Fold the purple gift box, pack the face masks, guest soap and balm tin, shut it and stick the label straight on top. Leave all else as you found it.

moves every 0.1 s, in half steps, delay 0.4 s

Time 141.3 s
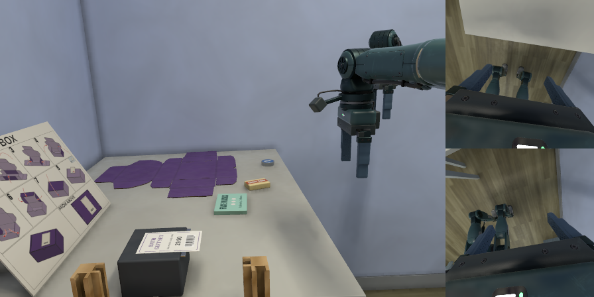C514 R621545500500600499510501600110e678519541 L572561419500600501509499600110e590506345

hold
R500494500 L500494500
R500480500e500482500 L500480500e500482500
R500464500e500464500 L500464500e500464500
R500454500e500454500 L500454500e500454500
R500450500e498454500 L500450500e500454500
R500452500e498456500 L500452500e500456500
R500462500e500460500 L500462500e500460500
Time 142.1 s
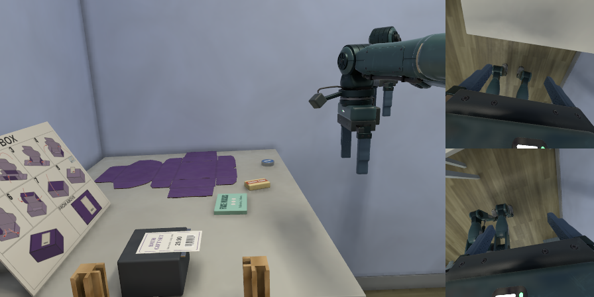C514 R621540500500600499510501600110e677515541 L572556419500600501509499600110e590502345

R500476500e504466501 L500476500e498466500
R500490500
L500500500
hold
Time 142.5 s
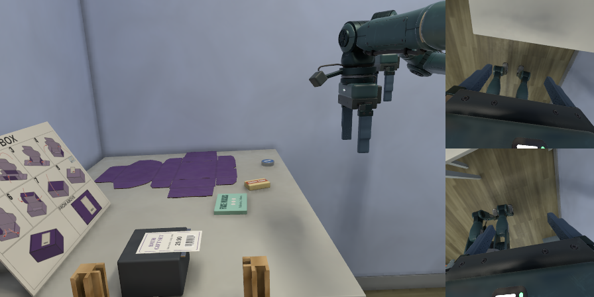C514 R621530500500600499510501600110e677505541 L572546419500600501509499600110e591492345

hold
hold
hold
L505502503502500498500
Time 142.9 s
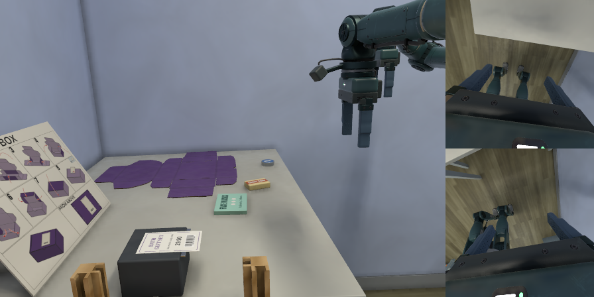C514 R621529500500600499509501600110e678503541 L572545419500600501509499600110e590490345

L512506508507496495500
L519510517512494490500
L527512526518492485500
L538516534521488478500
L547514539526482473500
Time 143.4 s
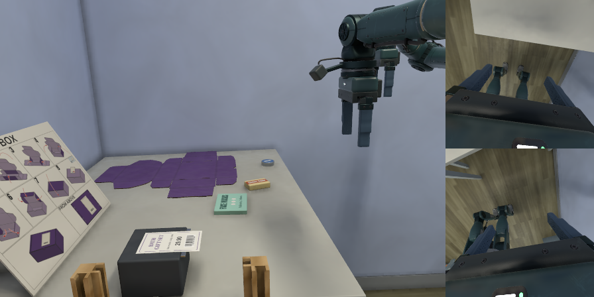C514 R621529500500600499510501600110e678503541 L572545419501600501509499600110e590490345

L554510543531478466500
L559502549534476460500
L559492551535472453500
L561480550538466447500
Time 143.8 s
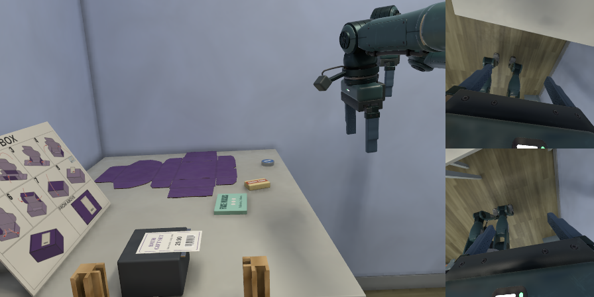C514 R621529500500600499510501600110e678503541 L580548426515598516499484599110e589498343

L555466547537462441500
L548452543535458431500
L532440533534458423500e523584466
L516432522533456417500e530590464
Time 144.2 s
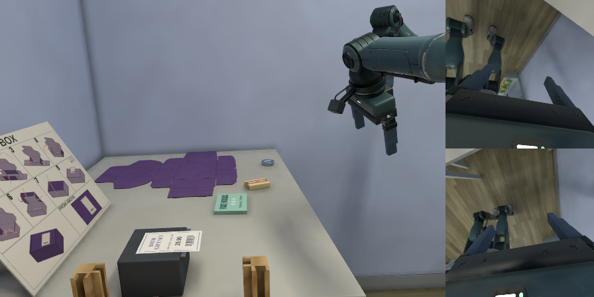C514 R621529500500600499510501600110e678503541 L593547436538581545470465589110e589511337

L495428509530456412500e538586461
L477430494527456406500e546582460
L456436479526456400500e554580458
L439448464525458398500e560576459
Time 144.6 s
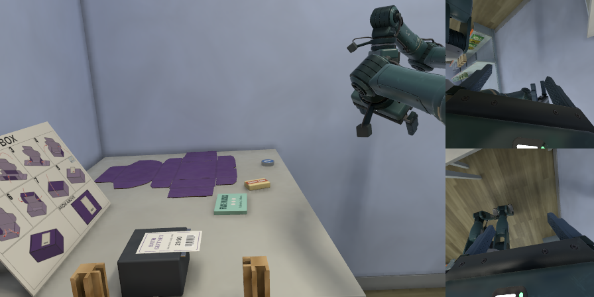C514 R621529500500600499510501600110e678503541 L602536445551539576426474563110e594529330

L424464448526462394500
L416486435524464392500
L410508422524466390500
L414528415525468394500
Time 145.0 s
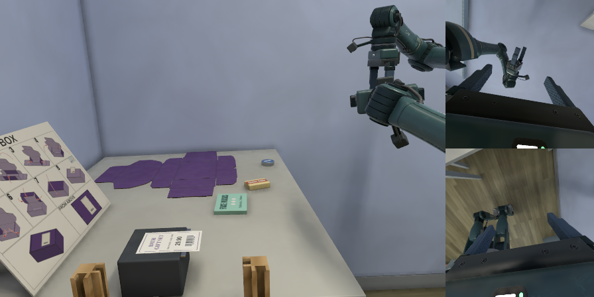C514 R621529500500600499510501600110e678503541 L597522443536495593409521536110e602542323

L421550408526470394500
L433570404527470396500
L449584403526470400500
L466594406525472407500
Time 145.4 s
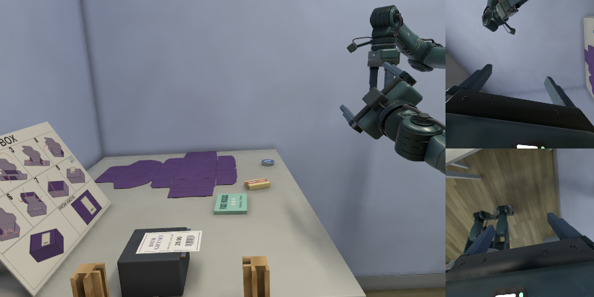C514 R621529500500600499510501600110e678503541 L576520427484466593453585523110e621557310

L481602410523472411500e575502465
L498600415520472417500e567492464
L513600421521472419500e566490468
L526596429518474426500e560490473
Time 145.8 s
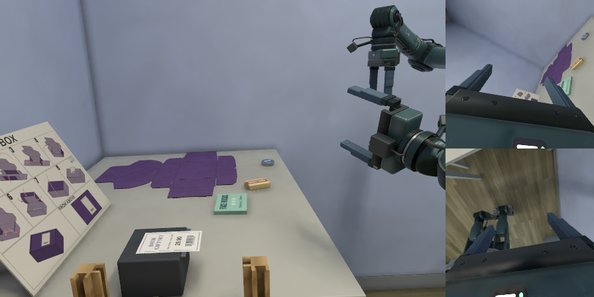C514 R621529500500600499510501600110e678503541 L563534408445477580512593535110e636562304

L534588437515476433500
L541580444512476439500
L546570451511478445500
L548560459508480452500
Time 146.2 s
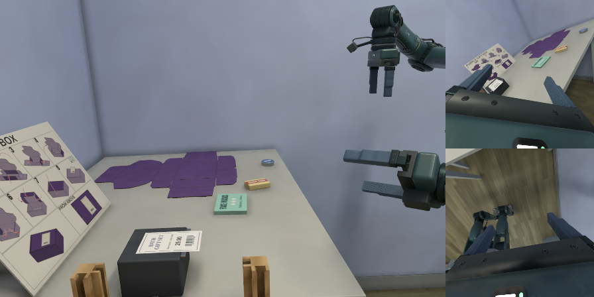C514 R621529500500600499510501600110e678503541 L564559387424514563558557558110e655560294

L545552466505482459500
L542542471504486465500
L536532476503488471500
L531526482502490475500
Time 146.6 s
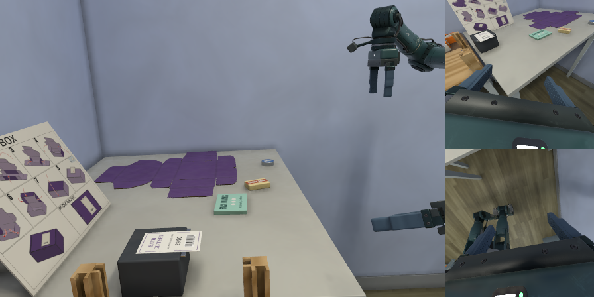C514 R621529500500600499510501600110e678503541 L572574376426541553565526571110e662557290

L522518488501492484500
L513510494501496492500
hold
hold
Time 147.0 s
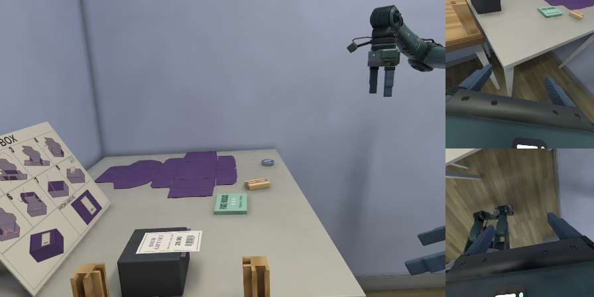C514 R621529500500600499510501600110e678503541 L582585368435560546560504580110e668552286

hold
hold
hold
R501502494496502499500
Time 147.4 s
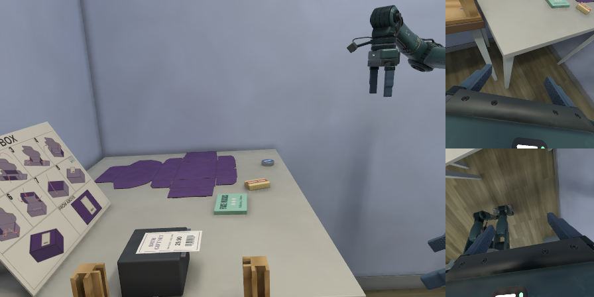C514 R621529500500600499510501600110e678503541 L585586367437564544558500582110e669552286

R501506484489506498500
R501508471481512497500
R501508457471518497500
R502508443462526494500
R503502433455532487500
R501492423446538483500
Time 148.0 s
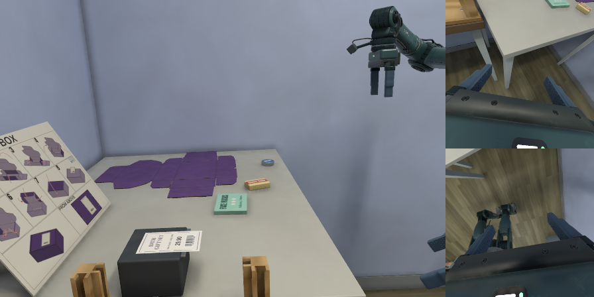C514 R621530497501600494513506599110e678503541 L585586367437564544558500582110e669552286

R496480417439546476500
R492466416433554467500
R485448421428562458500
R472430434422566448500
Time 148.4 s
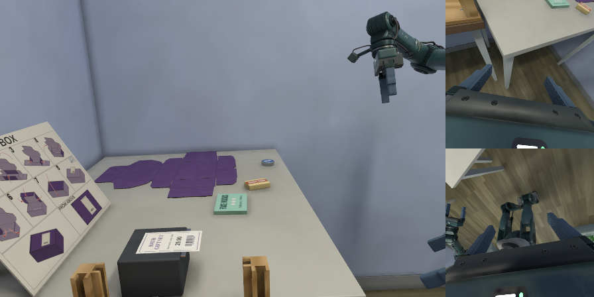C514 R621530482503591458539537584110e681506541 L585586367437564544558500582110e669552286

R457418453418568437500
R441412478412570426500
R424412509409568418500e534524494
R410422544406566411500
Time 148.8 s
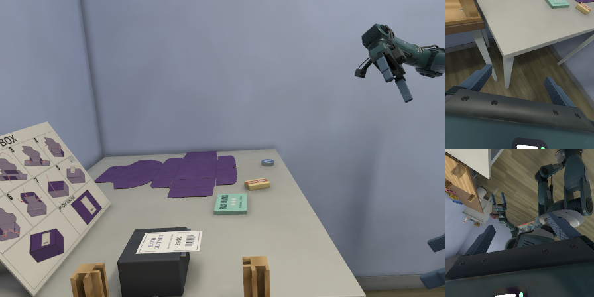C514 R617519465496555417581551530110e686509540 L585586367437564544558500582110e669552286

R402440578398564404500
R401470606396560402500
R404504628394558402500
R417538644390556405500
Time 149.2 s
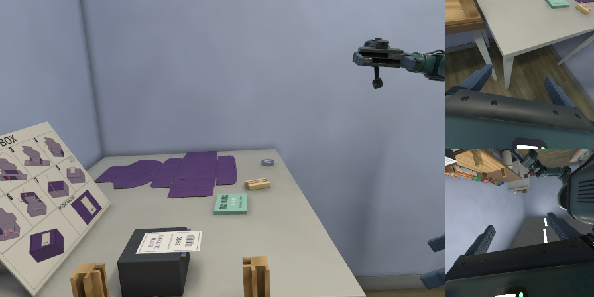C514 R604503465470507405595500470110e690512540 L585587367437564544558500582110e669552286

R437572651389554409500
R460600645392554415500
R484622635395554421500
R510632616400552428500
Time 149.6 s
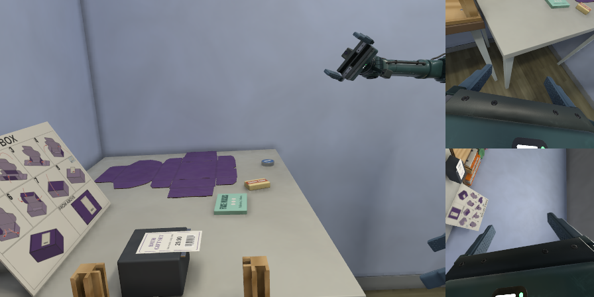C514 R581501494419480444536408481110e700515537 L585586367437564544558500582110e669552286

R531636596406550435500
R546632577413550442500
R555622558424546448500e525494490
R557606539435542454500
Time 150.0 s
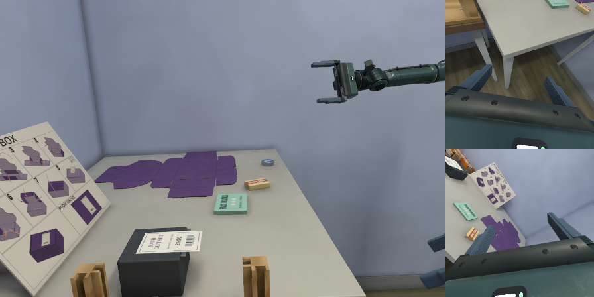C514 R577523521401504484489412547110e705515535 L585586367437564544558500582110e669552286

R557590525445538461500
R553572513454530467500
R542552507467522475500
R529536503477516484500
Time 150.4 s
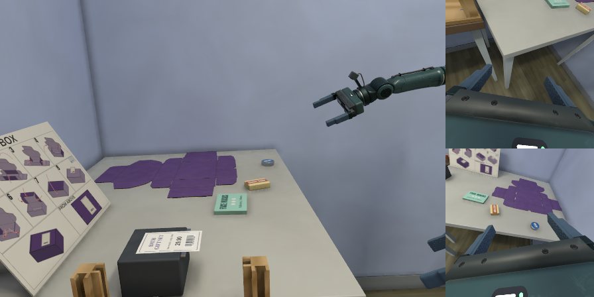C514 R589553536411545506492470595110e712515532 L585586367437564544558500582110e669552286

R516520501488510492500
hold
R500500500500500498500
hold
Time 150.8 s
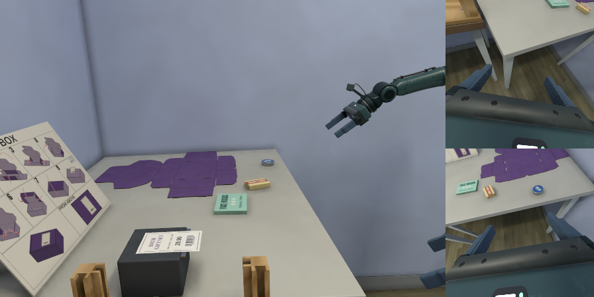C514 R599566538422563507507498600110e715513531 L585586367437564544558500582110e669552286

R500500500
R499500496500500498460 L500500502499498496460
R497500480500496488460e483504507 L498496513496490487460
R492502463502494477460 L496492523492482477460
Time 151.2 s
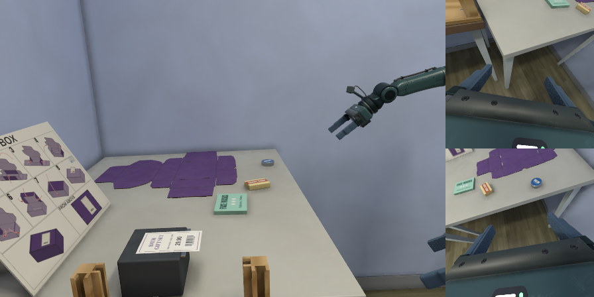C514 R600567538424564507509500600110e715513531 L585586367437564544558500582110e669552286

R487504445500492465460 L496490533488476468460
R487504435501490457460 L497486541485472460460
R488502431500488455460 L498484545485470458460
R488502431500490455460 L499484543484468456460
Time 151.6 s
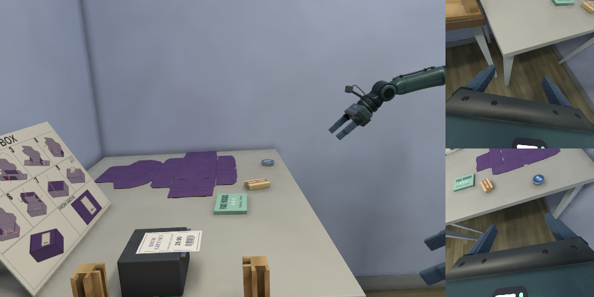C514 R599567534430571505507499600092e711513532 L585585370441571538551498586089e664558291

R490500439501490461460 L501484538487472460460e396512601
R494500450501492467460 L500484536488478468460e398476556
R495498456501494471460 L501486530489480471460e390436509
R493498461500494474463 L502488524491480473465e399420493
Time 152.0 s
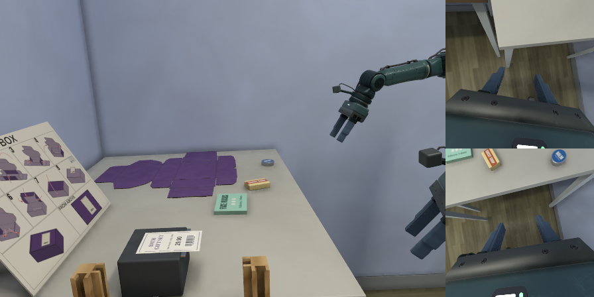C514 R596567521453588501499499600060e697510538 L584582378456588520533495594057e646570308

R495500470499494480500 L501492516493484481500e433438497
L501496508496492490500e469470499
R502500498
hold
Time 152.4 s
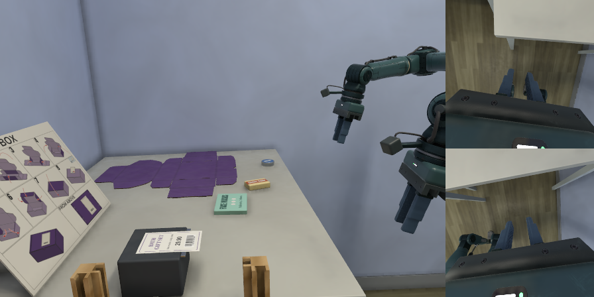C514 R594567510476597500493499600024e678507541 L584579386477597505515499599021e622565322

hold
B502499500
B507496498
B515491495
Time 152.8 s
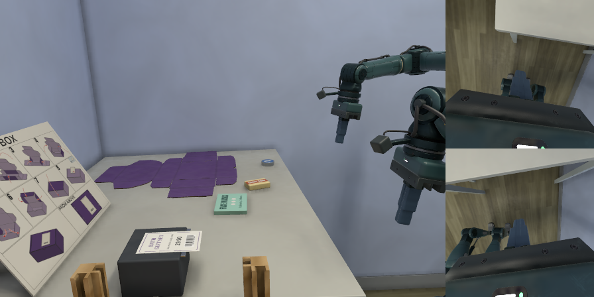C514 R594567507482598498491500600000e671506541 L584578388483599501509501600000e613557322

B524486492
B532482491
R498502500 L498500500 B540478489
B545475487
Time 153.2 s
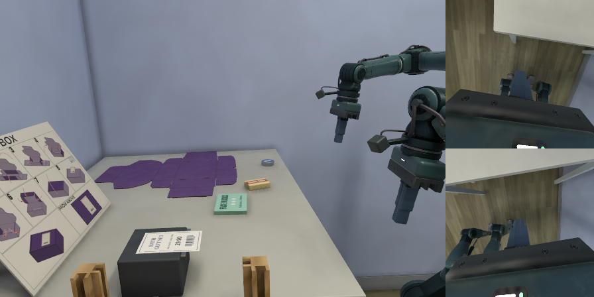C514 R592566509482598499492500600000e669506543 L582578390483598502510500599000e610557325

B550472484
B554470484
B557468483
B557467483
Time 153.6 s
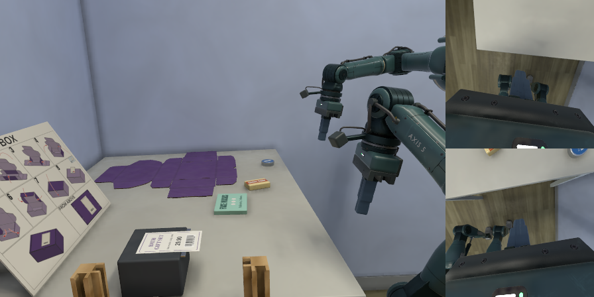C514 R579567523482598499496500600000e658506554 L565578405483598502513500599000e591557338

B557467483
B556467483
B554469483
B550472485
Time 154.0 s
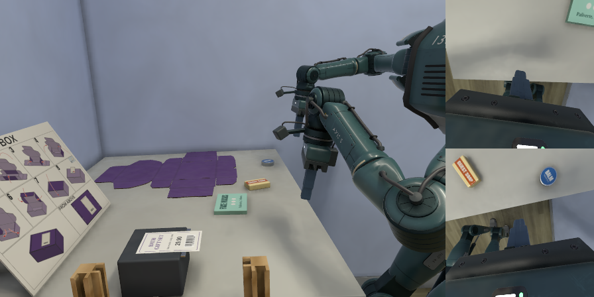C514 R564567543482598500500500600000e646506567 L545578424483599503518500598000e571557354

B546474486
B540477488
B534481490
B526486492
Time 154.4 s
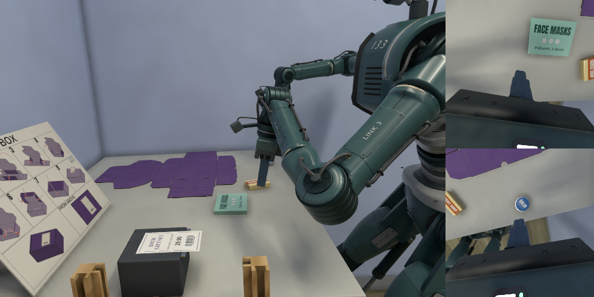C514 R549567565482598501505500600000e631506586 L523578448483599504523500597000e545557377

B518490495
B509495498
hold
hold
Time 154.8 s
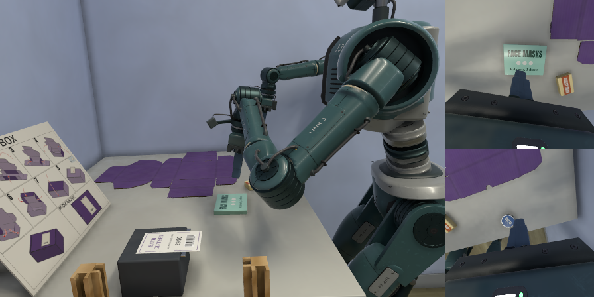C514 R538567582482598501509500600000e620506602 L507578466484599504527500596000e524557397

L500502500498514498540e490486491
L498506502496528499540e481470481
L499510504495540497540e476458476
L501510504495548497540e473450474
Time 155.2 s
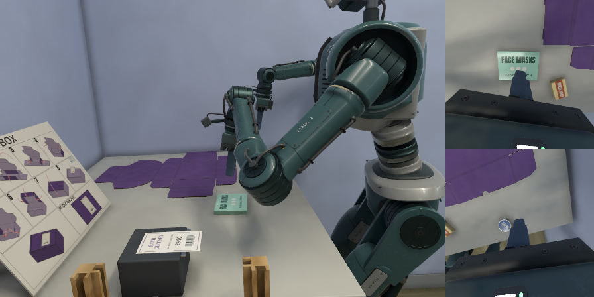C514 R536567584482598502509500600000e618506604 L506578468483599504527500596000e522557399

L500510502495550497540e476454480
L500512502495550495540e486470488
L498510502495550495540
L498510502493550497540
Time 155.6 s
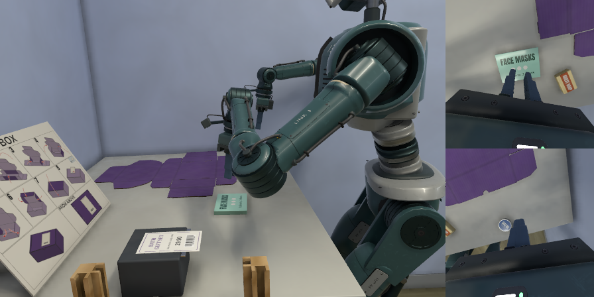C514 R536567584482598502509500600000e618506604 L506580469487599505553503585028e517548395

L500512502493550497540
L498510502495550497540
L498510500495552495537
L500510502493550495500
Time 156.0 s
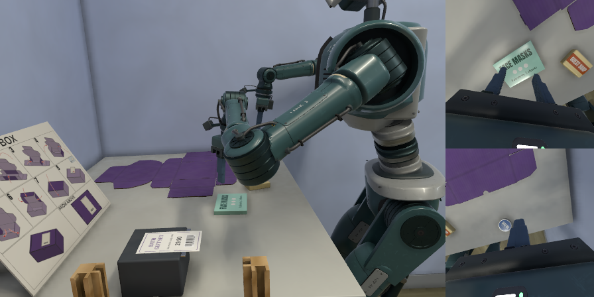C514 R536567584482598502509500600000e618506604 L505582469492600505578503562060e515544393

L500510502493546497500
L498510502496544499500
L498508500498538498500
L500506500498528498500
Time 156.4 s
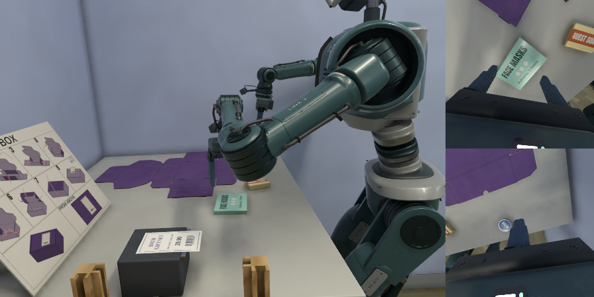C514 R536567584482598502509500600000e618506604 L505584470497600503596502527096e514542394

L500504500498516498500
hold
hold
hold
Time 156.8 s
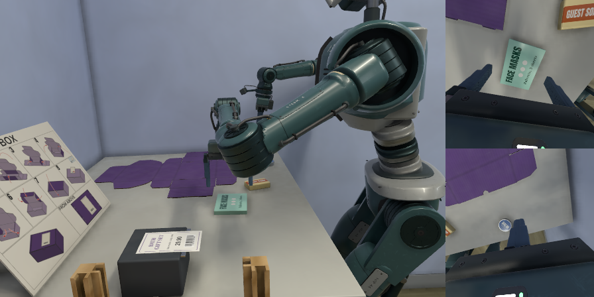C514 R536567584482598502509500600000e618506604 L505586470500600501600500496110e513540395

hold
hold
L498500502
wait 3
L503518493
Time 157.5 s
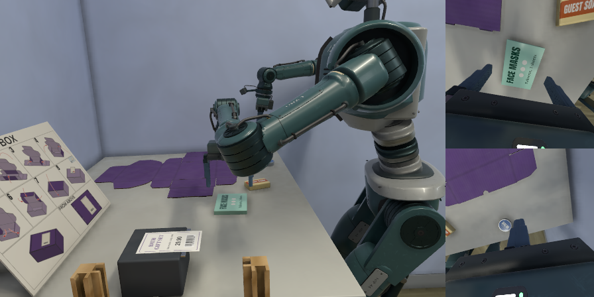C514 R536567584482598502509500600000e618506604 L505587470500600500600500492110e512540396

L506540489498498500500
L505550491
L501550496
L500544500
L500532500
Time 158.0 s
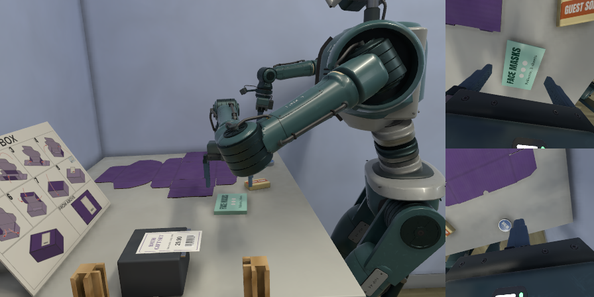C514 R536567584482598502509500600000e618506604 L505590469500600500600500492110e513542395

L500516500
hold
hold
L500500500500500500496
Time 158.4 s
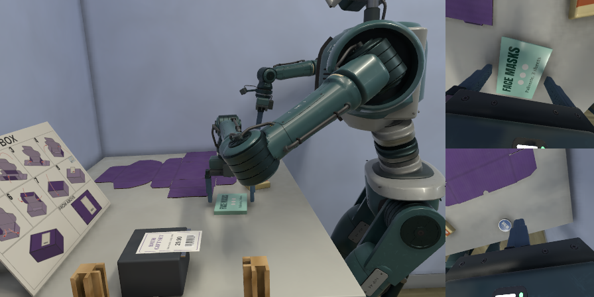C514 R536567584482598502509500600000e618506604 L506600469500600499600500493110e515545394

hold
L500500500500500500496
hold
L500498500500500500496
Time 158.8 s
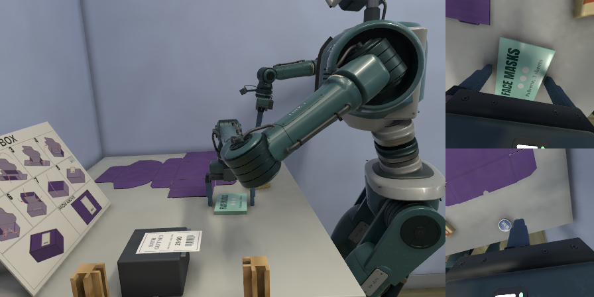C514 R536567584482598502509500600000e618506604 L506601469500600499600500493109e516545394

hold
L500500500502500500496
hold
L500500500500500500496
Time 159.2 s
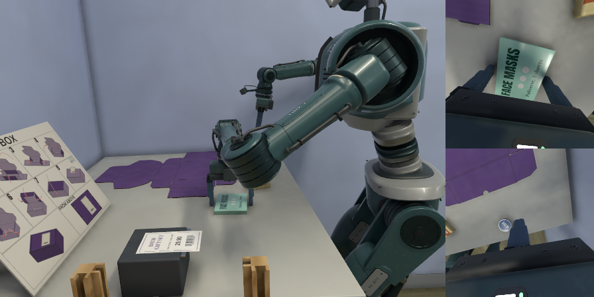C514 R536567584482598502509500600000e618506604 L506601469500600499600500493098e516545394

hold
L500500500500500500496
hold
L500500500500500500496
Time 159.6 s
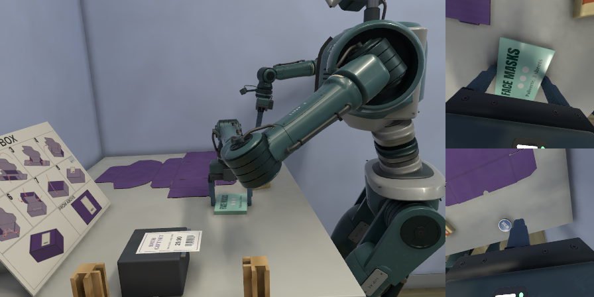C514 R536567584482598502509500600000e618506604 L506601469500600500600500493090e516545394

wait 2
L500476500
L501452496
L507448468
L516458438500498500500
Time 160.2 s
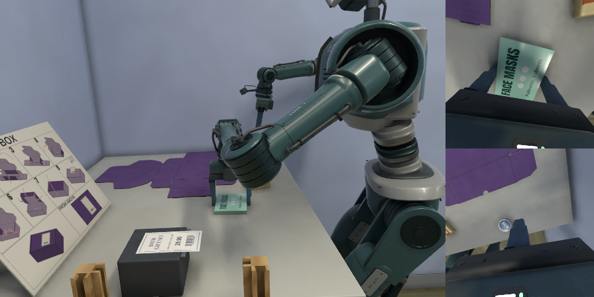C514 R536567584482598502509500600000e618506604 L506601469500600500600500493089e516545394

L522478415
L526496404500498500500
L527504398498496500500
L526504400
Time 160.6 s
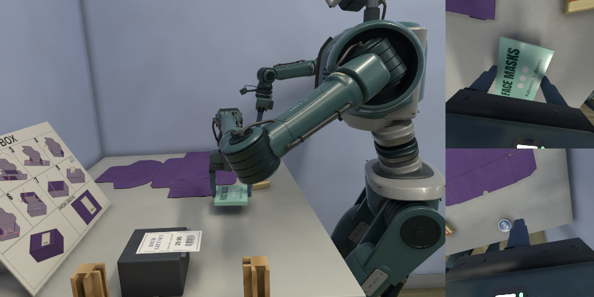C514 R536567584482598502509500600000e618506604 L507592464500600500600500493089e515542391

L525504398500498498500
L527504400
L527504398500496500500
L525504398
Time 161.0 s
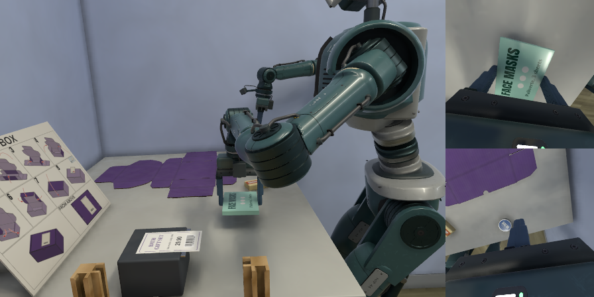C514 R536567584482598502509500600000e618506604 L512591443499600500600501495089e524537371

L525504398498498500500
L524508403498498500500
L519524424
L513538445500498500500
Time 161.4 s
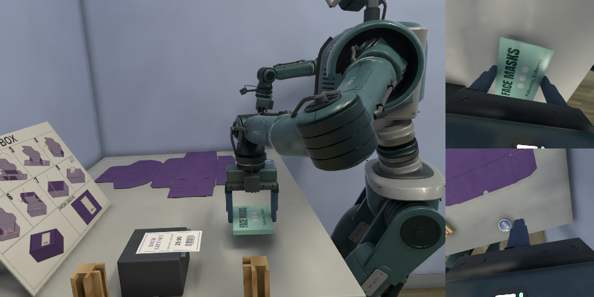C514 R536567584482598502509500600000e618506604 L518591420500600500600500498089e540525352

L505538471
L502532489500500500513
L500518500500500500500
hold
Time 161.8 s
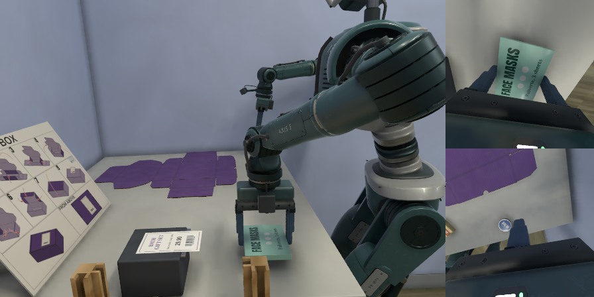C514 R537567584482598502509500600000e618506604 L523595401500600500600500499089e555508342

hold
hold
hold
R499504484500498498540 L502472500
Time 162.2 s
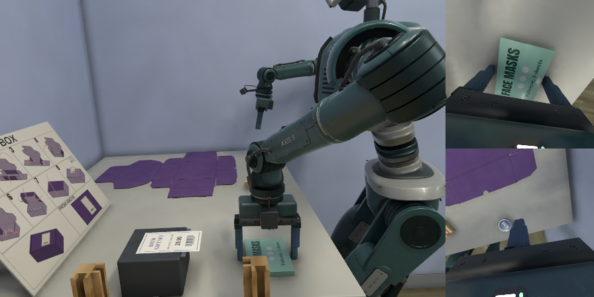C514 R536567584482598502509500600000e618506604 L523601399500600500600500499101e556508342

R497508468500496498540 L501442504500498500500
R497510458500494498540 L486432523503492504500
R495512450500492498540 L471440546505482507500
R494514444501492496540 L457466568510474509500
R493516438501492496540 L444490587512468510500
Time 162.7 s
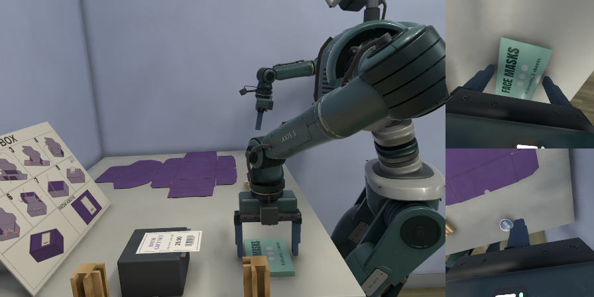C514 R536567582483599501508500600002e618506604 L523597399500600500600500499102e556507342

R493516438499492496534 L439502592512466510500e427570535
R493514438499490496500 L441502591512464512500
R495514436499490496500 L439500594515464514500
R493516436499490496500 L439502594514464512500
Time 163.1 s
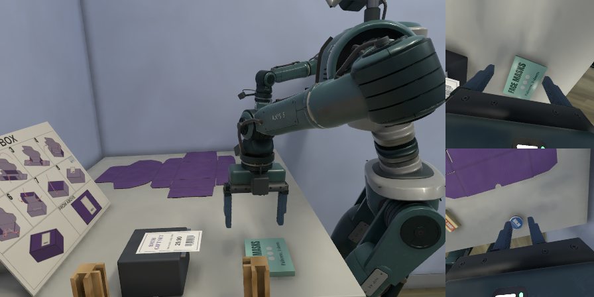C514 R535570570485599501503499600038e611506604 L516586411494600505599505515102e554509343

R493516436501492496500e437498486 L439502592512464512500
R493516438501492496500e437498486 L439502592512464512500
R494514440499490496500e440502482 L440500589512466512500
R495514438499490496500e437504478 L441500591515466514500
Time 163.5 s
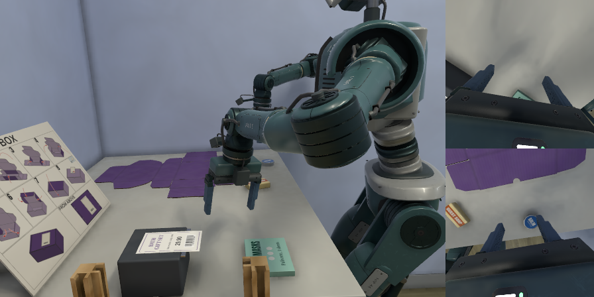C514 R533574556488599500496499600068e599506603 L502587431483598511590511542102e538524353

R493514438499492496500 L440502589515464514500
R493514438499492496500 L440502587512464512500
R493516438499490496500 L440500589512464512500
R493516438499490496500 L438500590512466512500e472520596
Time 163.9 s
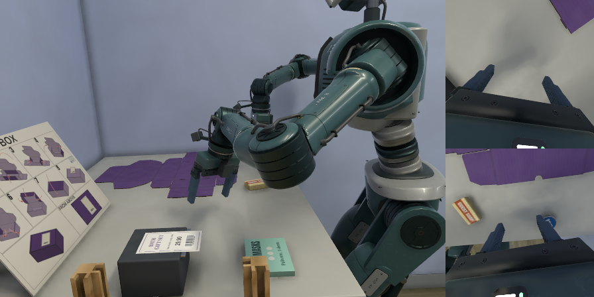C514 R532578541492600500488499599068e581507599 L487587455469594514572514568102e522539374

R493514438499492496500 L440502585512466512500e478512595
R493514438501492496500 L440502587513466514500e485512600
R496516440501492496500 L440502589515464514500e490508605
R494514444499492496500 L440502587515464514500
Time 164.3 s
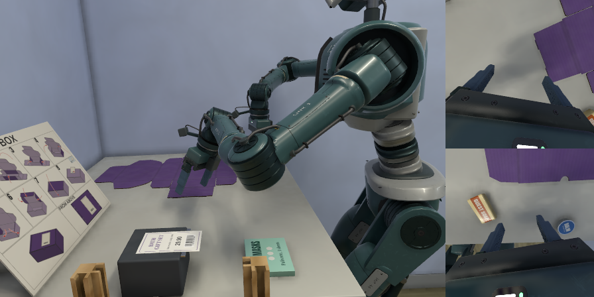C514 R530581529495600500482499598068e571509593 L476588473458590512552512585102e517545390

R495512450500492498500 L441500581512468512500
R497510456500492498500 L446500576510470510500
R496508462500494498500 L454500565510474510500
R497506472 L466502548508480509500
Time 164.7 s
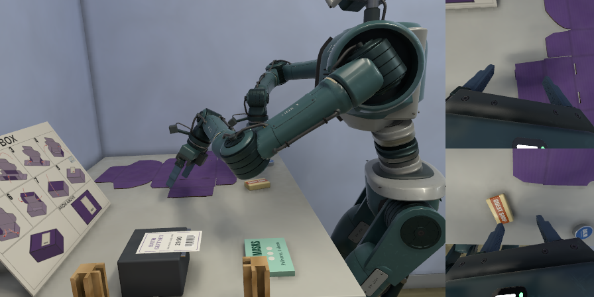C514 R529584515498600500476499597068e558511584 L463588492447584508526507596102e513547413

R499504484500498500500 L480500526505488505500
R499502494
hold
hold
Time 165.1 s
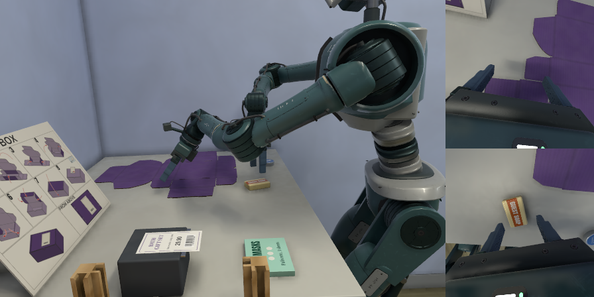C514 R527586506500600500471500596068e551514576 L452588508440580501504501600102e515545436

hold
hold
R500500502 L498502498
R498500502
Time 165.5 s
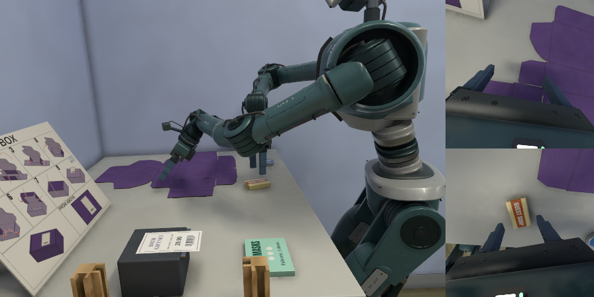C514 R527587504500600500470499595068e549514574 L451588510439579500500500600102e516543442

hold
hold
hold
R500520500e497502496
R498540500
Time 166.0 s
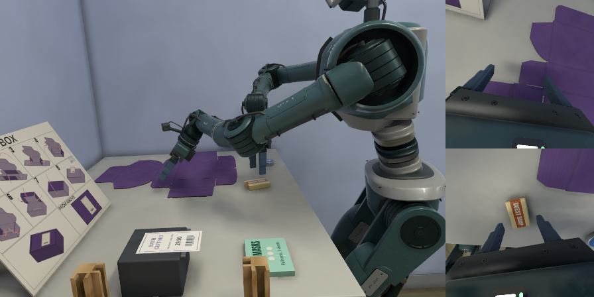C514 R527587505500600500470500595068e549514574 L450589510439579500501500600102e516543442

R498548498
R500546498498500498500
R500538498
R498528500
R500514500
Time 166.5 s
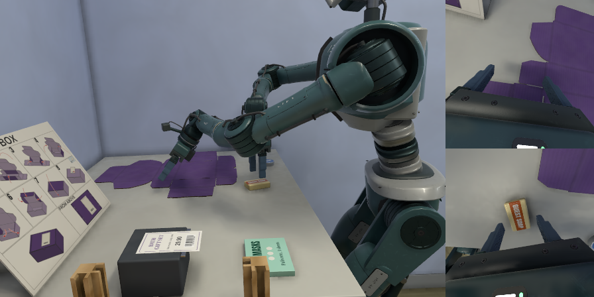C514 R527591505500600500470499595068e549516574 L450589510439579500501500600102e516543442

R500504500
hold
R500500500500500500496
hold
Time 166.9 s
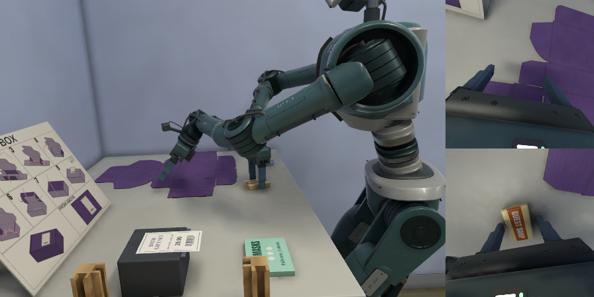C514 R527599505501600500470501595068e549521573 L450589510439579500501500600102e516543442

hold
R500500500500500500496
hold
R500500500500500500496
hold
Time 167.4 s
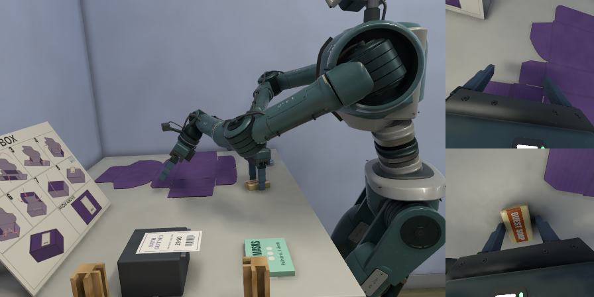C514 R527600505500600500470501595064e549521573 L450589510439579500501500600102e516543442

R500500500500500500496
hold
R500500500500500500496
hold
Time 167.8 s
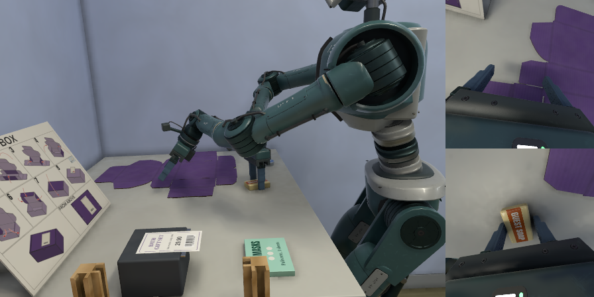C514 R527600505500600500470501595056e549521573 L450589510439579500501500600102e516543442

R500500500500500500496
hold
hold
hold
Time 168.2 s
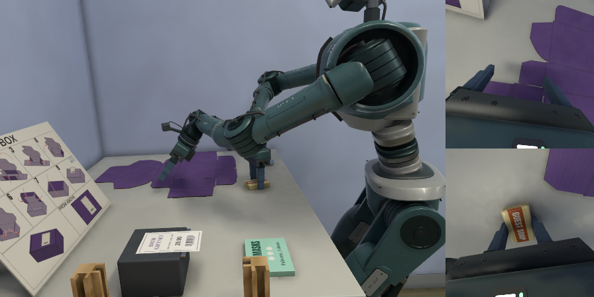C514 R527600505500600500470501595048e549521573 L450589510439579500501500600102e516543442

hold
R500476500
R504452497
R517448479500496500500
R533458454500490500500
R548480435502486500500e468496453
R558498423500484500500e463504439
R561506419500482500500
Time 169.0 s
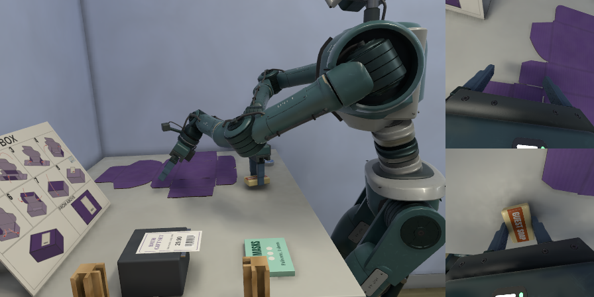C514 R527593504500600499470501595048e548518573 L450589510439579500501500600102e516543442

R558510423500482500500
R543526444500486500500
R528542463498492498500
R511542482498496498500
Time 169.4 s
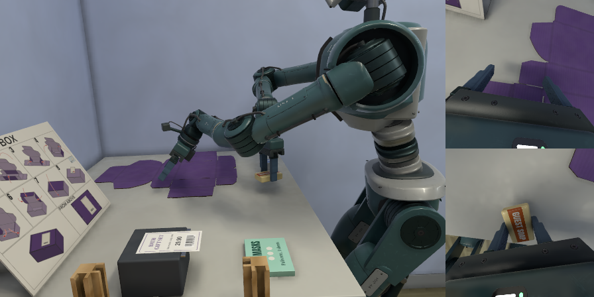C514 R536590491500600500461500592048e543517564 L450589510439579500500500600102e516543442

R505532495500498500512
R500516500
hold
hold
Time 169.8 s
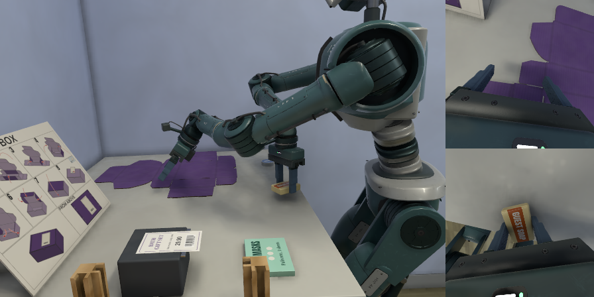C514 R546595478500600500452500588048e538524551 L450589510439579500500500600102e516543442

hold
hold
R500470500 L500500500500500500460
R499442504500500500460 L500500500500500500460
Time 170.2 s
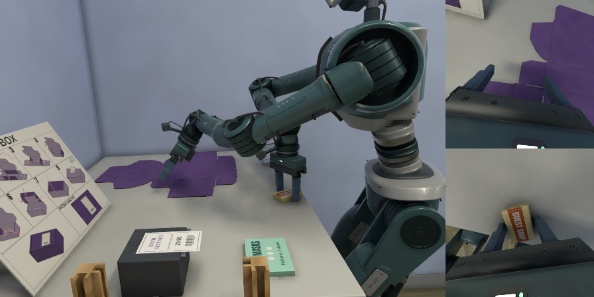C514 R546600477500600500451500587060e538526550 L450589510439579500501500600102e516543442

R492434524500502500460 L500500500500500500460
R482442548500506502460 L500500500500500498460
R470466574498510502460e528460580 L500500502500500498460
R463490592498510502463 L500500502500500500460
R462500598500510502500 L500500500500500500460
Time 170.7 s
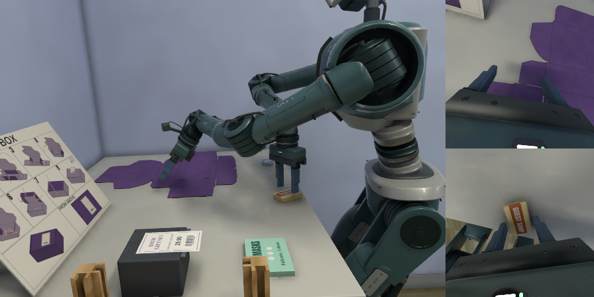C514 R546591478500600500451500587050e538523551 L450589510439579500501500600087e516543442

R460504598501512504500 L500500500500500500460
R460504600499512504500 L500500500500500498460
R460504600500512502500 L500500500500500498463
R460502598500512502500
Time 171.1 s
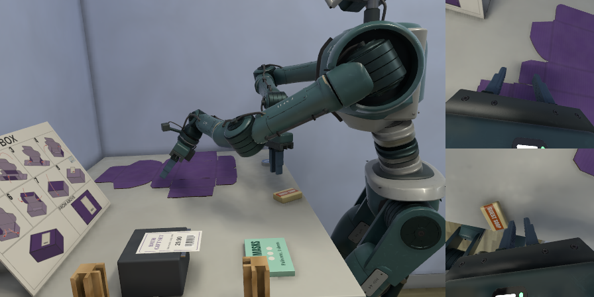C514 R539585498498600499458500591010e547514572 L451589510439579500501500600046e516543442

R460502598501510504500e561482550
R458504600501510504500
R458504600501512504500
R460504598499512504500
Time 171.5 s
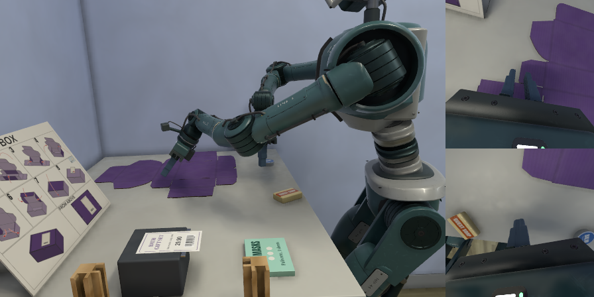C514 R530586520496600499467500594000e562512587 L451589510440580500501500600010e516543442

R462502598498512502500
R460502600500512502500
R460504600501512504500 L500500500500500498500
R460504598501510504500e520494509
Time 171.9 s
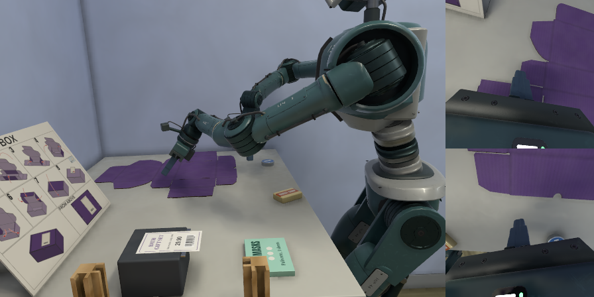C514 R522587540494600499474500597000e572510594 L451589510440580500500500600000e516543442

R458502600501510504500
R460502598501512504500
R462504598500512502500
R460504600500512502500
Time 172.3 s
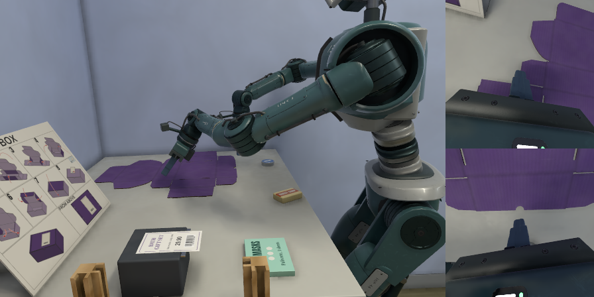C514 R513587565491600498483500599000e582510599 L451589510441580500501500600000e516543442

R460502598501512504500
R462502596501510504500
R463502590501510504500 L500500500500500498500
R470502574500508502500e469506485
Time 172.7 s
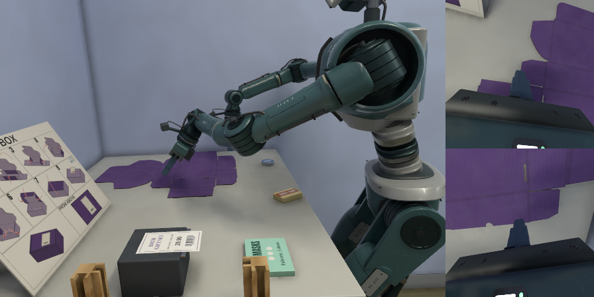C514 R504588587489599499492500600000e582511599 L451589510441580500500500600000e516543442

R477502555500506502500e475504486
R487500531500504502500e486504492
R496502511e497502496
Re498498498
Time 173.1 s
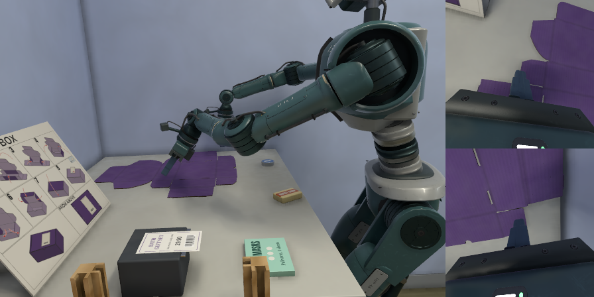C514 R498588605487599499499500600000e578513597 L451589510441581500500500600000e516543442

hold
R500502498500500502500 L500504500
R497516496501500506500 L502518498501500504500
R493532495502500510500 L505534493501502506500
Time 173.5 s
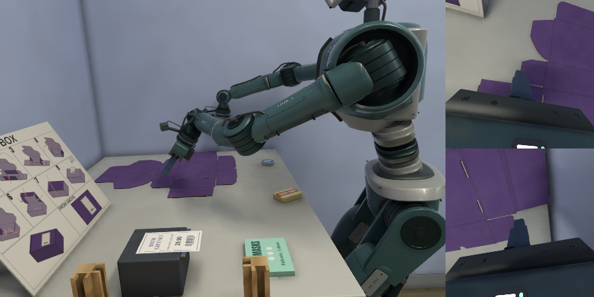C514 R496588611486599499501501600000e574514595 L450588510441581500500500600000e516543442

R493542495502500510500 L505542493
R495542497501500506500 L503542495500500502500
R500534498 L502536500
R500526500500500502500 L500526500
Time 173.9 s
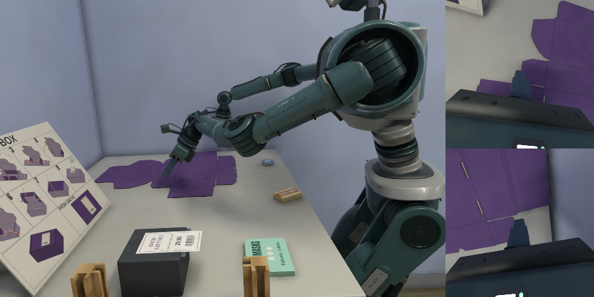C514 R495591610483599500501500600000e574514595 L451591510440580500501500600000e516543442

R500514500 L500512500
hold
L500506500500500500500
hold
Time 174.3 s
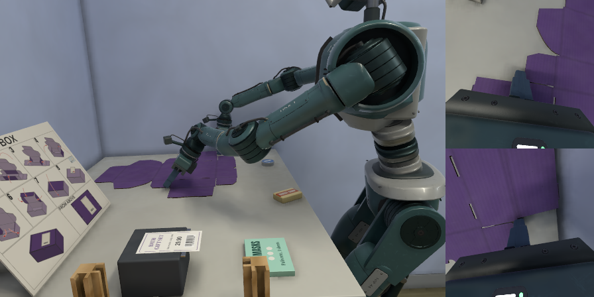C514 R494599610480598501501499600000e574518594 L451600509439579501501500600000e518547441

R502506498500500498500 L502506498500500498500
R509504490499502492500 L502506489499502492500
R517504479500502486500 L503504483500502486500
R522504472499502482500 L504504475499500482500e487492482
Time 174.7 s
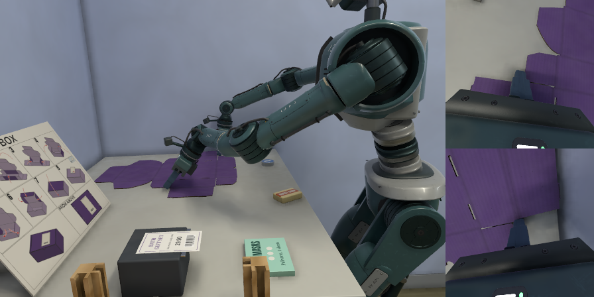C514 R494600610479598501501499600000e574519594 L451600509438579501501499600000e519548442

R523504470499502480500 L503504473499502480500
R526504463499504480500 L505506469498504478500
R530504452499504482500e494490499 L508506462500506474500
R531504446498504486500e505490503 L509506458499506472500
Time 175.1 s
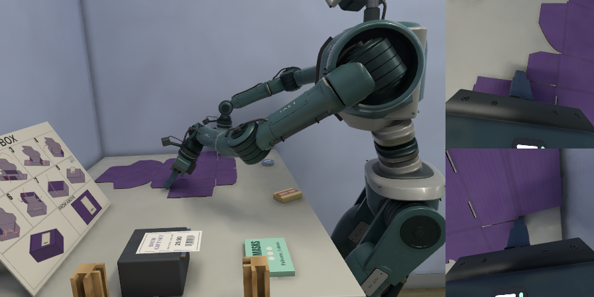C514 R496600607485599501502499600000e574519594 L452600507444583502502499600000e518548440

R531504444497506492500e512492508 L509506456498506474500
R529502446498506498500e516490511 L511506456498506476500
R531502446500506500500 L511506456498506478500
R531502446500506500500 L511506456497506480500
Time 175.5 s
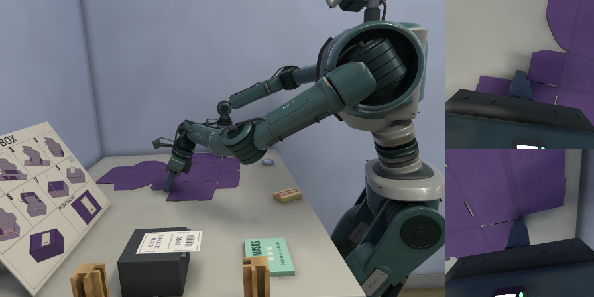C514 R503600597499600501505499600000e573517594 L454601499462592503506499600000e515546434

R529502446498506498500 L509506456497504480500
R528502449498506498500 L509506456497504480500
R530502448498506500500 L510506454497506482500
R531502446500506500500 L511506456496506487500
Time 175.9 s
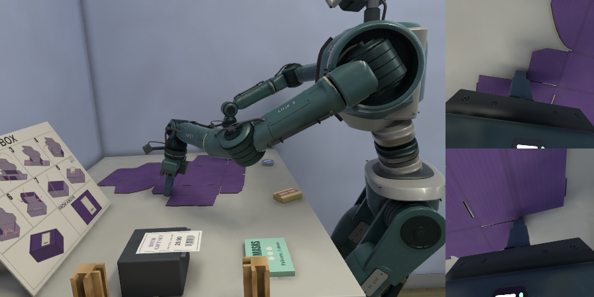C514 R508600587500600501510499600000e576515596 L455601491476597504510499599000e513546429

R531502444500506498500 L511506456496506489500
R529502446498506498500 L511506456496506487500
R527502447498506500500 L511506456495506485500
R529502446500506500500e496494499 L511506456496506489500
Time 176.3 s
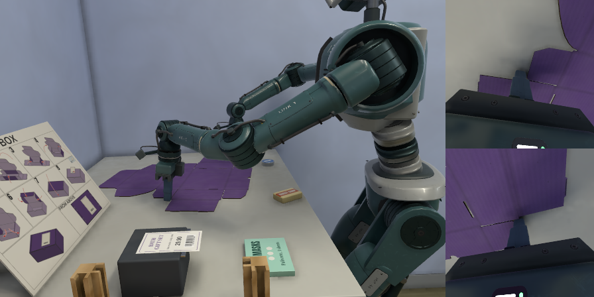C514 R515600576499600501514499599000e579514597 L458601482489599503514498599000e512545424

R529502446500506500500e493498497 L511506456497504496500
R529502446e493502497 L511506456498504500500
R529502444498504498500 L511506456498506500500
R527502447498506498500 L511506456498506500500
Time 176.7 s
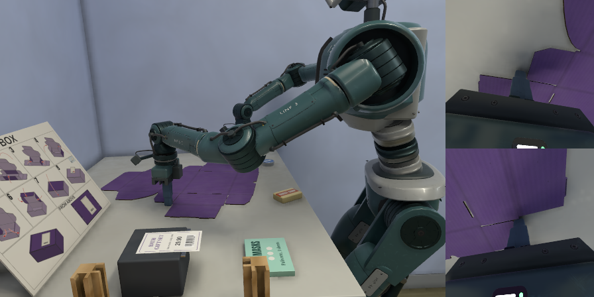C514 R521600564500600501519499598000e580514598 L460601473499600502519499598000e512546419

R526502449498506498500 L509506458498506500500
R522502460498504500500 L508506466
R513502471500504500500 L506506475498502498500
R512502474 L506506479498502498500
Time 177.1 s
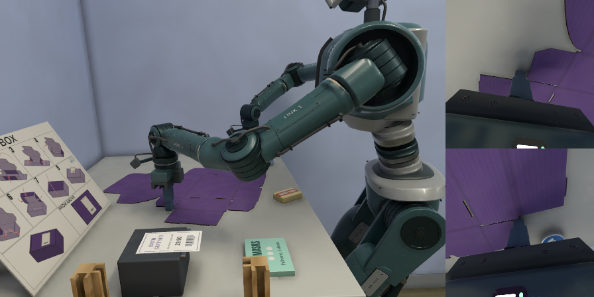C514 R528600551500600501523499597000e578515597 L462601463500600502523498597000e514548408

R510502476 L505506481498502500500
R507502485498502500500 L504506487498502500500
R501498494 L501506492
R496474503 L499498494
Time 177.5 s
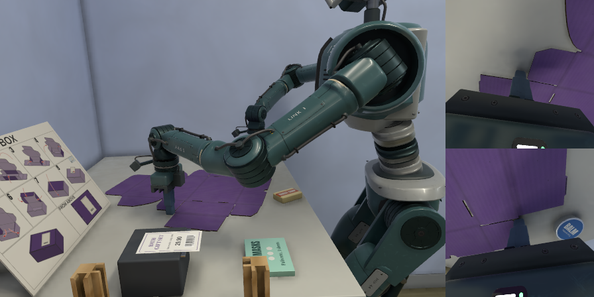C514 R531600545500600501526499597000e577515596 L464601459500600502526498597000e515548403

R485450509 L499490494
R456452516 L498480498
R425466523 L498474502
R407482526e457488477 L496474503
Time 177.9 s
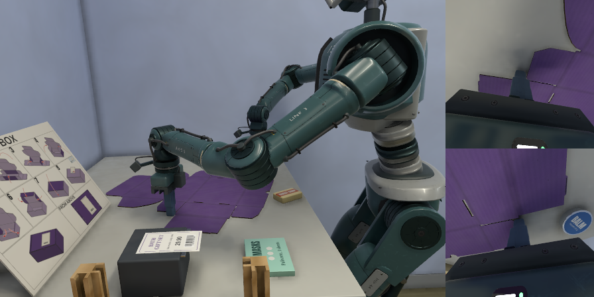C514 R533600542500600500527500596000e576516596 L464601457500600501527499596000e515549401

R401490527e451488472 L494474501
R399496527 L492476501e490486502
R401498527 L490480502
R405496524 L484482503
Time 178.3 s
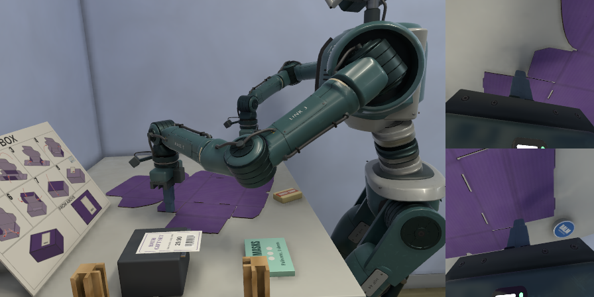C514 R518590547500600500527500596000e572512594 L464596456500600501527499596000e515547401

R415500523 L486490502
R428498520 L487490504
R448500515 L487494504
R471500507
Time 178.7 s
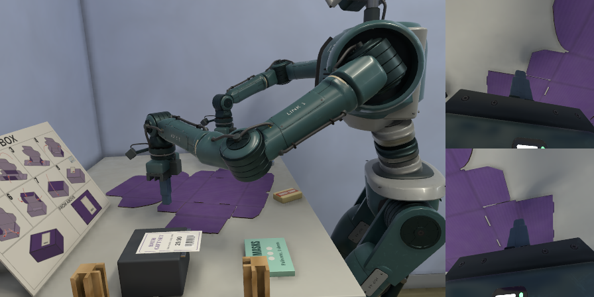C514 R497589553500600500527500596000e560512586 L461592456500600501527499596000e513544402

R490500502
hold
hold
R499520506502500500500 L498518502498500500500
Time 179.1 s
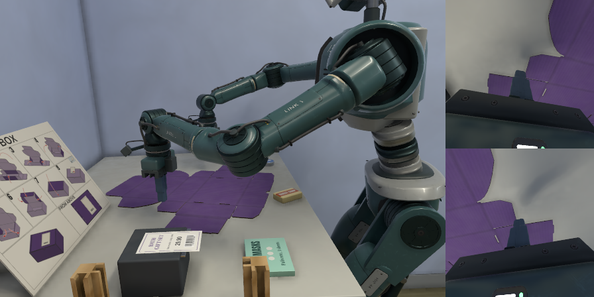C514 R485589556500600500527500596000e554513580 L459590457500600501527499596000e512543403

R500538510 L497536507
R501546508 L499544508
R499542504 L499540504
R500534500 L500534500
R500524500 L500526500
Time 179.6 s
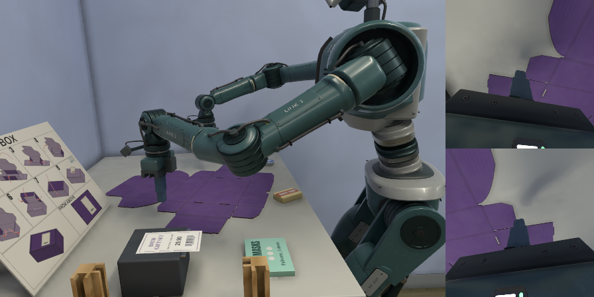C514 R485592557500600500527500596000e553516579 L459593457500600500527500596000e512544405

R500514500 L500512500
hold
hold
R498504488 L504504511
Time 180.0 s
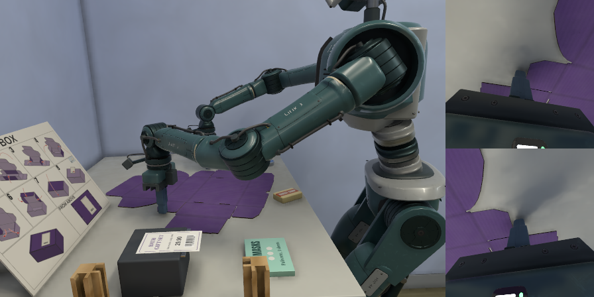C514 R485599557500600501527499596000e553519577 L459601458500600500527500596000e513546406

R496502478 L508500521
R496500478 L508498523
R498496490 L504496510
R498488490 L504486510502502500500
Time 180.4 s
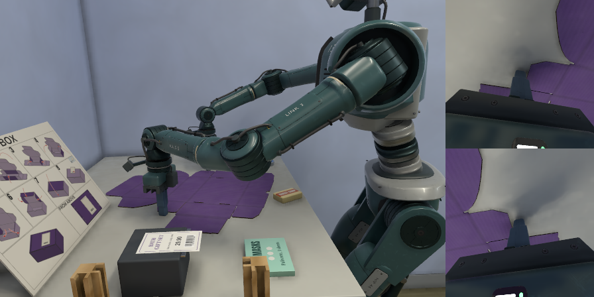C514 R485600557500600501527499596000e552520577 L459601458500600499526501596000e513546407

R498476490 L504476510
R496468489e501478504 L504468511
R495466485 L504466513
R495470483 L505470515
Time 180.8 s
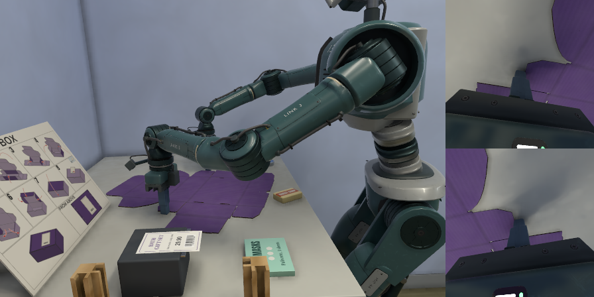C514 R484600555501600502527498596000e552520576 L459601460500600499527501596000e513546408

R497480484 L502482514
R502520502 L497520496
R505556517 L495554481
R501546508 L499546492
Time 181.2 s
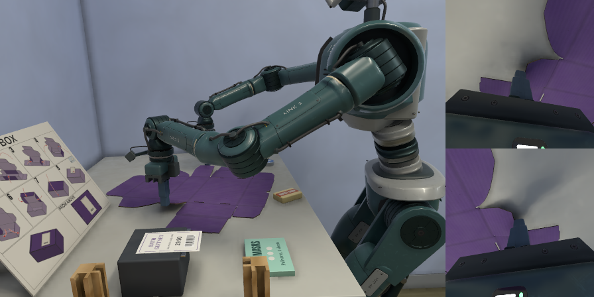C514 R484594554500600502527498596000e552516577 L460595461500600499527501596000e512545408

R496506490 L502508510
R497476482 L505476517
R496460478 L506460521
R493456471 L509454529
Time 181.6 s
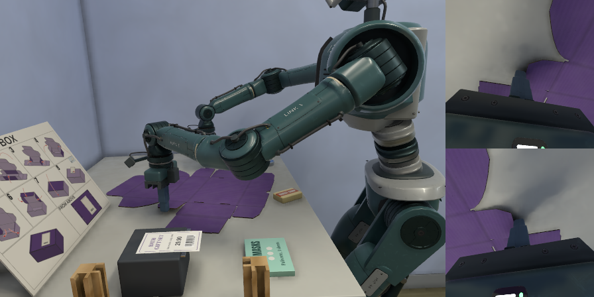C514 R484600556501600501527499596000e552520577 L459601460500600500527500596000e513546407

R489456461e486474488 L511456539
R487462447 L515464550
R483472438 L517472562e490486536
R483490436 L517490566
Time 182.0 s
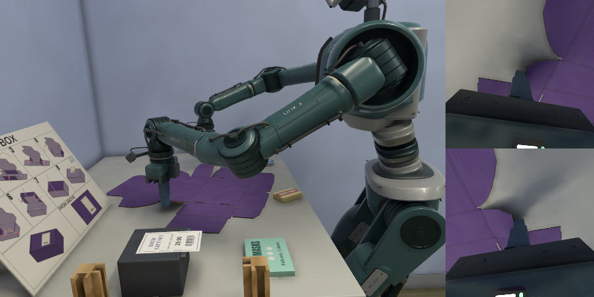C514 R484593553500600501527498596000e551516576 L460594463500600499527501596000e512544409

R484498442 L514498560
R487516447 L515514552
R489530457 L511528543
R492538467 L509538531
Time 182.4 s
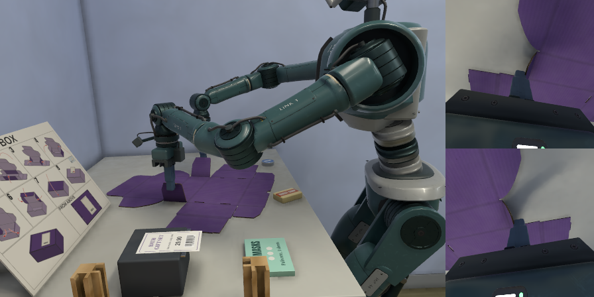C514 R480586541500600501527499596000e546513571 L464588475500600500527500596000e510542417

R494540479 L506540521
R496538489 L502538514
R499534494 L501536506
R500522498e497504492 L500522502
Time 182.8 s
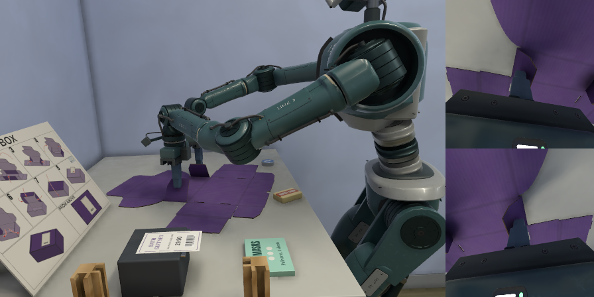C514 R477592531500600501527499596000e542517563 L466593485500600500527500596000e511543425

R500502502 L499502496
R503466520 L494466479
R513434542 L491434457
R536438555 L505438436
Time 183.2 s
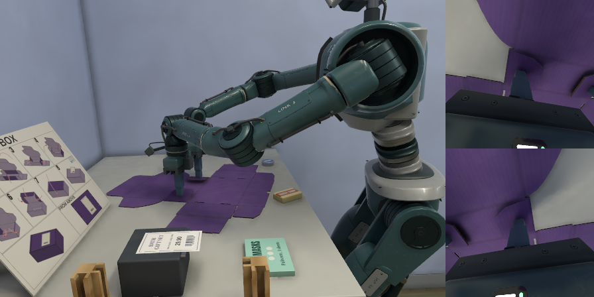C514 R477598529500600501527499596000e541520560 L467599487500600500527500596000e512545427

R560462557 L525462423e504504414
R581488537 L553490428e517518410
R596502514 L577504438
R604508504e559490559 L588510442
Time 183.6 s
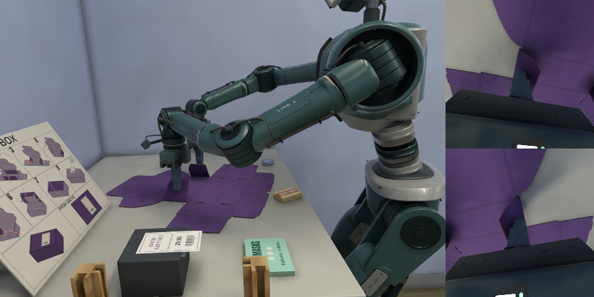C514 R481588537500600501527499596000e546514570 L466589478500600500527500596000e511544418

R600508503e555490549 L584510447e529506418
R561506502 L553508467e513492445
R520502501 L518504489
hold
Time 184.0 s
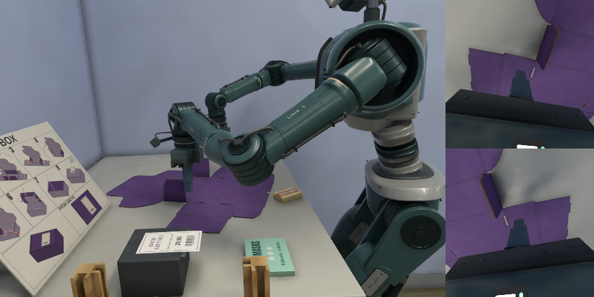C514 R501587542500600501527499596000e559511585 L481588463499600500527500596000e516549399

hold
hold
hold
R545506500 L538506475
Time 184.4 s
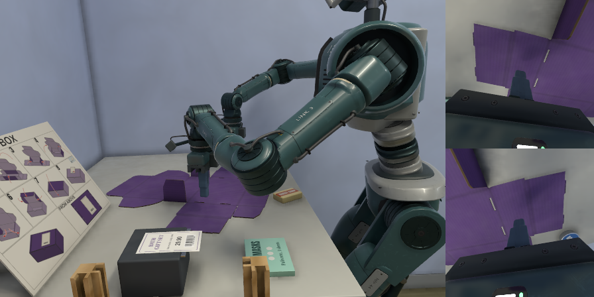C514 R509588542500600501527499596000e564510589 L488589459500600500527500596000e518548391

R590510503 L575510453
R606510504 L591510442
R598514504e558500533 L584514447
R576532503e540506520 L564534459
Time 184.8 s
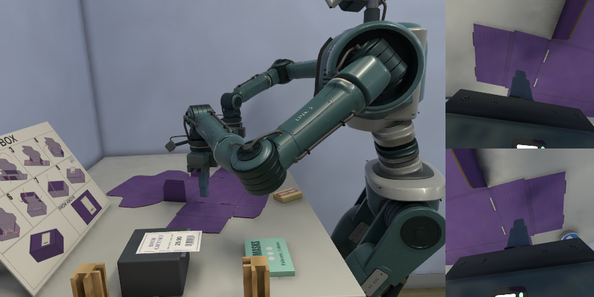C514 R510588542500600501527499596000e563510589 L488589458500600500527500596000e518548391

R549546502 L542550473
R525546502 L520548486
R506536499 L506536497
R496520489 L502520510
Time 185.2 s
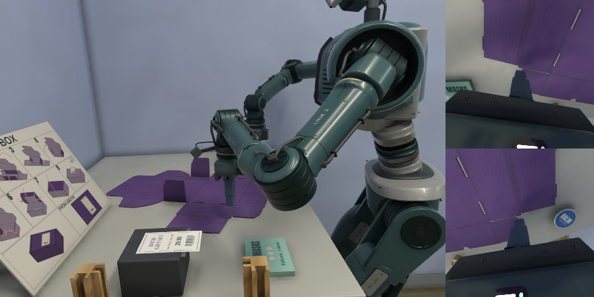C514 R534592542500600501527499596000e578512597 L508594445499600500527500596000e530549374

R495506481 L505506519
R496500487 L505504519
R497496494 L504502513
R497486494 L504492513
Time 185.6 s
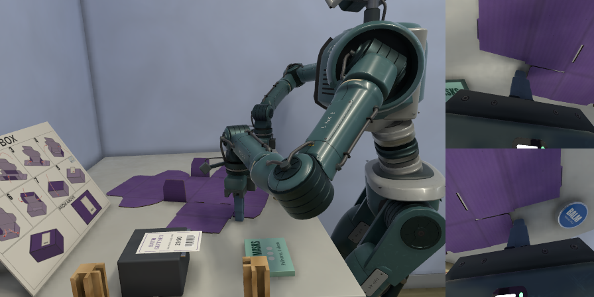C514 R537600542500600501527499596000e579515597 L511601444500600500527500596000e533551372

R497476492 L504480513
R496470489 L504470513
R496468487 L503468516
R495468485 L503470518
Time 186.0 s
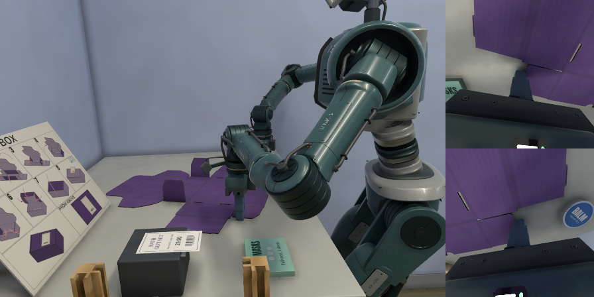C514 R536599541501600502527498596000e576515596 L511601445499600498527502596000e532552374

R498480486 L505480515
R503522504 L499520496
R505554519e511514504 L495554483
R501542508e502512500 L499542492
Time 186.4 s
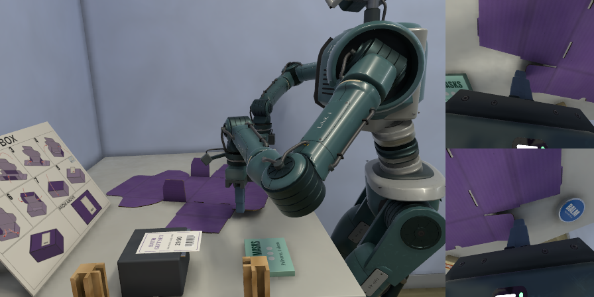C514 R536593539500600502527498596000e576513596 L512594447499600499527502596000e530551376

R496508490 L502506510
R497478482 L503478518
R494460479 L506462521
R493456471 L509454531
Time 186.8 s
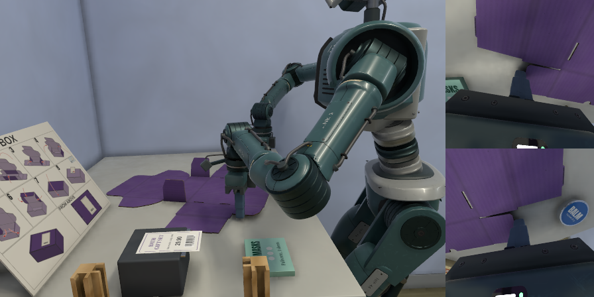C514 R536599541500600501527499596000e577514596 L511601445500600499527501596000e532551374

R491456461 L511454541e465490530
R487464449 L515464554e456482538
R486474440 L519474564e454480549
R483492436 L518492568502500498500e455480554
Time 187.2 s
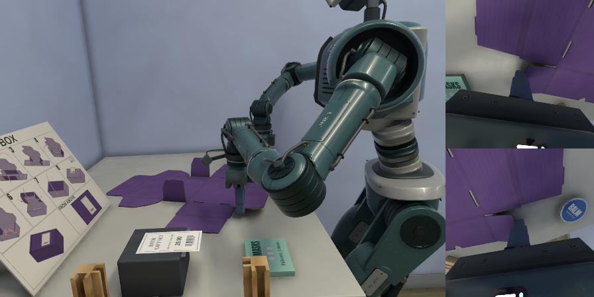C514 R535592538500600502528498596000e575513595 L512594448499600498527502596000e529551377

R484500440 L514500560e466488552
R487514447 L515514550e485506545
R489528457 L511528543
R491536469 L508536533
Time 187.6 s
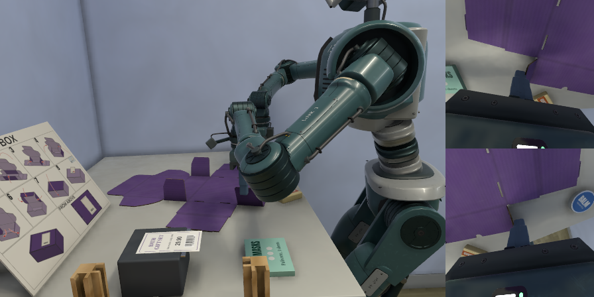C514 R532586526500600501527499596000e565511590 L515588461500600499527501596000e519547387

R494538479 L506538521
R498536488e487516484 L504538511
R499534494 L501534506
R500520498 L500520502
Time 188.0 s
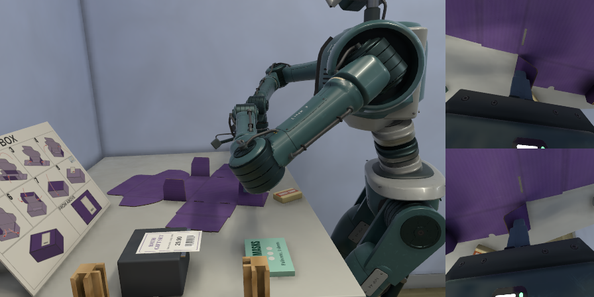C514 R529592516500600501527499596000e557515582 L518593470500600499527501596000e518549396

L500508500
R498502500
hold
hold
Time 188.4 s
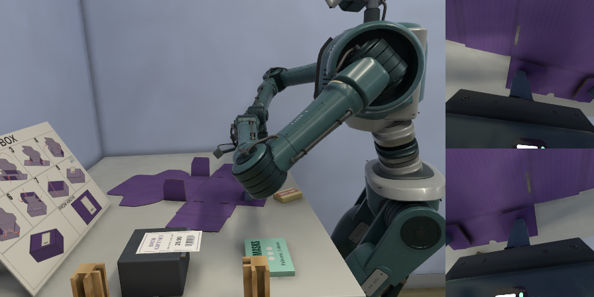C514 R529598514500600501527499596000e555518580 L519599472500600499527500596000e519552397

R490482510 L496478489
R475462519 L494452475
R456450518 L488440453500504500500
R441450512500500500540 L483442436500512500540
R428466492500500500540 L485452448500530500540
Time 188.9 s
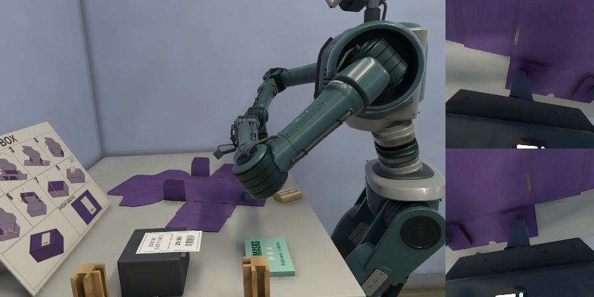C514 R529598515500600501527499596000e555519580 L519599472500600500527500596000e519552397

R422488471502500500540 L493464469500546500540
R430506457502500500540e451504437 L495470483498552500540
R441516451502500500540e454506435 L496474489498552500540
R454516457502500502540 L499478494500552502540
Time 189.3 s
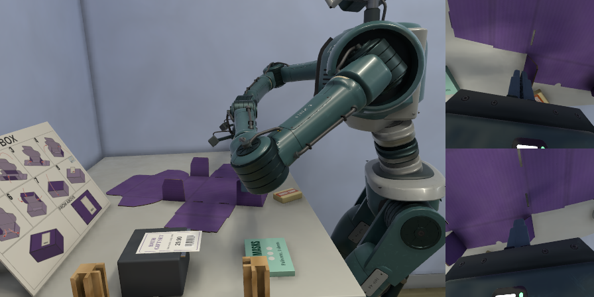C514 R516587517500600501527499596007e553513579 L515585460500600500538500593012e518544386

R466514469502500502540 L500484498500552502540
R481516483500500500540 L501490504498552502540
R495522495500500500540 L502496510498552502540
R500524500500500502540 L502502514498552502540
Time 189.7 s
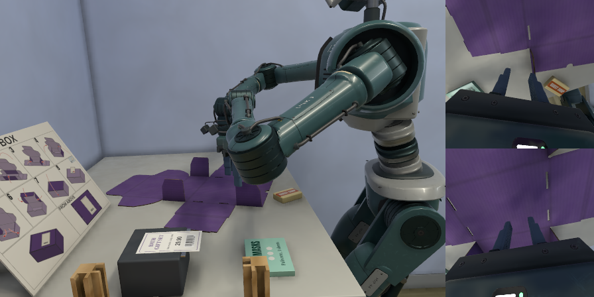C514 R503589509501600502527498596039e545514569 L514580457500600500567500574043e517540384

R500524500500500502540 L503504516498554502535
R500522500 L503502516499552504500e488486512
R500518500 L505502515499552504500e490488510
R500514502 L503504516501552504500
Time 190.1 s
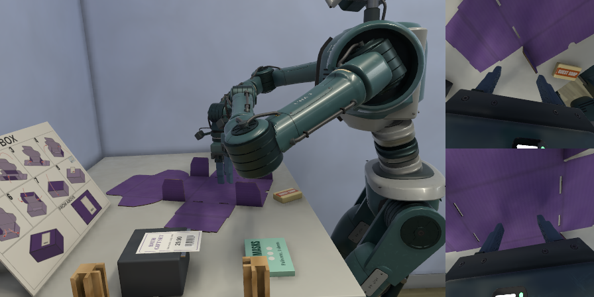C514 R500594505501600503527497596079e542517562 L515578459498600500593502537084e515537385

R500514500 L503510516500550502500
R502518500 L502532512498542502500
R506520499 L502556510498532502500
R508526499 L501564504500518502500
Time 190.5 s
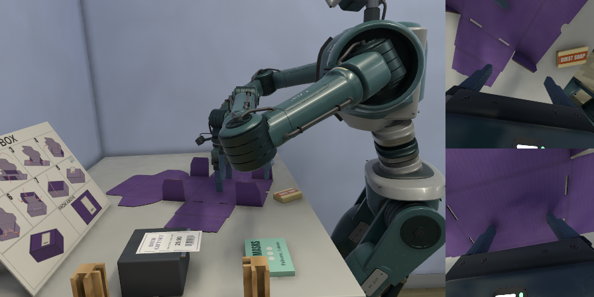C514 R500598505500600503527497596110e542519562 L516579462496600501600504497110e513535388

R510534498 L498554500
R510534500 L498530498
L498510500
L498502500
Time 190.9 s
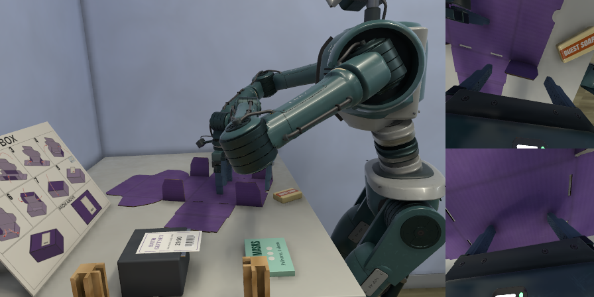C514 R500600505499600501527499596109e542521562 L516589465494600501596506473110e514538389

hold
hold
hold
L496500501
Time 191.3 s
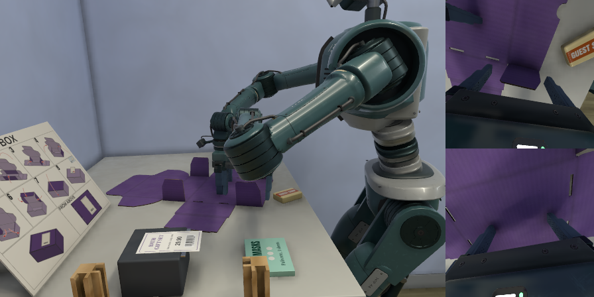C514 R500600505498600501527499596109e542521562 L516593464494600502596506473110e515540388

L494498501
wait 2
L498502500
hold
L492500503500500498500
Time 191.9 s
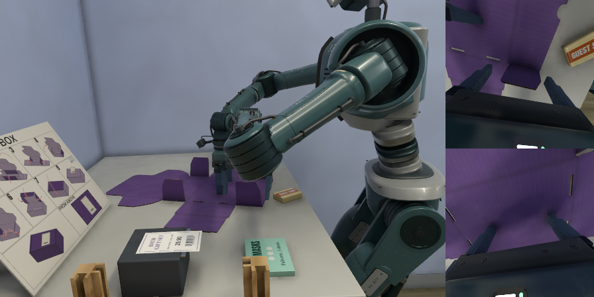C514 R500600505499600501527499596109e542521562 L516593464494600502596506473110e515540388

L484498511
L478496514
L477494510
L479486506500500502500
L476474504501500504500
L470468505501500508500
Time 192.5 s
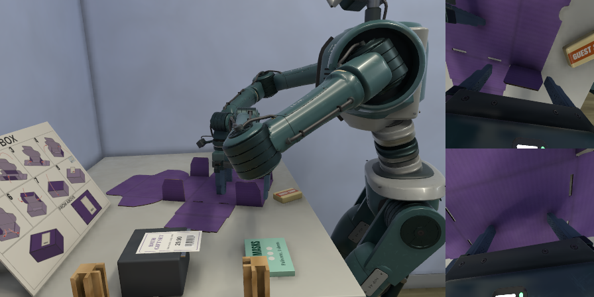C514 R500600505499600501527499596109e542521562 L514592466495600502596505473110e514540390

L465464508502500510500
L457464511504500510500
L453468512504500510500
L449474513502498512500
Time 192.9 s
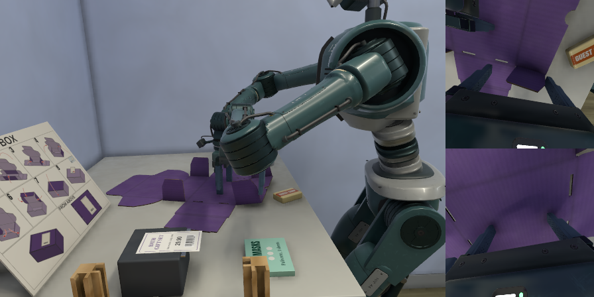C514 R500600505498600501527499596109e542521562 L511588467494600501596506473110e512537391

L445480513502498512500
L445488513504500511500
L444496514504500510500
L442502514504500510500
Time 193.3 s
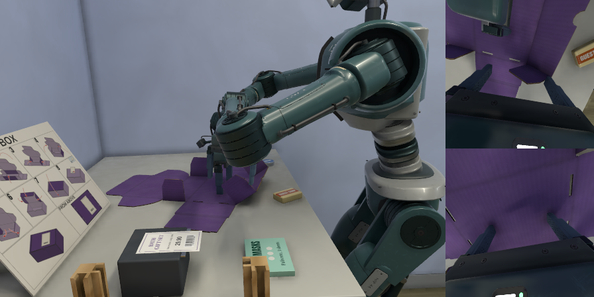C514 R500600505498600501527499596109e542521562 L505581469490599503595511472110e511534392

L445510513502500510500
L453514510502500510500
L465516508501500508500
L474516504
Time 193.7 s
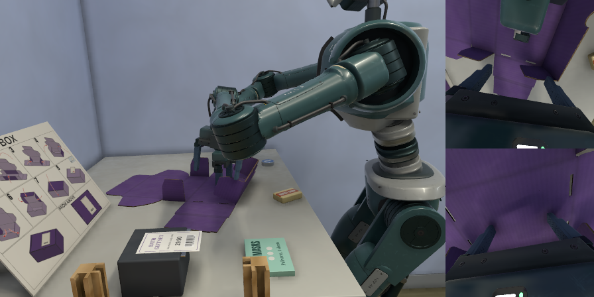C514 R500600505498600501527499596109e542521562 L493578472482598505595518473110e509532395

L478518504
L482502501
L484478501503498506500
L474468504499500496500
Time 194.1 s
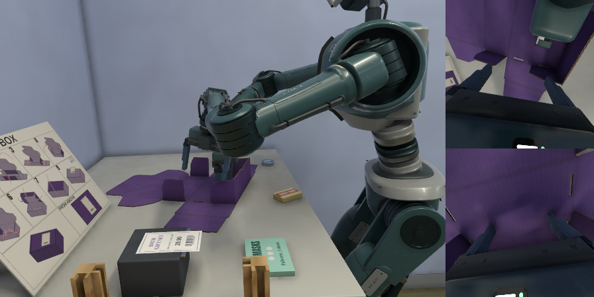C514 R500600505498600501527499596109e542521562 L486579474479598505594521473110e508532398

L449480511495500483500
L432506518494500475500
L424526519493500471500
L434542515494500475500
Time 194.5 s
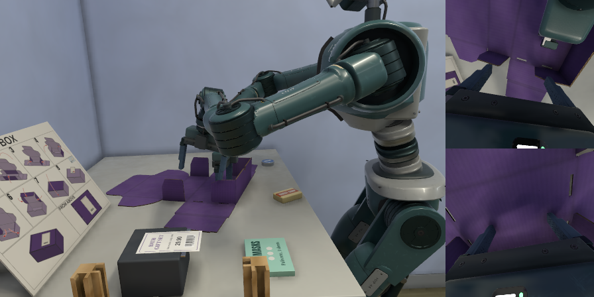C514 R500600505499600501527499596109e542521562 L483576475480598506594521473110e507530399

L455560512495500483500
L477570506
L490566502500500498500e505518515
L498546498
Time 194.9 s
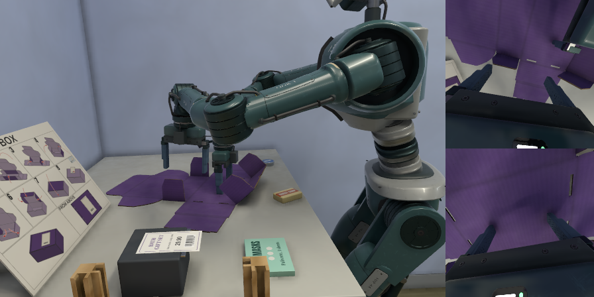C514 R500600505499600501527499596109e542521562 L469578478499600500596501473110e505528414

L500522500
L498508500
hold
hold
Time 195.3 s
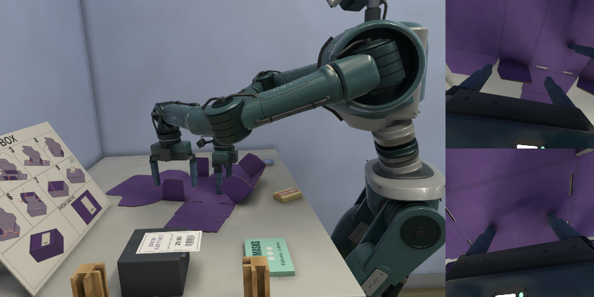C514 R500600505498600501527499596109e542521562 L465591479505600498596494473110e506531419

hold
hold
L498504500
L498506500
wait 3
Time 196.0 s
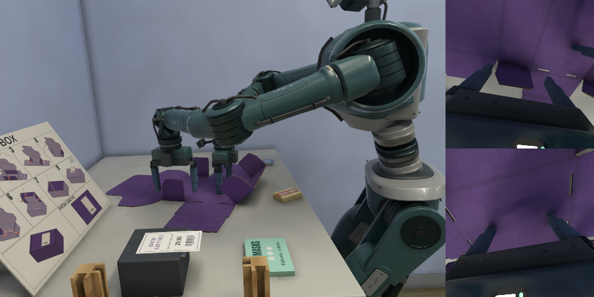C514 R500600505499600501527499596109e542521562 L465592480505600498596495473110e506531419

L504502497
L508502497
L511498494500500498500
L515492495
L517482495499500494500
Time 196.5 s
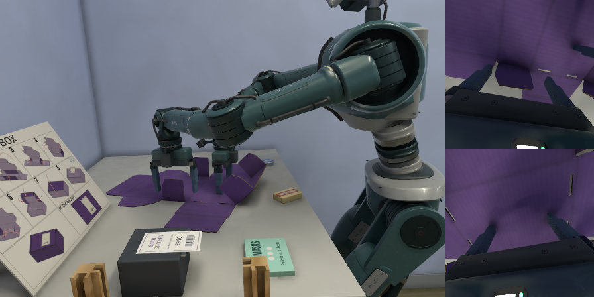C514 R500600505499600501527499596109e542521562 L466593480505600498596495473110e506532419

L521474494499500492500
R510534500503500495500 L529472493496500490500
L535470490496500489500
L541472489498500486500
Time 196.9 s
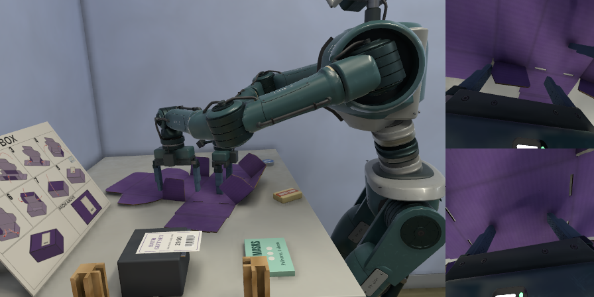C514 R500600505499600501527499596109e542521562 L468591479505600499596495473110e506532416

L547478488498500486500
L550486485496500487500
L553492487496502487500
L554502485496502487500
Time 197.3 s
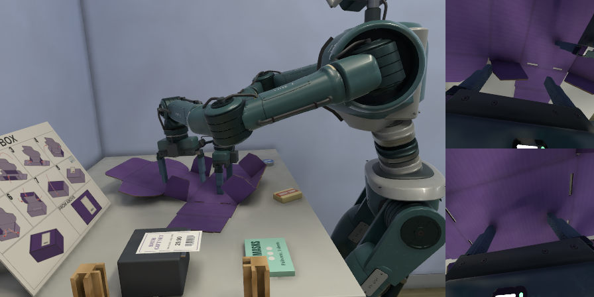C514 R500600505500600501527499596109e542521562 L473583477509600497596490473110e505529412

L556508484495500485500
L552516485495500485500
L545522488496500487500
L535524490498500486500
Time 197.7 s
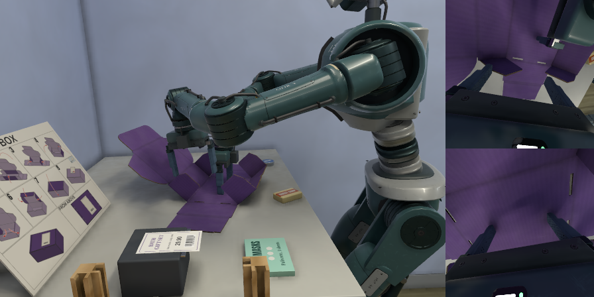C514 R500600505499600501527499596109e542521562 L482578475514599496595486473110e505529409

L523526492498500490500e505508491
L519530493500500502500
L517534495502500512495
L506532497
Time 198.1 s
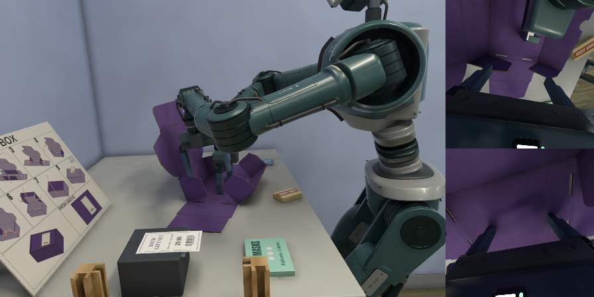C514 R500600505499600501527499596109e542521562 L492578472519598495594480474109e507532404

L492534501499500496483
L484534503
L484534503498500500482
L484534503
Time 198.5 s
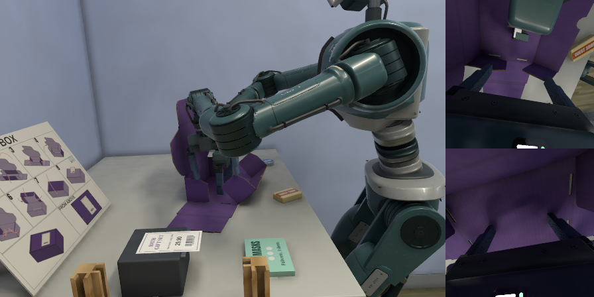C514 R500600505499600501527499596109e542521562 L497579471514599496595486473107e508532400

L486534502500500502485
L484534503501500504500
L486532500501500506489
L484532503502500510500
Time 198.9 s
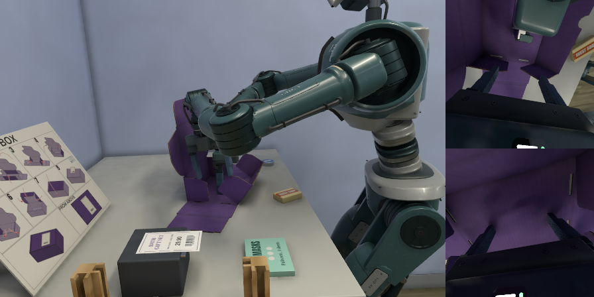C514 R500600505499600501527499596109e542521562 L494580471516599495595483473076e507532403

L484530503504498513490
L482534503506498521500
L484532501507500527495
L488534500506500521500
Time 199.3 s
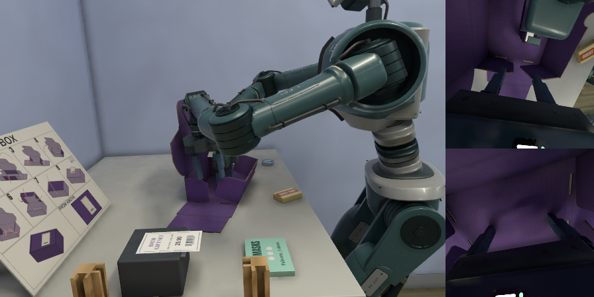C514 R500600505499600501527499596109e542521562 L492581472511599497595488473051e507533402

R507528503 L492532499504500511500
R507502507
R508470511504500497460e502472514
R502426514500500500460e504454522
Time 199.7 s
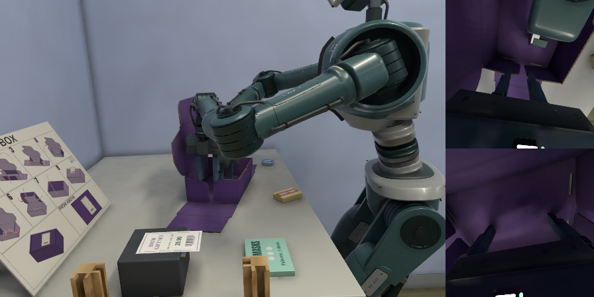C514 R500600505499600501527499596109e542521562 L490583473495600501596505473033e508533399

R501400520498500498460e509444529
R507408539498500498460
R512424561500500500460
R520456582500500500460
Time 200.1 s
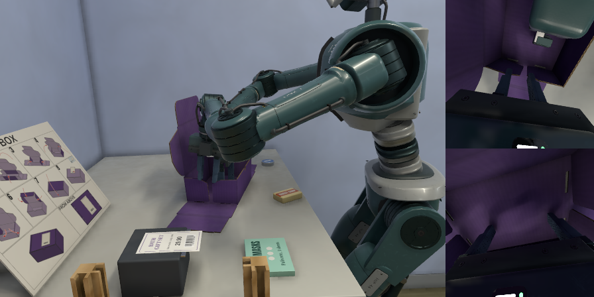C514 R502594506500600502526498596106e543516565 L489583473488599504596513473033e509534397

R523482600500500498460
R526500605500500498460e568494565
R526506605500500498460e574492564
R526510607500500500460e575496556
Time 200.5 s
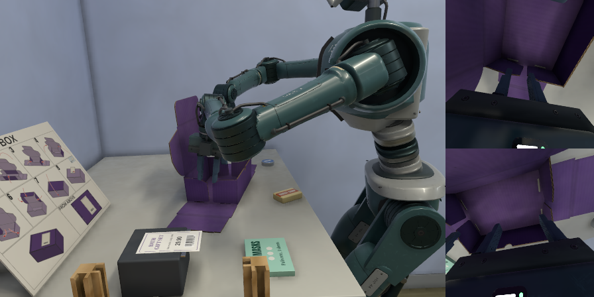C514 R504577514499600501527499596074e548508573 L489583473488599504596513473033e509534397

R524514605502500500462
R524518605
R523526601
R519546588
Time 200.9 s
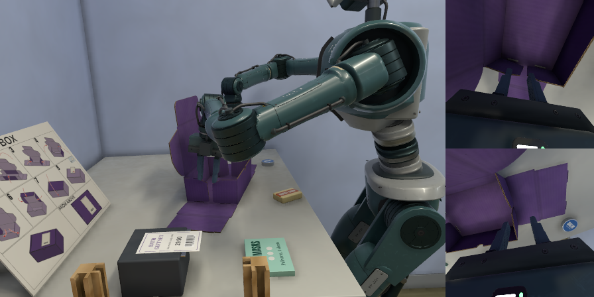C514 R511574537499600500527500596038e563506589 L489583473488599504596513473033e509534397

R516562570
R510564547
R503556528
R498534513
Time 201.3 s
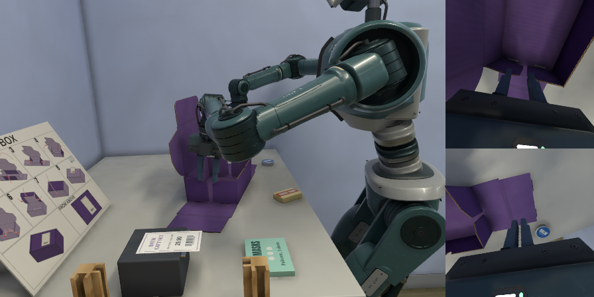C514 R518579562499600501527500596000e583508599 L489583473488599504596513473033e509534397

hold
hold
hold
hold
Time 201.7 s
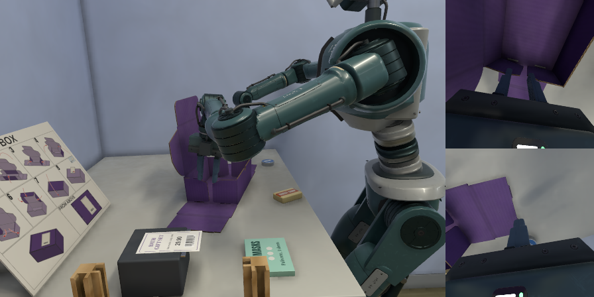C514 R521591572500600501526499596000e585512600 L489583473488599504596513473033e509534397

hold
R494504499e491494497
R494506499
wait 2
R496502501
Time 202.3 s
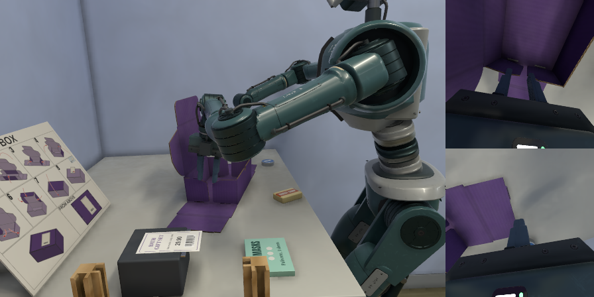C514 R521591572499600501526499596000e585512600 L489583473488599504596513473033e509534397

R496504501
R497522505498500498500
R495542507498502498500
R493544507
R495536505
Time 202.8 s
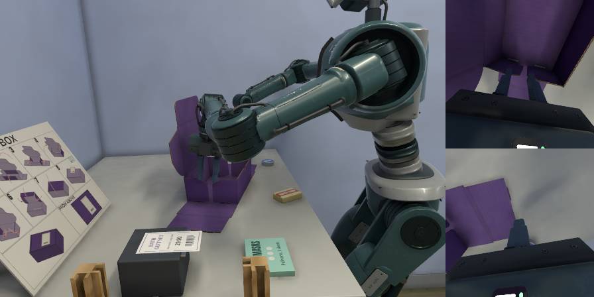C514 R520592572499600501527499596000e585512600 L489583473488599504596513473033e509534397

R495522495
R491508483
R491504481
R494502489
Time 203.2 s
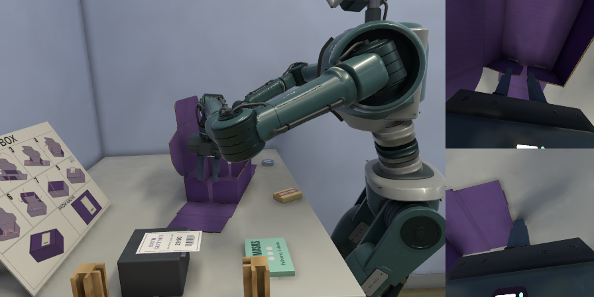C514 R520599573500600500527500596000e583514599 L489583473488599504596513473033e509534397

R495492493
R494480491
R492466487
R491460481
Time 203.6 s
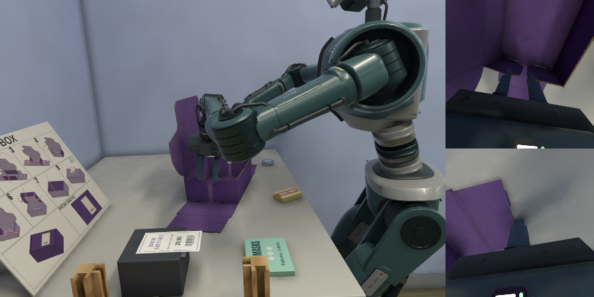C514 R519600571500600501528499596000e582515598 L489583473488599504596513473033e509534397

R489454473
R489456469
R492492491e496492499
R501534520e504504501
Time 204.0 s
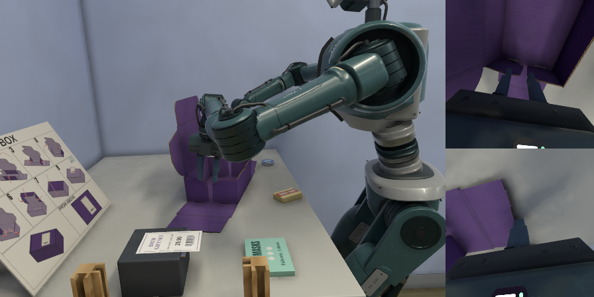C514 R519595570501600501527499596000e582514599 L489583473488599504596513473033e509534397

R503560528
R501564520
R499542504
R497514492
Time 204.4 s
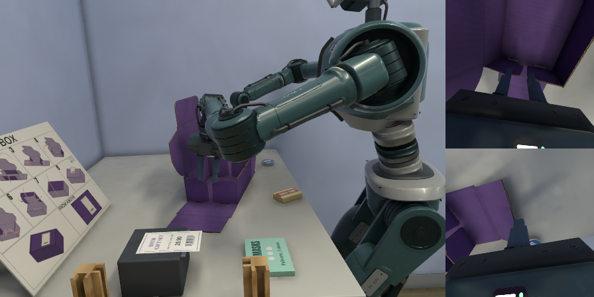C514 R519592569500600501527499596000e582512599 L489583473488599504596513473033e509534397

R492488487
R492470489
R491452483
R490440477
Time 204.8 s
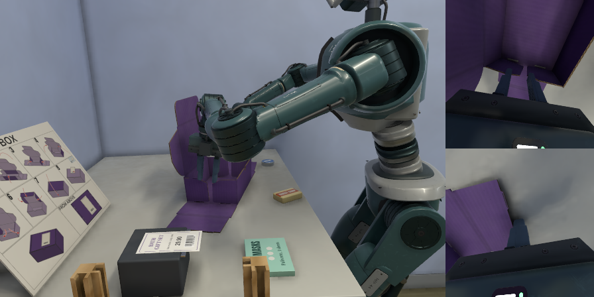C514 R519600571500600500527500596000e582515598 L489583473488599504596513473033e509534397

R489434469
R486432464e487472496
R485434458e481470493
R483438450
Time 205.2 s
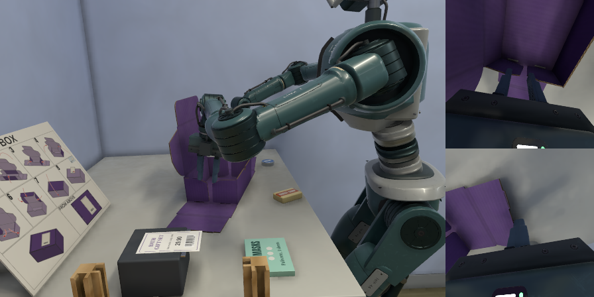C514 R518591568500600500527500596000e582512599 L489583473488599504596513473033e509534397

R482444442
R479450437
R478460431501500508500
R475466425503500518510
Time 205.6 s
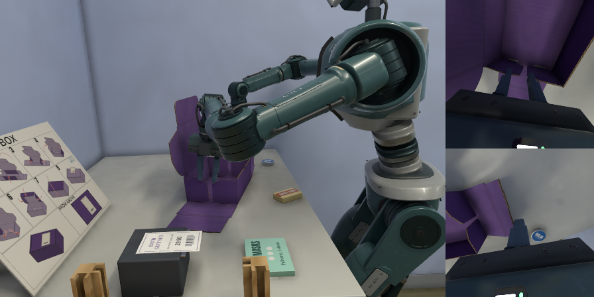C514 R516576559500600500527500596000e578506597 L489583473488599504596513473033e509534397

R476478431506500523507e470480481
R477490439507500527518
R473502448507500529500
R470510456507500529527
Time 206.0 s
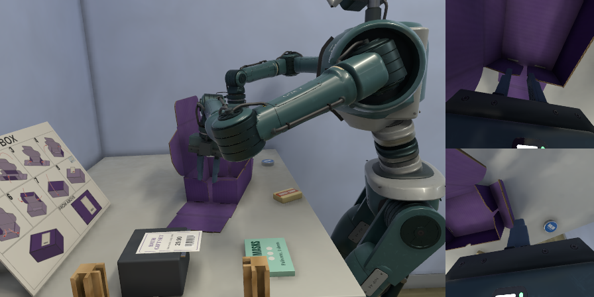C514 R512567546495600501527500596000e572504594 L489583473488599504596513473033e509534397

R476514466507500529500
R485516474506500525524
R491524481503500516500
R494530489501500504522
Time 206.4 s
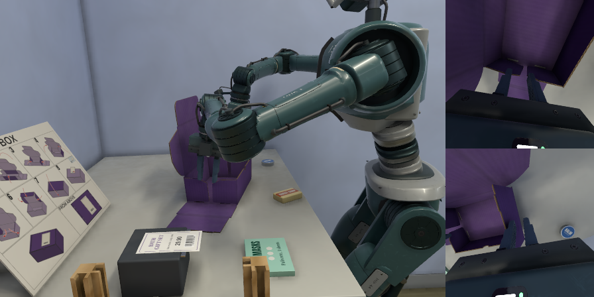C514 R506565532472596508527500596026e564502589 L489583473488599504596513473033e509534397

R495536493
R495542493498498498517
R495546495
R495548497500500500496e493516495
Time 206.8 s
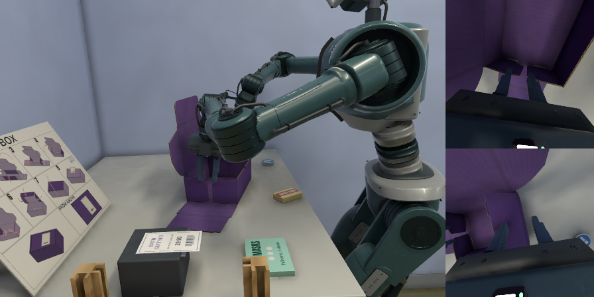C514 R505570528459591512528500596058e561505587 L489583473488599504596513473033e509534397

R497548496
R497548496500500498482
R498544498
R498538502502500498480
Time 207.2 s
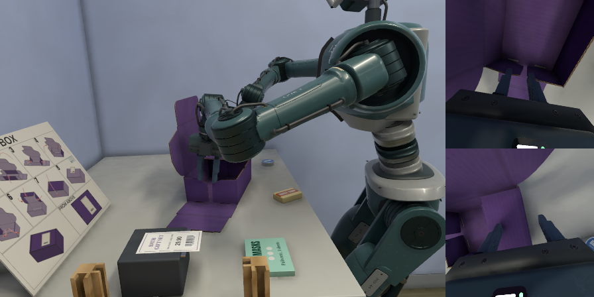C514 R504579527459590511527501596072e559509585 L489583473488599504596513473033e509534397

R499534506
R497528509500500498488
R493530509
R489534506500500500487
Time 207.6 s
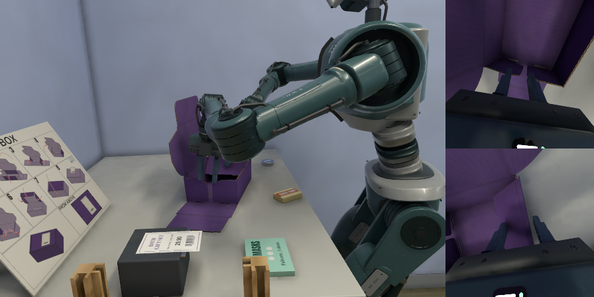C514 R504587526459591511527501596046e558514584 L489583473488599504596513473033e509534397

R491522508
R498506511502500500490
R498500514502500498490
R501496516502500498490
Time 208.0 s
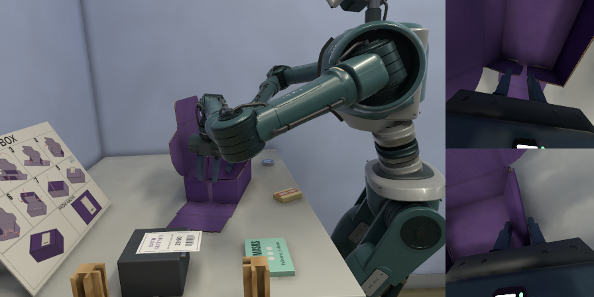C514 R504593528459591511527501596030e559516584 L489583473488599504596513473033e509534397

R501492516504502499490
R500490512504502499490
R497494509504500497492
R497498507504500497493
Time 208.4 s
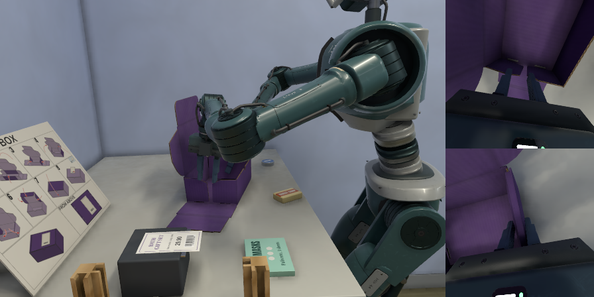C514 R503593529459591509526502596019e560517585 L489583473488599504595513473033e509534397

hold
hold
R496510499500502500512e495498497
R495520495500502500511
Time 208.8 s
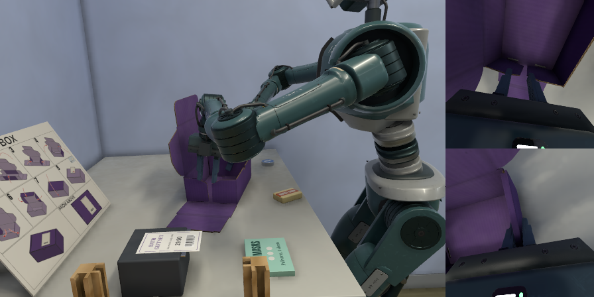C514 R504592530460591510526501596011e560516586 L489583473488599504595513473033e509534397

hold
R498500498498500500479
R498492502
R498490502
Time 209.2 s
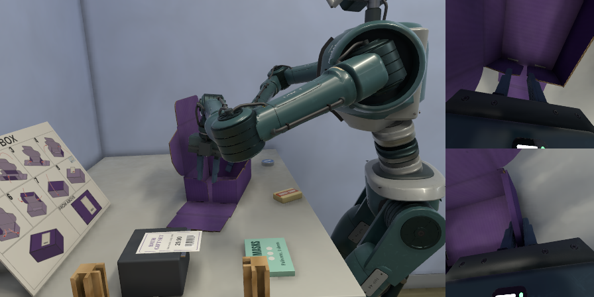C514 R503594530460591512527500596021e559517584 L489583473488599504595513473033e509534397

R498488502
R496488503 L500530498
R496490503496500501500
hold
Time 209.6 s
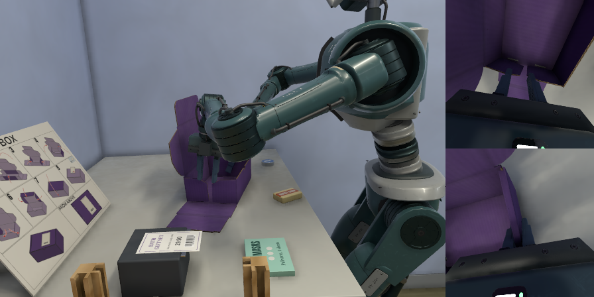C514 R504593530460591512527500596010e560516585 L489583473488599504595513473033e509534397

hold
hold
R500514502
R500530500
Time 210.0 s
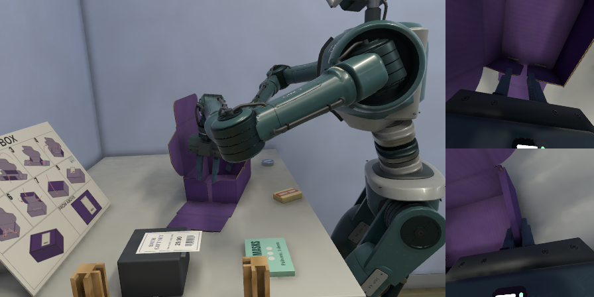C514 R503592530460591514527497596009e559516584 L489583473488599504595513473033e509534397

R502536500
R506538499
R508548499
R510552496e497522492
R510546496
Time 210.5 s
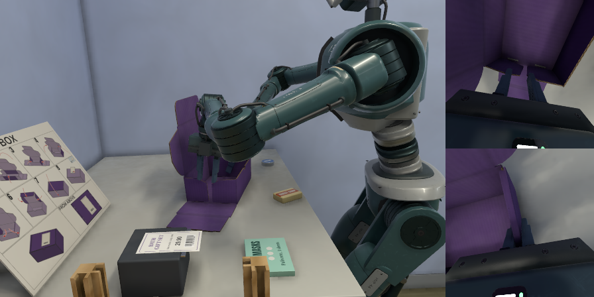C514 R504595531459591511527500596009e560518585 L489583474487599504595513473033e509534397

R508542497
hold
hold
hold
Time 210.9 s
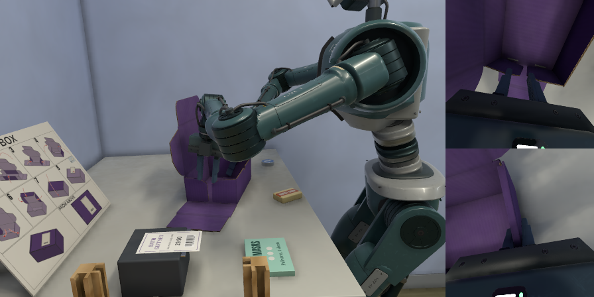C514 R504597531459591512527500596010e560518585 L489583473487599504595513473032e509534397

hold
R504530497
R502520498 L499524494
R502518498 L498500490497496494500
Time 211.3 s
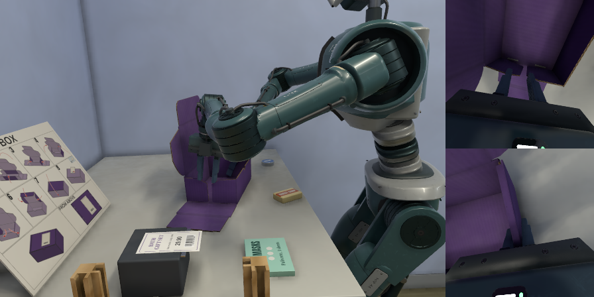C514 R504597531459591512527500596009e560518585 L489583473487599504595513473032e509534397

L499474484499488494500
L499462472501472492500
L497464456500456490465
L495478446500448488500
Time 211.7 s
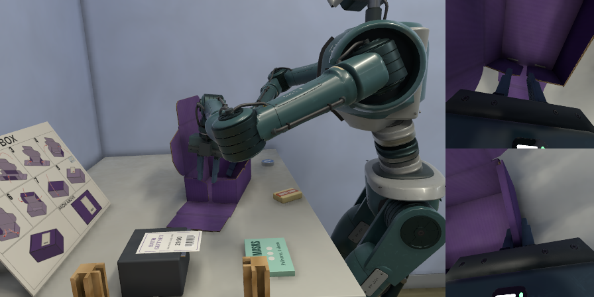C514 R504597531459591512527500596009e560519585 L489583473488599504596512473033e509533397

L494490444500446488500
L494498444500446490500
L493502446501446494500e517494457
L489508445501446496500
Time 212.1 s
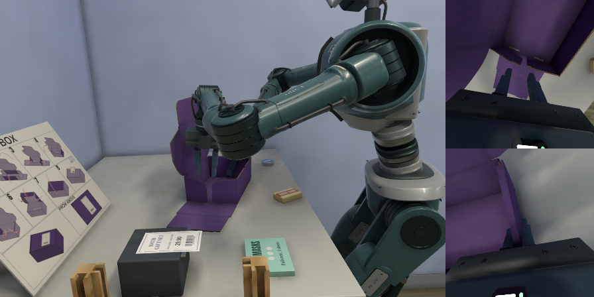C514 R504597531459591511527500596009e560518585 L488576465493600501600507498024e510531391

L484512442501446496500
L484514442502446498500
L482516444500446500500
L482520444500446500500
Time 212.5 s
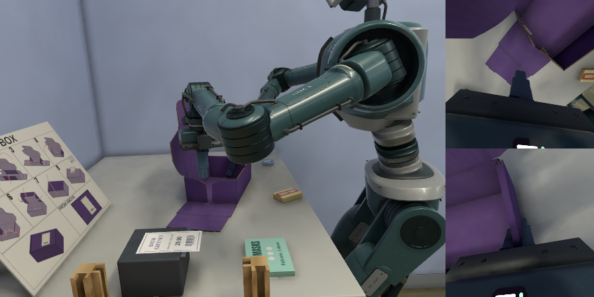C514 R504597531459591511527500596009e560519585 L487575454499600500594501534000e513531384

L482524444500446498500
L486538452500450498500
L488554464500454500500
L492560475500460500500
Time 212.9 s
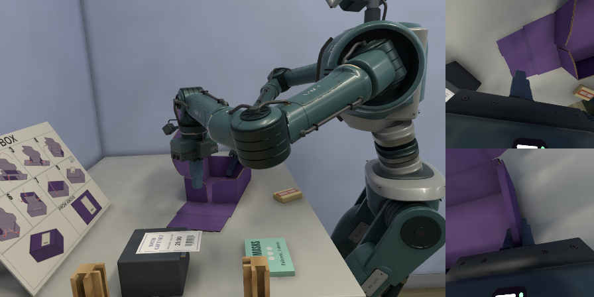C514 R504597531459591511527500596009e560519585 L484578440500600501568500573000e519531373

L494554487500472500500
L497534494500486500500
hold
hold
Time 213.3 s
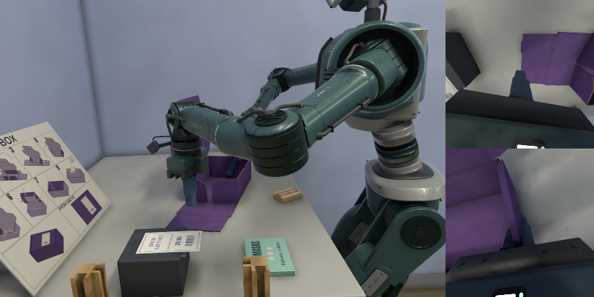C514 R504597531459591511527500596009e560519585 L481585431500600500539499592000e523532369

hold
hold
hold
hold
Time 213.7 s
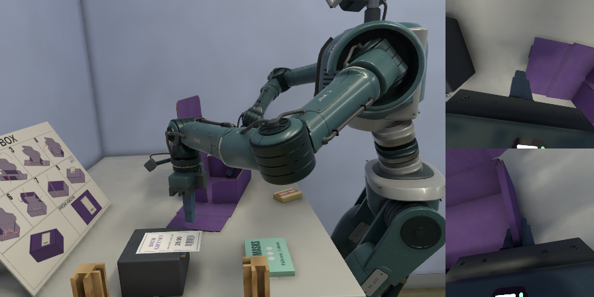C514 R504597531459591511527500596009e560519585 L481593429500600501527499596000e525535368

hold
L504522499
L508544499
L506544499
L504534501
L506518511
L505508519
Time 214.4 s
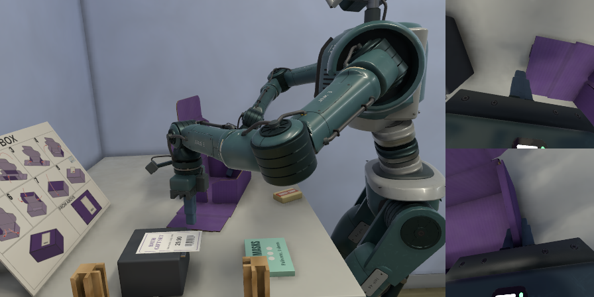C514 R504597531459591511527500596009e560519585 L482597429500600501527499596000e526536368

L503502518
L502500510
L502490512e494490501
L502476514
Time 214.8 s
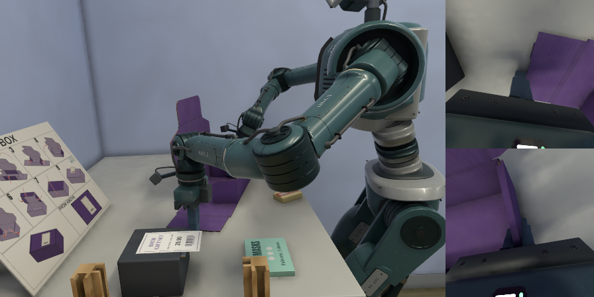C514 R504597531459591512527500596009e560519585 L483601430500600500527500596000e526538369

L505464517502500500500
L506458523
L507456529
L507462531
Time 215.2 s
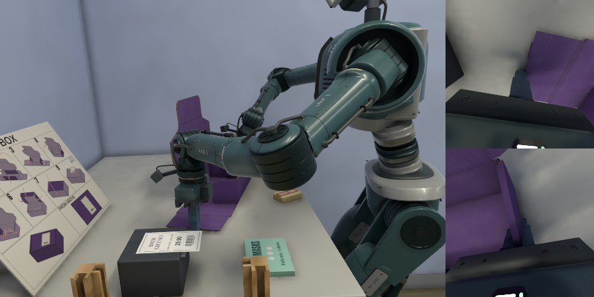C514 R504597531459591512527500596009e560518585 L483599431500600499526501596000e525536369

L501496508
L495536483
L494562475
L495564483
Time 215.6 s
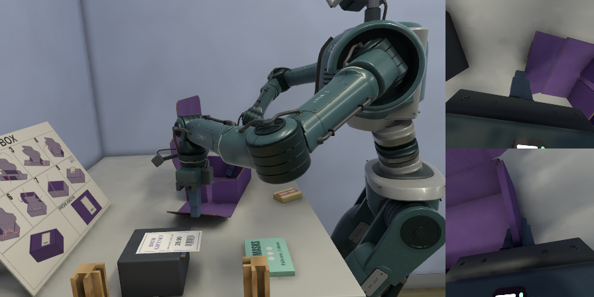C514 R504597531459591512527500596009e560518585 L484590434499600499526502597000e523535371

L498540498
L500510510
L502486514
L503466516
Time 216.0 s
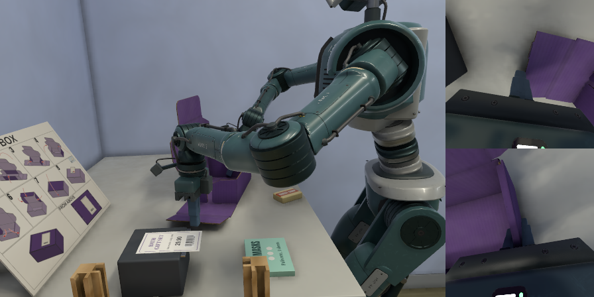C514 R504597531459591511527500596009e560518585 L483600430500600500526500596000e526537369

L506450521
L507440527
L510434533
L511430539
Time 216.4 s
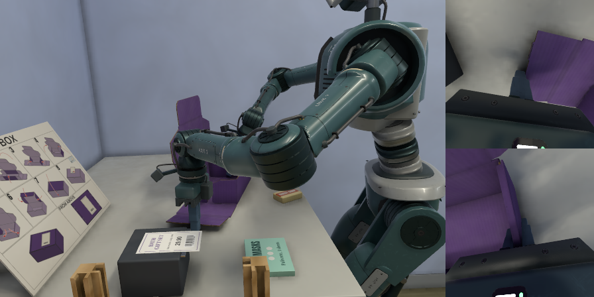C514 R504597531459591512527500596009e560518585 L483598432500600499526501597000e525537370

L512432547
L513440553
L516444560e467486542
L517450564e465484547
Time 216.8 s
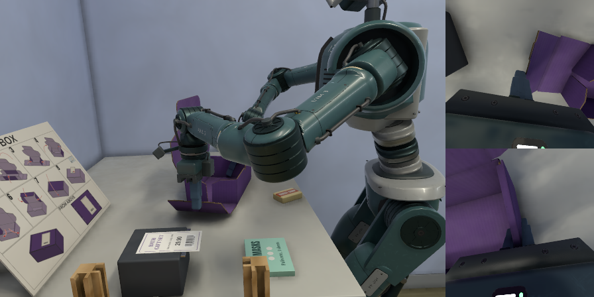C514 R504597530459591512527500596009e560518585 L485583438499600500526500597000e521534372

L518458572503500508500e467476544
L519468576505500517510e473480541
L516478570506502523507e480492538
L511490563509502527518
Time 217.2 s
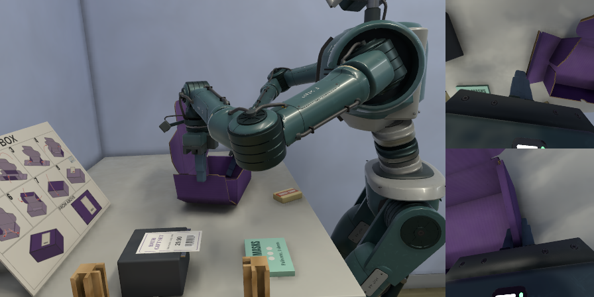C514 R504597530459591511527500596009e560518585 L488572448499600500526500596000e516532379

L503502554509500531500
L496510549509500531530
L497514539509500527500
L501516528506500523527
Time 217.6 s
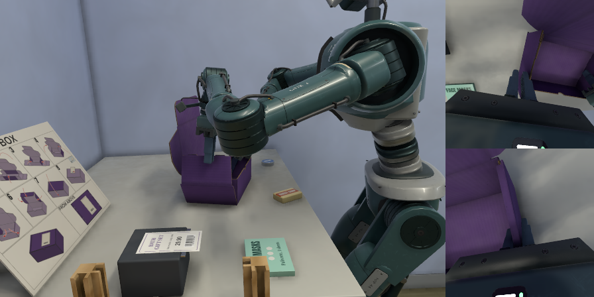C514 R504597530459591511527500596009e560518585 L492565465482598505527500596005e510529390

L503524518504500513500
L502530512503500506524
L502536510500500500500
L501540508500500498517
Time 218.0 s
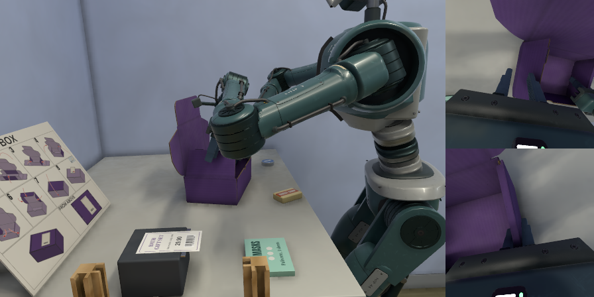C514 R504597530459591511527500596009e560518585 L492568474461592510527500596041e509532394

L501544506
L501548504500502498496
L498548502e506512499
L498546502500500500482
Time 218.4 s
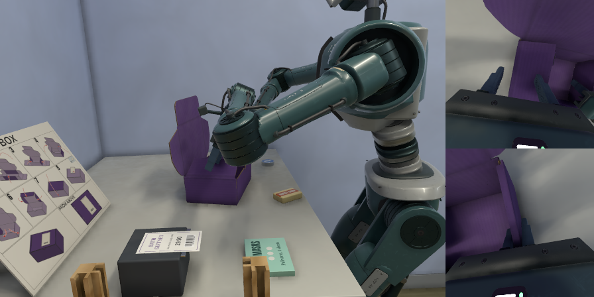C514 R504597530459591511527500596009e560518585 L493574476459590511526500596069e510535395

L498542502
L498538498500500498479
L497532494498500498500
L495528493498500500488
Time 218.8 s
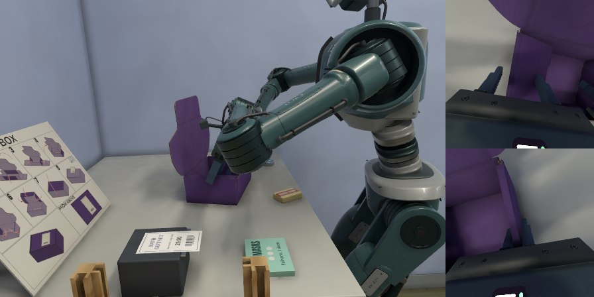C514 R504597530459591511527500596009e560518585 L493585477459590512527500596061e512540395

L491532497
L490534502500500498490
L491520497500500498490
L495506495500502498490
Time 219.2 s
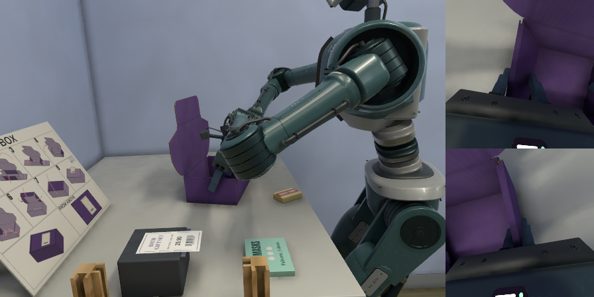C514 R504597530459591511527500596009e560518585 L493590476459590511527500596037e513542395

L494500491500502498490
L494494489498500500490
L496490489498500500490
L496490490498500500490
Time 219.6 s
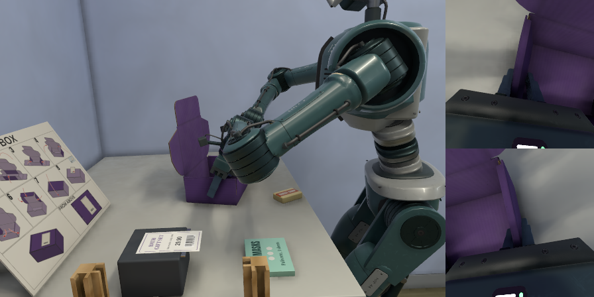C514 R504597530459591511527500596009e560518585 L492594475459591512526500596026e514543394

L495494495496500501490
L495496497496502501491
L496498499498502500492
hold
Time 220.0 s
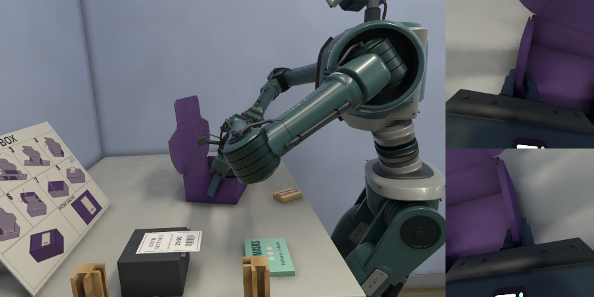C514 R504597530459591511527501596009e560519585 L491593474460591513526498597018e515543392

L498500500498500502509
L499510504
L502522510
hold
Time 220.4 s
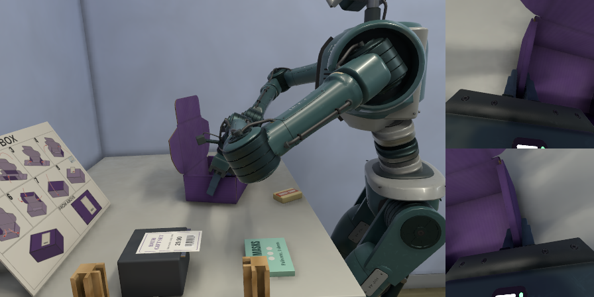C514 R504597530459591511527501596009e560519585 L491593474460591512527499596012e515542392

L501502504500500500478
L498494500
L498490498e495488495
R502518502 L500488502
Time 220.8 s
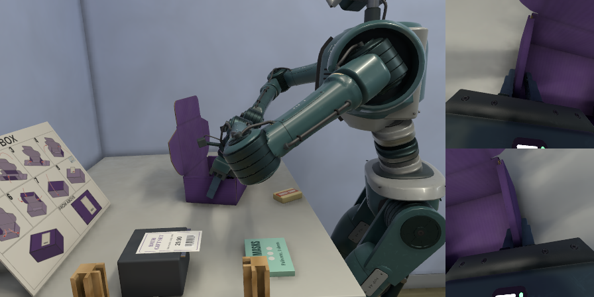C514 R504597530460591511527500596009e560518585 L491595474459591511526500596022e515544393

L501488504
L501490504
hold
L500494502
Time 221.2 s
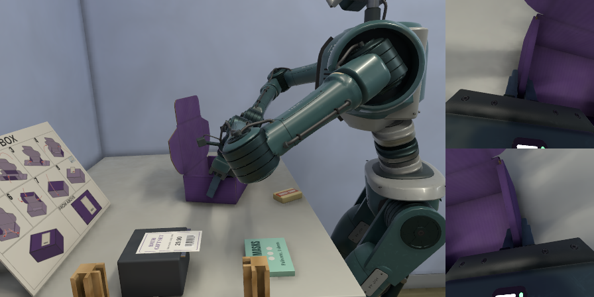C514 R504597530459591511527501596009e560519585 L491594473458590509526502597009e514542393

hold
L500496502
L500510502
L500528502
L504538501
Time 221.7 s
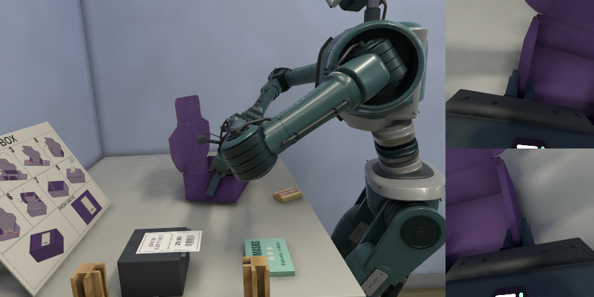C514 R504597530459591510527502596009e561519585 L491593473458590508526503597009e514542394

L508538501
L510548500
L514554500
L514550500
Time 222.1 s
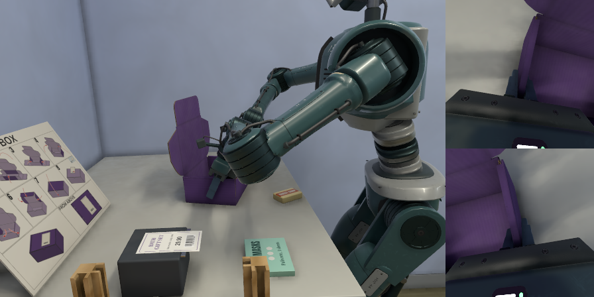C514 R504597530460591512527500596009e560518584 L490595473458590511526500597009e515543392

hold
hold
R496504501500500500500 L496502501500500500500
hold
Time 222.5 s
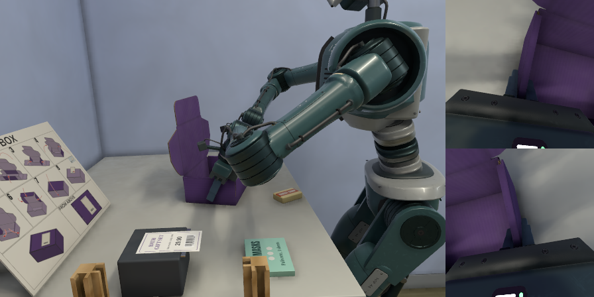C514 R504597530460591512527500596009e560518584 L491597473458590511526501597010e515544392

hold
L502504500
hold
hold
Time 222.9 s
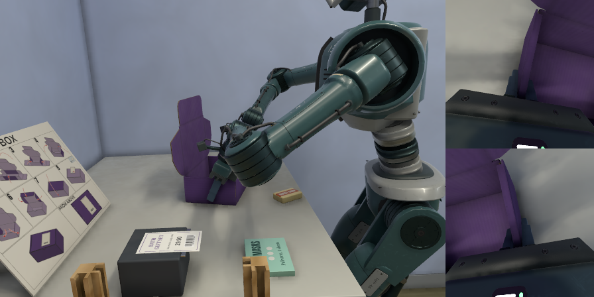C514 R503597530460591512528500596009e560519585 L490597473459590511526501597009e515544392

R500500500 L500500500
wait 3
R500500500500500500511 L500502500500500500511
hold
R500502500
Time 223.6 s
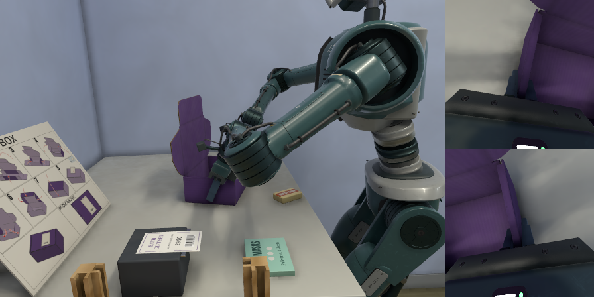C514 R504597530460591512527500596009e560518585 L490597473459590511526500597009e515544392

hold
R500502500 L500500500
R500498502 L504494501500502498500
R500488502498500500500 L510476500
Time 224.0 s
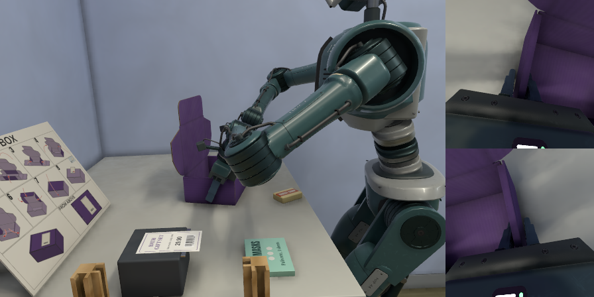C514 R503597530460591512527500596020e560518585 L490597473459590511526500597020e515544392

R502472502 L516442497499500496500
R508460499500498498500 L521414494499500494500
R512452498499498496500 L527404491499500494500
R514448498499500496500 L532414484499506494540
R515448495499500496500 L532446464498524498540
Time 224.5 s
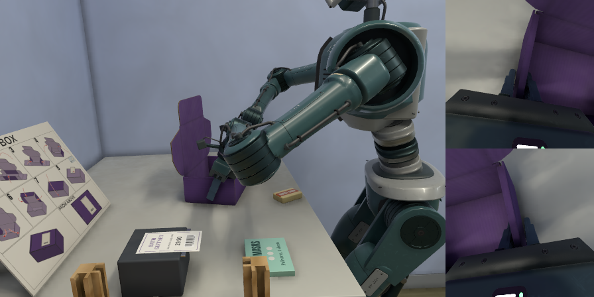C514 R504596531460591511527500596020e560518585 L491595474460591511527500596020e515543392

R517448495499500496500e503464504 L529476446500540500540
R519446495501500496500e505464505 L525500435500548500540e543468397
R520450499499500496500 L525512435500550502540e555464397
R520458513499498496500 L525514435500552502540
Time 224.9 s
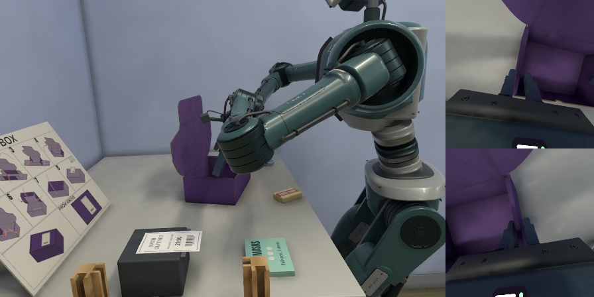C514 R506585530462592510527501596020e562513587 L497575471464593511529500596025e512537391

R523468527499492494500 L525514435500552502540
R525482540499490494500 L523514433500552502540
R527492548501488492500 L525516431500552500500
R527494550501488492500 L527518422500552500500
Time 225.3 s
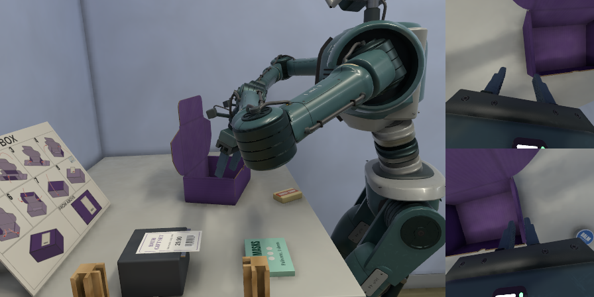C514 R510573529464593509526501596020e564506589 L503574458469592523559500580061e521530370

R527494550499488492500 L528520414500548502500
R527494548499488492500 L529520410500538502500
R525494549501488492500 L530520404500532502500
R524494545501490492500 L530520404500528502500
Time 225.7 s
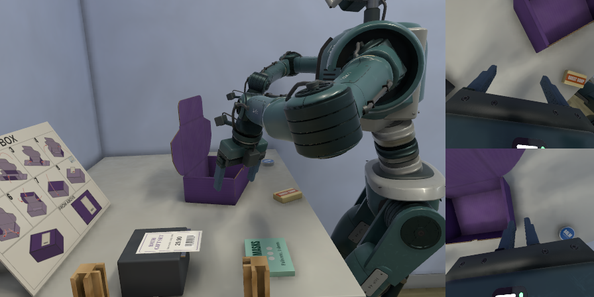C514 R516569537468595506519500598020e574503595 L509577443480592534586499551097e538520352

R521494541499490492500 L529520406498526500500
R519496537499490494500e540494509 L527520408498524500500
R516498532499492496500 L525518419500520502500e547468500
R513498528501494496500 L521516432500518502500e540480499
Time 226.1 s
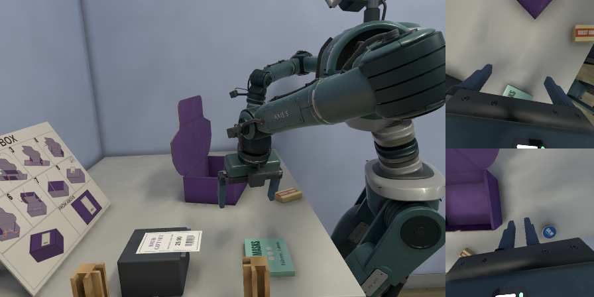C514 R522567549474597503509500600020e590503601 L516581420492591540598500520110e563502340

R512498520501496496500 L516510453498514500500
R506498511 L508506476
hold
L500500500
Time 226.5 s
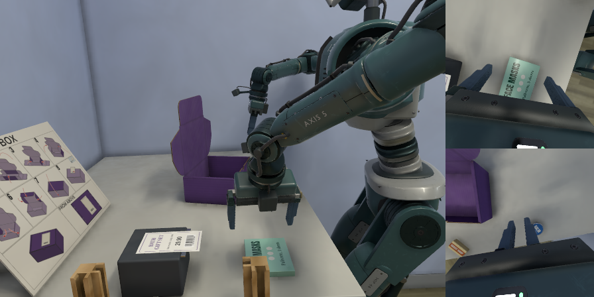C514 R527566557478598500502501600020e598503603 L522586401498591541600500504110e574494340

hold
hold
hold
R502500500 L502500500
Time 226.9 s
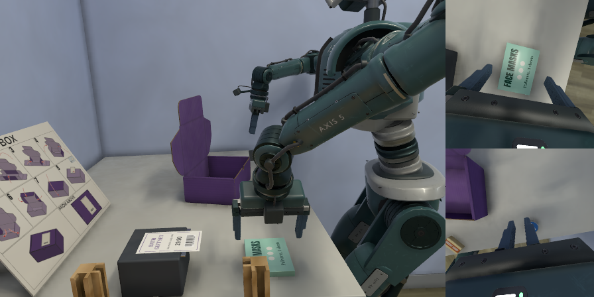C514 R528566559479598500501500600020e599503603 L523586397500591540600500500110e575493340

R504498499
hold
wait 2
L501520504
L499542508
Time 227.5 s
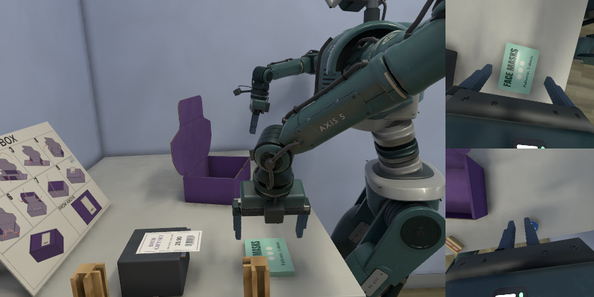C514 R528565559479598500501500600020e600503603 L524586397500592540600500499110e575493340

L499548508502502500500
L499546508
L499538508
L499528506
L500514502
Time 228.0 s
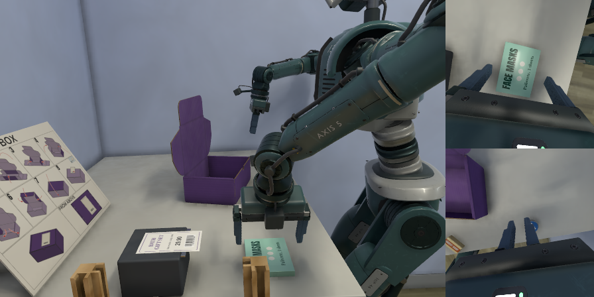C514 R528565559479598500501500600020e600503603 L524592398500591541600500499110e570496340

L500504500
hold
L500502498500500500496
hold
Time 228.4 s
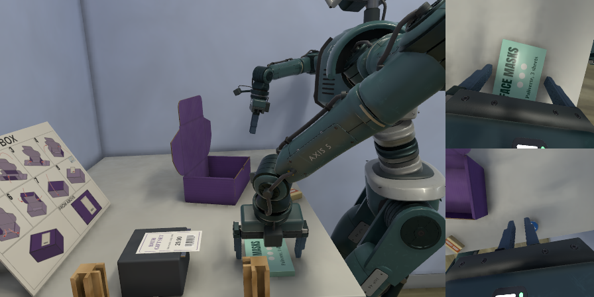C514 R528565559479598500501500600020e600503603 L524600399501591541600500498110e566500340

L498500498500500502496
hold
L498500500498500502496
hold
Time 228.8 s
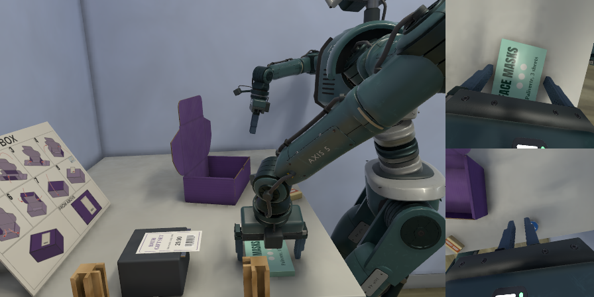C514 R528565559479598500501500600020e600503603 L524600399501591541600499499106e566500340

L498502500500500500496
hold
L498500500500500502496
hold
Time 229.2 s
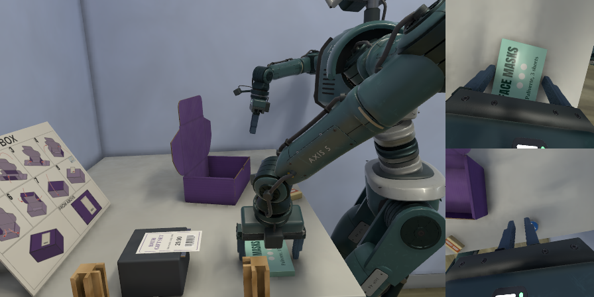C514 R528565559479598500501500600020e600503603 L524600399501591541600500499099e566500340

L500502500500500502496
L500502500500500500500
L500502500500500500496
hold
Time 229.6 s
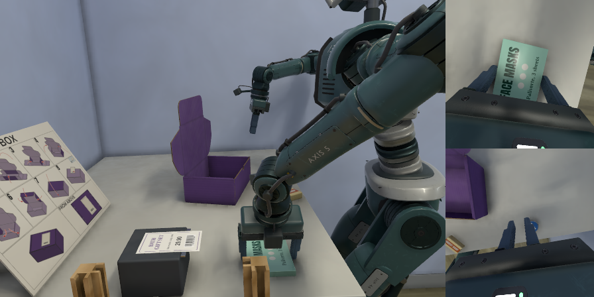C514 R528565559479598500501500600020e600503603 L524600399501591541600500499091e566500340

hold
L500502500500500500506
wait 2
L500474500
L497448505
L482436527500490500500
L468438550502478500500
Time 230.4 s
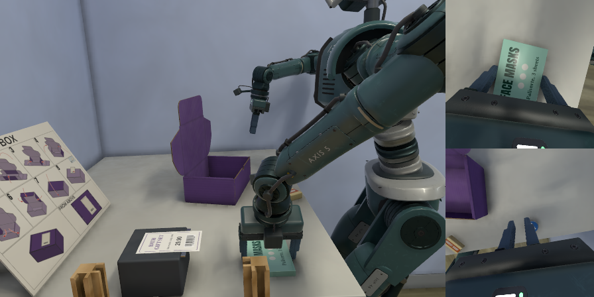C514 R528565559479598500501500600020e600503603 L524600399501591541600500499089e566500340

L455448571502470500500
L447458582502466500500
L444464587500462500500
L444464587500462500500
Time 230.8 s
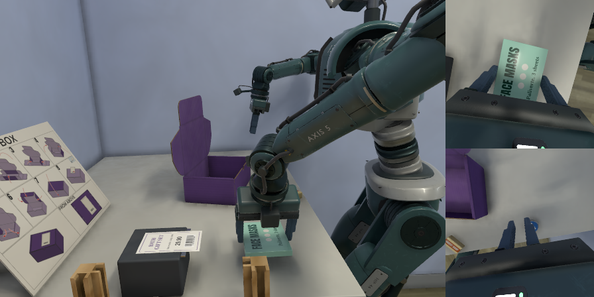C514 R528565559479598500501500600020e600503603 L521589403498591541600500504089e569497340

L444464587502462500500
L444464585502462500500
L450470588502460500500e404550553
L457476595502460500500e398546568
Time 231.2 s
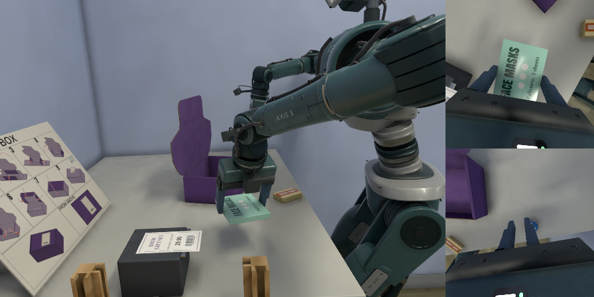C514 R528565559479598500501500600020e600503603 L509580421487592538595500530089e560504341

L474486596502460500500e404548581
L489496601502460498500e409554597
L498500604502460498500e415550610
L501504603500460500500
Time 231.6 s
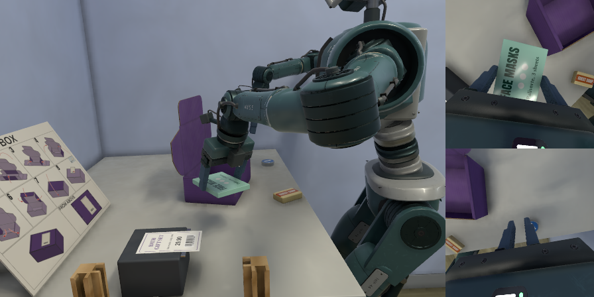C514 R528565559479598500501500600020e600503603 L498573441476591533582501557089e540517350

L503506603500462500500
L504506605502462500500
L503514603502462500500
L502528595502464500500
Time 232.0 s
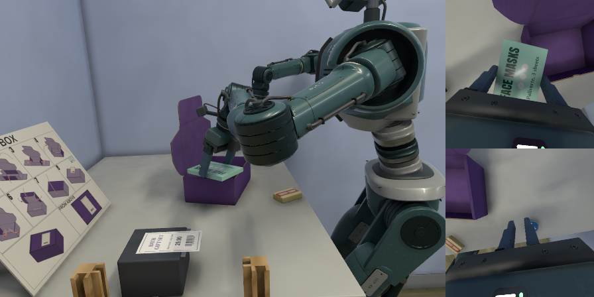C514 R528566559479598500501500600020e600503603 L495572463468591525561500579089e519528372

L501558567502476500500e501530577
L501586532500488500500e514534532
L502590510e517536507
L500582502502500500500e517532495
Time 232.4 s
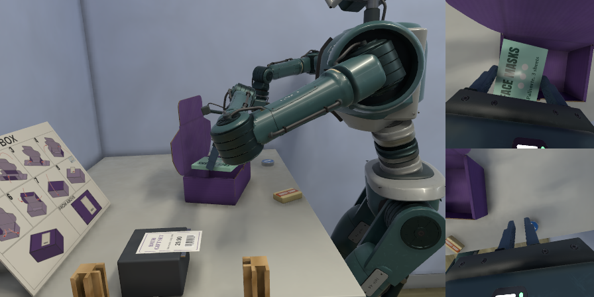C514 R528565559479598500501500600020e600503603 L496576488461591513532500595089e509538408

L500562500
L500540500500500500513
L502522500
hold
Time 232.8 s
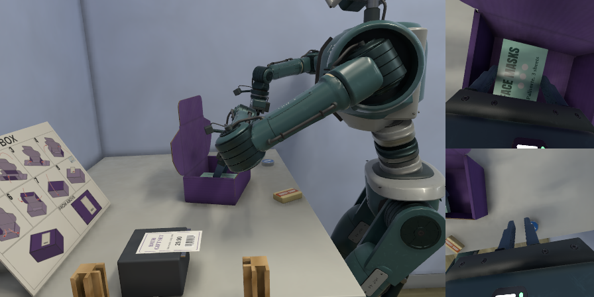C514 R528566559479598500501500600020e600503603 L496592493460591510527501596089e511543412

hold
hold
L500502498
hold
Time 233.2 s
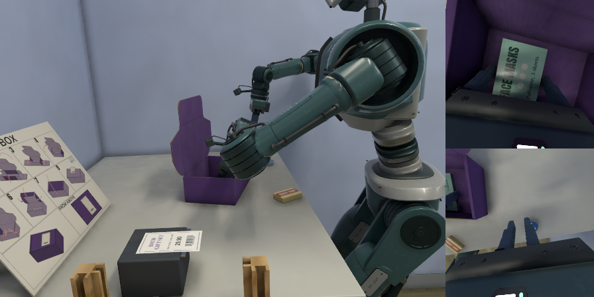C514 R528565559479598500501500600020e600503603 L496599493460591511526500596101e513547412

hold
R506506475500496498540 L500476498
R513514447501490496540 L500446498
R518518426501486494540 L500422500
R522522415501484494536e432494483 L502410500e478462504
R523524407501484494500 L500402500e477456508
R523522407501484494500 L501408494500502498500e480456503
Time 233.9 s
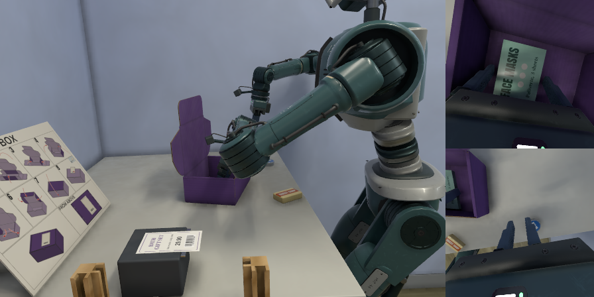C514 R530567553481598500497500600032e596503603 L496594493460591511527500596102e512545412

R525524407501482494500 L503428469499506496500e490468475
R523524409501482494500 L501456437497508494500e498480441
R523524407501484492500 L502478415497510492500e508486415
R523522407501484492500 L502494404496512490500e518486404
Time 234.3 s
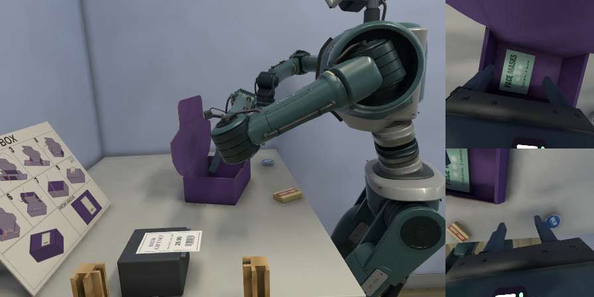C514 R534572533486599499485499599068e579503597 L496573492461591511527500596102e507536413

R523522409501484494500 L504500404496512490500
R523524407501482494500 L504500402494514491500
R523524407501482494500 L504500402494514489500
R523522409501484494500 L504500404496512489500
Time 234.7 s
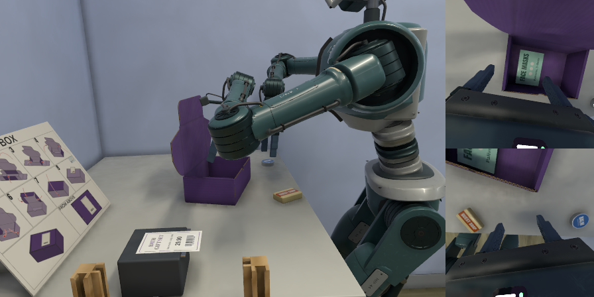C514 R539577513492600499473499596068e559506585 L496567475467594512535500594102e509533396

R521522411501484494500 L504500406496512490500
R519520420501484494500 L504500416495510493500
R517516434501488496500 L502500431495508495500
R512512451500492498500 L501500449497508494500
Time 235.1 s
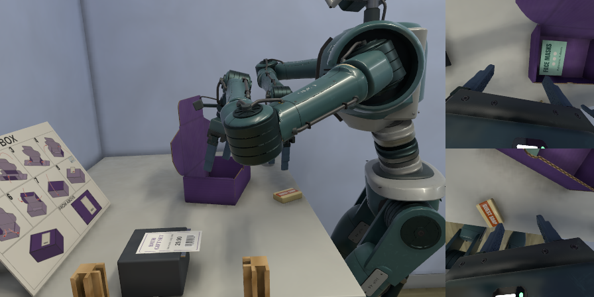C514 R543582494496600499462499592068e546510571 L497567456475596512543500590102e515530379

R505506473 L501500471
R501502494500498500500
hold
hold
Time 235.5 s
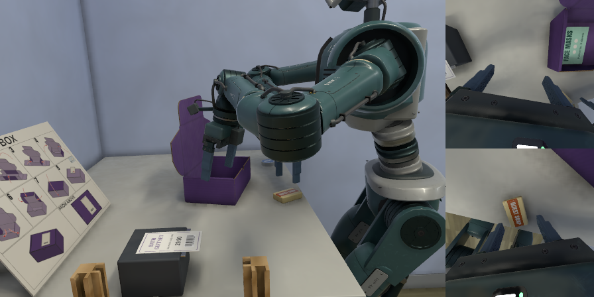C514 R547586477500600500452500588068e536517549 L498567438481598511551500586102e528523360

R497518507498500500500
R494536511
R495546509e505520503
R498548502e503522495
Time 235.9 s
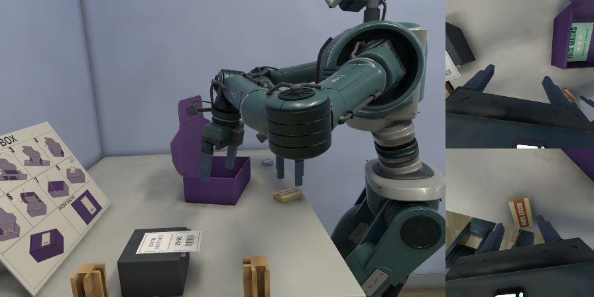C514 R547587476500600501451500587068e536517548 L498567437482598511551500586102e529523359

R500540500e503522495
R500528500e502514498 L500500500
R500516500
hold
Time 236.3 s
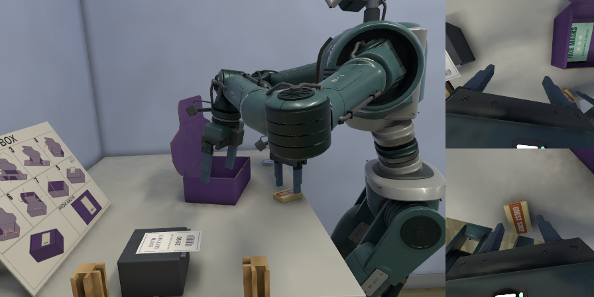C514 R546596477500600500451500587068e537521549 L498567437482598511551500586102e529523359

hold
R500498500500500500496
hold
R500500500500500500496
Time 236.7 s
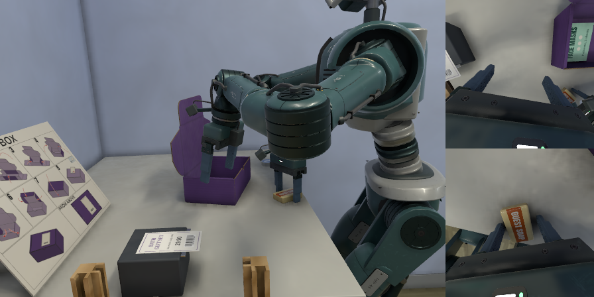C514 R547600477500600500451500587068e537523549 L498567437482598511551500586102e529523359

hold
R500500500500500500496
hold
R500500500500500500496
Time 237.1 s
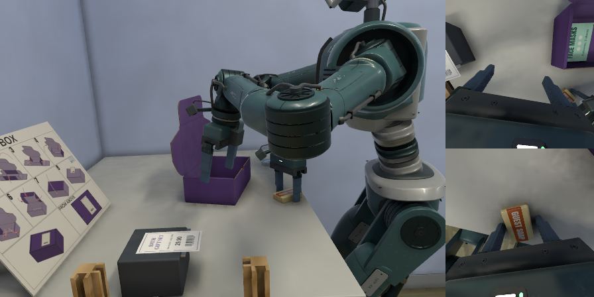C514 R547600477500600500451500587061e537523549 L498567437482598511551500586102e529523359

hold
R500500500500500500496
hold
R500500500500500500496
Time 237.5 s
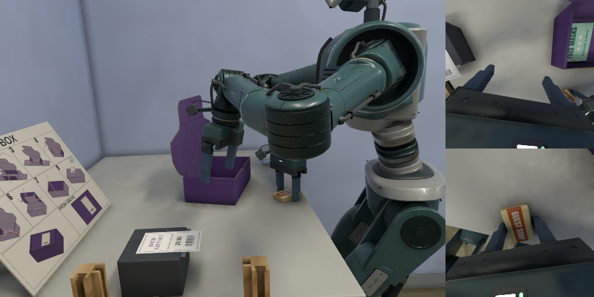C514 R547600477500600500451500587053e537523549 L498567437482598511551500586102e529523359

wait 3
R500476500
R496452501500498500500
R481434507500492500500
R462428513500484500500
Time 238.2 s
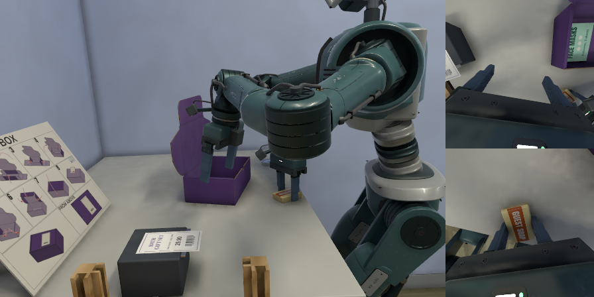C514 R547600477500600500451500587048e537523549 L498567437482598511551500586102e529523359

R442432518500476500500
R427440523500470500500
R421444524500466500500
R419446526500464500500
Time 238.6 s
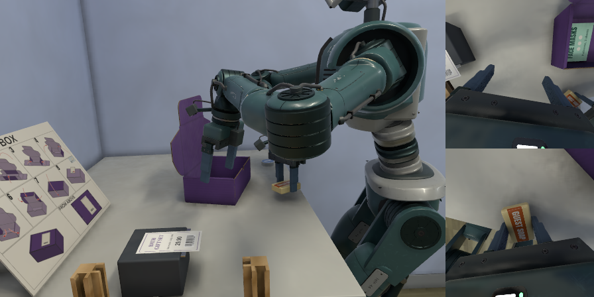C514 R544589478500600499447500585048e537515552 L498567437482598511551500586102e529523359

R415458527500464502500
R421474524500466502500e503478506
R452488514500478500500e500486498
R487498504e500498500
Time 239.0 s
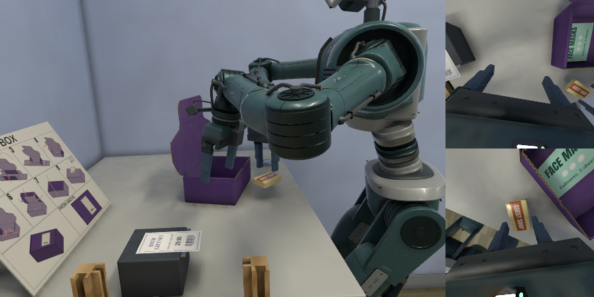C514 R528575483501600499428501570044e539506558 L498567437482598511551500586102e529523359

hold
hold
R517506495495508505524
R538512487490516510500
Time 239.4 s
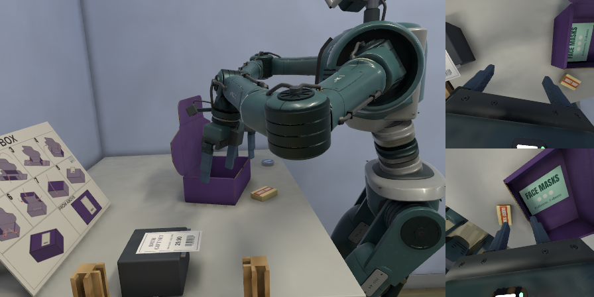C514 R515570488501600499416502555044e539504558 L498566437482598511551500586102e529523359

R550516485486520513500
R554518485484522513500
R548516486484520513500
R536512488488516510500
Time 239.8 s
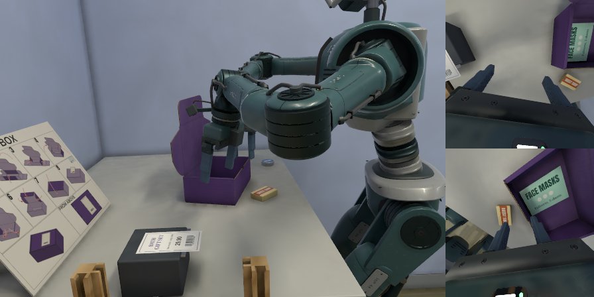C514 R517571487498600497418501558055e540505561 L498567437482598511551500586102e529523359

R521506494
R508502499498502500500
hold
hold
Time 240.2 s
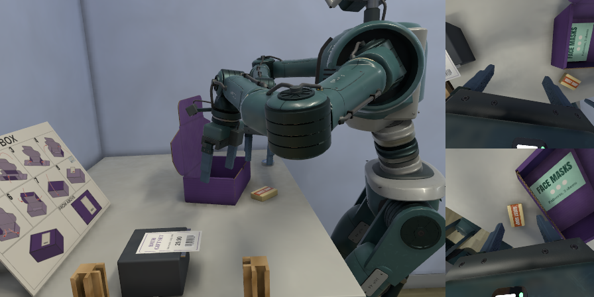C514 R527574484488598488427500568068e542508564 L498567437482598511551500586102e529523359

R498526500
R498552498e496522490
R500564498500502500500
R500564500
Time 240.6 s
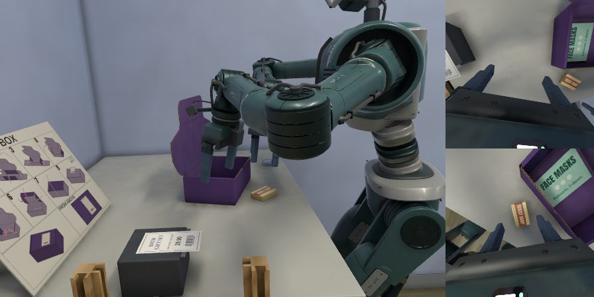C514 R530575483485598485430500571068e543509565 L498567437482598511551500586102e529523359

R502564500
R502560500
R500548500
R500536500
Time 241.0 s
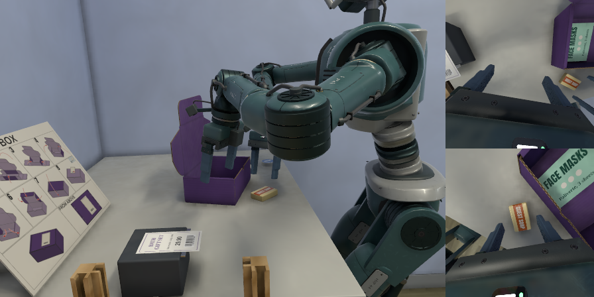C514 R529586483485598485430500572068e542513564 L498567437482598511551500586102e529523359

R500520500
hold
R500500500500502500500
R500500500500502500496
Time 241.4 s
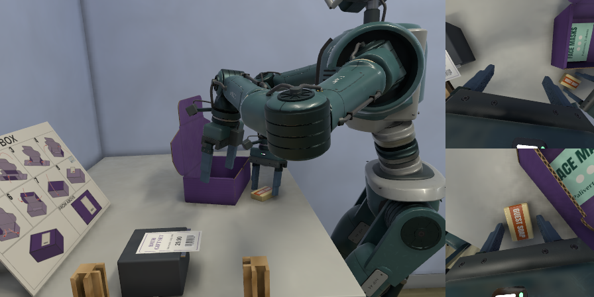C514 R530599483485598486430500572068e543523563 L498567437482598511551500586102e529523359

hold
hold
R500498500500500500496
hold
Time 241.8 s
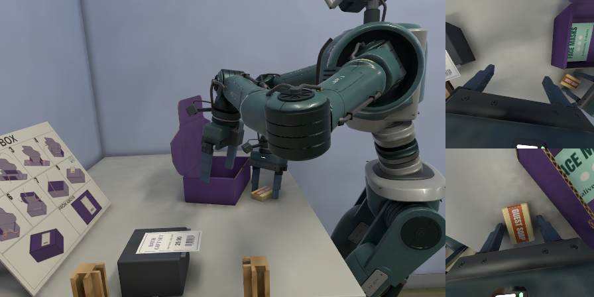C514 R530600483485598486431500572068e543523562 L498567437482598511551500586102e529523359

R500500500500500500496
hold
R500500500500500500496
hold
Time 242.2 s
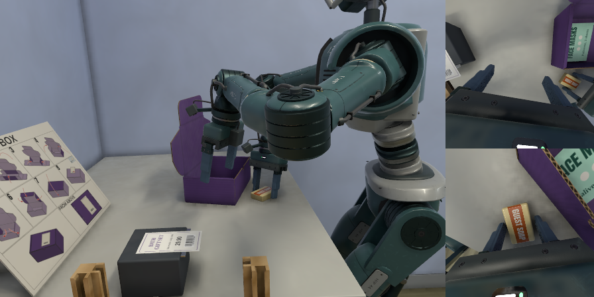C514 R530600483485598486431500572060e543523562 L498567437482598511551500586102e529523359

R500500500500500500496
hold
R500500500500500500496
hold
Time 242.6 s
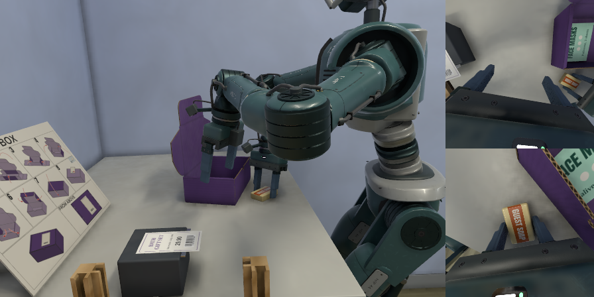C514 R530600483485598486431500572052e543523562 L498567437482598511551500586102e529523359

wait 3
R500476500
R500448500
R500424500e495448507
R496410501500498500500
R483412505502492500500
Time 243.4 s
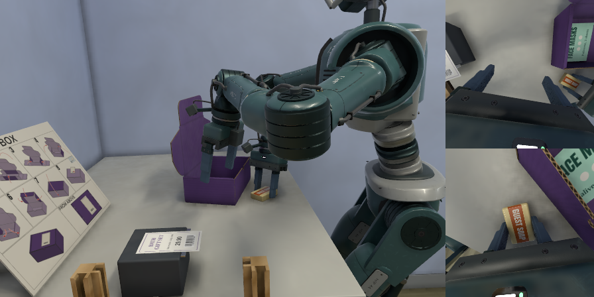C514 R530599483485598486431500572048e543523562 L498567437482598511551500586102e529523359

R463424508502484500500
R435452511500474500500
R411476515500464500500
R400486519500460500500
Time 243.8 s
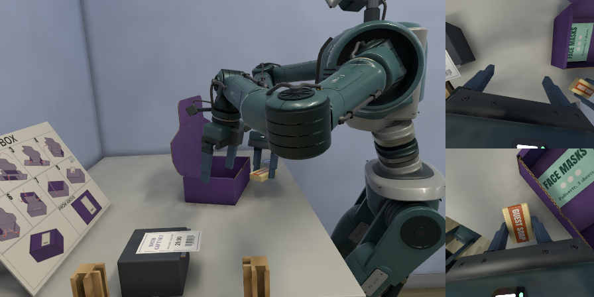C514 R529582483485598485430500571048e542514564 L498567437482598511551500586102e529523359

R400492519500460502500
R405504516498460502500
R415520515498464502500e485516472
R447554511500478502500
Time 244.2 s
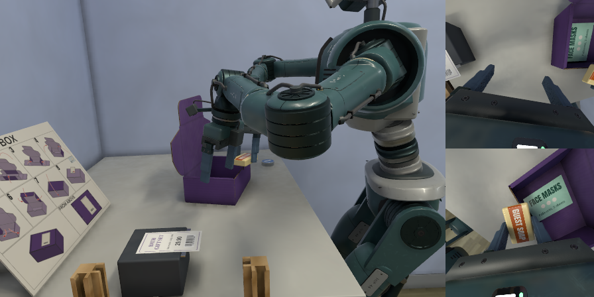C514 R513572486489598483416500554048e543507566 L498567437482598511551500586102e529523359

R476584504500490502500
R496588501
R500574500
R502556500
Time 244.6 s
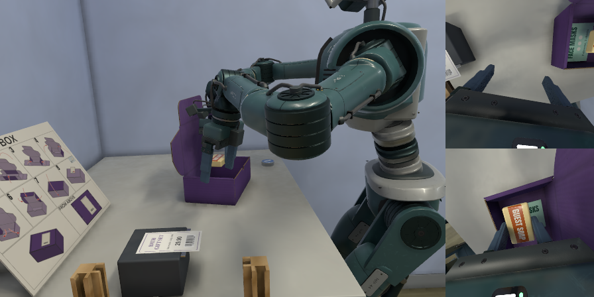C514 R494574490494598480405501530048e541509562 L498567437482598511551500586102e529523359

R500536500500500500512
R502520500
Re497496496
R500500500
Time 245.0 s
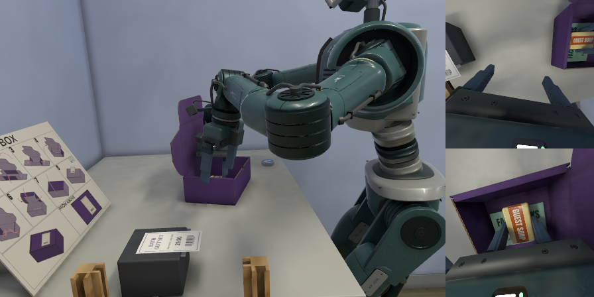C514 R493594490494598480404500527048e541521559 L498567437482598511551500586102e529523359

hold
hold
R500470500
R500436500
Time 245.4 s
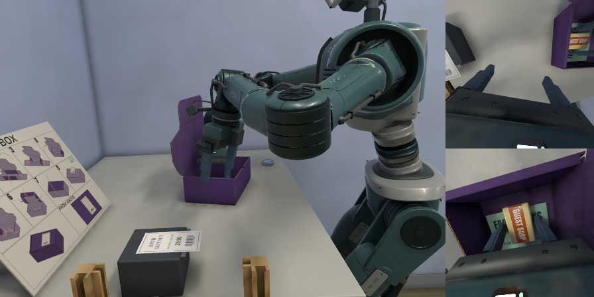C514 R493596490494598480404500527060e541521558 L498567437482598511551500586102e529523359

R500408500
R500398502
R504398510502500500500e502442514
R514408520502498500512e510442521
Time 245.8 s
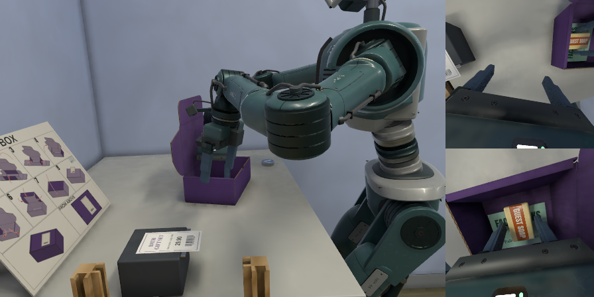C514 R493591490494598480404500527060e540520559 L498567437482598511551500586102e529523359

R533454549504498499500
R552498576506500499500
R560524589508500497500
R560528591508500497500
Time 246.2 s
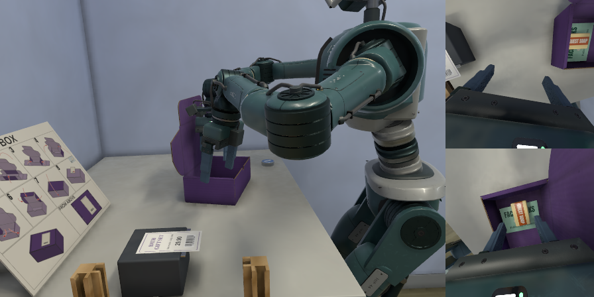C514 R493569492494598481404500527060e541509562 L498567437482598511551500586102e529523359

R560528589506500497500e562504568
R560528589506498497500e568502563
R560528591508498499500e571502559
R560528591508500499500e577506556
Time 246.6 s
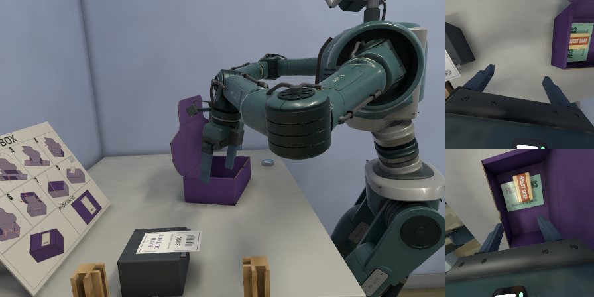C514 R507570511495599486404499527072e553506579 L498567437482598511551500586102e529523359

R558526589508500497500e577504550
R560528589508500497500e580504543
R560528589508500497500
R558526589508498499500
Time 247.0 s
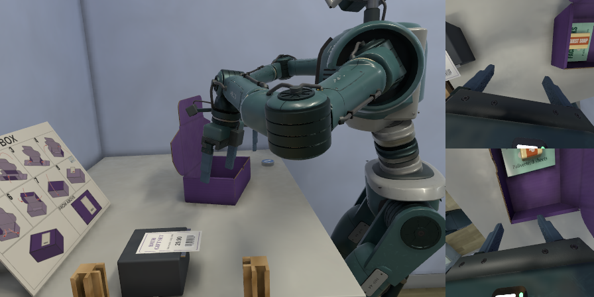C514 R520576531496599490404499526072e569507593 L498567437482598511551500586102e529523359

R555526586508498499500
R555526582508500497500
R544520568506500497500
R533516551504500499500
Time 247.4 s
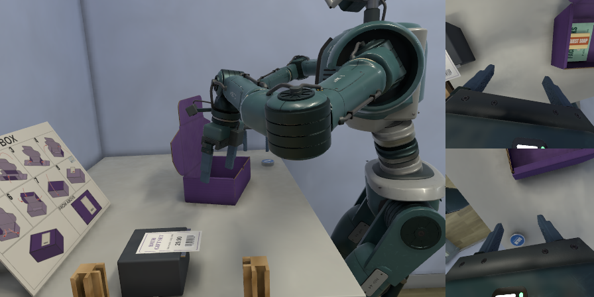C514 R532581548498600495403500526072e584508600 L498567437482598511551500586102e529523359

R519508527
R505502507502500500500
hold
hold
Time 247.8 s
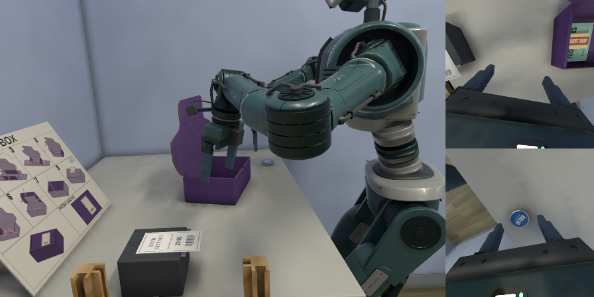C514 R544586565500600499403500525072e605509604 L498567437482598511551500586102e529523359

R500500500
hold
R500512500
R498532500
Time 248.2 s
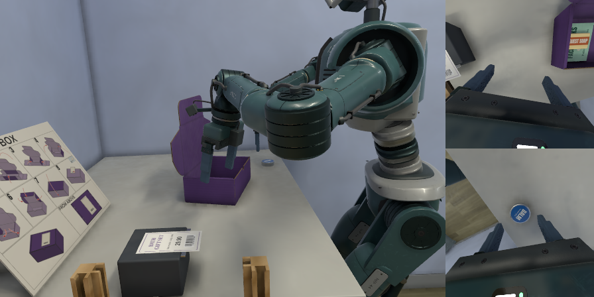C514 R545587566500600500403500525072e606509604 L498567437482598511551500586102e529523359

R498544500
R498548500e479506497
R498544500
R496534501
R500522500
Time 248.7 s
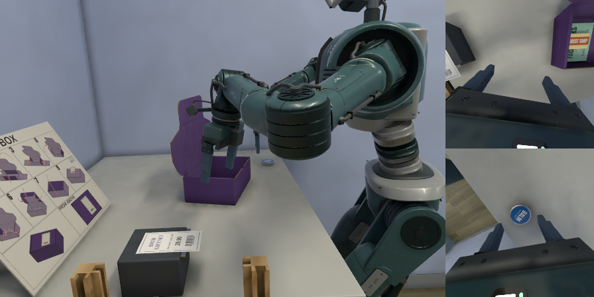C514 R544591567500600500403500525072e604511604 L498567437482598511551500586102e529523359

R500510500
hold
R500502500498500498495
hold
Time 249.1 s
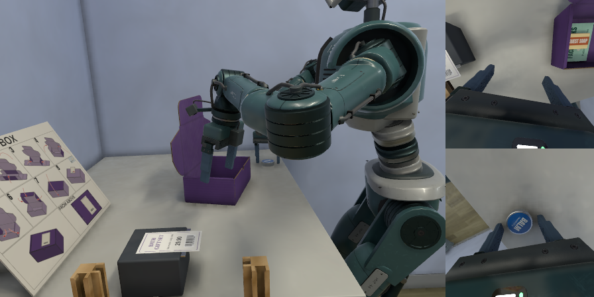C514 R544600567500600500403500525072e601512603 L498567437482598511551500586102e529523359

R502502500500500500495
R502502500500500500495
R502502500500500500495
hold
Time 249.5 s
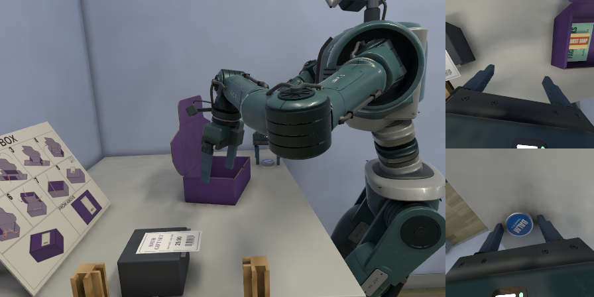C514 R544600567501600500403501525067e600512603 L498567437482598511551500586102e529523359

R500502500500500500495
hold
R500502500500500500495
hold
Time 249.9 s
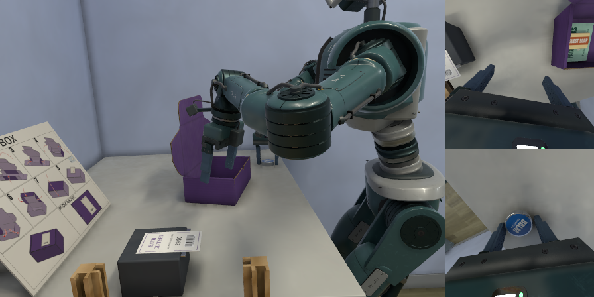C514 R544600567500600500403500525059e601512603 L498567437482598511551500586102e529523359

R500502500500500500495
hold
R500502500500500500495
hold
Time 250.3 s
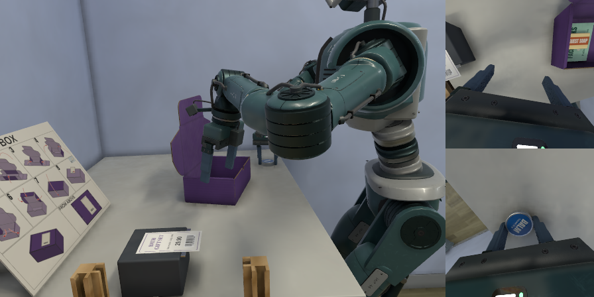C514 R544600567500600500403500525051e600512603 L498567437482598511551500586102e529523359

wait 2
R500476500
R497448496
R482432481500498500500
R465430459500496500500
R450436444500496500500
R442444435500494500500
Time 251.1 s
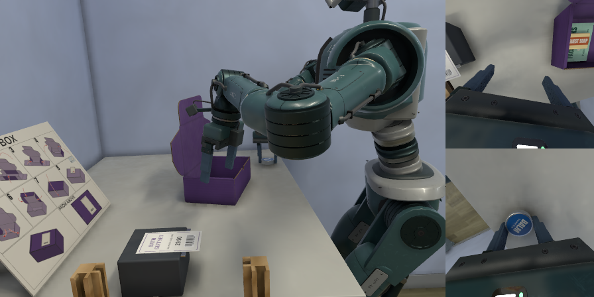C514 R544597567500600500403500525051e601512603 L498567437482598511551500586102e529523359

R439448429500492500500e410476473 Le500500500
R439452427500494500500
R435462426500494500500
R432476422500492500500
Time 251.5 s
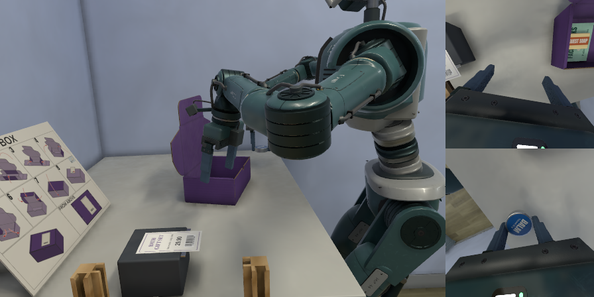C514 R535582557500600500403500523051e595509603 L498567437482598511551500586102e529523359

R429492419498492500500
R431504418498494500500e414500434
R432516422500494500500
R437530428500492502500
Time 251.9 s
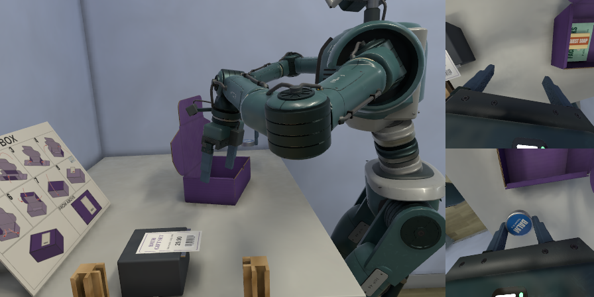C514 R519572538500600501401500516051e569504592 L498567437482598511551500586102e529523359

R457560451
R478586477
R493592493
R498582500e494536487
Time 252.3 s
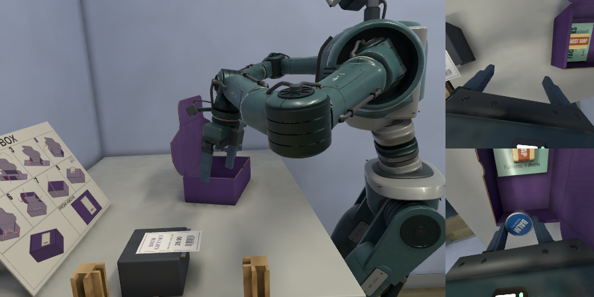C514 R504575521501600500401501511051e551506577 L498567437482598511551500586102e529522359

R500560502
R500540502500500500513
R500520500
hold
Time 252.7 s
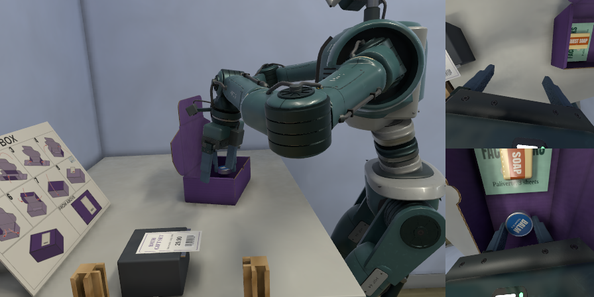C514 R501592518500600500401500511051e548514572 L498567437482598511551500586102e529522359

R500500500
hold
hold
R500470502 L501502508500498502460
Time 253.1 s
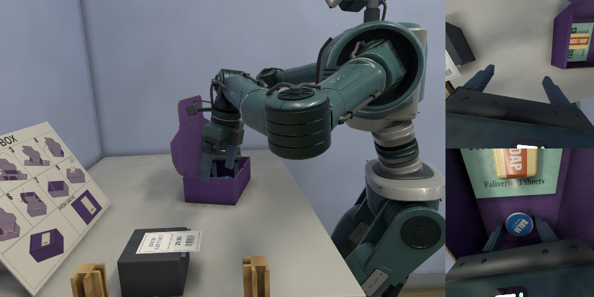C514 R501599518500600500401500511064e547518571 L498566437482598511551500586102e529523359

R500436502 L503502516501496504460
R500410500 L504504522503496504460
R500400500 L502504524503496504460
R501394504498502500500 L505504528503494504460
R506404511494506503460e520446525 L505506528501492504460
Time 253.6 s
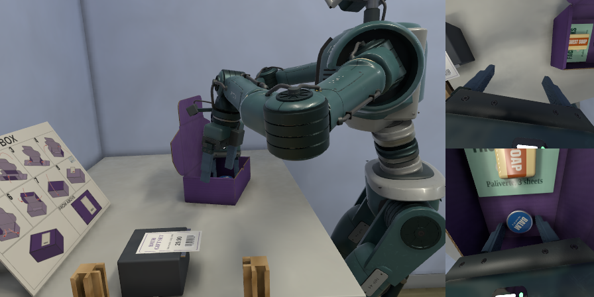C514 R501595518500600500401500511064e547517571 L498567438481598511550500587096e528523360

R515438530482518513460 L505506532501494506460
R522474547471530519460 L506506535503494506500
R528492558465538522460 L506506537503492506500
R526498558466538524460 L504506538503492508500
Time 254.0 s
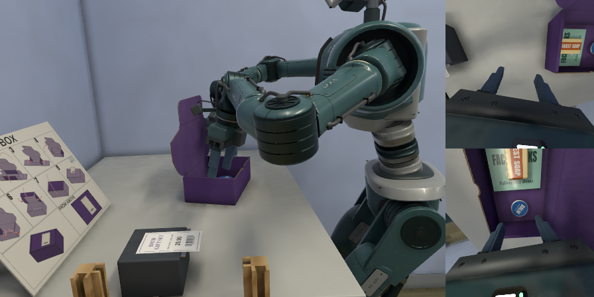C514 R501570519499600498401499513062e551504577 L499568444477597511545501589055e524527365

R522498555466536524465 L504508536503492508500
R513496555465536522500 L506508535503492506500
R495496556467538522500 L506506534503492506500
R477496557467538522500 L506506534503492506500
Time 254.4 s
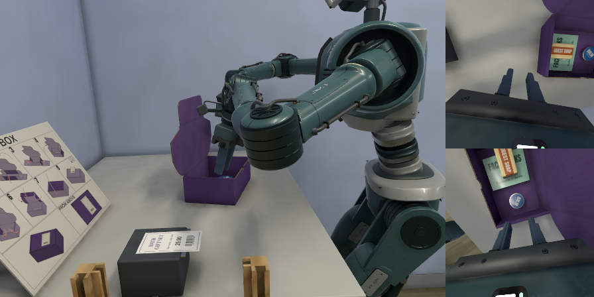C514 R506567529481596480407489536031e566505591 L500569451472595512541501591024e521530370

R460494553465536522500 L503506532503492506500
R449494555466536524500 L503506530503494506500
R442492555468536524500 L505506528501494504500
R436492552468536524500e504508499 L504504526501494504500
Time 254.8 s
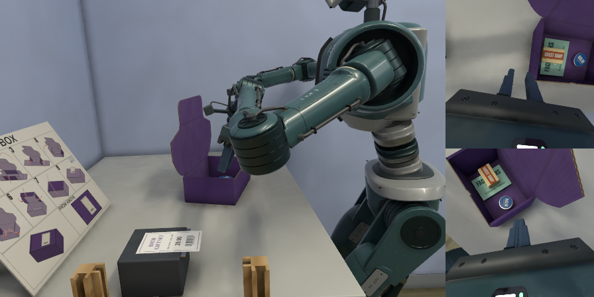C514 R506566543454581465427487567000e595511603 L501571460466593512535501594024e517535380

R422494530473530519500 L502504522503496504500
R414496505482520513500 L501504518503496504500
R421498487491510508500 L503504516
R440498482498504502500 L502502514500498502500
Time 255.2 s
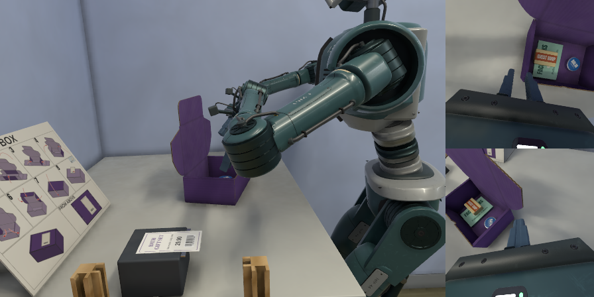C514 R496564554433564462447494585000e601514603 L502572466463592511531501595024e515537385

R467500487 L501502508500498502500
R491500495500500500500
R500500500
hold
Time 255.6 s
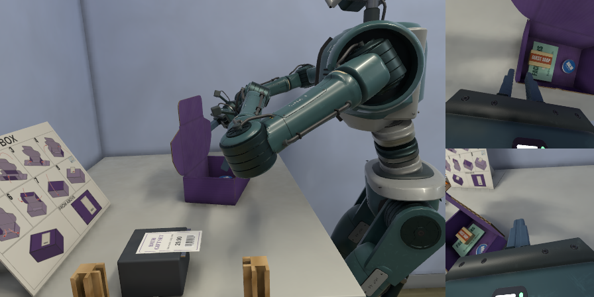C514 R479564555423553465458500591000e591517601 L503573470460591512528500596024e514539390

L498504500500500500492
L486522502
L475544506e505506493
L465560508
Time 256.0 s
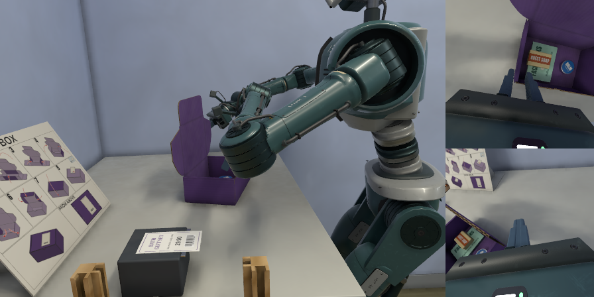C514 R476564554423553465459500591000e587518600 L503573470459591511527500596024e513540392

L463564506
L469562507
L475558506
L481548505
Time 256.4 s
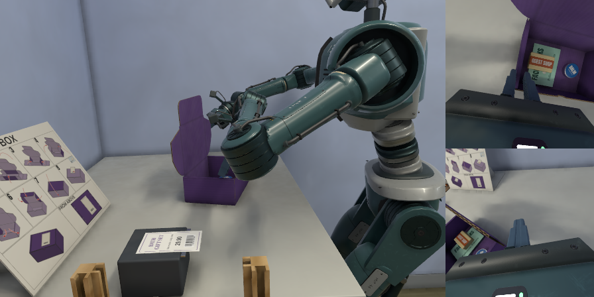C514 R476564554423553465459500591000e587518600 L499580471459591511527500596016e514540391

L486540502500500500492
L494532501
R504500497 L502528500
R524498486 L506524499
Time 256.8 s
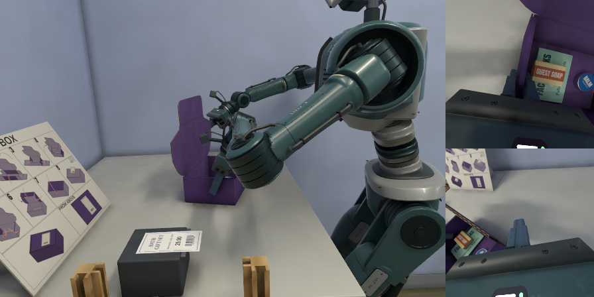C514 R476564554423553465459500591000e587518600 L492594473460591511527500596016e517545391

R548496473
R568496470 L506520499500500500497
R578500470
R569502462
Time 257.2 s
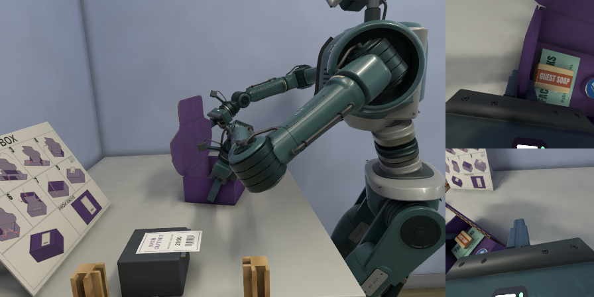C514 R479563552423553465459500591000e589518600 L491598473459591511527500596010e517547392

R551500453
R532498448
R518498448
R507498446
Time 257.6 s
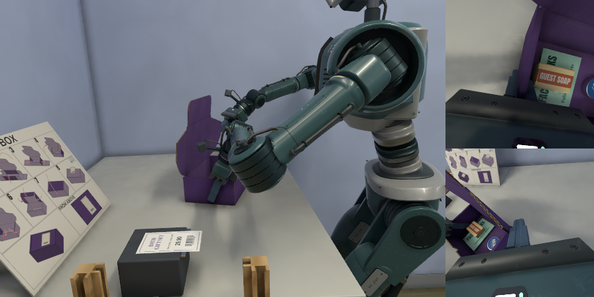C514 R494563546423553465459500591000e600519602 L491598473460591512528500596009e517547392

R496498444e464518490
R485500446e453518486
R475500449
R460500456
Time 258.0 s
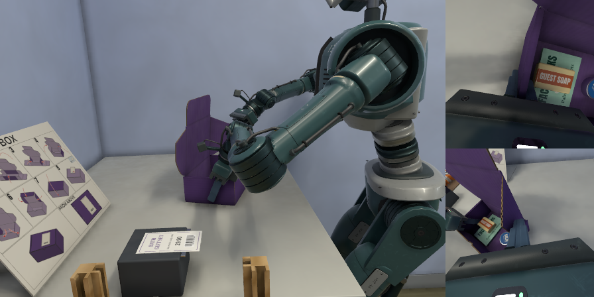C514 R499563534423553466459500591000e598523601 L491598473460591512528499596009e517547391

R448498466
R438498480
R437500490
R451504498
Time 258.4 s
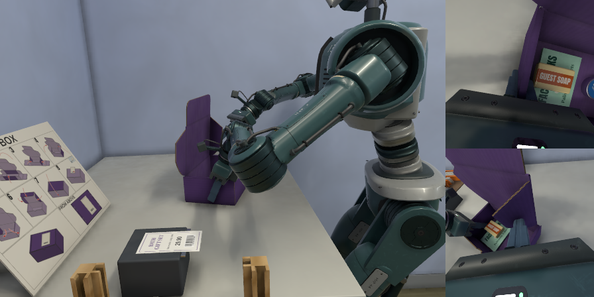C514 R494563524423553465459500591000e587528598 L491598473460591512528500596009e517547391

R466504504
R481502505
R488502502
R492500501
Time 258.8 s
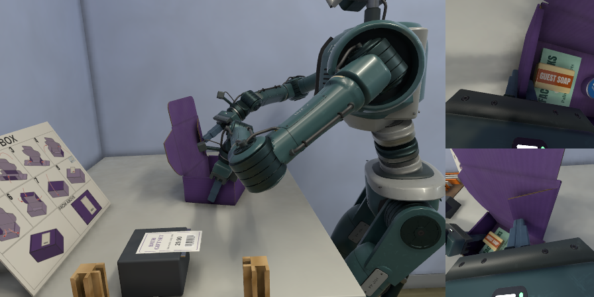C514 R483563521423553465459500591000e579529594 L491598473460591511527500596009e517547392

R494500501
hold
R500500502
R522500500503500495500
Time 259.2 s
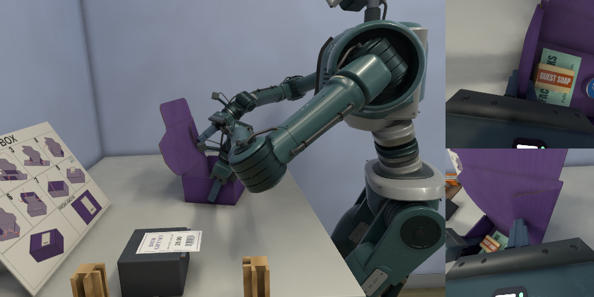C514 R479563522423553465459500591000e576529593 L491598473460591511526500596009e517547392

R548498498506500489500
R573500498509504480500e519476517
R587504497510508474500e515474514 L504518499500502502509
R583506498511516468500 L502508500
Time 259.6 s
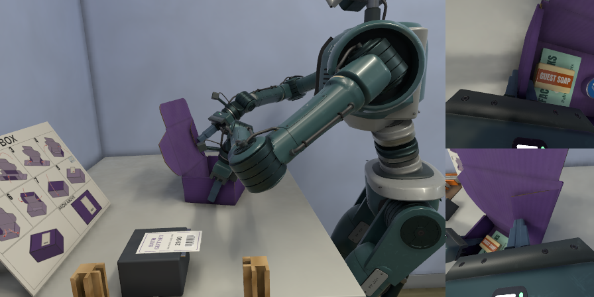C514 R480563522423554465459500591000e576529593 L491598473460591511526500596009e517547392

R574508504512524463524 L502494500e497492496
R562512508512530463500 L508468497e493484493
R555516511508534466500 L519442495e490480491
R543520515504540475500 L527420491
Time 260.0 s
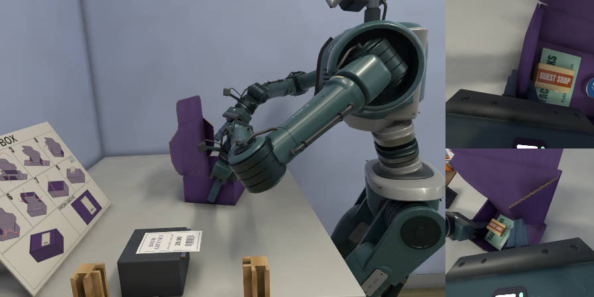C514 R498563521433570474465501594000e579523596 L492598473460591511527500596018e517547392

R530524519503544481500 L527410489503502504482
R525526518501542484500 L497418480508516511500
R521524517500540488500 L460440470514530520500
R517520513500534490500 L437458464519538527500
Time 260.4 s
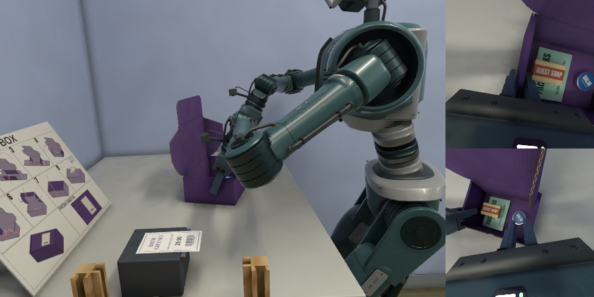C514 R510566523447585494491501600024e573522593 L495586472459591511527500596018e515543391

R512516510501526492500 L427470466522542531500
R507508505499514494500 L425474466522542531500
R502502502500504498500 L427474466519540529500
L426474468519540529500
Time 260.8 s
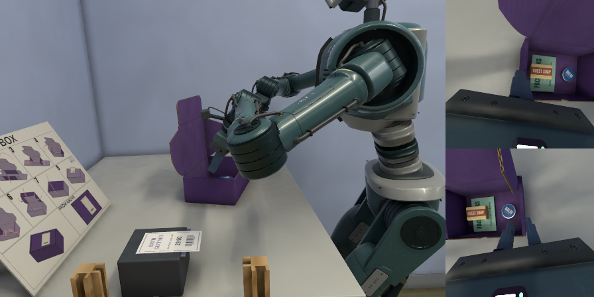C514 R515570526456589508518501598024e570525591 L491573467453584525542496591000e516537381

L425474476521540529500e525462467
L424478505516530524500
R500502500 L425484535511518516500
L442492553506510509500
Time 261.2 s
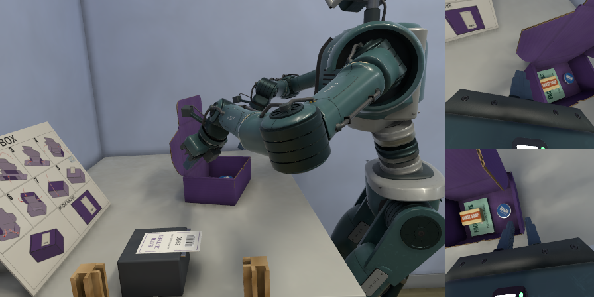C514 R516572527459591512527500596024e569526590 L474568460449567553569496572000e528529362

L461498547
L482500527
hold
hold
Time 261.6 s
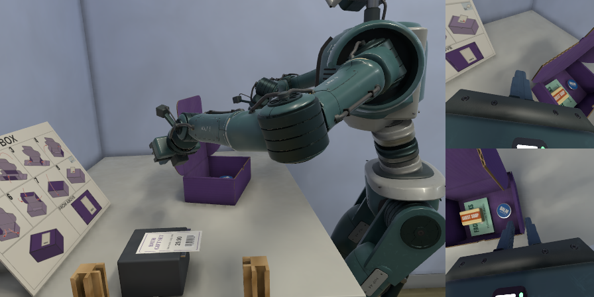C514 R516572527459591511527500596024e569526590 L457564464452553570583500556000e525526364

hold
R490524504500500500492
R481550505e501514496
R476562504
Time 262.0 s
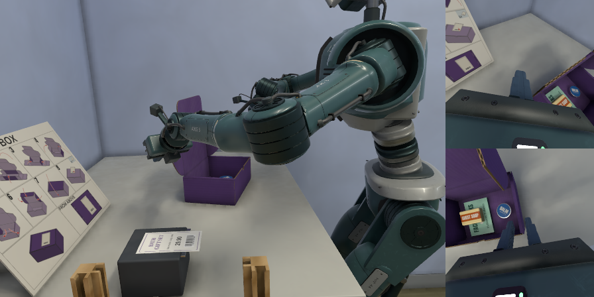C514 R516572527459591511527500596024e569526590 L454564468452553570583500556000e523527367

R474564504
R474564504
R477558506
R483548505
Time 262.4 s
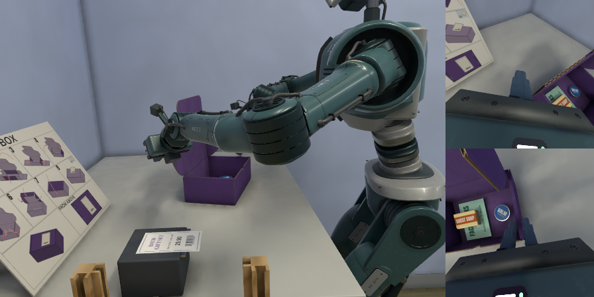C514 R513579528459591512527500596016e569528589 L455564468452553570583500556000e523527367

R488538502498500500492
R494534501
R500528502 L504502501
R504524501 L523504504
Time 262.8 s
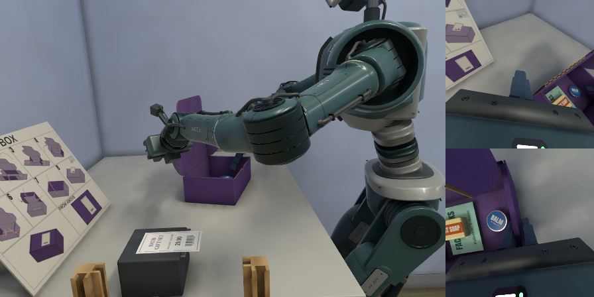C514 R508593530460591512527500596016e569534587 L455564468452553570583500556000e523527367

L545506504500500498500
R504520501500500500497 L566506497
L579502488
L579500499
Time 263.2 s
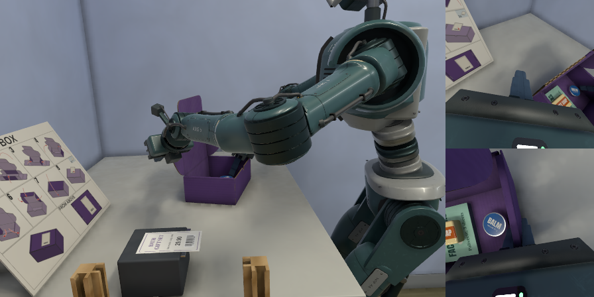C514 R507597530459590512527500596010e570536586 L456564468452553570583500556000e523527367

L567500515
L556500529
R504520501500502500500 L543498537
Re500502500 L532496543e480518526
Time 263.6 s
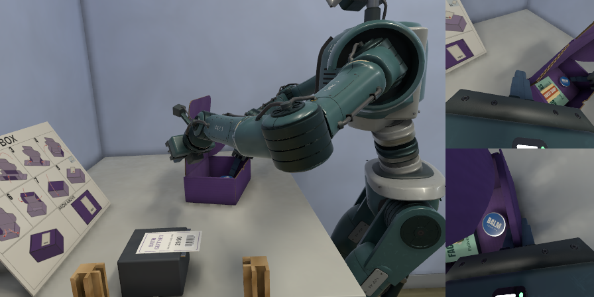C514 R507597530459591511526500596009e569536586 L473564466452553570582500557000e530528360

L525498549
L513500555
L504502558
L486500559
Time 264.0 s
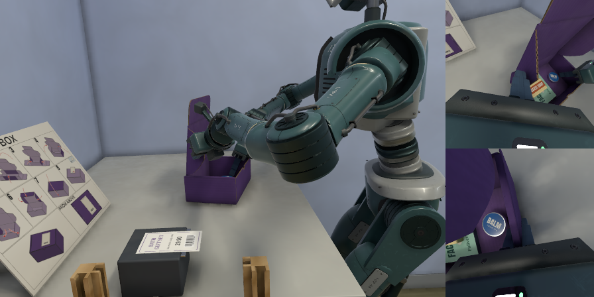C514 R507597530459591511526500596009e569536586 L483564473452553570582500557000e529533363

L471500556
L457502548
L450504537
L456504528
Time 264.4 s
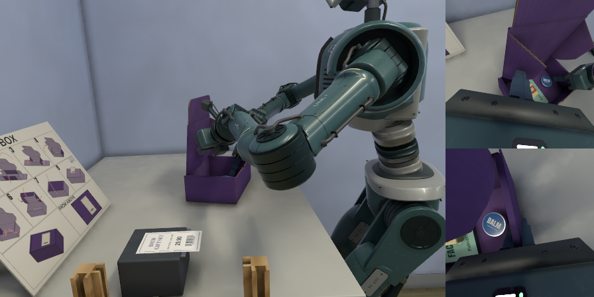C514 R507597529459591511526500596009e569536586 L484563485452553570582500557000e523539373

L468504516
L481504507
L490502504
L494502503
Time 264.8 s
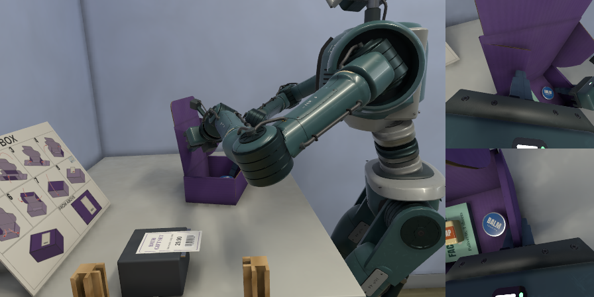C514 R507597530460591511527500596009e569536586 L475564493452553570582500557000e518540381

L492502501
L494502501
L500502500498500498500
L524500488493500495500
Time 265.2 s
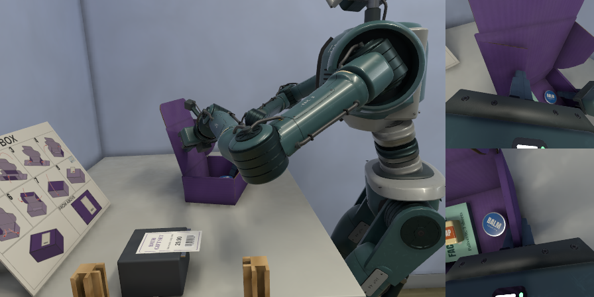C514 R507597530460591512528500596009e569536586 L472564494452553570582500557000e517539383

L554498474488498492500
L574490467479490483500e496478487
L582480468474482476500
L573468477471474473500
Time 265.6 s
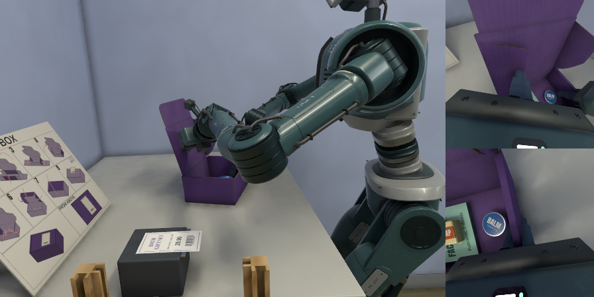C514 R507597530460591512528500596009e569536586 L475564494453555569583500556000e517539382

L556458486470464469500
L538442498472460468500
L527430505475460470500
L511414514479462471500e460422596
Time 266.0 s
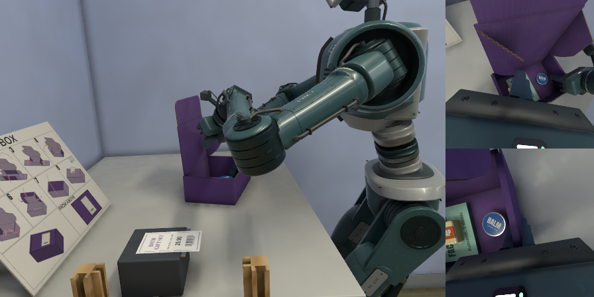C514 R507597530460591512528500596009e569536586 L491559487455573552575498566000e514534385

L494404523483466474500e468386576
Re504506499 L486398527488468478500e482368562
L480402528490470479500e497374553
L461418533492476479500e509388551
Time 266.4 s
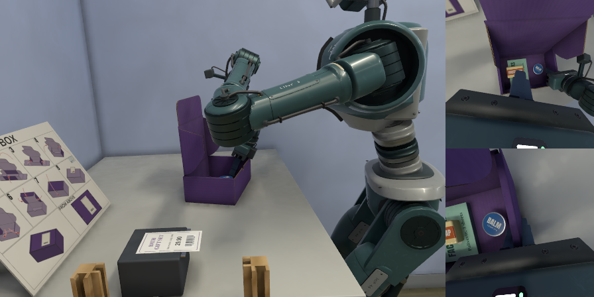C514 R507597530460591512528500596009e569536586 L497546487461588527555498584000e506527401

L438436539492482479500e518400548
L416462541495490483500e518432558
L403488537496498487500e513476567
L412526531498500490500e506510560
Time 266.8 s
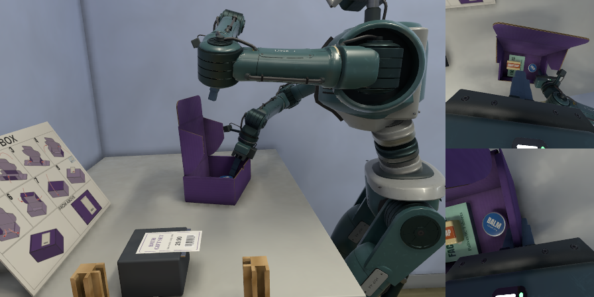C514 R507597530460591512528500596009e569535586 L494525493472595510533499594000e502501416

L431554524499500492500e504524546
L458566513
L483560505
L492542501
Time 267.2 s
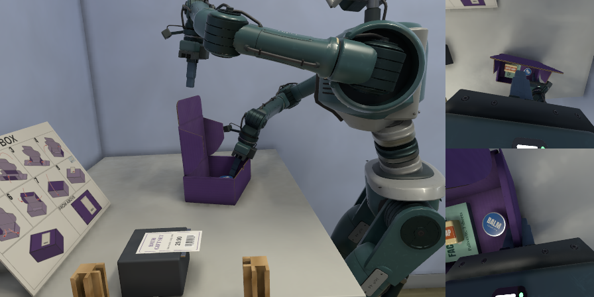C514 R507597530460591512528500596009e569535586 L476518502484599504527500596000e506486429

L496516501
hold
hold
L498502500
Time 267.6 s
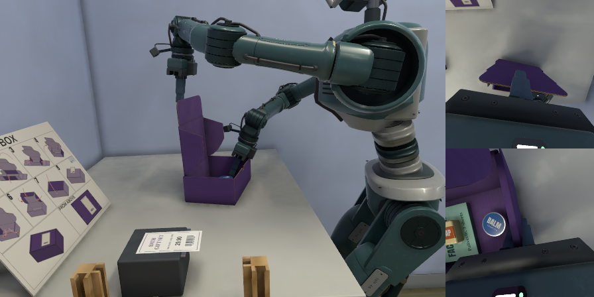C514 R507597530460591512528500596009e569535586 L469530504487599504527500596000e505492435

L504502499
L533500492
L564500485
L574502481
L572506482e495500460
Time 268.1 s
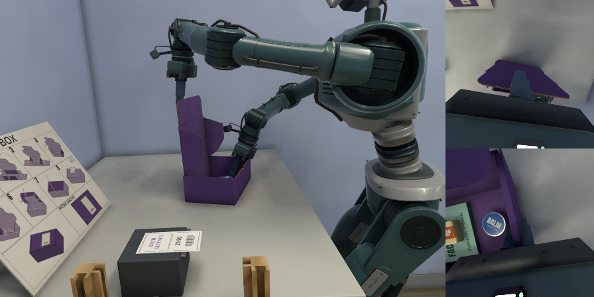C514 R507597530460591512528500596009e569535586 L469531504487599504527500596000e505492434

L566512483e497498468
L562516483
L555522487
L547530488
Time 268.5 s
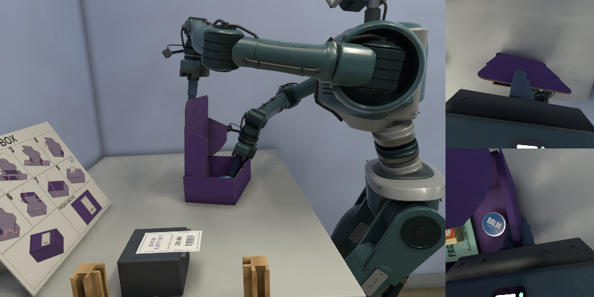C514 R507597530460591512527500596009e569535586 L482531500486599504527500596000e503493425

L541542489
L531550493
L522556496501500508500
L512558498503500520500
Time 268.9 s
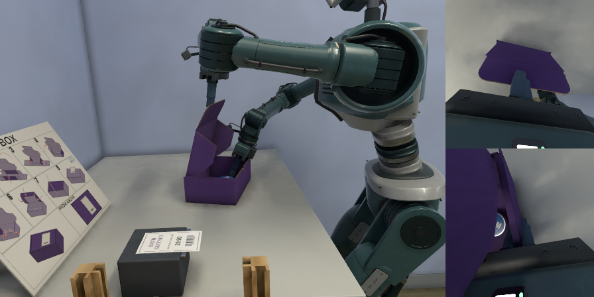C514 R507597529459591511526500596009e569535586 L495534497485599504527500596000e503495420

L500556500506500523500
L487550504506500525500
L475540508507500527500
L467534510506500525500
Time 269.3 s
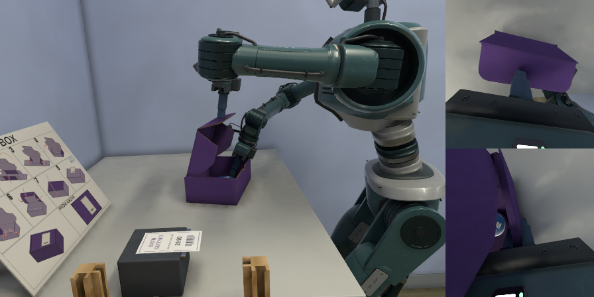C514 R507597529459591511526500597009e569535586 L501544495480598506527500596000e502500418

L459526511506500521500
L459520511503500520500e500500502
L469514509502500514500
L481502505501500504500
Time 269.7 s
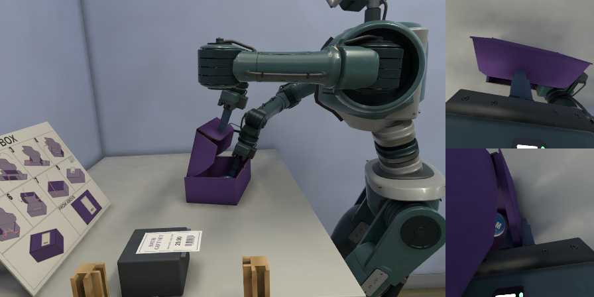C514 R507597529460591511526500597009e569535586 L499553496461591511527500596000e502503417

L496478501496500487500
L506450499491500473500
L504424499490502463500
R503516504500502500509 L496414503489506461500
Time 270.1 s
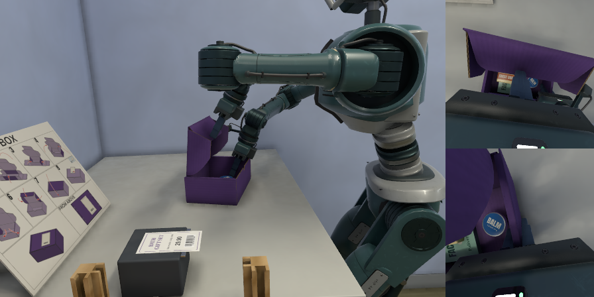C514 R507597529460591511526500597009e569536586 L493556498450586514527500596000e502503417

R501508504 L489430508489524469500
R501494504 L484460513489542482540
R509468503501502504500 L482482513490552491540
R518440497e506472511 L484496511491554495540e500494512
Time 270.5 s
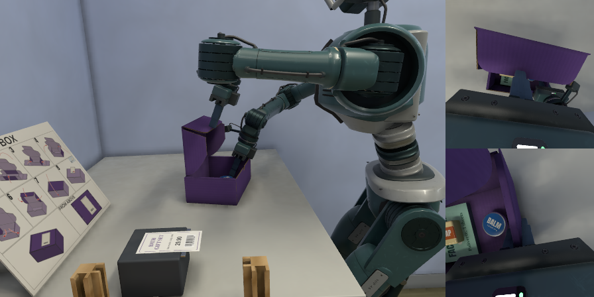C514 R507597529460591511526500597009e569536586 L493545497466594509527501596000e502499418

R529416491500500502500e502460514 L486502511491554497540
R533410492500496500500 L488504510493554497540
R521426505498478502500 L488504510493556497538
R504448513497458505540 L486500511494556499500
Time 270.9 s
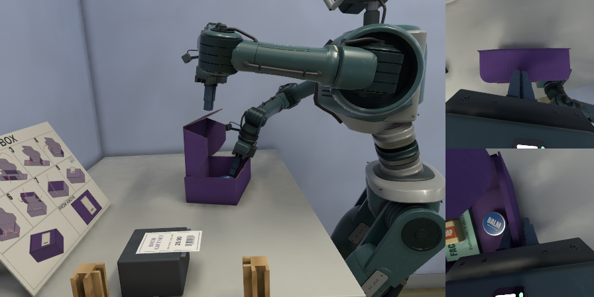C514 R508593530460591511527500596018e569533588 L490535500485599507557503582013e503495422

R495468519497448507540 L486502511494554499500
R490482522497446507540 L485502509493554497500
R486486523497444507538 L485502509493556497500
R488488522497444507500 L486502511491554497500
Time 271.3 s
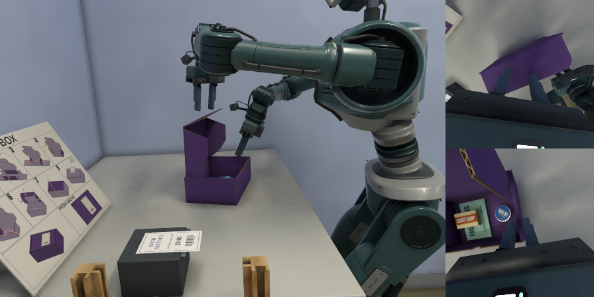C514 R513575529457590505515501599019e575525593 L487535502491599507586504552049e503495426

R489492520497444507500 L488502510491552497500
R490498514495446509500 L487500508493550497500
R490508504495446509500 L489500506496542499500e505490519
R491516495497446507500 L491500506498532498500
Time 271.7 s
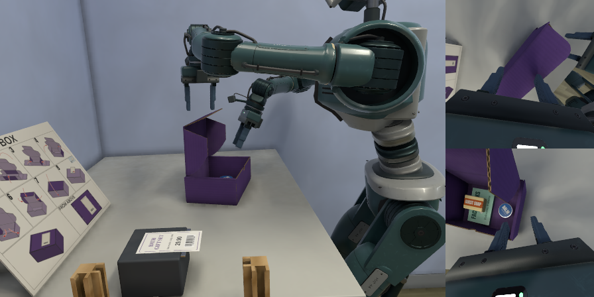C514 R511571534455588484474504596055e587520599 L484535504497600504599503512064e504496431

R492522491499444506500 L494502503498518500500
R492522491497444507500e481508493
R494522491497446507500
R495520493497450509500
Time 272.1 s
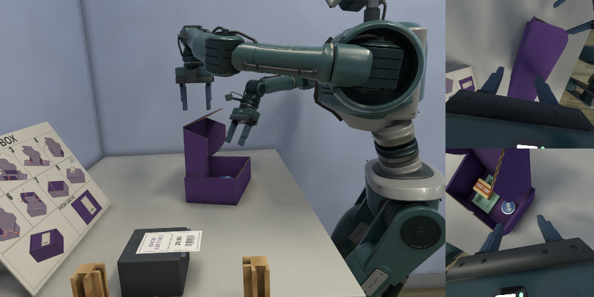C514 R509571536460585466441504581070e591519601 L482536506500600501598500480064e505495435

R497518494497458507500
R499514496499468504500
R500508498500482502500
hold
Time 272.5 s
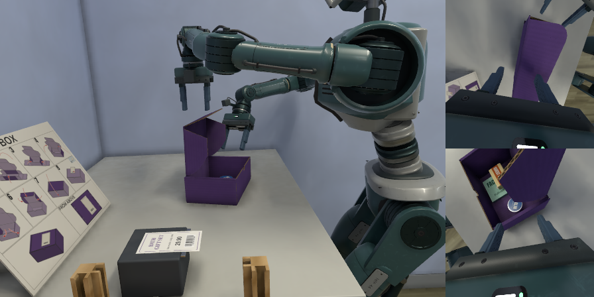C514 R507576534476582448411502546070e586522599 L481536506500600500596500473064e505495436

hold
R497512494500500500500 L504510497500498500500
R492524489500498500500 L505520495500496498500
R494530489 L504528497
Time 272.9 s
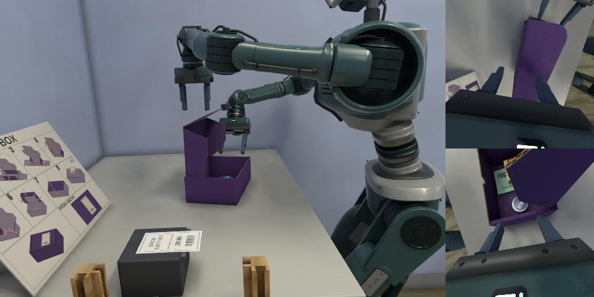C514 R507578534484581443404500527070e583524597 L481536506500600500596500473064e505495436

R497526492 L500530500
R501524496 L500528500
R502524498 L500526500
R502524498 L511520496
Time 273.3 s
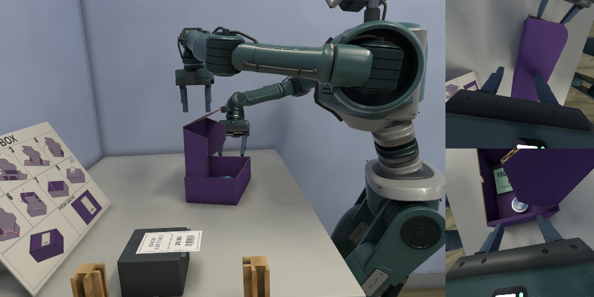C514 R506581532485581443403500526071e581526596 L482539506500600500597500474064e505497435

L529516491500500500497
L539520489
L541524489500500500496
L541530489
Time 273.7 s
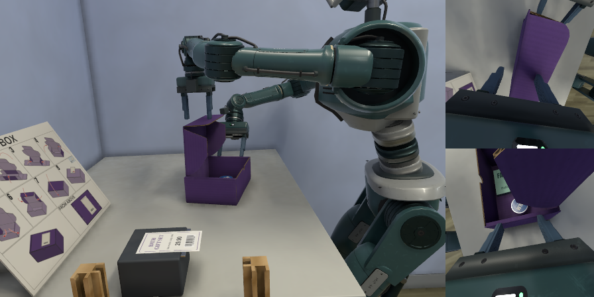C514 R506581532485580442403500526071e581526596 L483543505500600500597499474064e504499434

L539532489500500500497
L539534489e497512482
L537536490500500500497e498508486
L531536493502500512500e497512484
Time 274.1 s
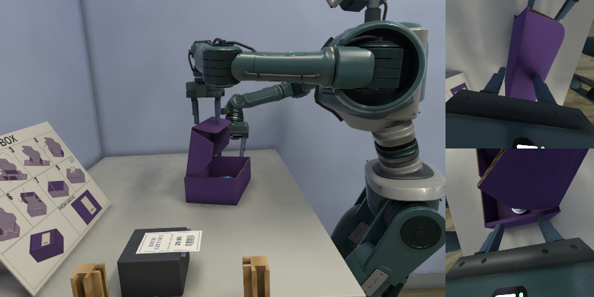C514 R506581532485580442403500526071e581527596 L491547503500600500597500475058e503502430

L525536494506500523496e497512482
L518538497506500523500e498508486
L508538499506500521494
L500534500506500523500
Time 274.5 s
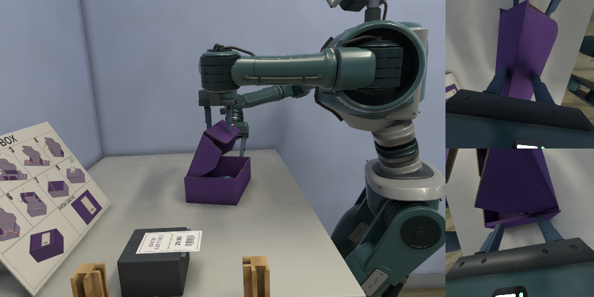C514 R506581532485580442403500526071e581526596 L501555500497600501597503475053e502506425

L496530501506500525494
L494524501506500525500
L492520501506500525500
L496522501506500521500
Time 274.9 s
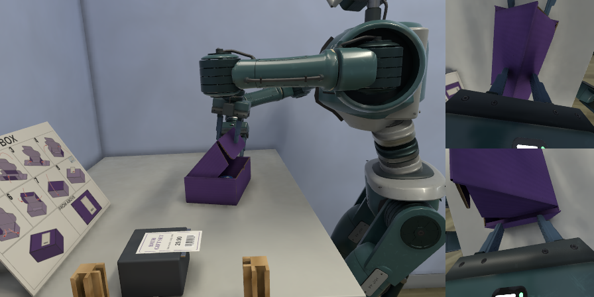C514 R506581532485580442403500526071e581526596 L505562500479598506594522475044e502508422

L502526500505500517500
L504528497502500512500
L504528497501500506505
L502528498
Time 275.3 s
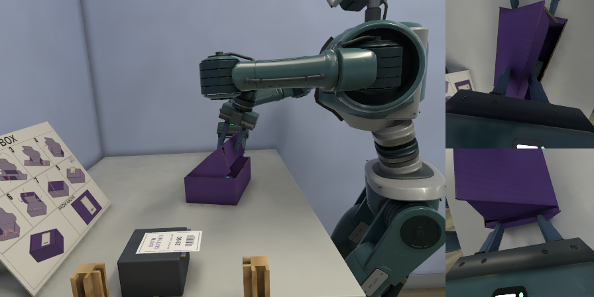C514 R506581532485580442403500526071e581526596 L505566500462592510589539477039e502508422

L502528498498500498511
L508522497495500485500
L511514496493500473510
L515514495490500465500
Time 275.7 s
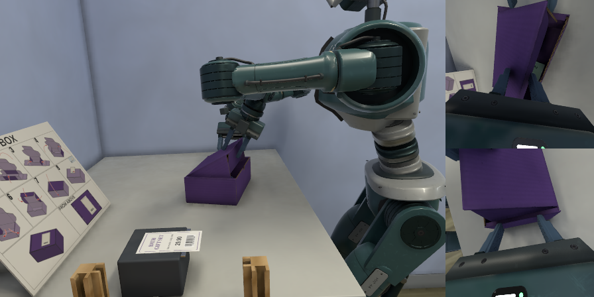C514 R506581532485580442403500526071e581526596 L507571499454588513585548478045e502512424

L516516497490500463506
L516518497492500463500
L512520498492500465500
L508522499493500471500
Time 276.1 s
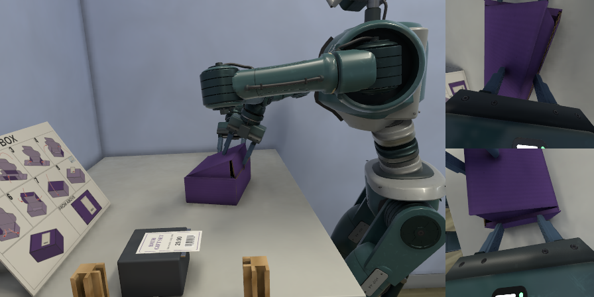C514 R506581532485580442403500526071e581526596 L510575498466593509590536476065e502514423

L504522499494500479500e501508506
L500520500496500487500e501504504
L498514500498500490500
L498508500499500494500
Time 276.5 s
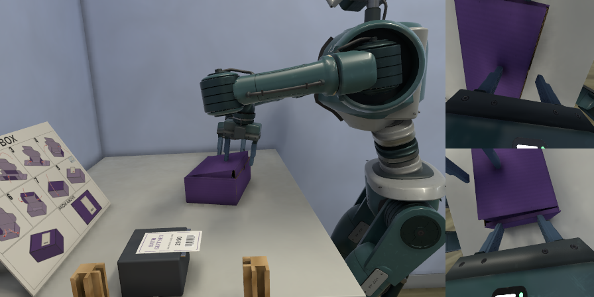C514 R506581532485580442403500526071e581526596 L513578497489599503596511475070e503517422

hold
hold
R503504506 L498492500
R504482513 L498474500
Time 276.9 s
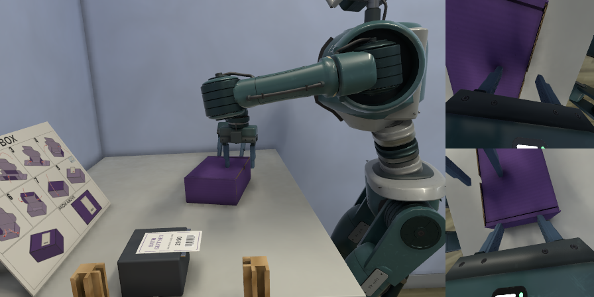C514 R506581532485580442403500526071e581526596 L514581497501600500597499475070e503519423

R506458521 L498456500
R506442523e517468513 L500450500
R506448521 L500456500
R505462515 L500468500
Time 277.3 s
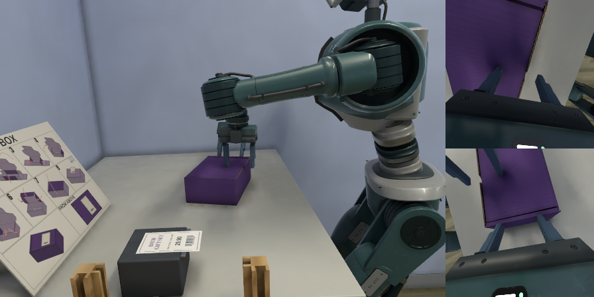C514 R506581532485580442403501526071e581526596 L514581497501600499597498474070e503519423

R504478510 L500482500
L500494500
hold
hold
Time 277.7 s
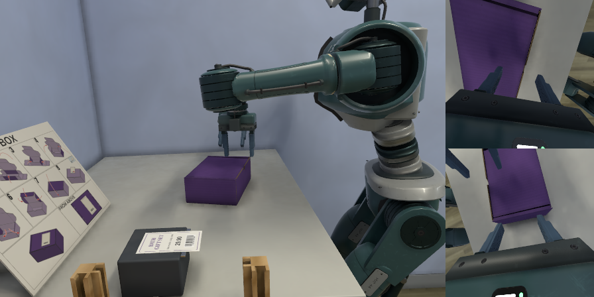C514 R507571537485581443403500526070e584521598 L514571497502600499597498474070e502514423

B499500500
B492497500
B479493500
B464489500
R504498499500500502500 B453486500
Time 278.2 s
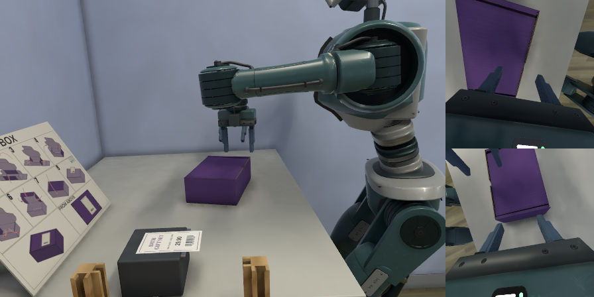C514 R508568538485581443403500526070e585520599 L514569497502600499597498474070e502513423

R502498500 B448484499
B449484499
B455485500
B466489500
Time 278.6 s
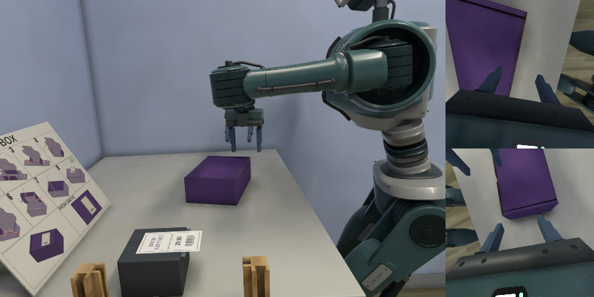C514 R519568538485581443403500526070e600520599 L525569498502600499597498474070e517513423

B481494500
hold
hold
hold
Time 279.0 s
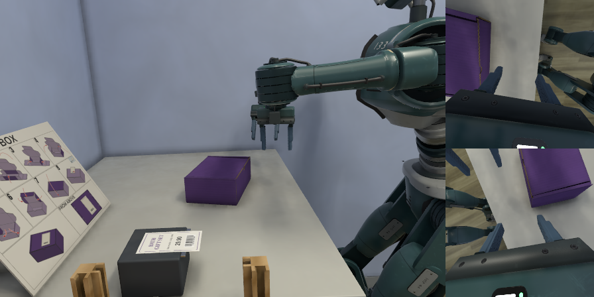C514 R542568539484581443403499526070e621520600 L548568498502600499597498474070e538513424

hold
hold
hold
R489500498502502500460 L485504474500498510460
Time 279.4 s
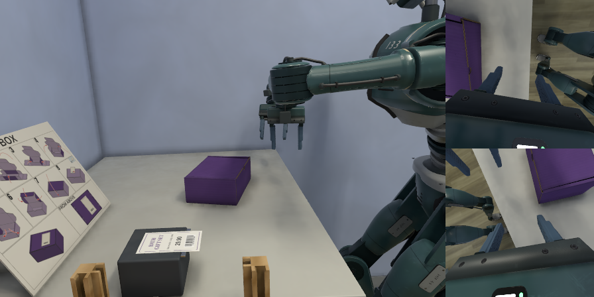C514 R545568539484581443403500526070e623520600 L551569499502600499597498474070e539513424

R479498497504504499500 L472506444500494522460
R473498495504506497500 L460508422499492531460
R467498496506508497500 L454508410500492535467
R463498496506508497500 L453508405500490536500
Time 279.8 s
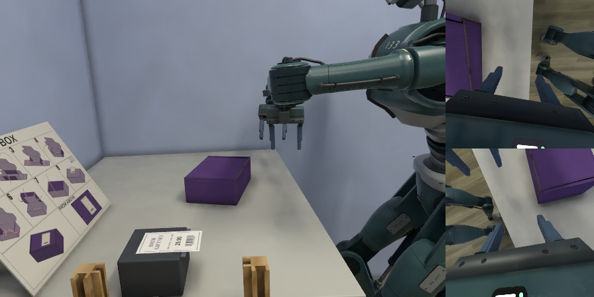C514 R545568539484581443404500526070e622520600 L550569498501600499597499474070e539512422

R461498495506508497500 L453508403498490537500
R457498495508510497500 L451508403498490537500e521490419
R455498496508510497500 L451506405500490536500
R454498494508510497500 L453506405500490536500
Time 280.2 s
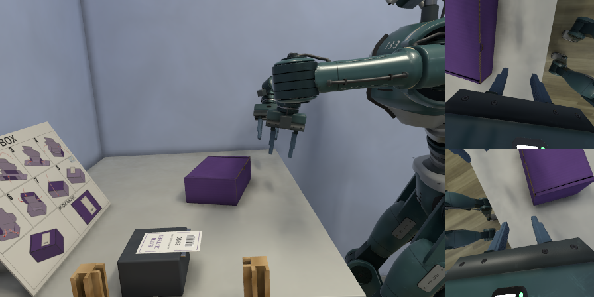C514 R538568539483583447405500531038e615520597 L541570480477597499595523480038e540510404

R454498494508510497500 L453506403499490539500
R455496496508510499500 L453504403499490539500
R455496496508510499500e461484472 L453504403499490539500e548506423
R454496494508510497500 L453504403498490537500e553502428
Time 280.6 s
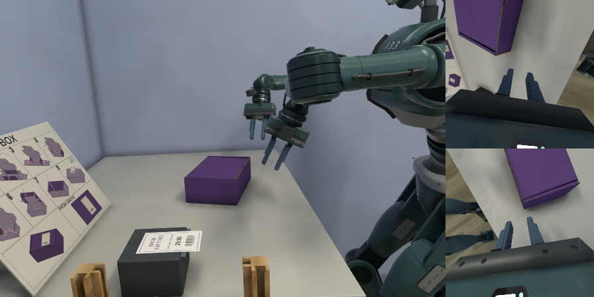C514 R530567538482586452407501537030e608519594 L531572462454588497588546487027e544509390

R454498494508510497500 L453502403498490537500
R457498495508510497500 L453502403499490539500
R459498495508510497500 L455502402501490538500
R461498497508508497500 L455502400501490538500
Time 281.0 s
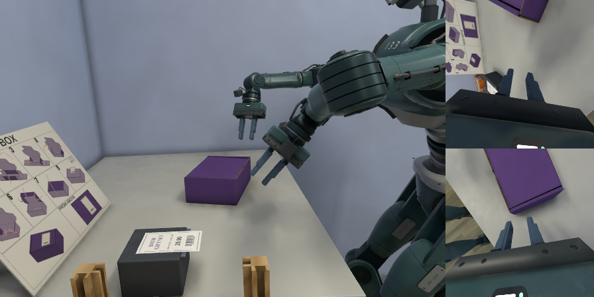C514 R518566536481589459411501545030e597516586 L520573437428569492569572493027e557511368

R465498496506508499500 L457500404499490539500
R469498497506506499500 L460500407498492537500
R473498497506506499500 L463500413500492535500e524502484
R477498496504506499500 L470500430501492528500e511502492
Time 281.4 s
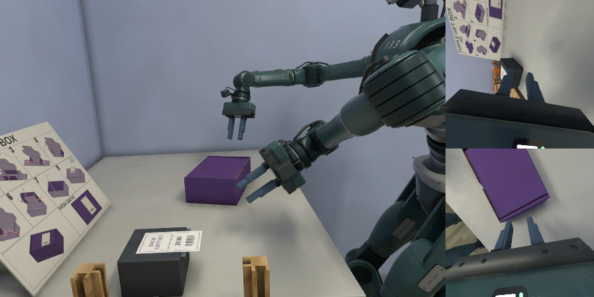C514 R510566535481592465414501551030e591515580 L511574418414549486550587497027e567514358

R482498499502504500500 L476498445500494522500
R490498500502502500500 L487498470
hold
hold
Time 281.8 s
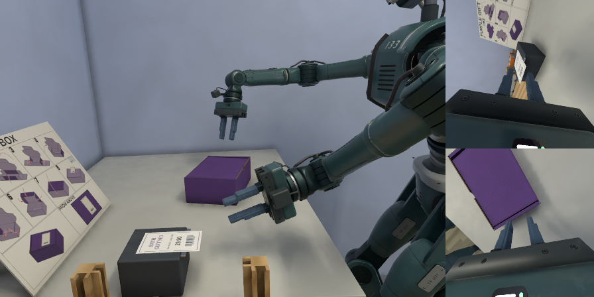C514 R502565534480594471417500555030e584514573 L501574396404521480521598500027e575515352

L500502502500500500500
hold
hold
hold
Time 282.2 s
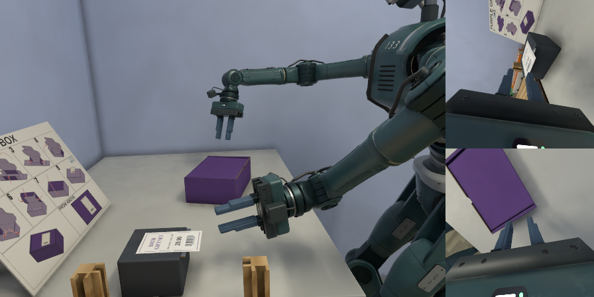C514 R500565534480594472418500557030e583513571 L498574390403514478514599500027e576516352

R498502500
hold
hold
hold
L489518496
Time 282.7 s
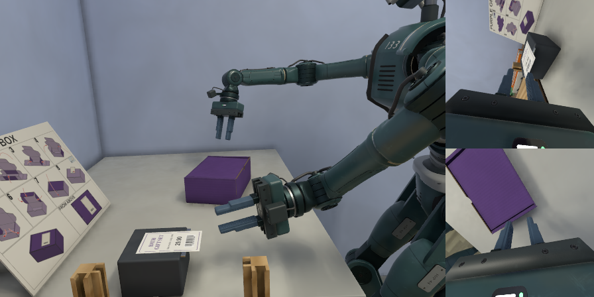C514 R500565534480594472418500557030e583513571 L498574390403514478514599500027e576516352

L476534492
L468534489
L464528490500498500500
L466516492
L470504493500500500500
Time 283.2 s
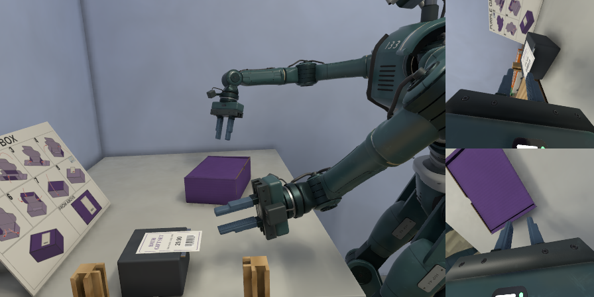C514 R500565534480594472418500557030e583513571 L496577390403514478514599500027e574517354

L483498495
hold
hold
L500500500500500500473
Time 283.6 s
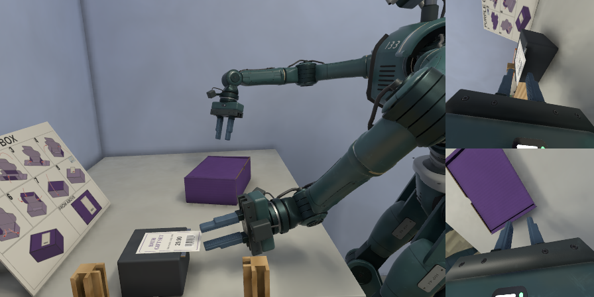C514 R500565534480594472418500557030e583513571 L489582388404513477514599500027e570519357

hold
hold
hold
hold
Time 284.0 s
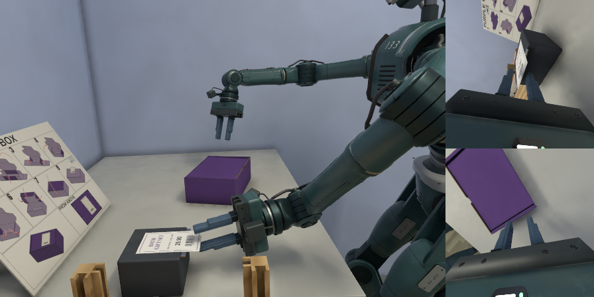C514 R500565534480594472418500557030e583513571 L487581387403513478514599500027e570519357

hold
hold
hold
L513486504
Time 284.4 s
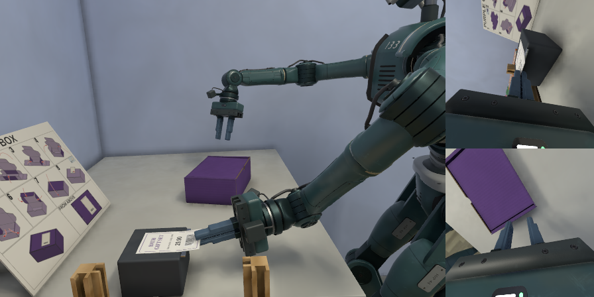C514 R500565534480594472418500557030e583513571 L487581387403513478514599500000e570519357

L525468506
L534442508
R500498500 L526424512
L512430536500502498500
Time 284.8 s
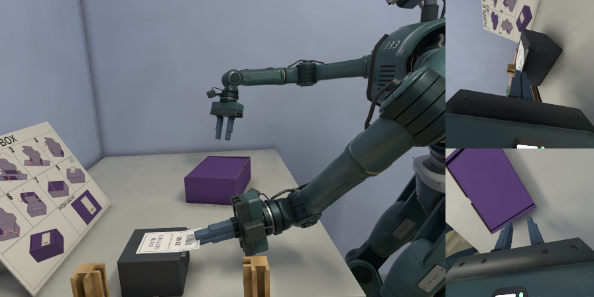C514 R500565534480594472418500557030e583513571 L487581387403513478514599500000e570519357

L501448565499504494500
L499468589499506492500e458494526
L503486601499506492500e440502541
L506494605499506492500e435508550
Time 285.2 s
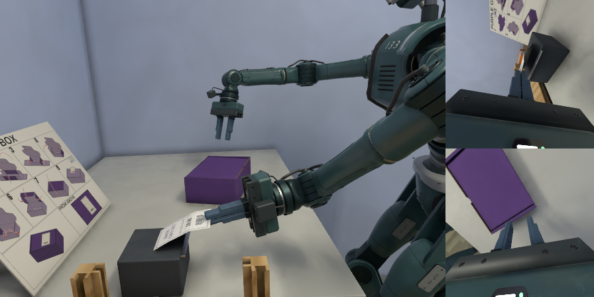C514 R500565534480594472418500557030e583513571 L494568390404514478514599500000e577514351

L508498604498506490500e435508558
L508498604498508490500e437504561
L508496606498508490500
L508496604498506490500
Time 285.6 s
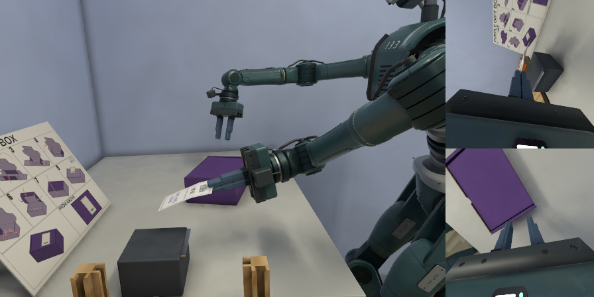C514 R500565534480594472418500557030e583513571 L494562407404519481519598499000e569514356

L508498604500506490500
L508498604500506490500e453506581
L508496604498506490500e458506586
L508496606498508490500e464504587
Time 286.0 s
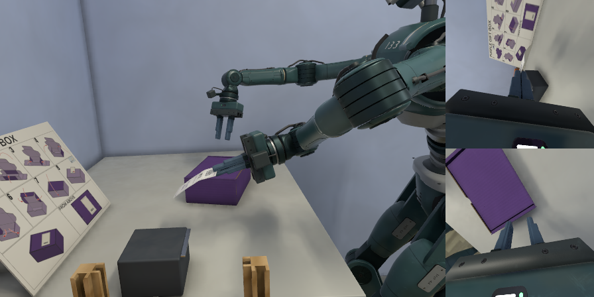C514 R500565534480594472418500557030e583513571 L496561433405527486528596496000e553516374

L509498602500508490500e472504586
L510496604498506490500e477504589
L510496604498506490500e483502588
L508496604501508492500
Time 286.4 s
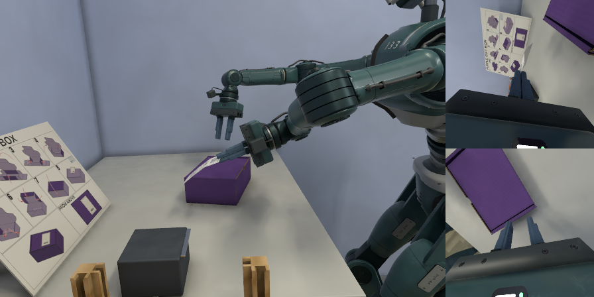C514 R500565534480594472418500557030e583513571 L498561454406533490534594494000e545517388

L508496604501508492500
L509498600498506490500
L510496592498506490500
L507496576499506494500
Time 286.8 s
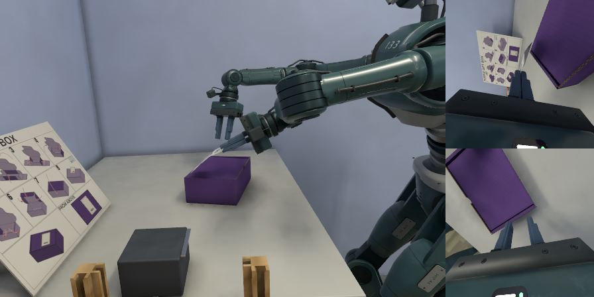C514 R500565534480594472418500557030e583513571 L501560480409541494541591491000e540519413

L506498556499504496500
L503500530e504496524
Le499490508
L498498500502502500500
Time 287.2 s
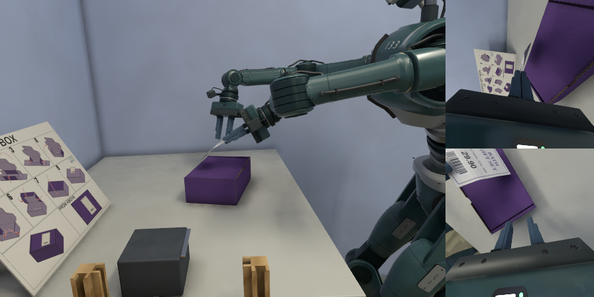C514 R500565534480594472418500557030e583513571 L503559501412547498547587488000e541520430

hold
L500498500500500500500
hold
L500502498
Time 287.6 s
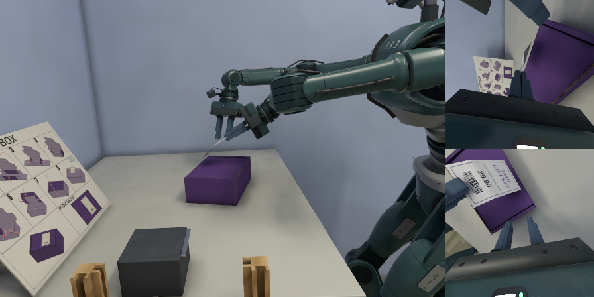C514 R500565534480594472418500557030e583514571 L503559507412548499548587487000e541519433

L499514492
R500502498 L500526488
R497504484 L504530487
R492508467 L510528490
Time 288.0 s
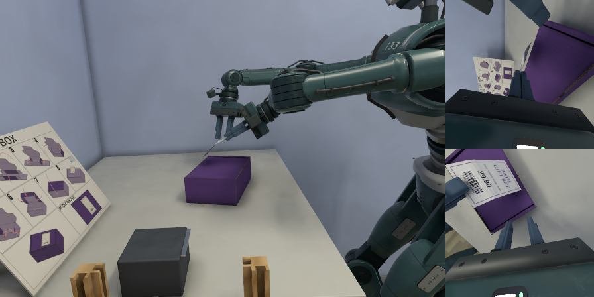C514 R500565534480594472418500557030e583514571 L503559507413549499548587487000e541519433

R488510451e478498467 L517526493
R486514444e479498463 L519528493
R486516440 L517528495
R485520438 L516530497
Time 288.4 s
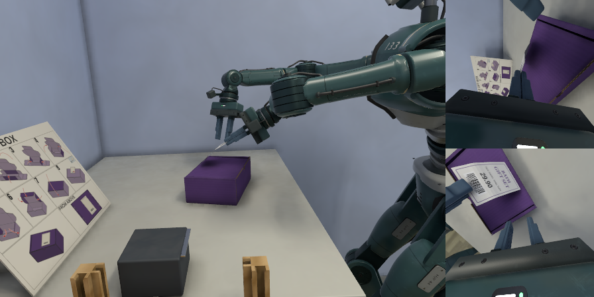C514 R499566532480594472418500557030e582514569 L504564504413548499548587487000e541522431

R484522442500500498500 L514530498
R485526448 L510530496
R491528457 L506528497
R493528469 L504524499
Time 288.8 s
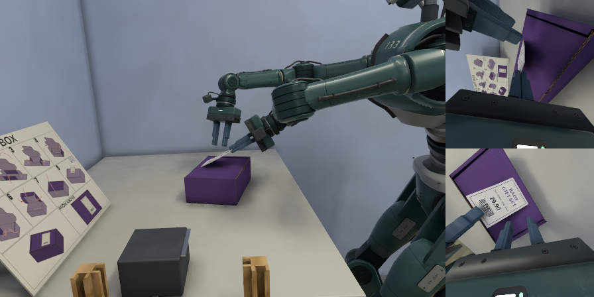C514 R496569519481594472418500557030e577515559 L508570503412548499548587487000e542525431

R494524479 L502514502
R497522484
R499518492
R498516498
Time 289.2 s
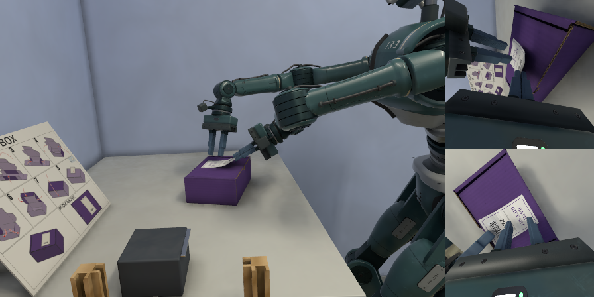C514 R493575509481594472418501557030e574518550 L510576502412548499548587487000e543529432

hold
R500510502
hold
hold
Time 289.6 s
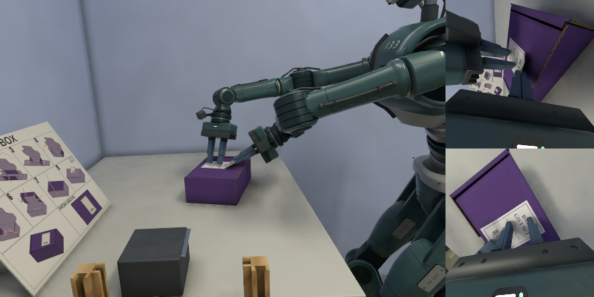C514 R493579506481594472418500557030e573520547 L510578502412548499548587487000e543529432

L500500500500500498511
hold
L500500500500500500500
hold
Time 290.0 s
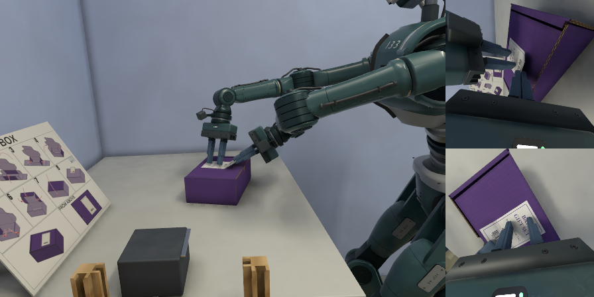C514 R493579506481594472418500557030e573520547 L510578502412548499548587487000e544529432

L508500501
L518498501
L527496502
L536490500
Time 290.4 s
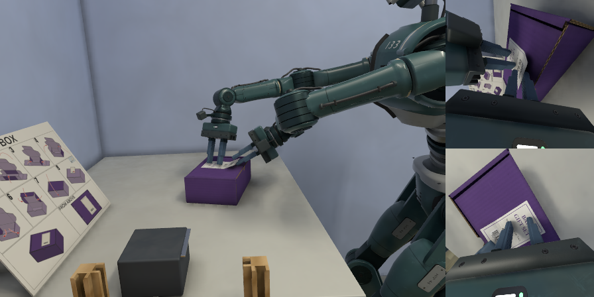C514 R493579506481594472418500557030e573520547 L510578502413548499548587487011e543529432

L541482501
L537472504
R504500501 L529466505
R512486498 L523466504
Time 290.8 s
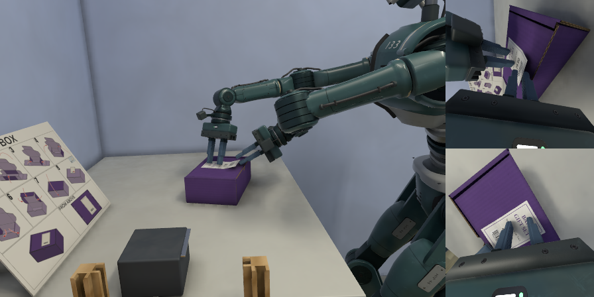C514 R493579506481594472418500557030e573520547 L514577502413548499548587487011e544530432

R523478494 L515474504
R537482492e512484545 L509486503
R539502491 Le499492504
R533518492
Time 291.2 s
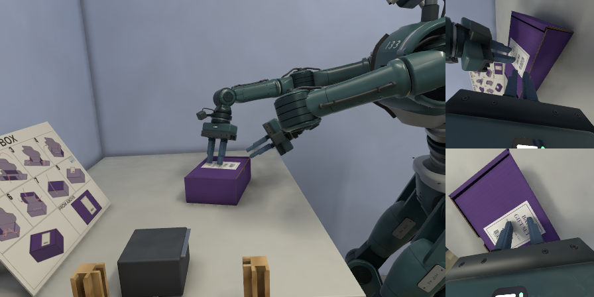C514 R493579506481594472418500557030e573520548 L522571503413549499548587487011e544529434

R521522494
R512518498
R502510500
R500508500
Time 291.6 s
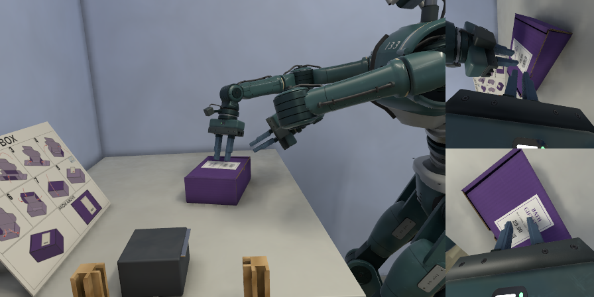C514 R500577504481594472418500557030e576518556 L524568503413549499548587487011e544527435

hold
hold
hold
L498500500
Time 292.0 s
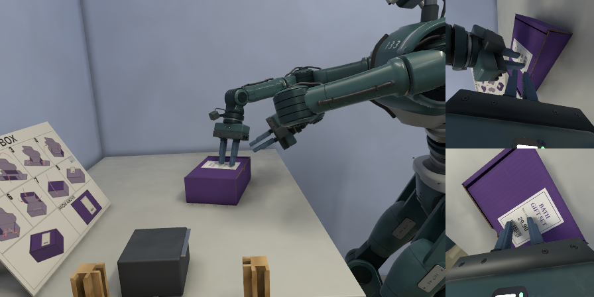C514 R502579504481594472418500557030e577519558 L524568503413548499548587487011e544527435

hold
L496500499
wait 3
R500480500 L504492487
R502452502500500498530 L507484472500500500540
R510426510 L509476460500500500540
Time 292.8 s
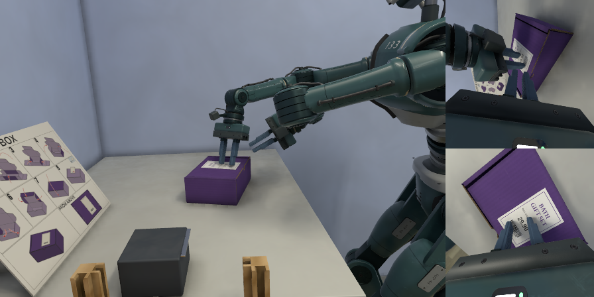C514 R502579504481594472418500557030e577519558 L524568503413549499548587487011e543527435

R520422523 L511472456500500500540
R531432539 L509472456500500500539
R541446548 L507476458
R540462546500500500500e531476553 L508480466
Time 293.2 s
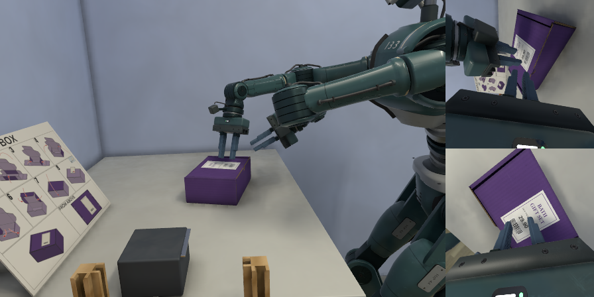C514 R503570504481594472418500557042e577515560 L525564498413549499548587487021e542525430

R530474535 L505484473
R516486520 L504492485
R505496505 L501498496
hold
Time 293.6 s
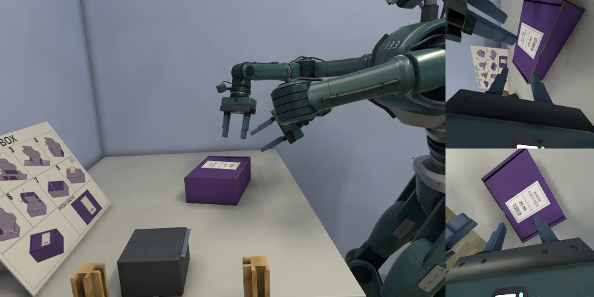C514 R510558513481594472418500557060e582510569 L527559490413549500548587487052e541523424

hold
hold
hold
hold
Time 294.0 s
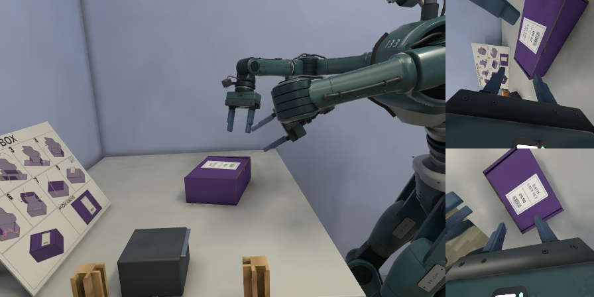C514 R514556516481594472418500557060e586508575 L527558487413549499548587487060e540522421

hold
hold
hold
hold
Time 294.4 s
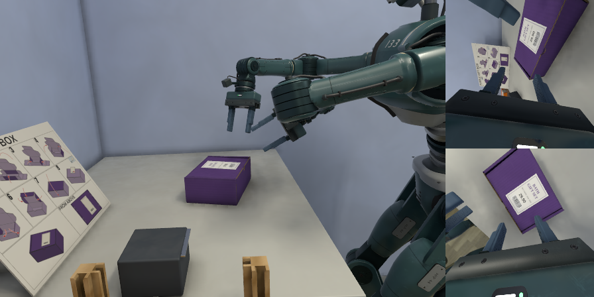C514 R514556516481594472418500557060e585508575 L527558487413549499548587487060e540522421

hold
hold
hold
hold
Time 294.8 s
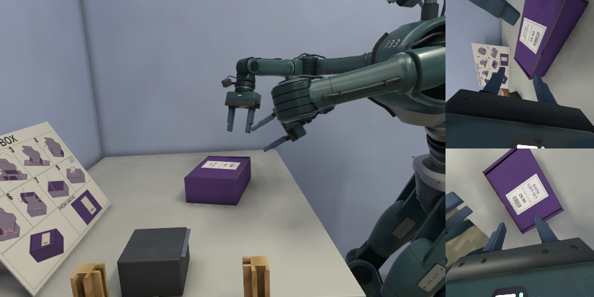C514 R514556516481594472418500557060e585508575 L527558487413549499548587487060e540522421

done
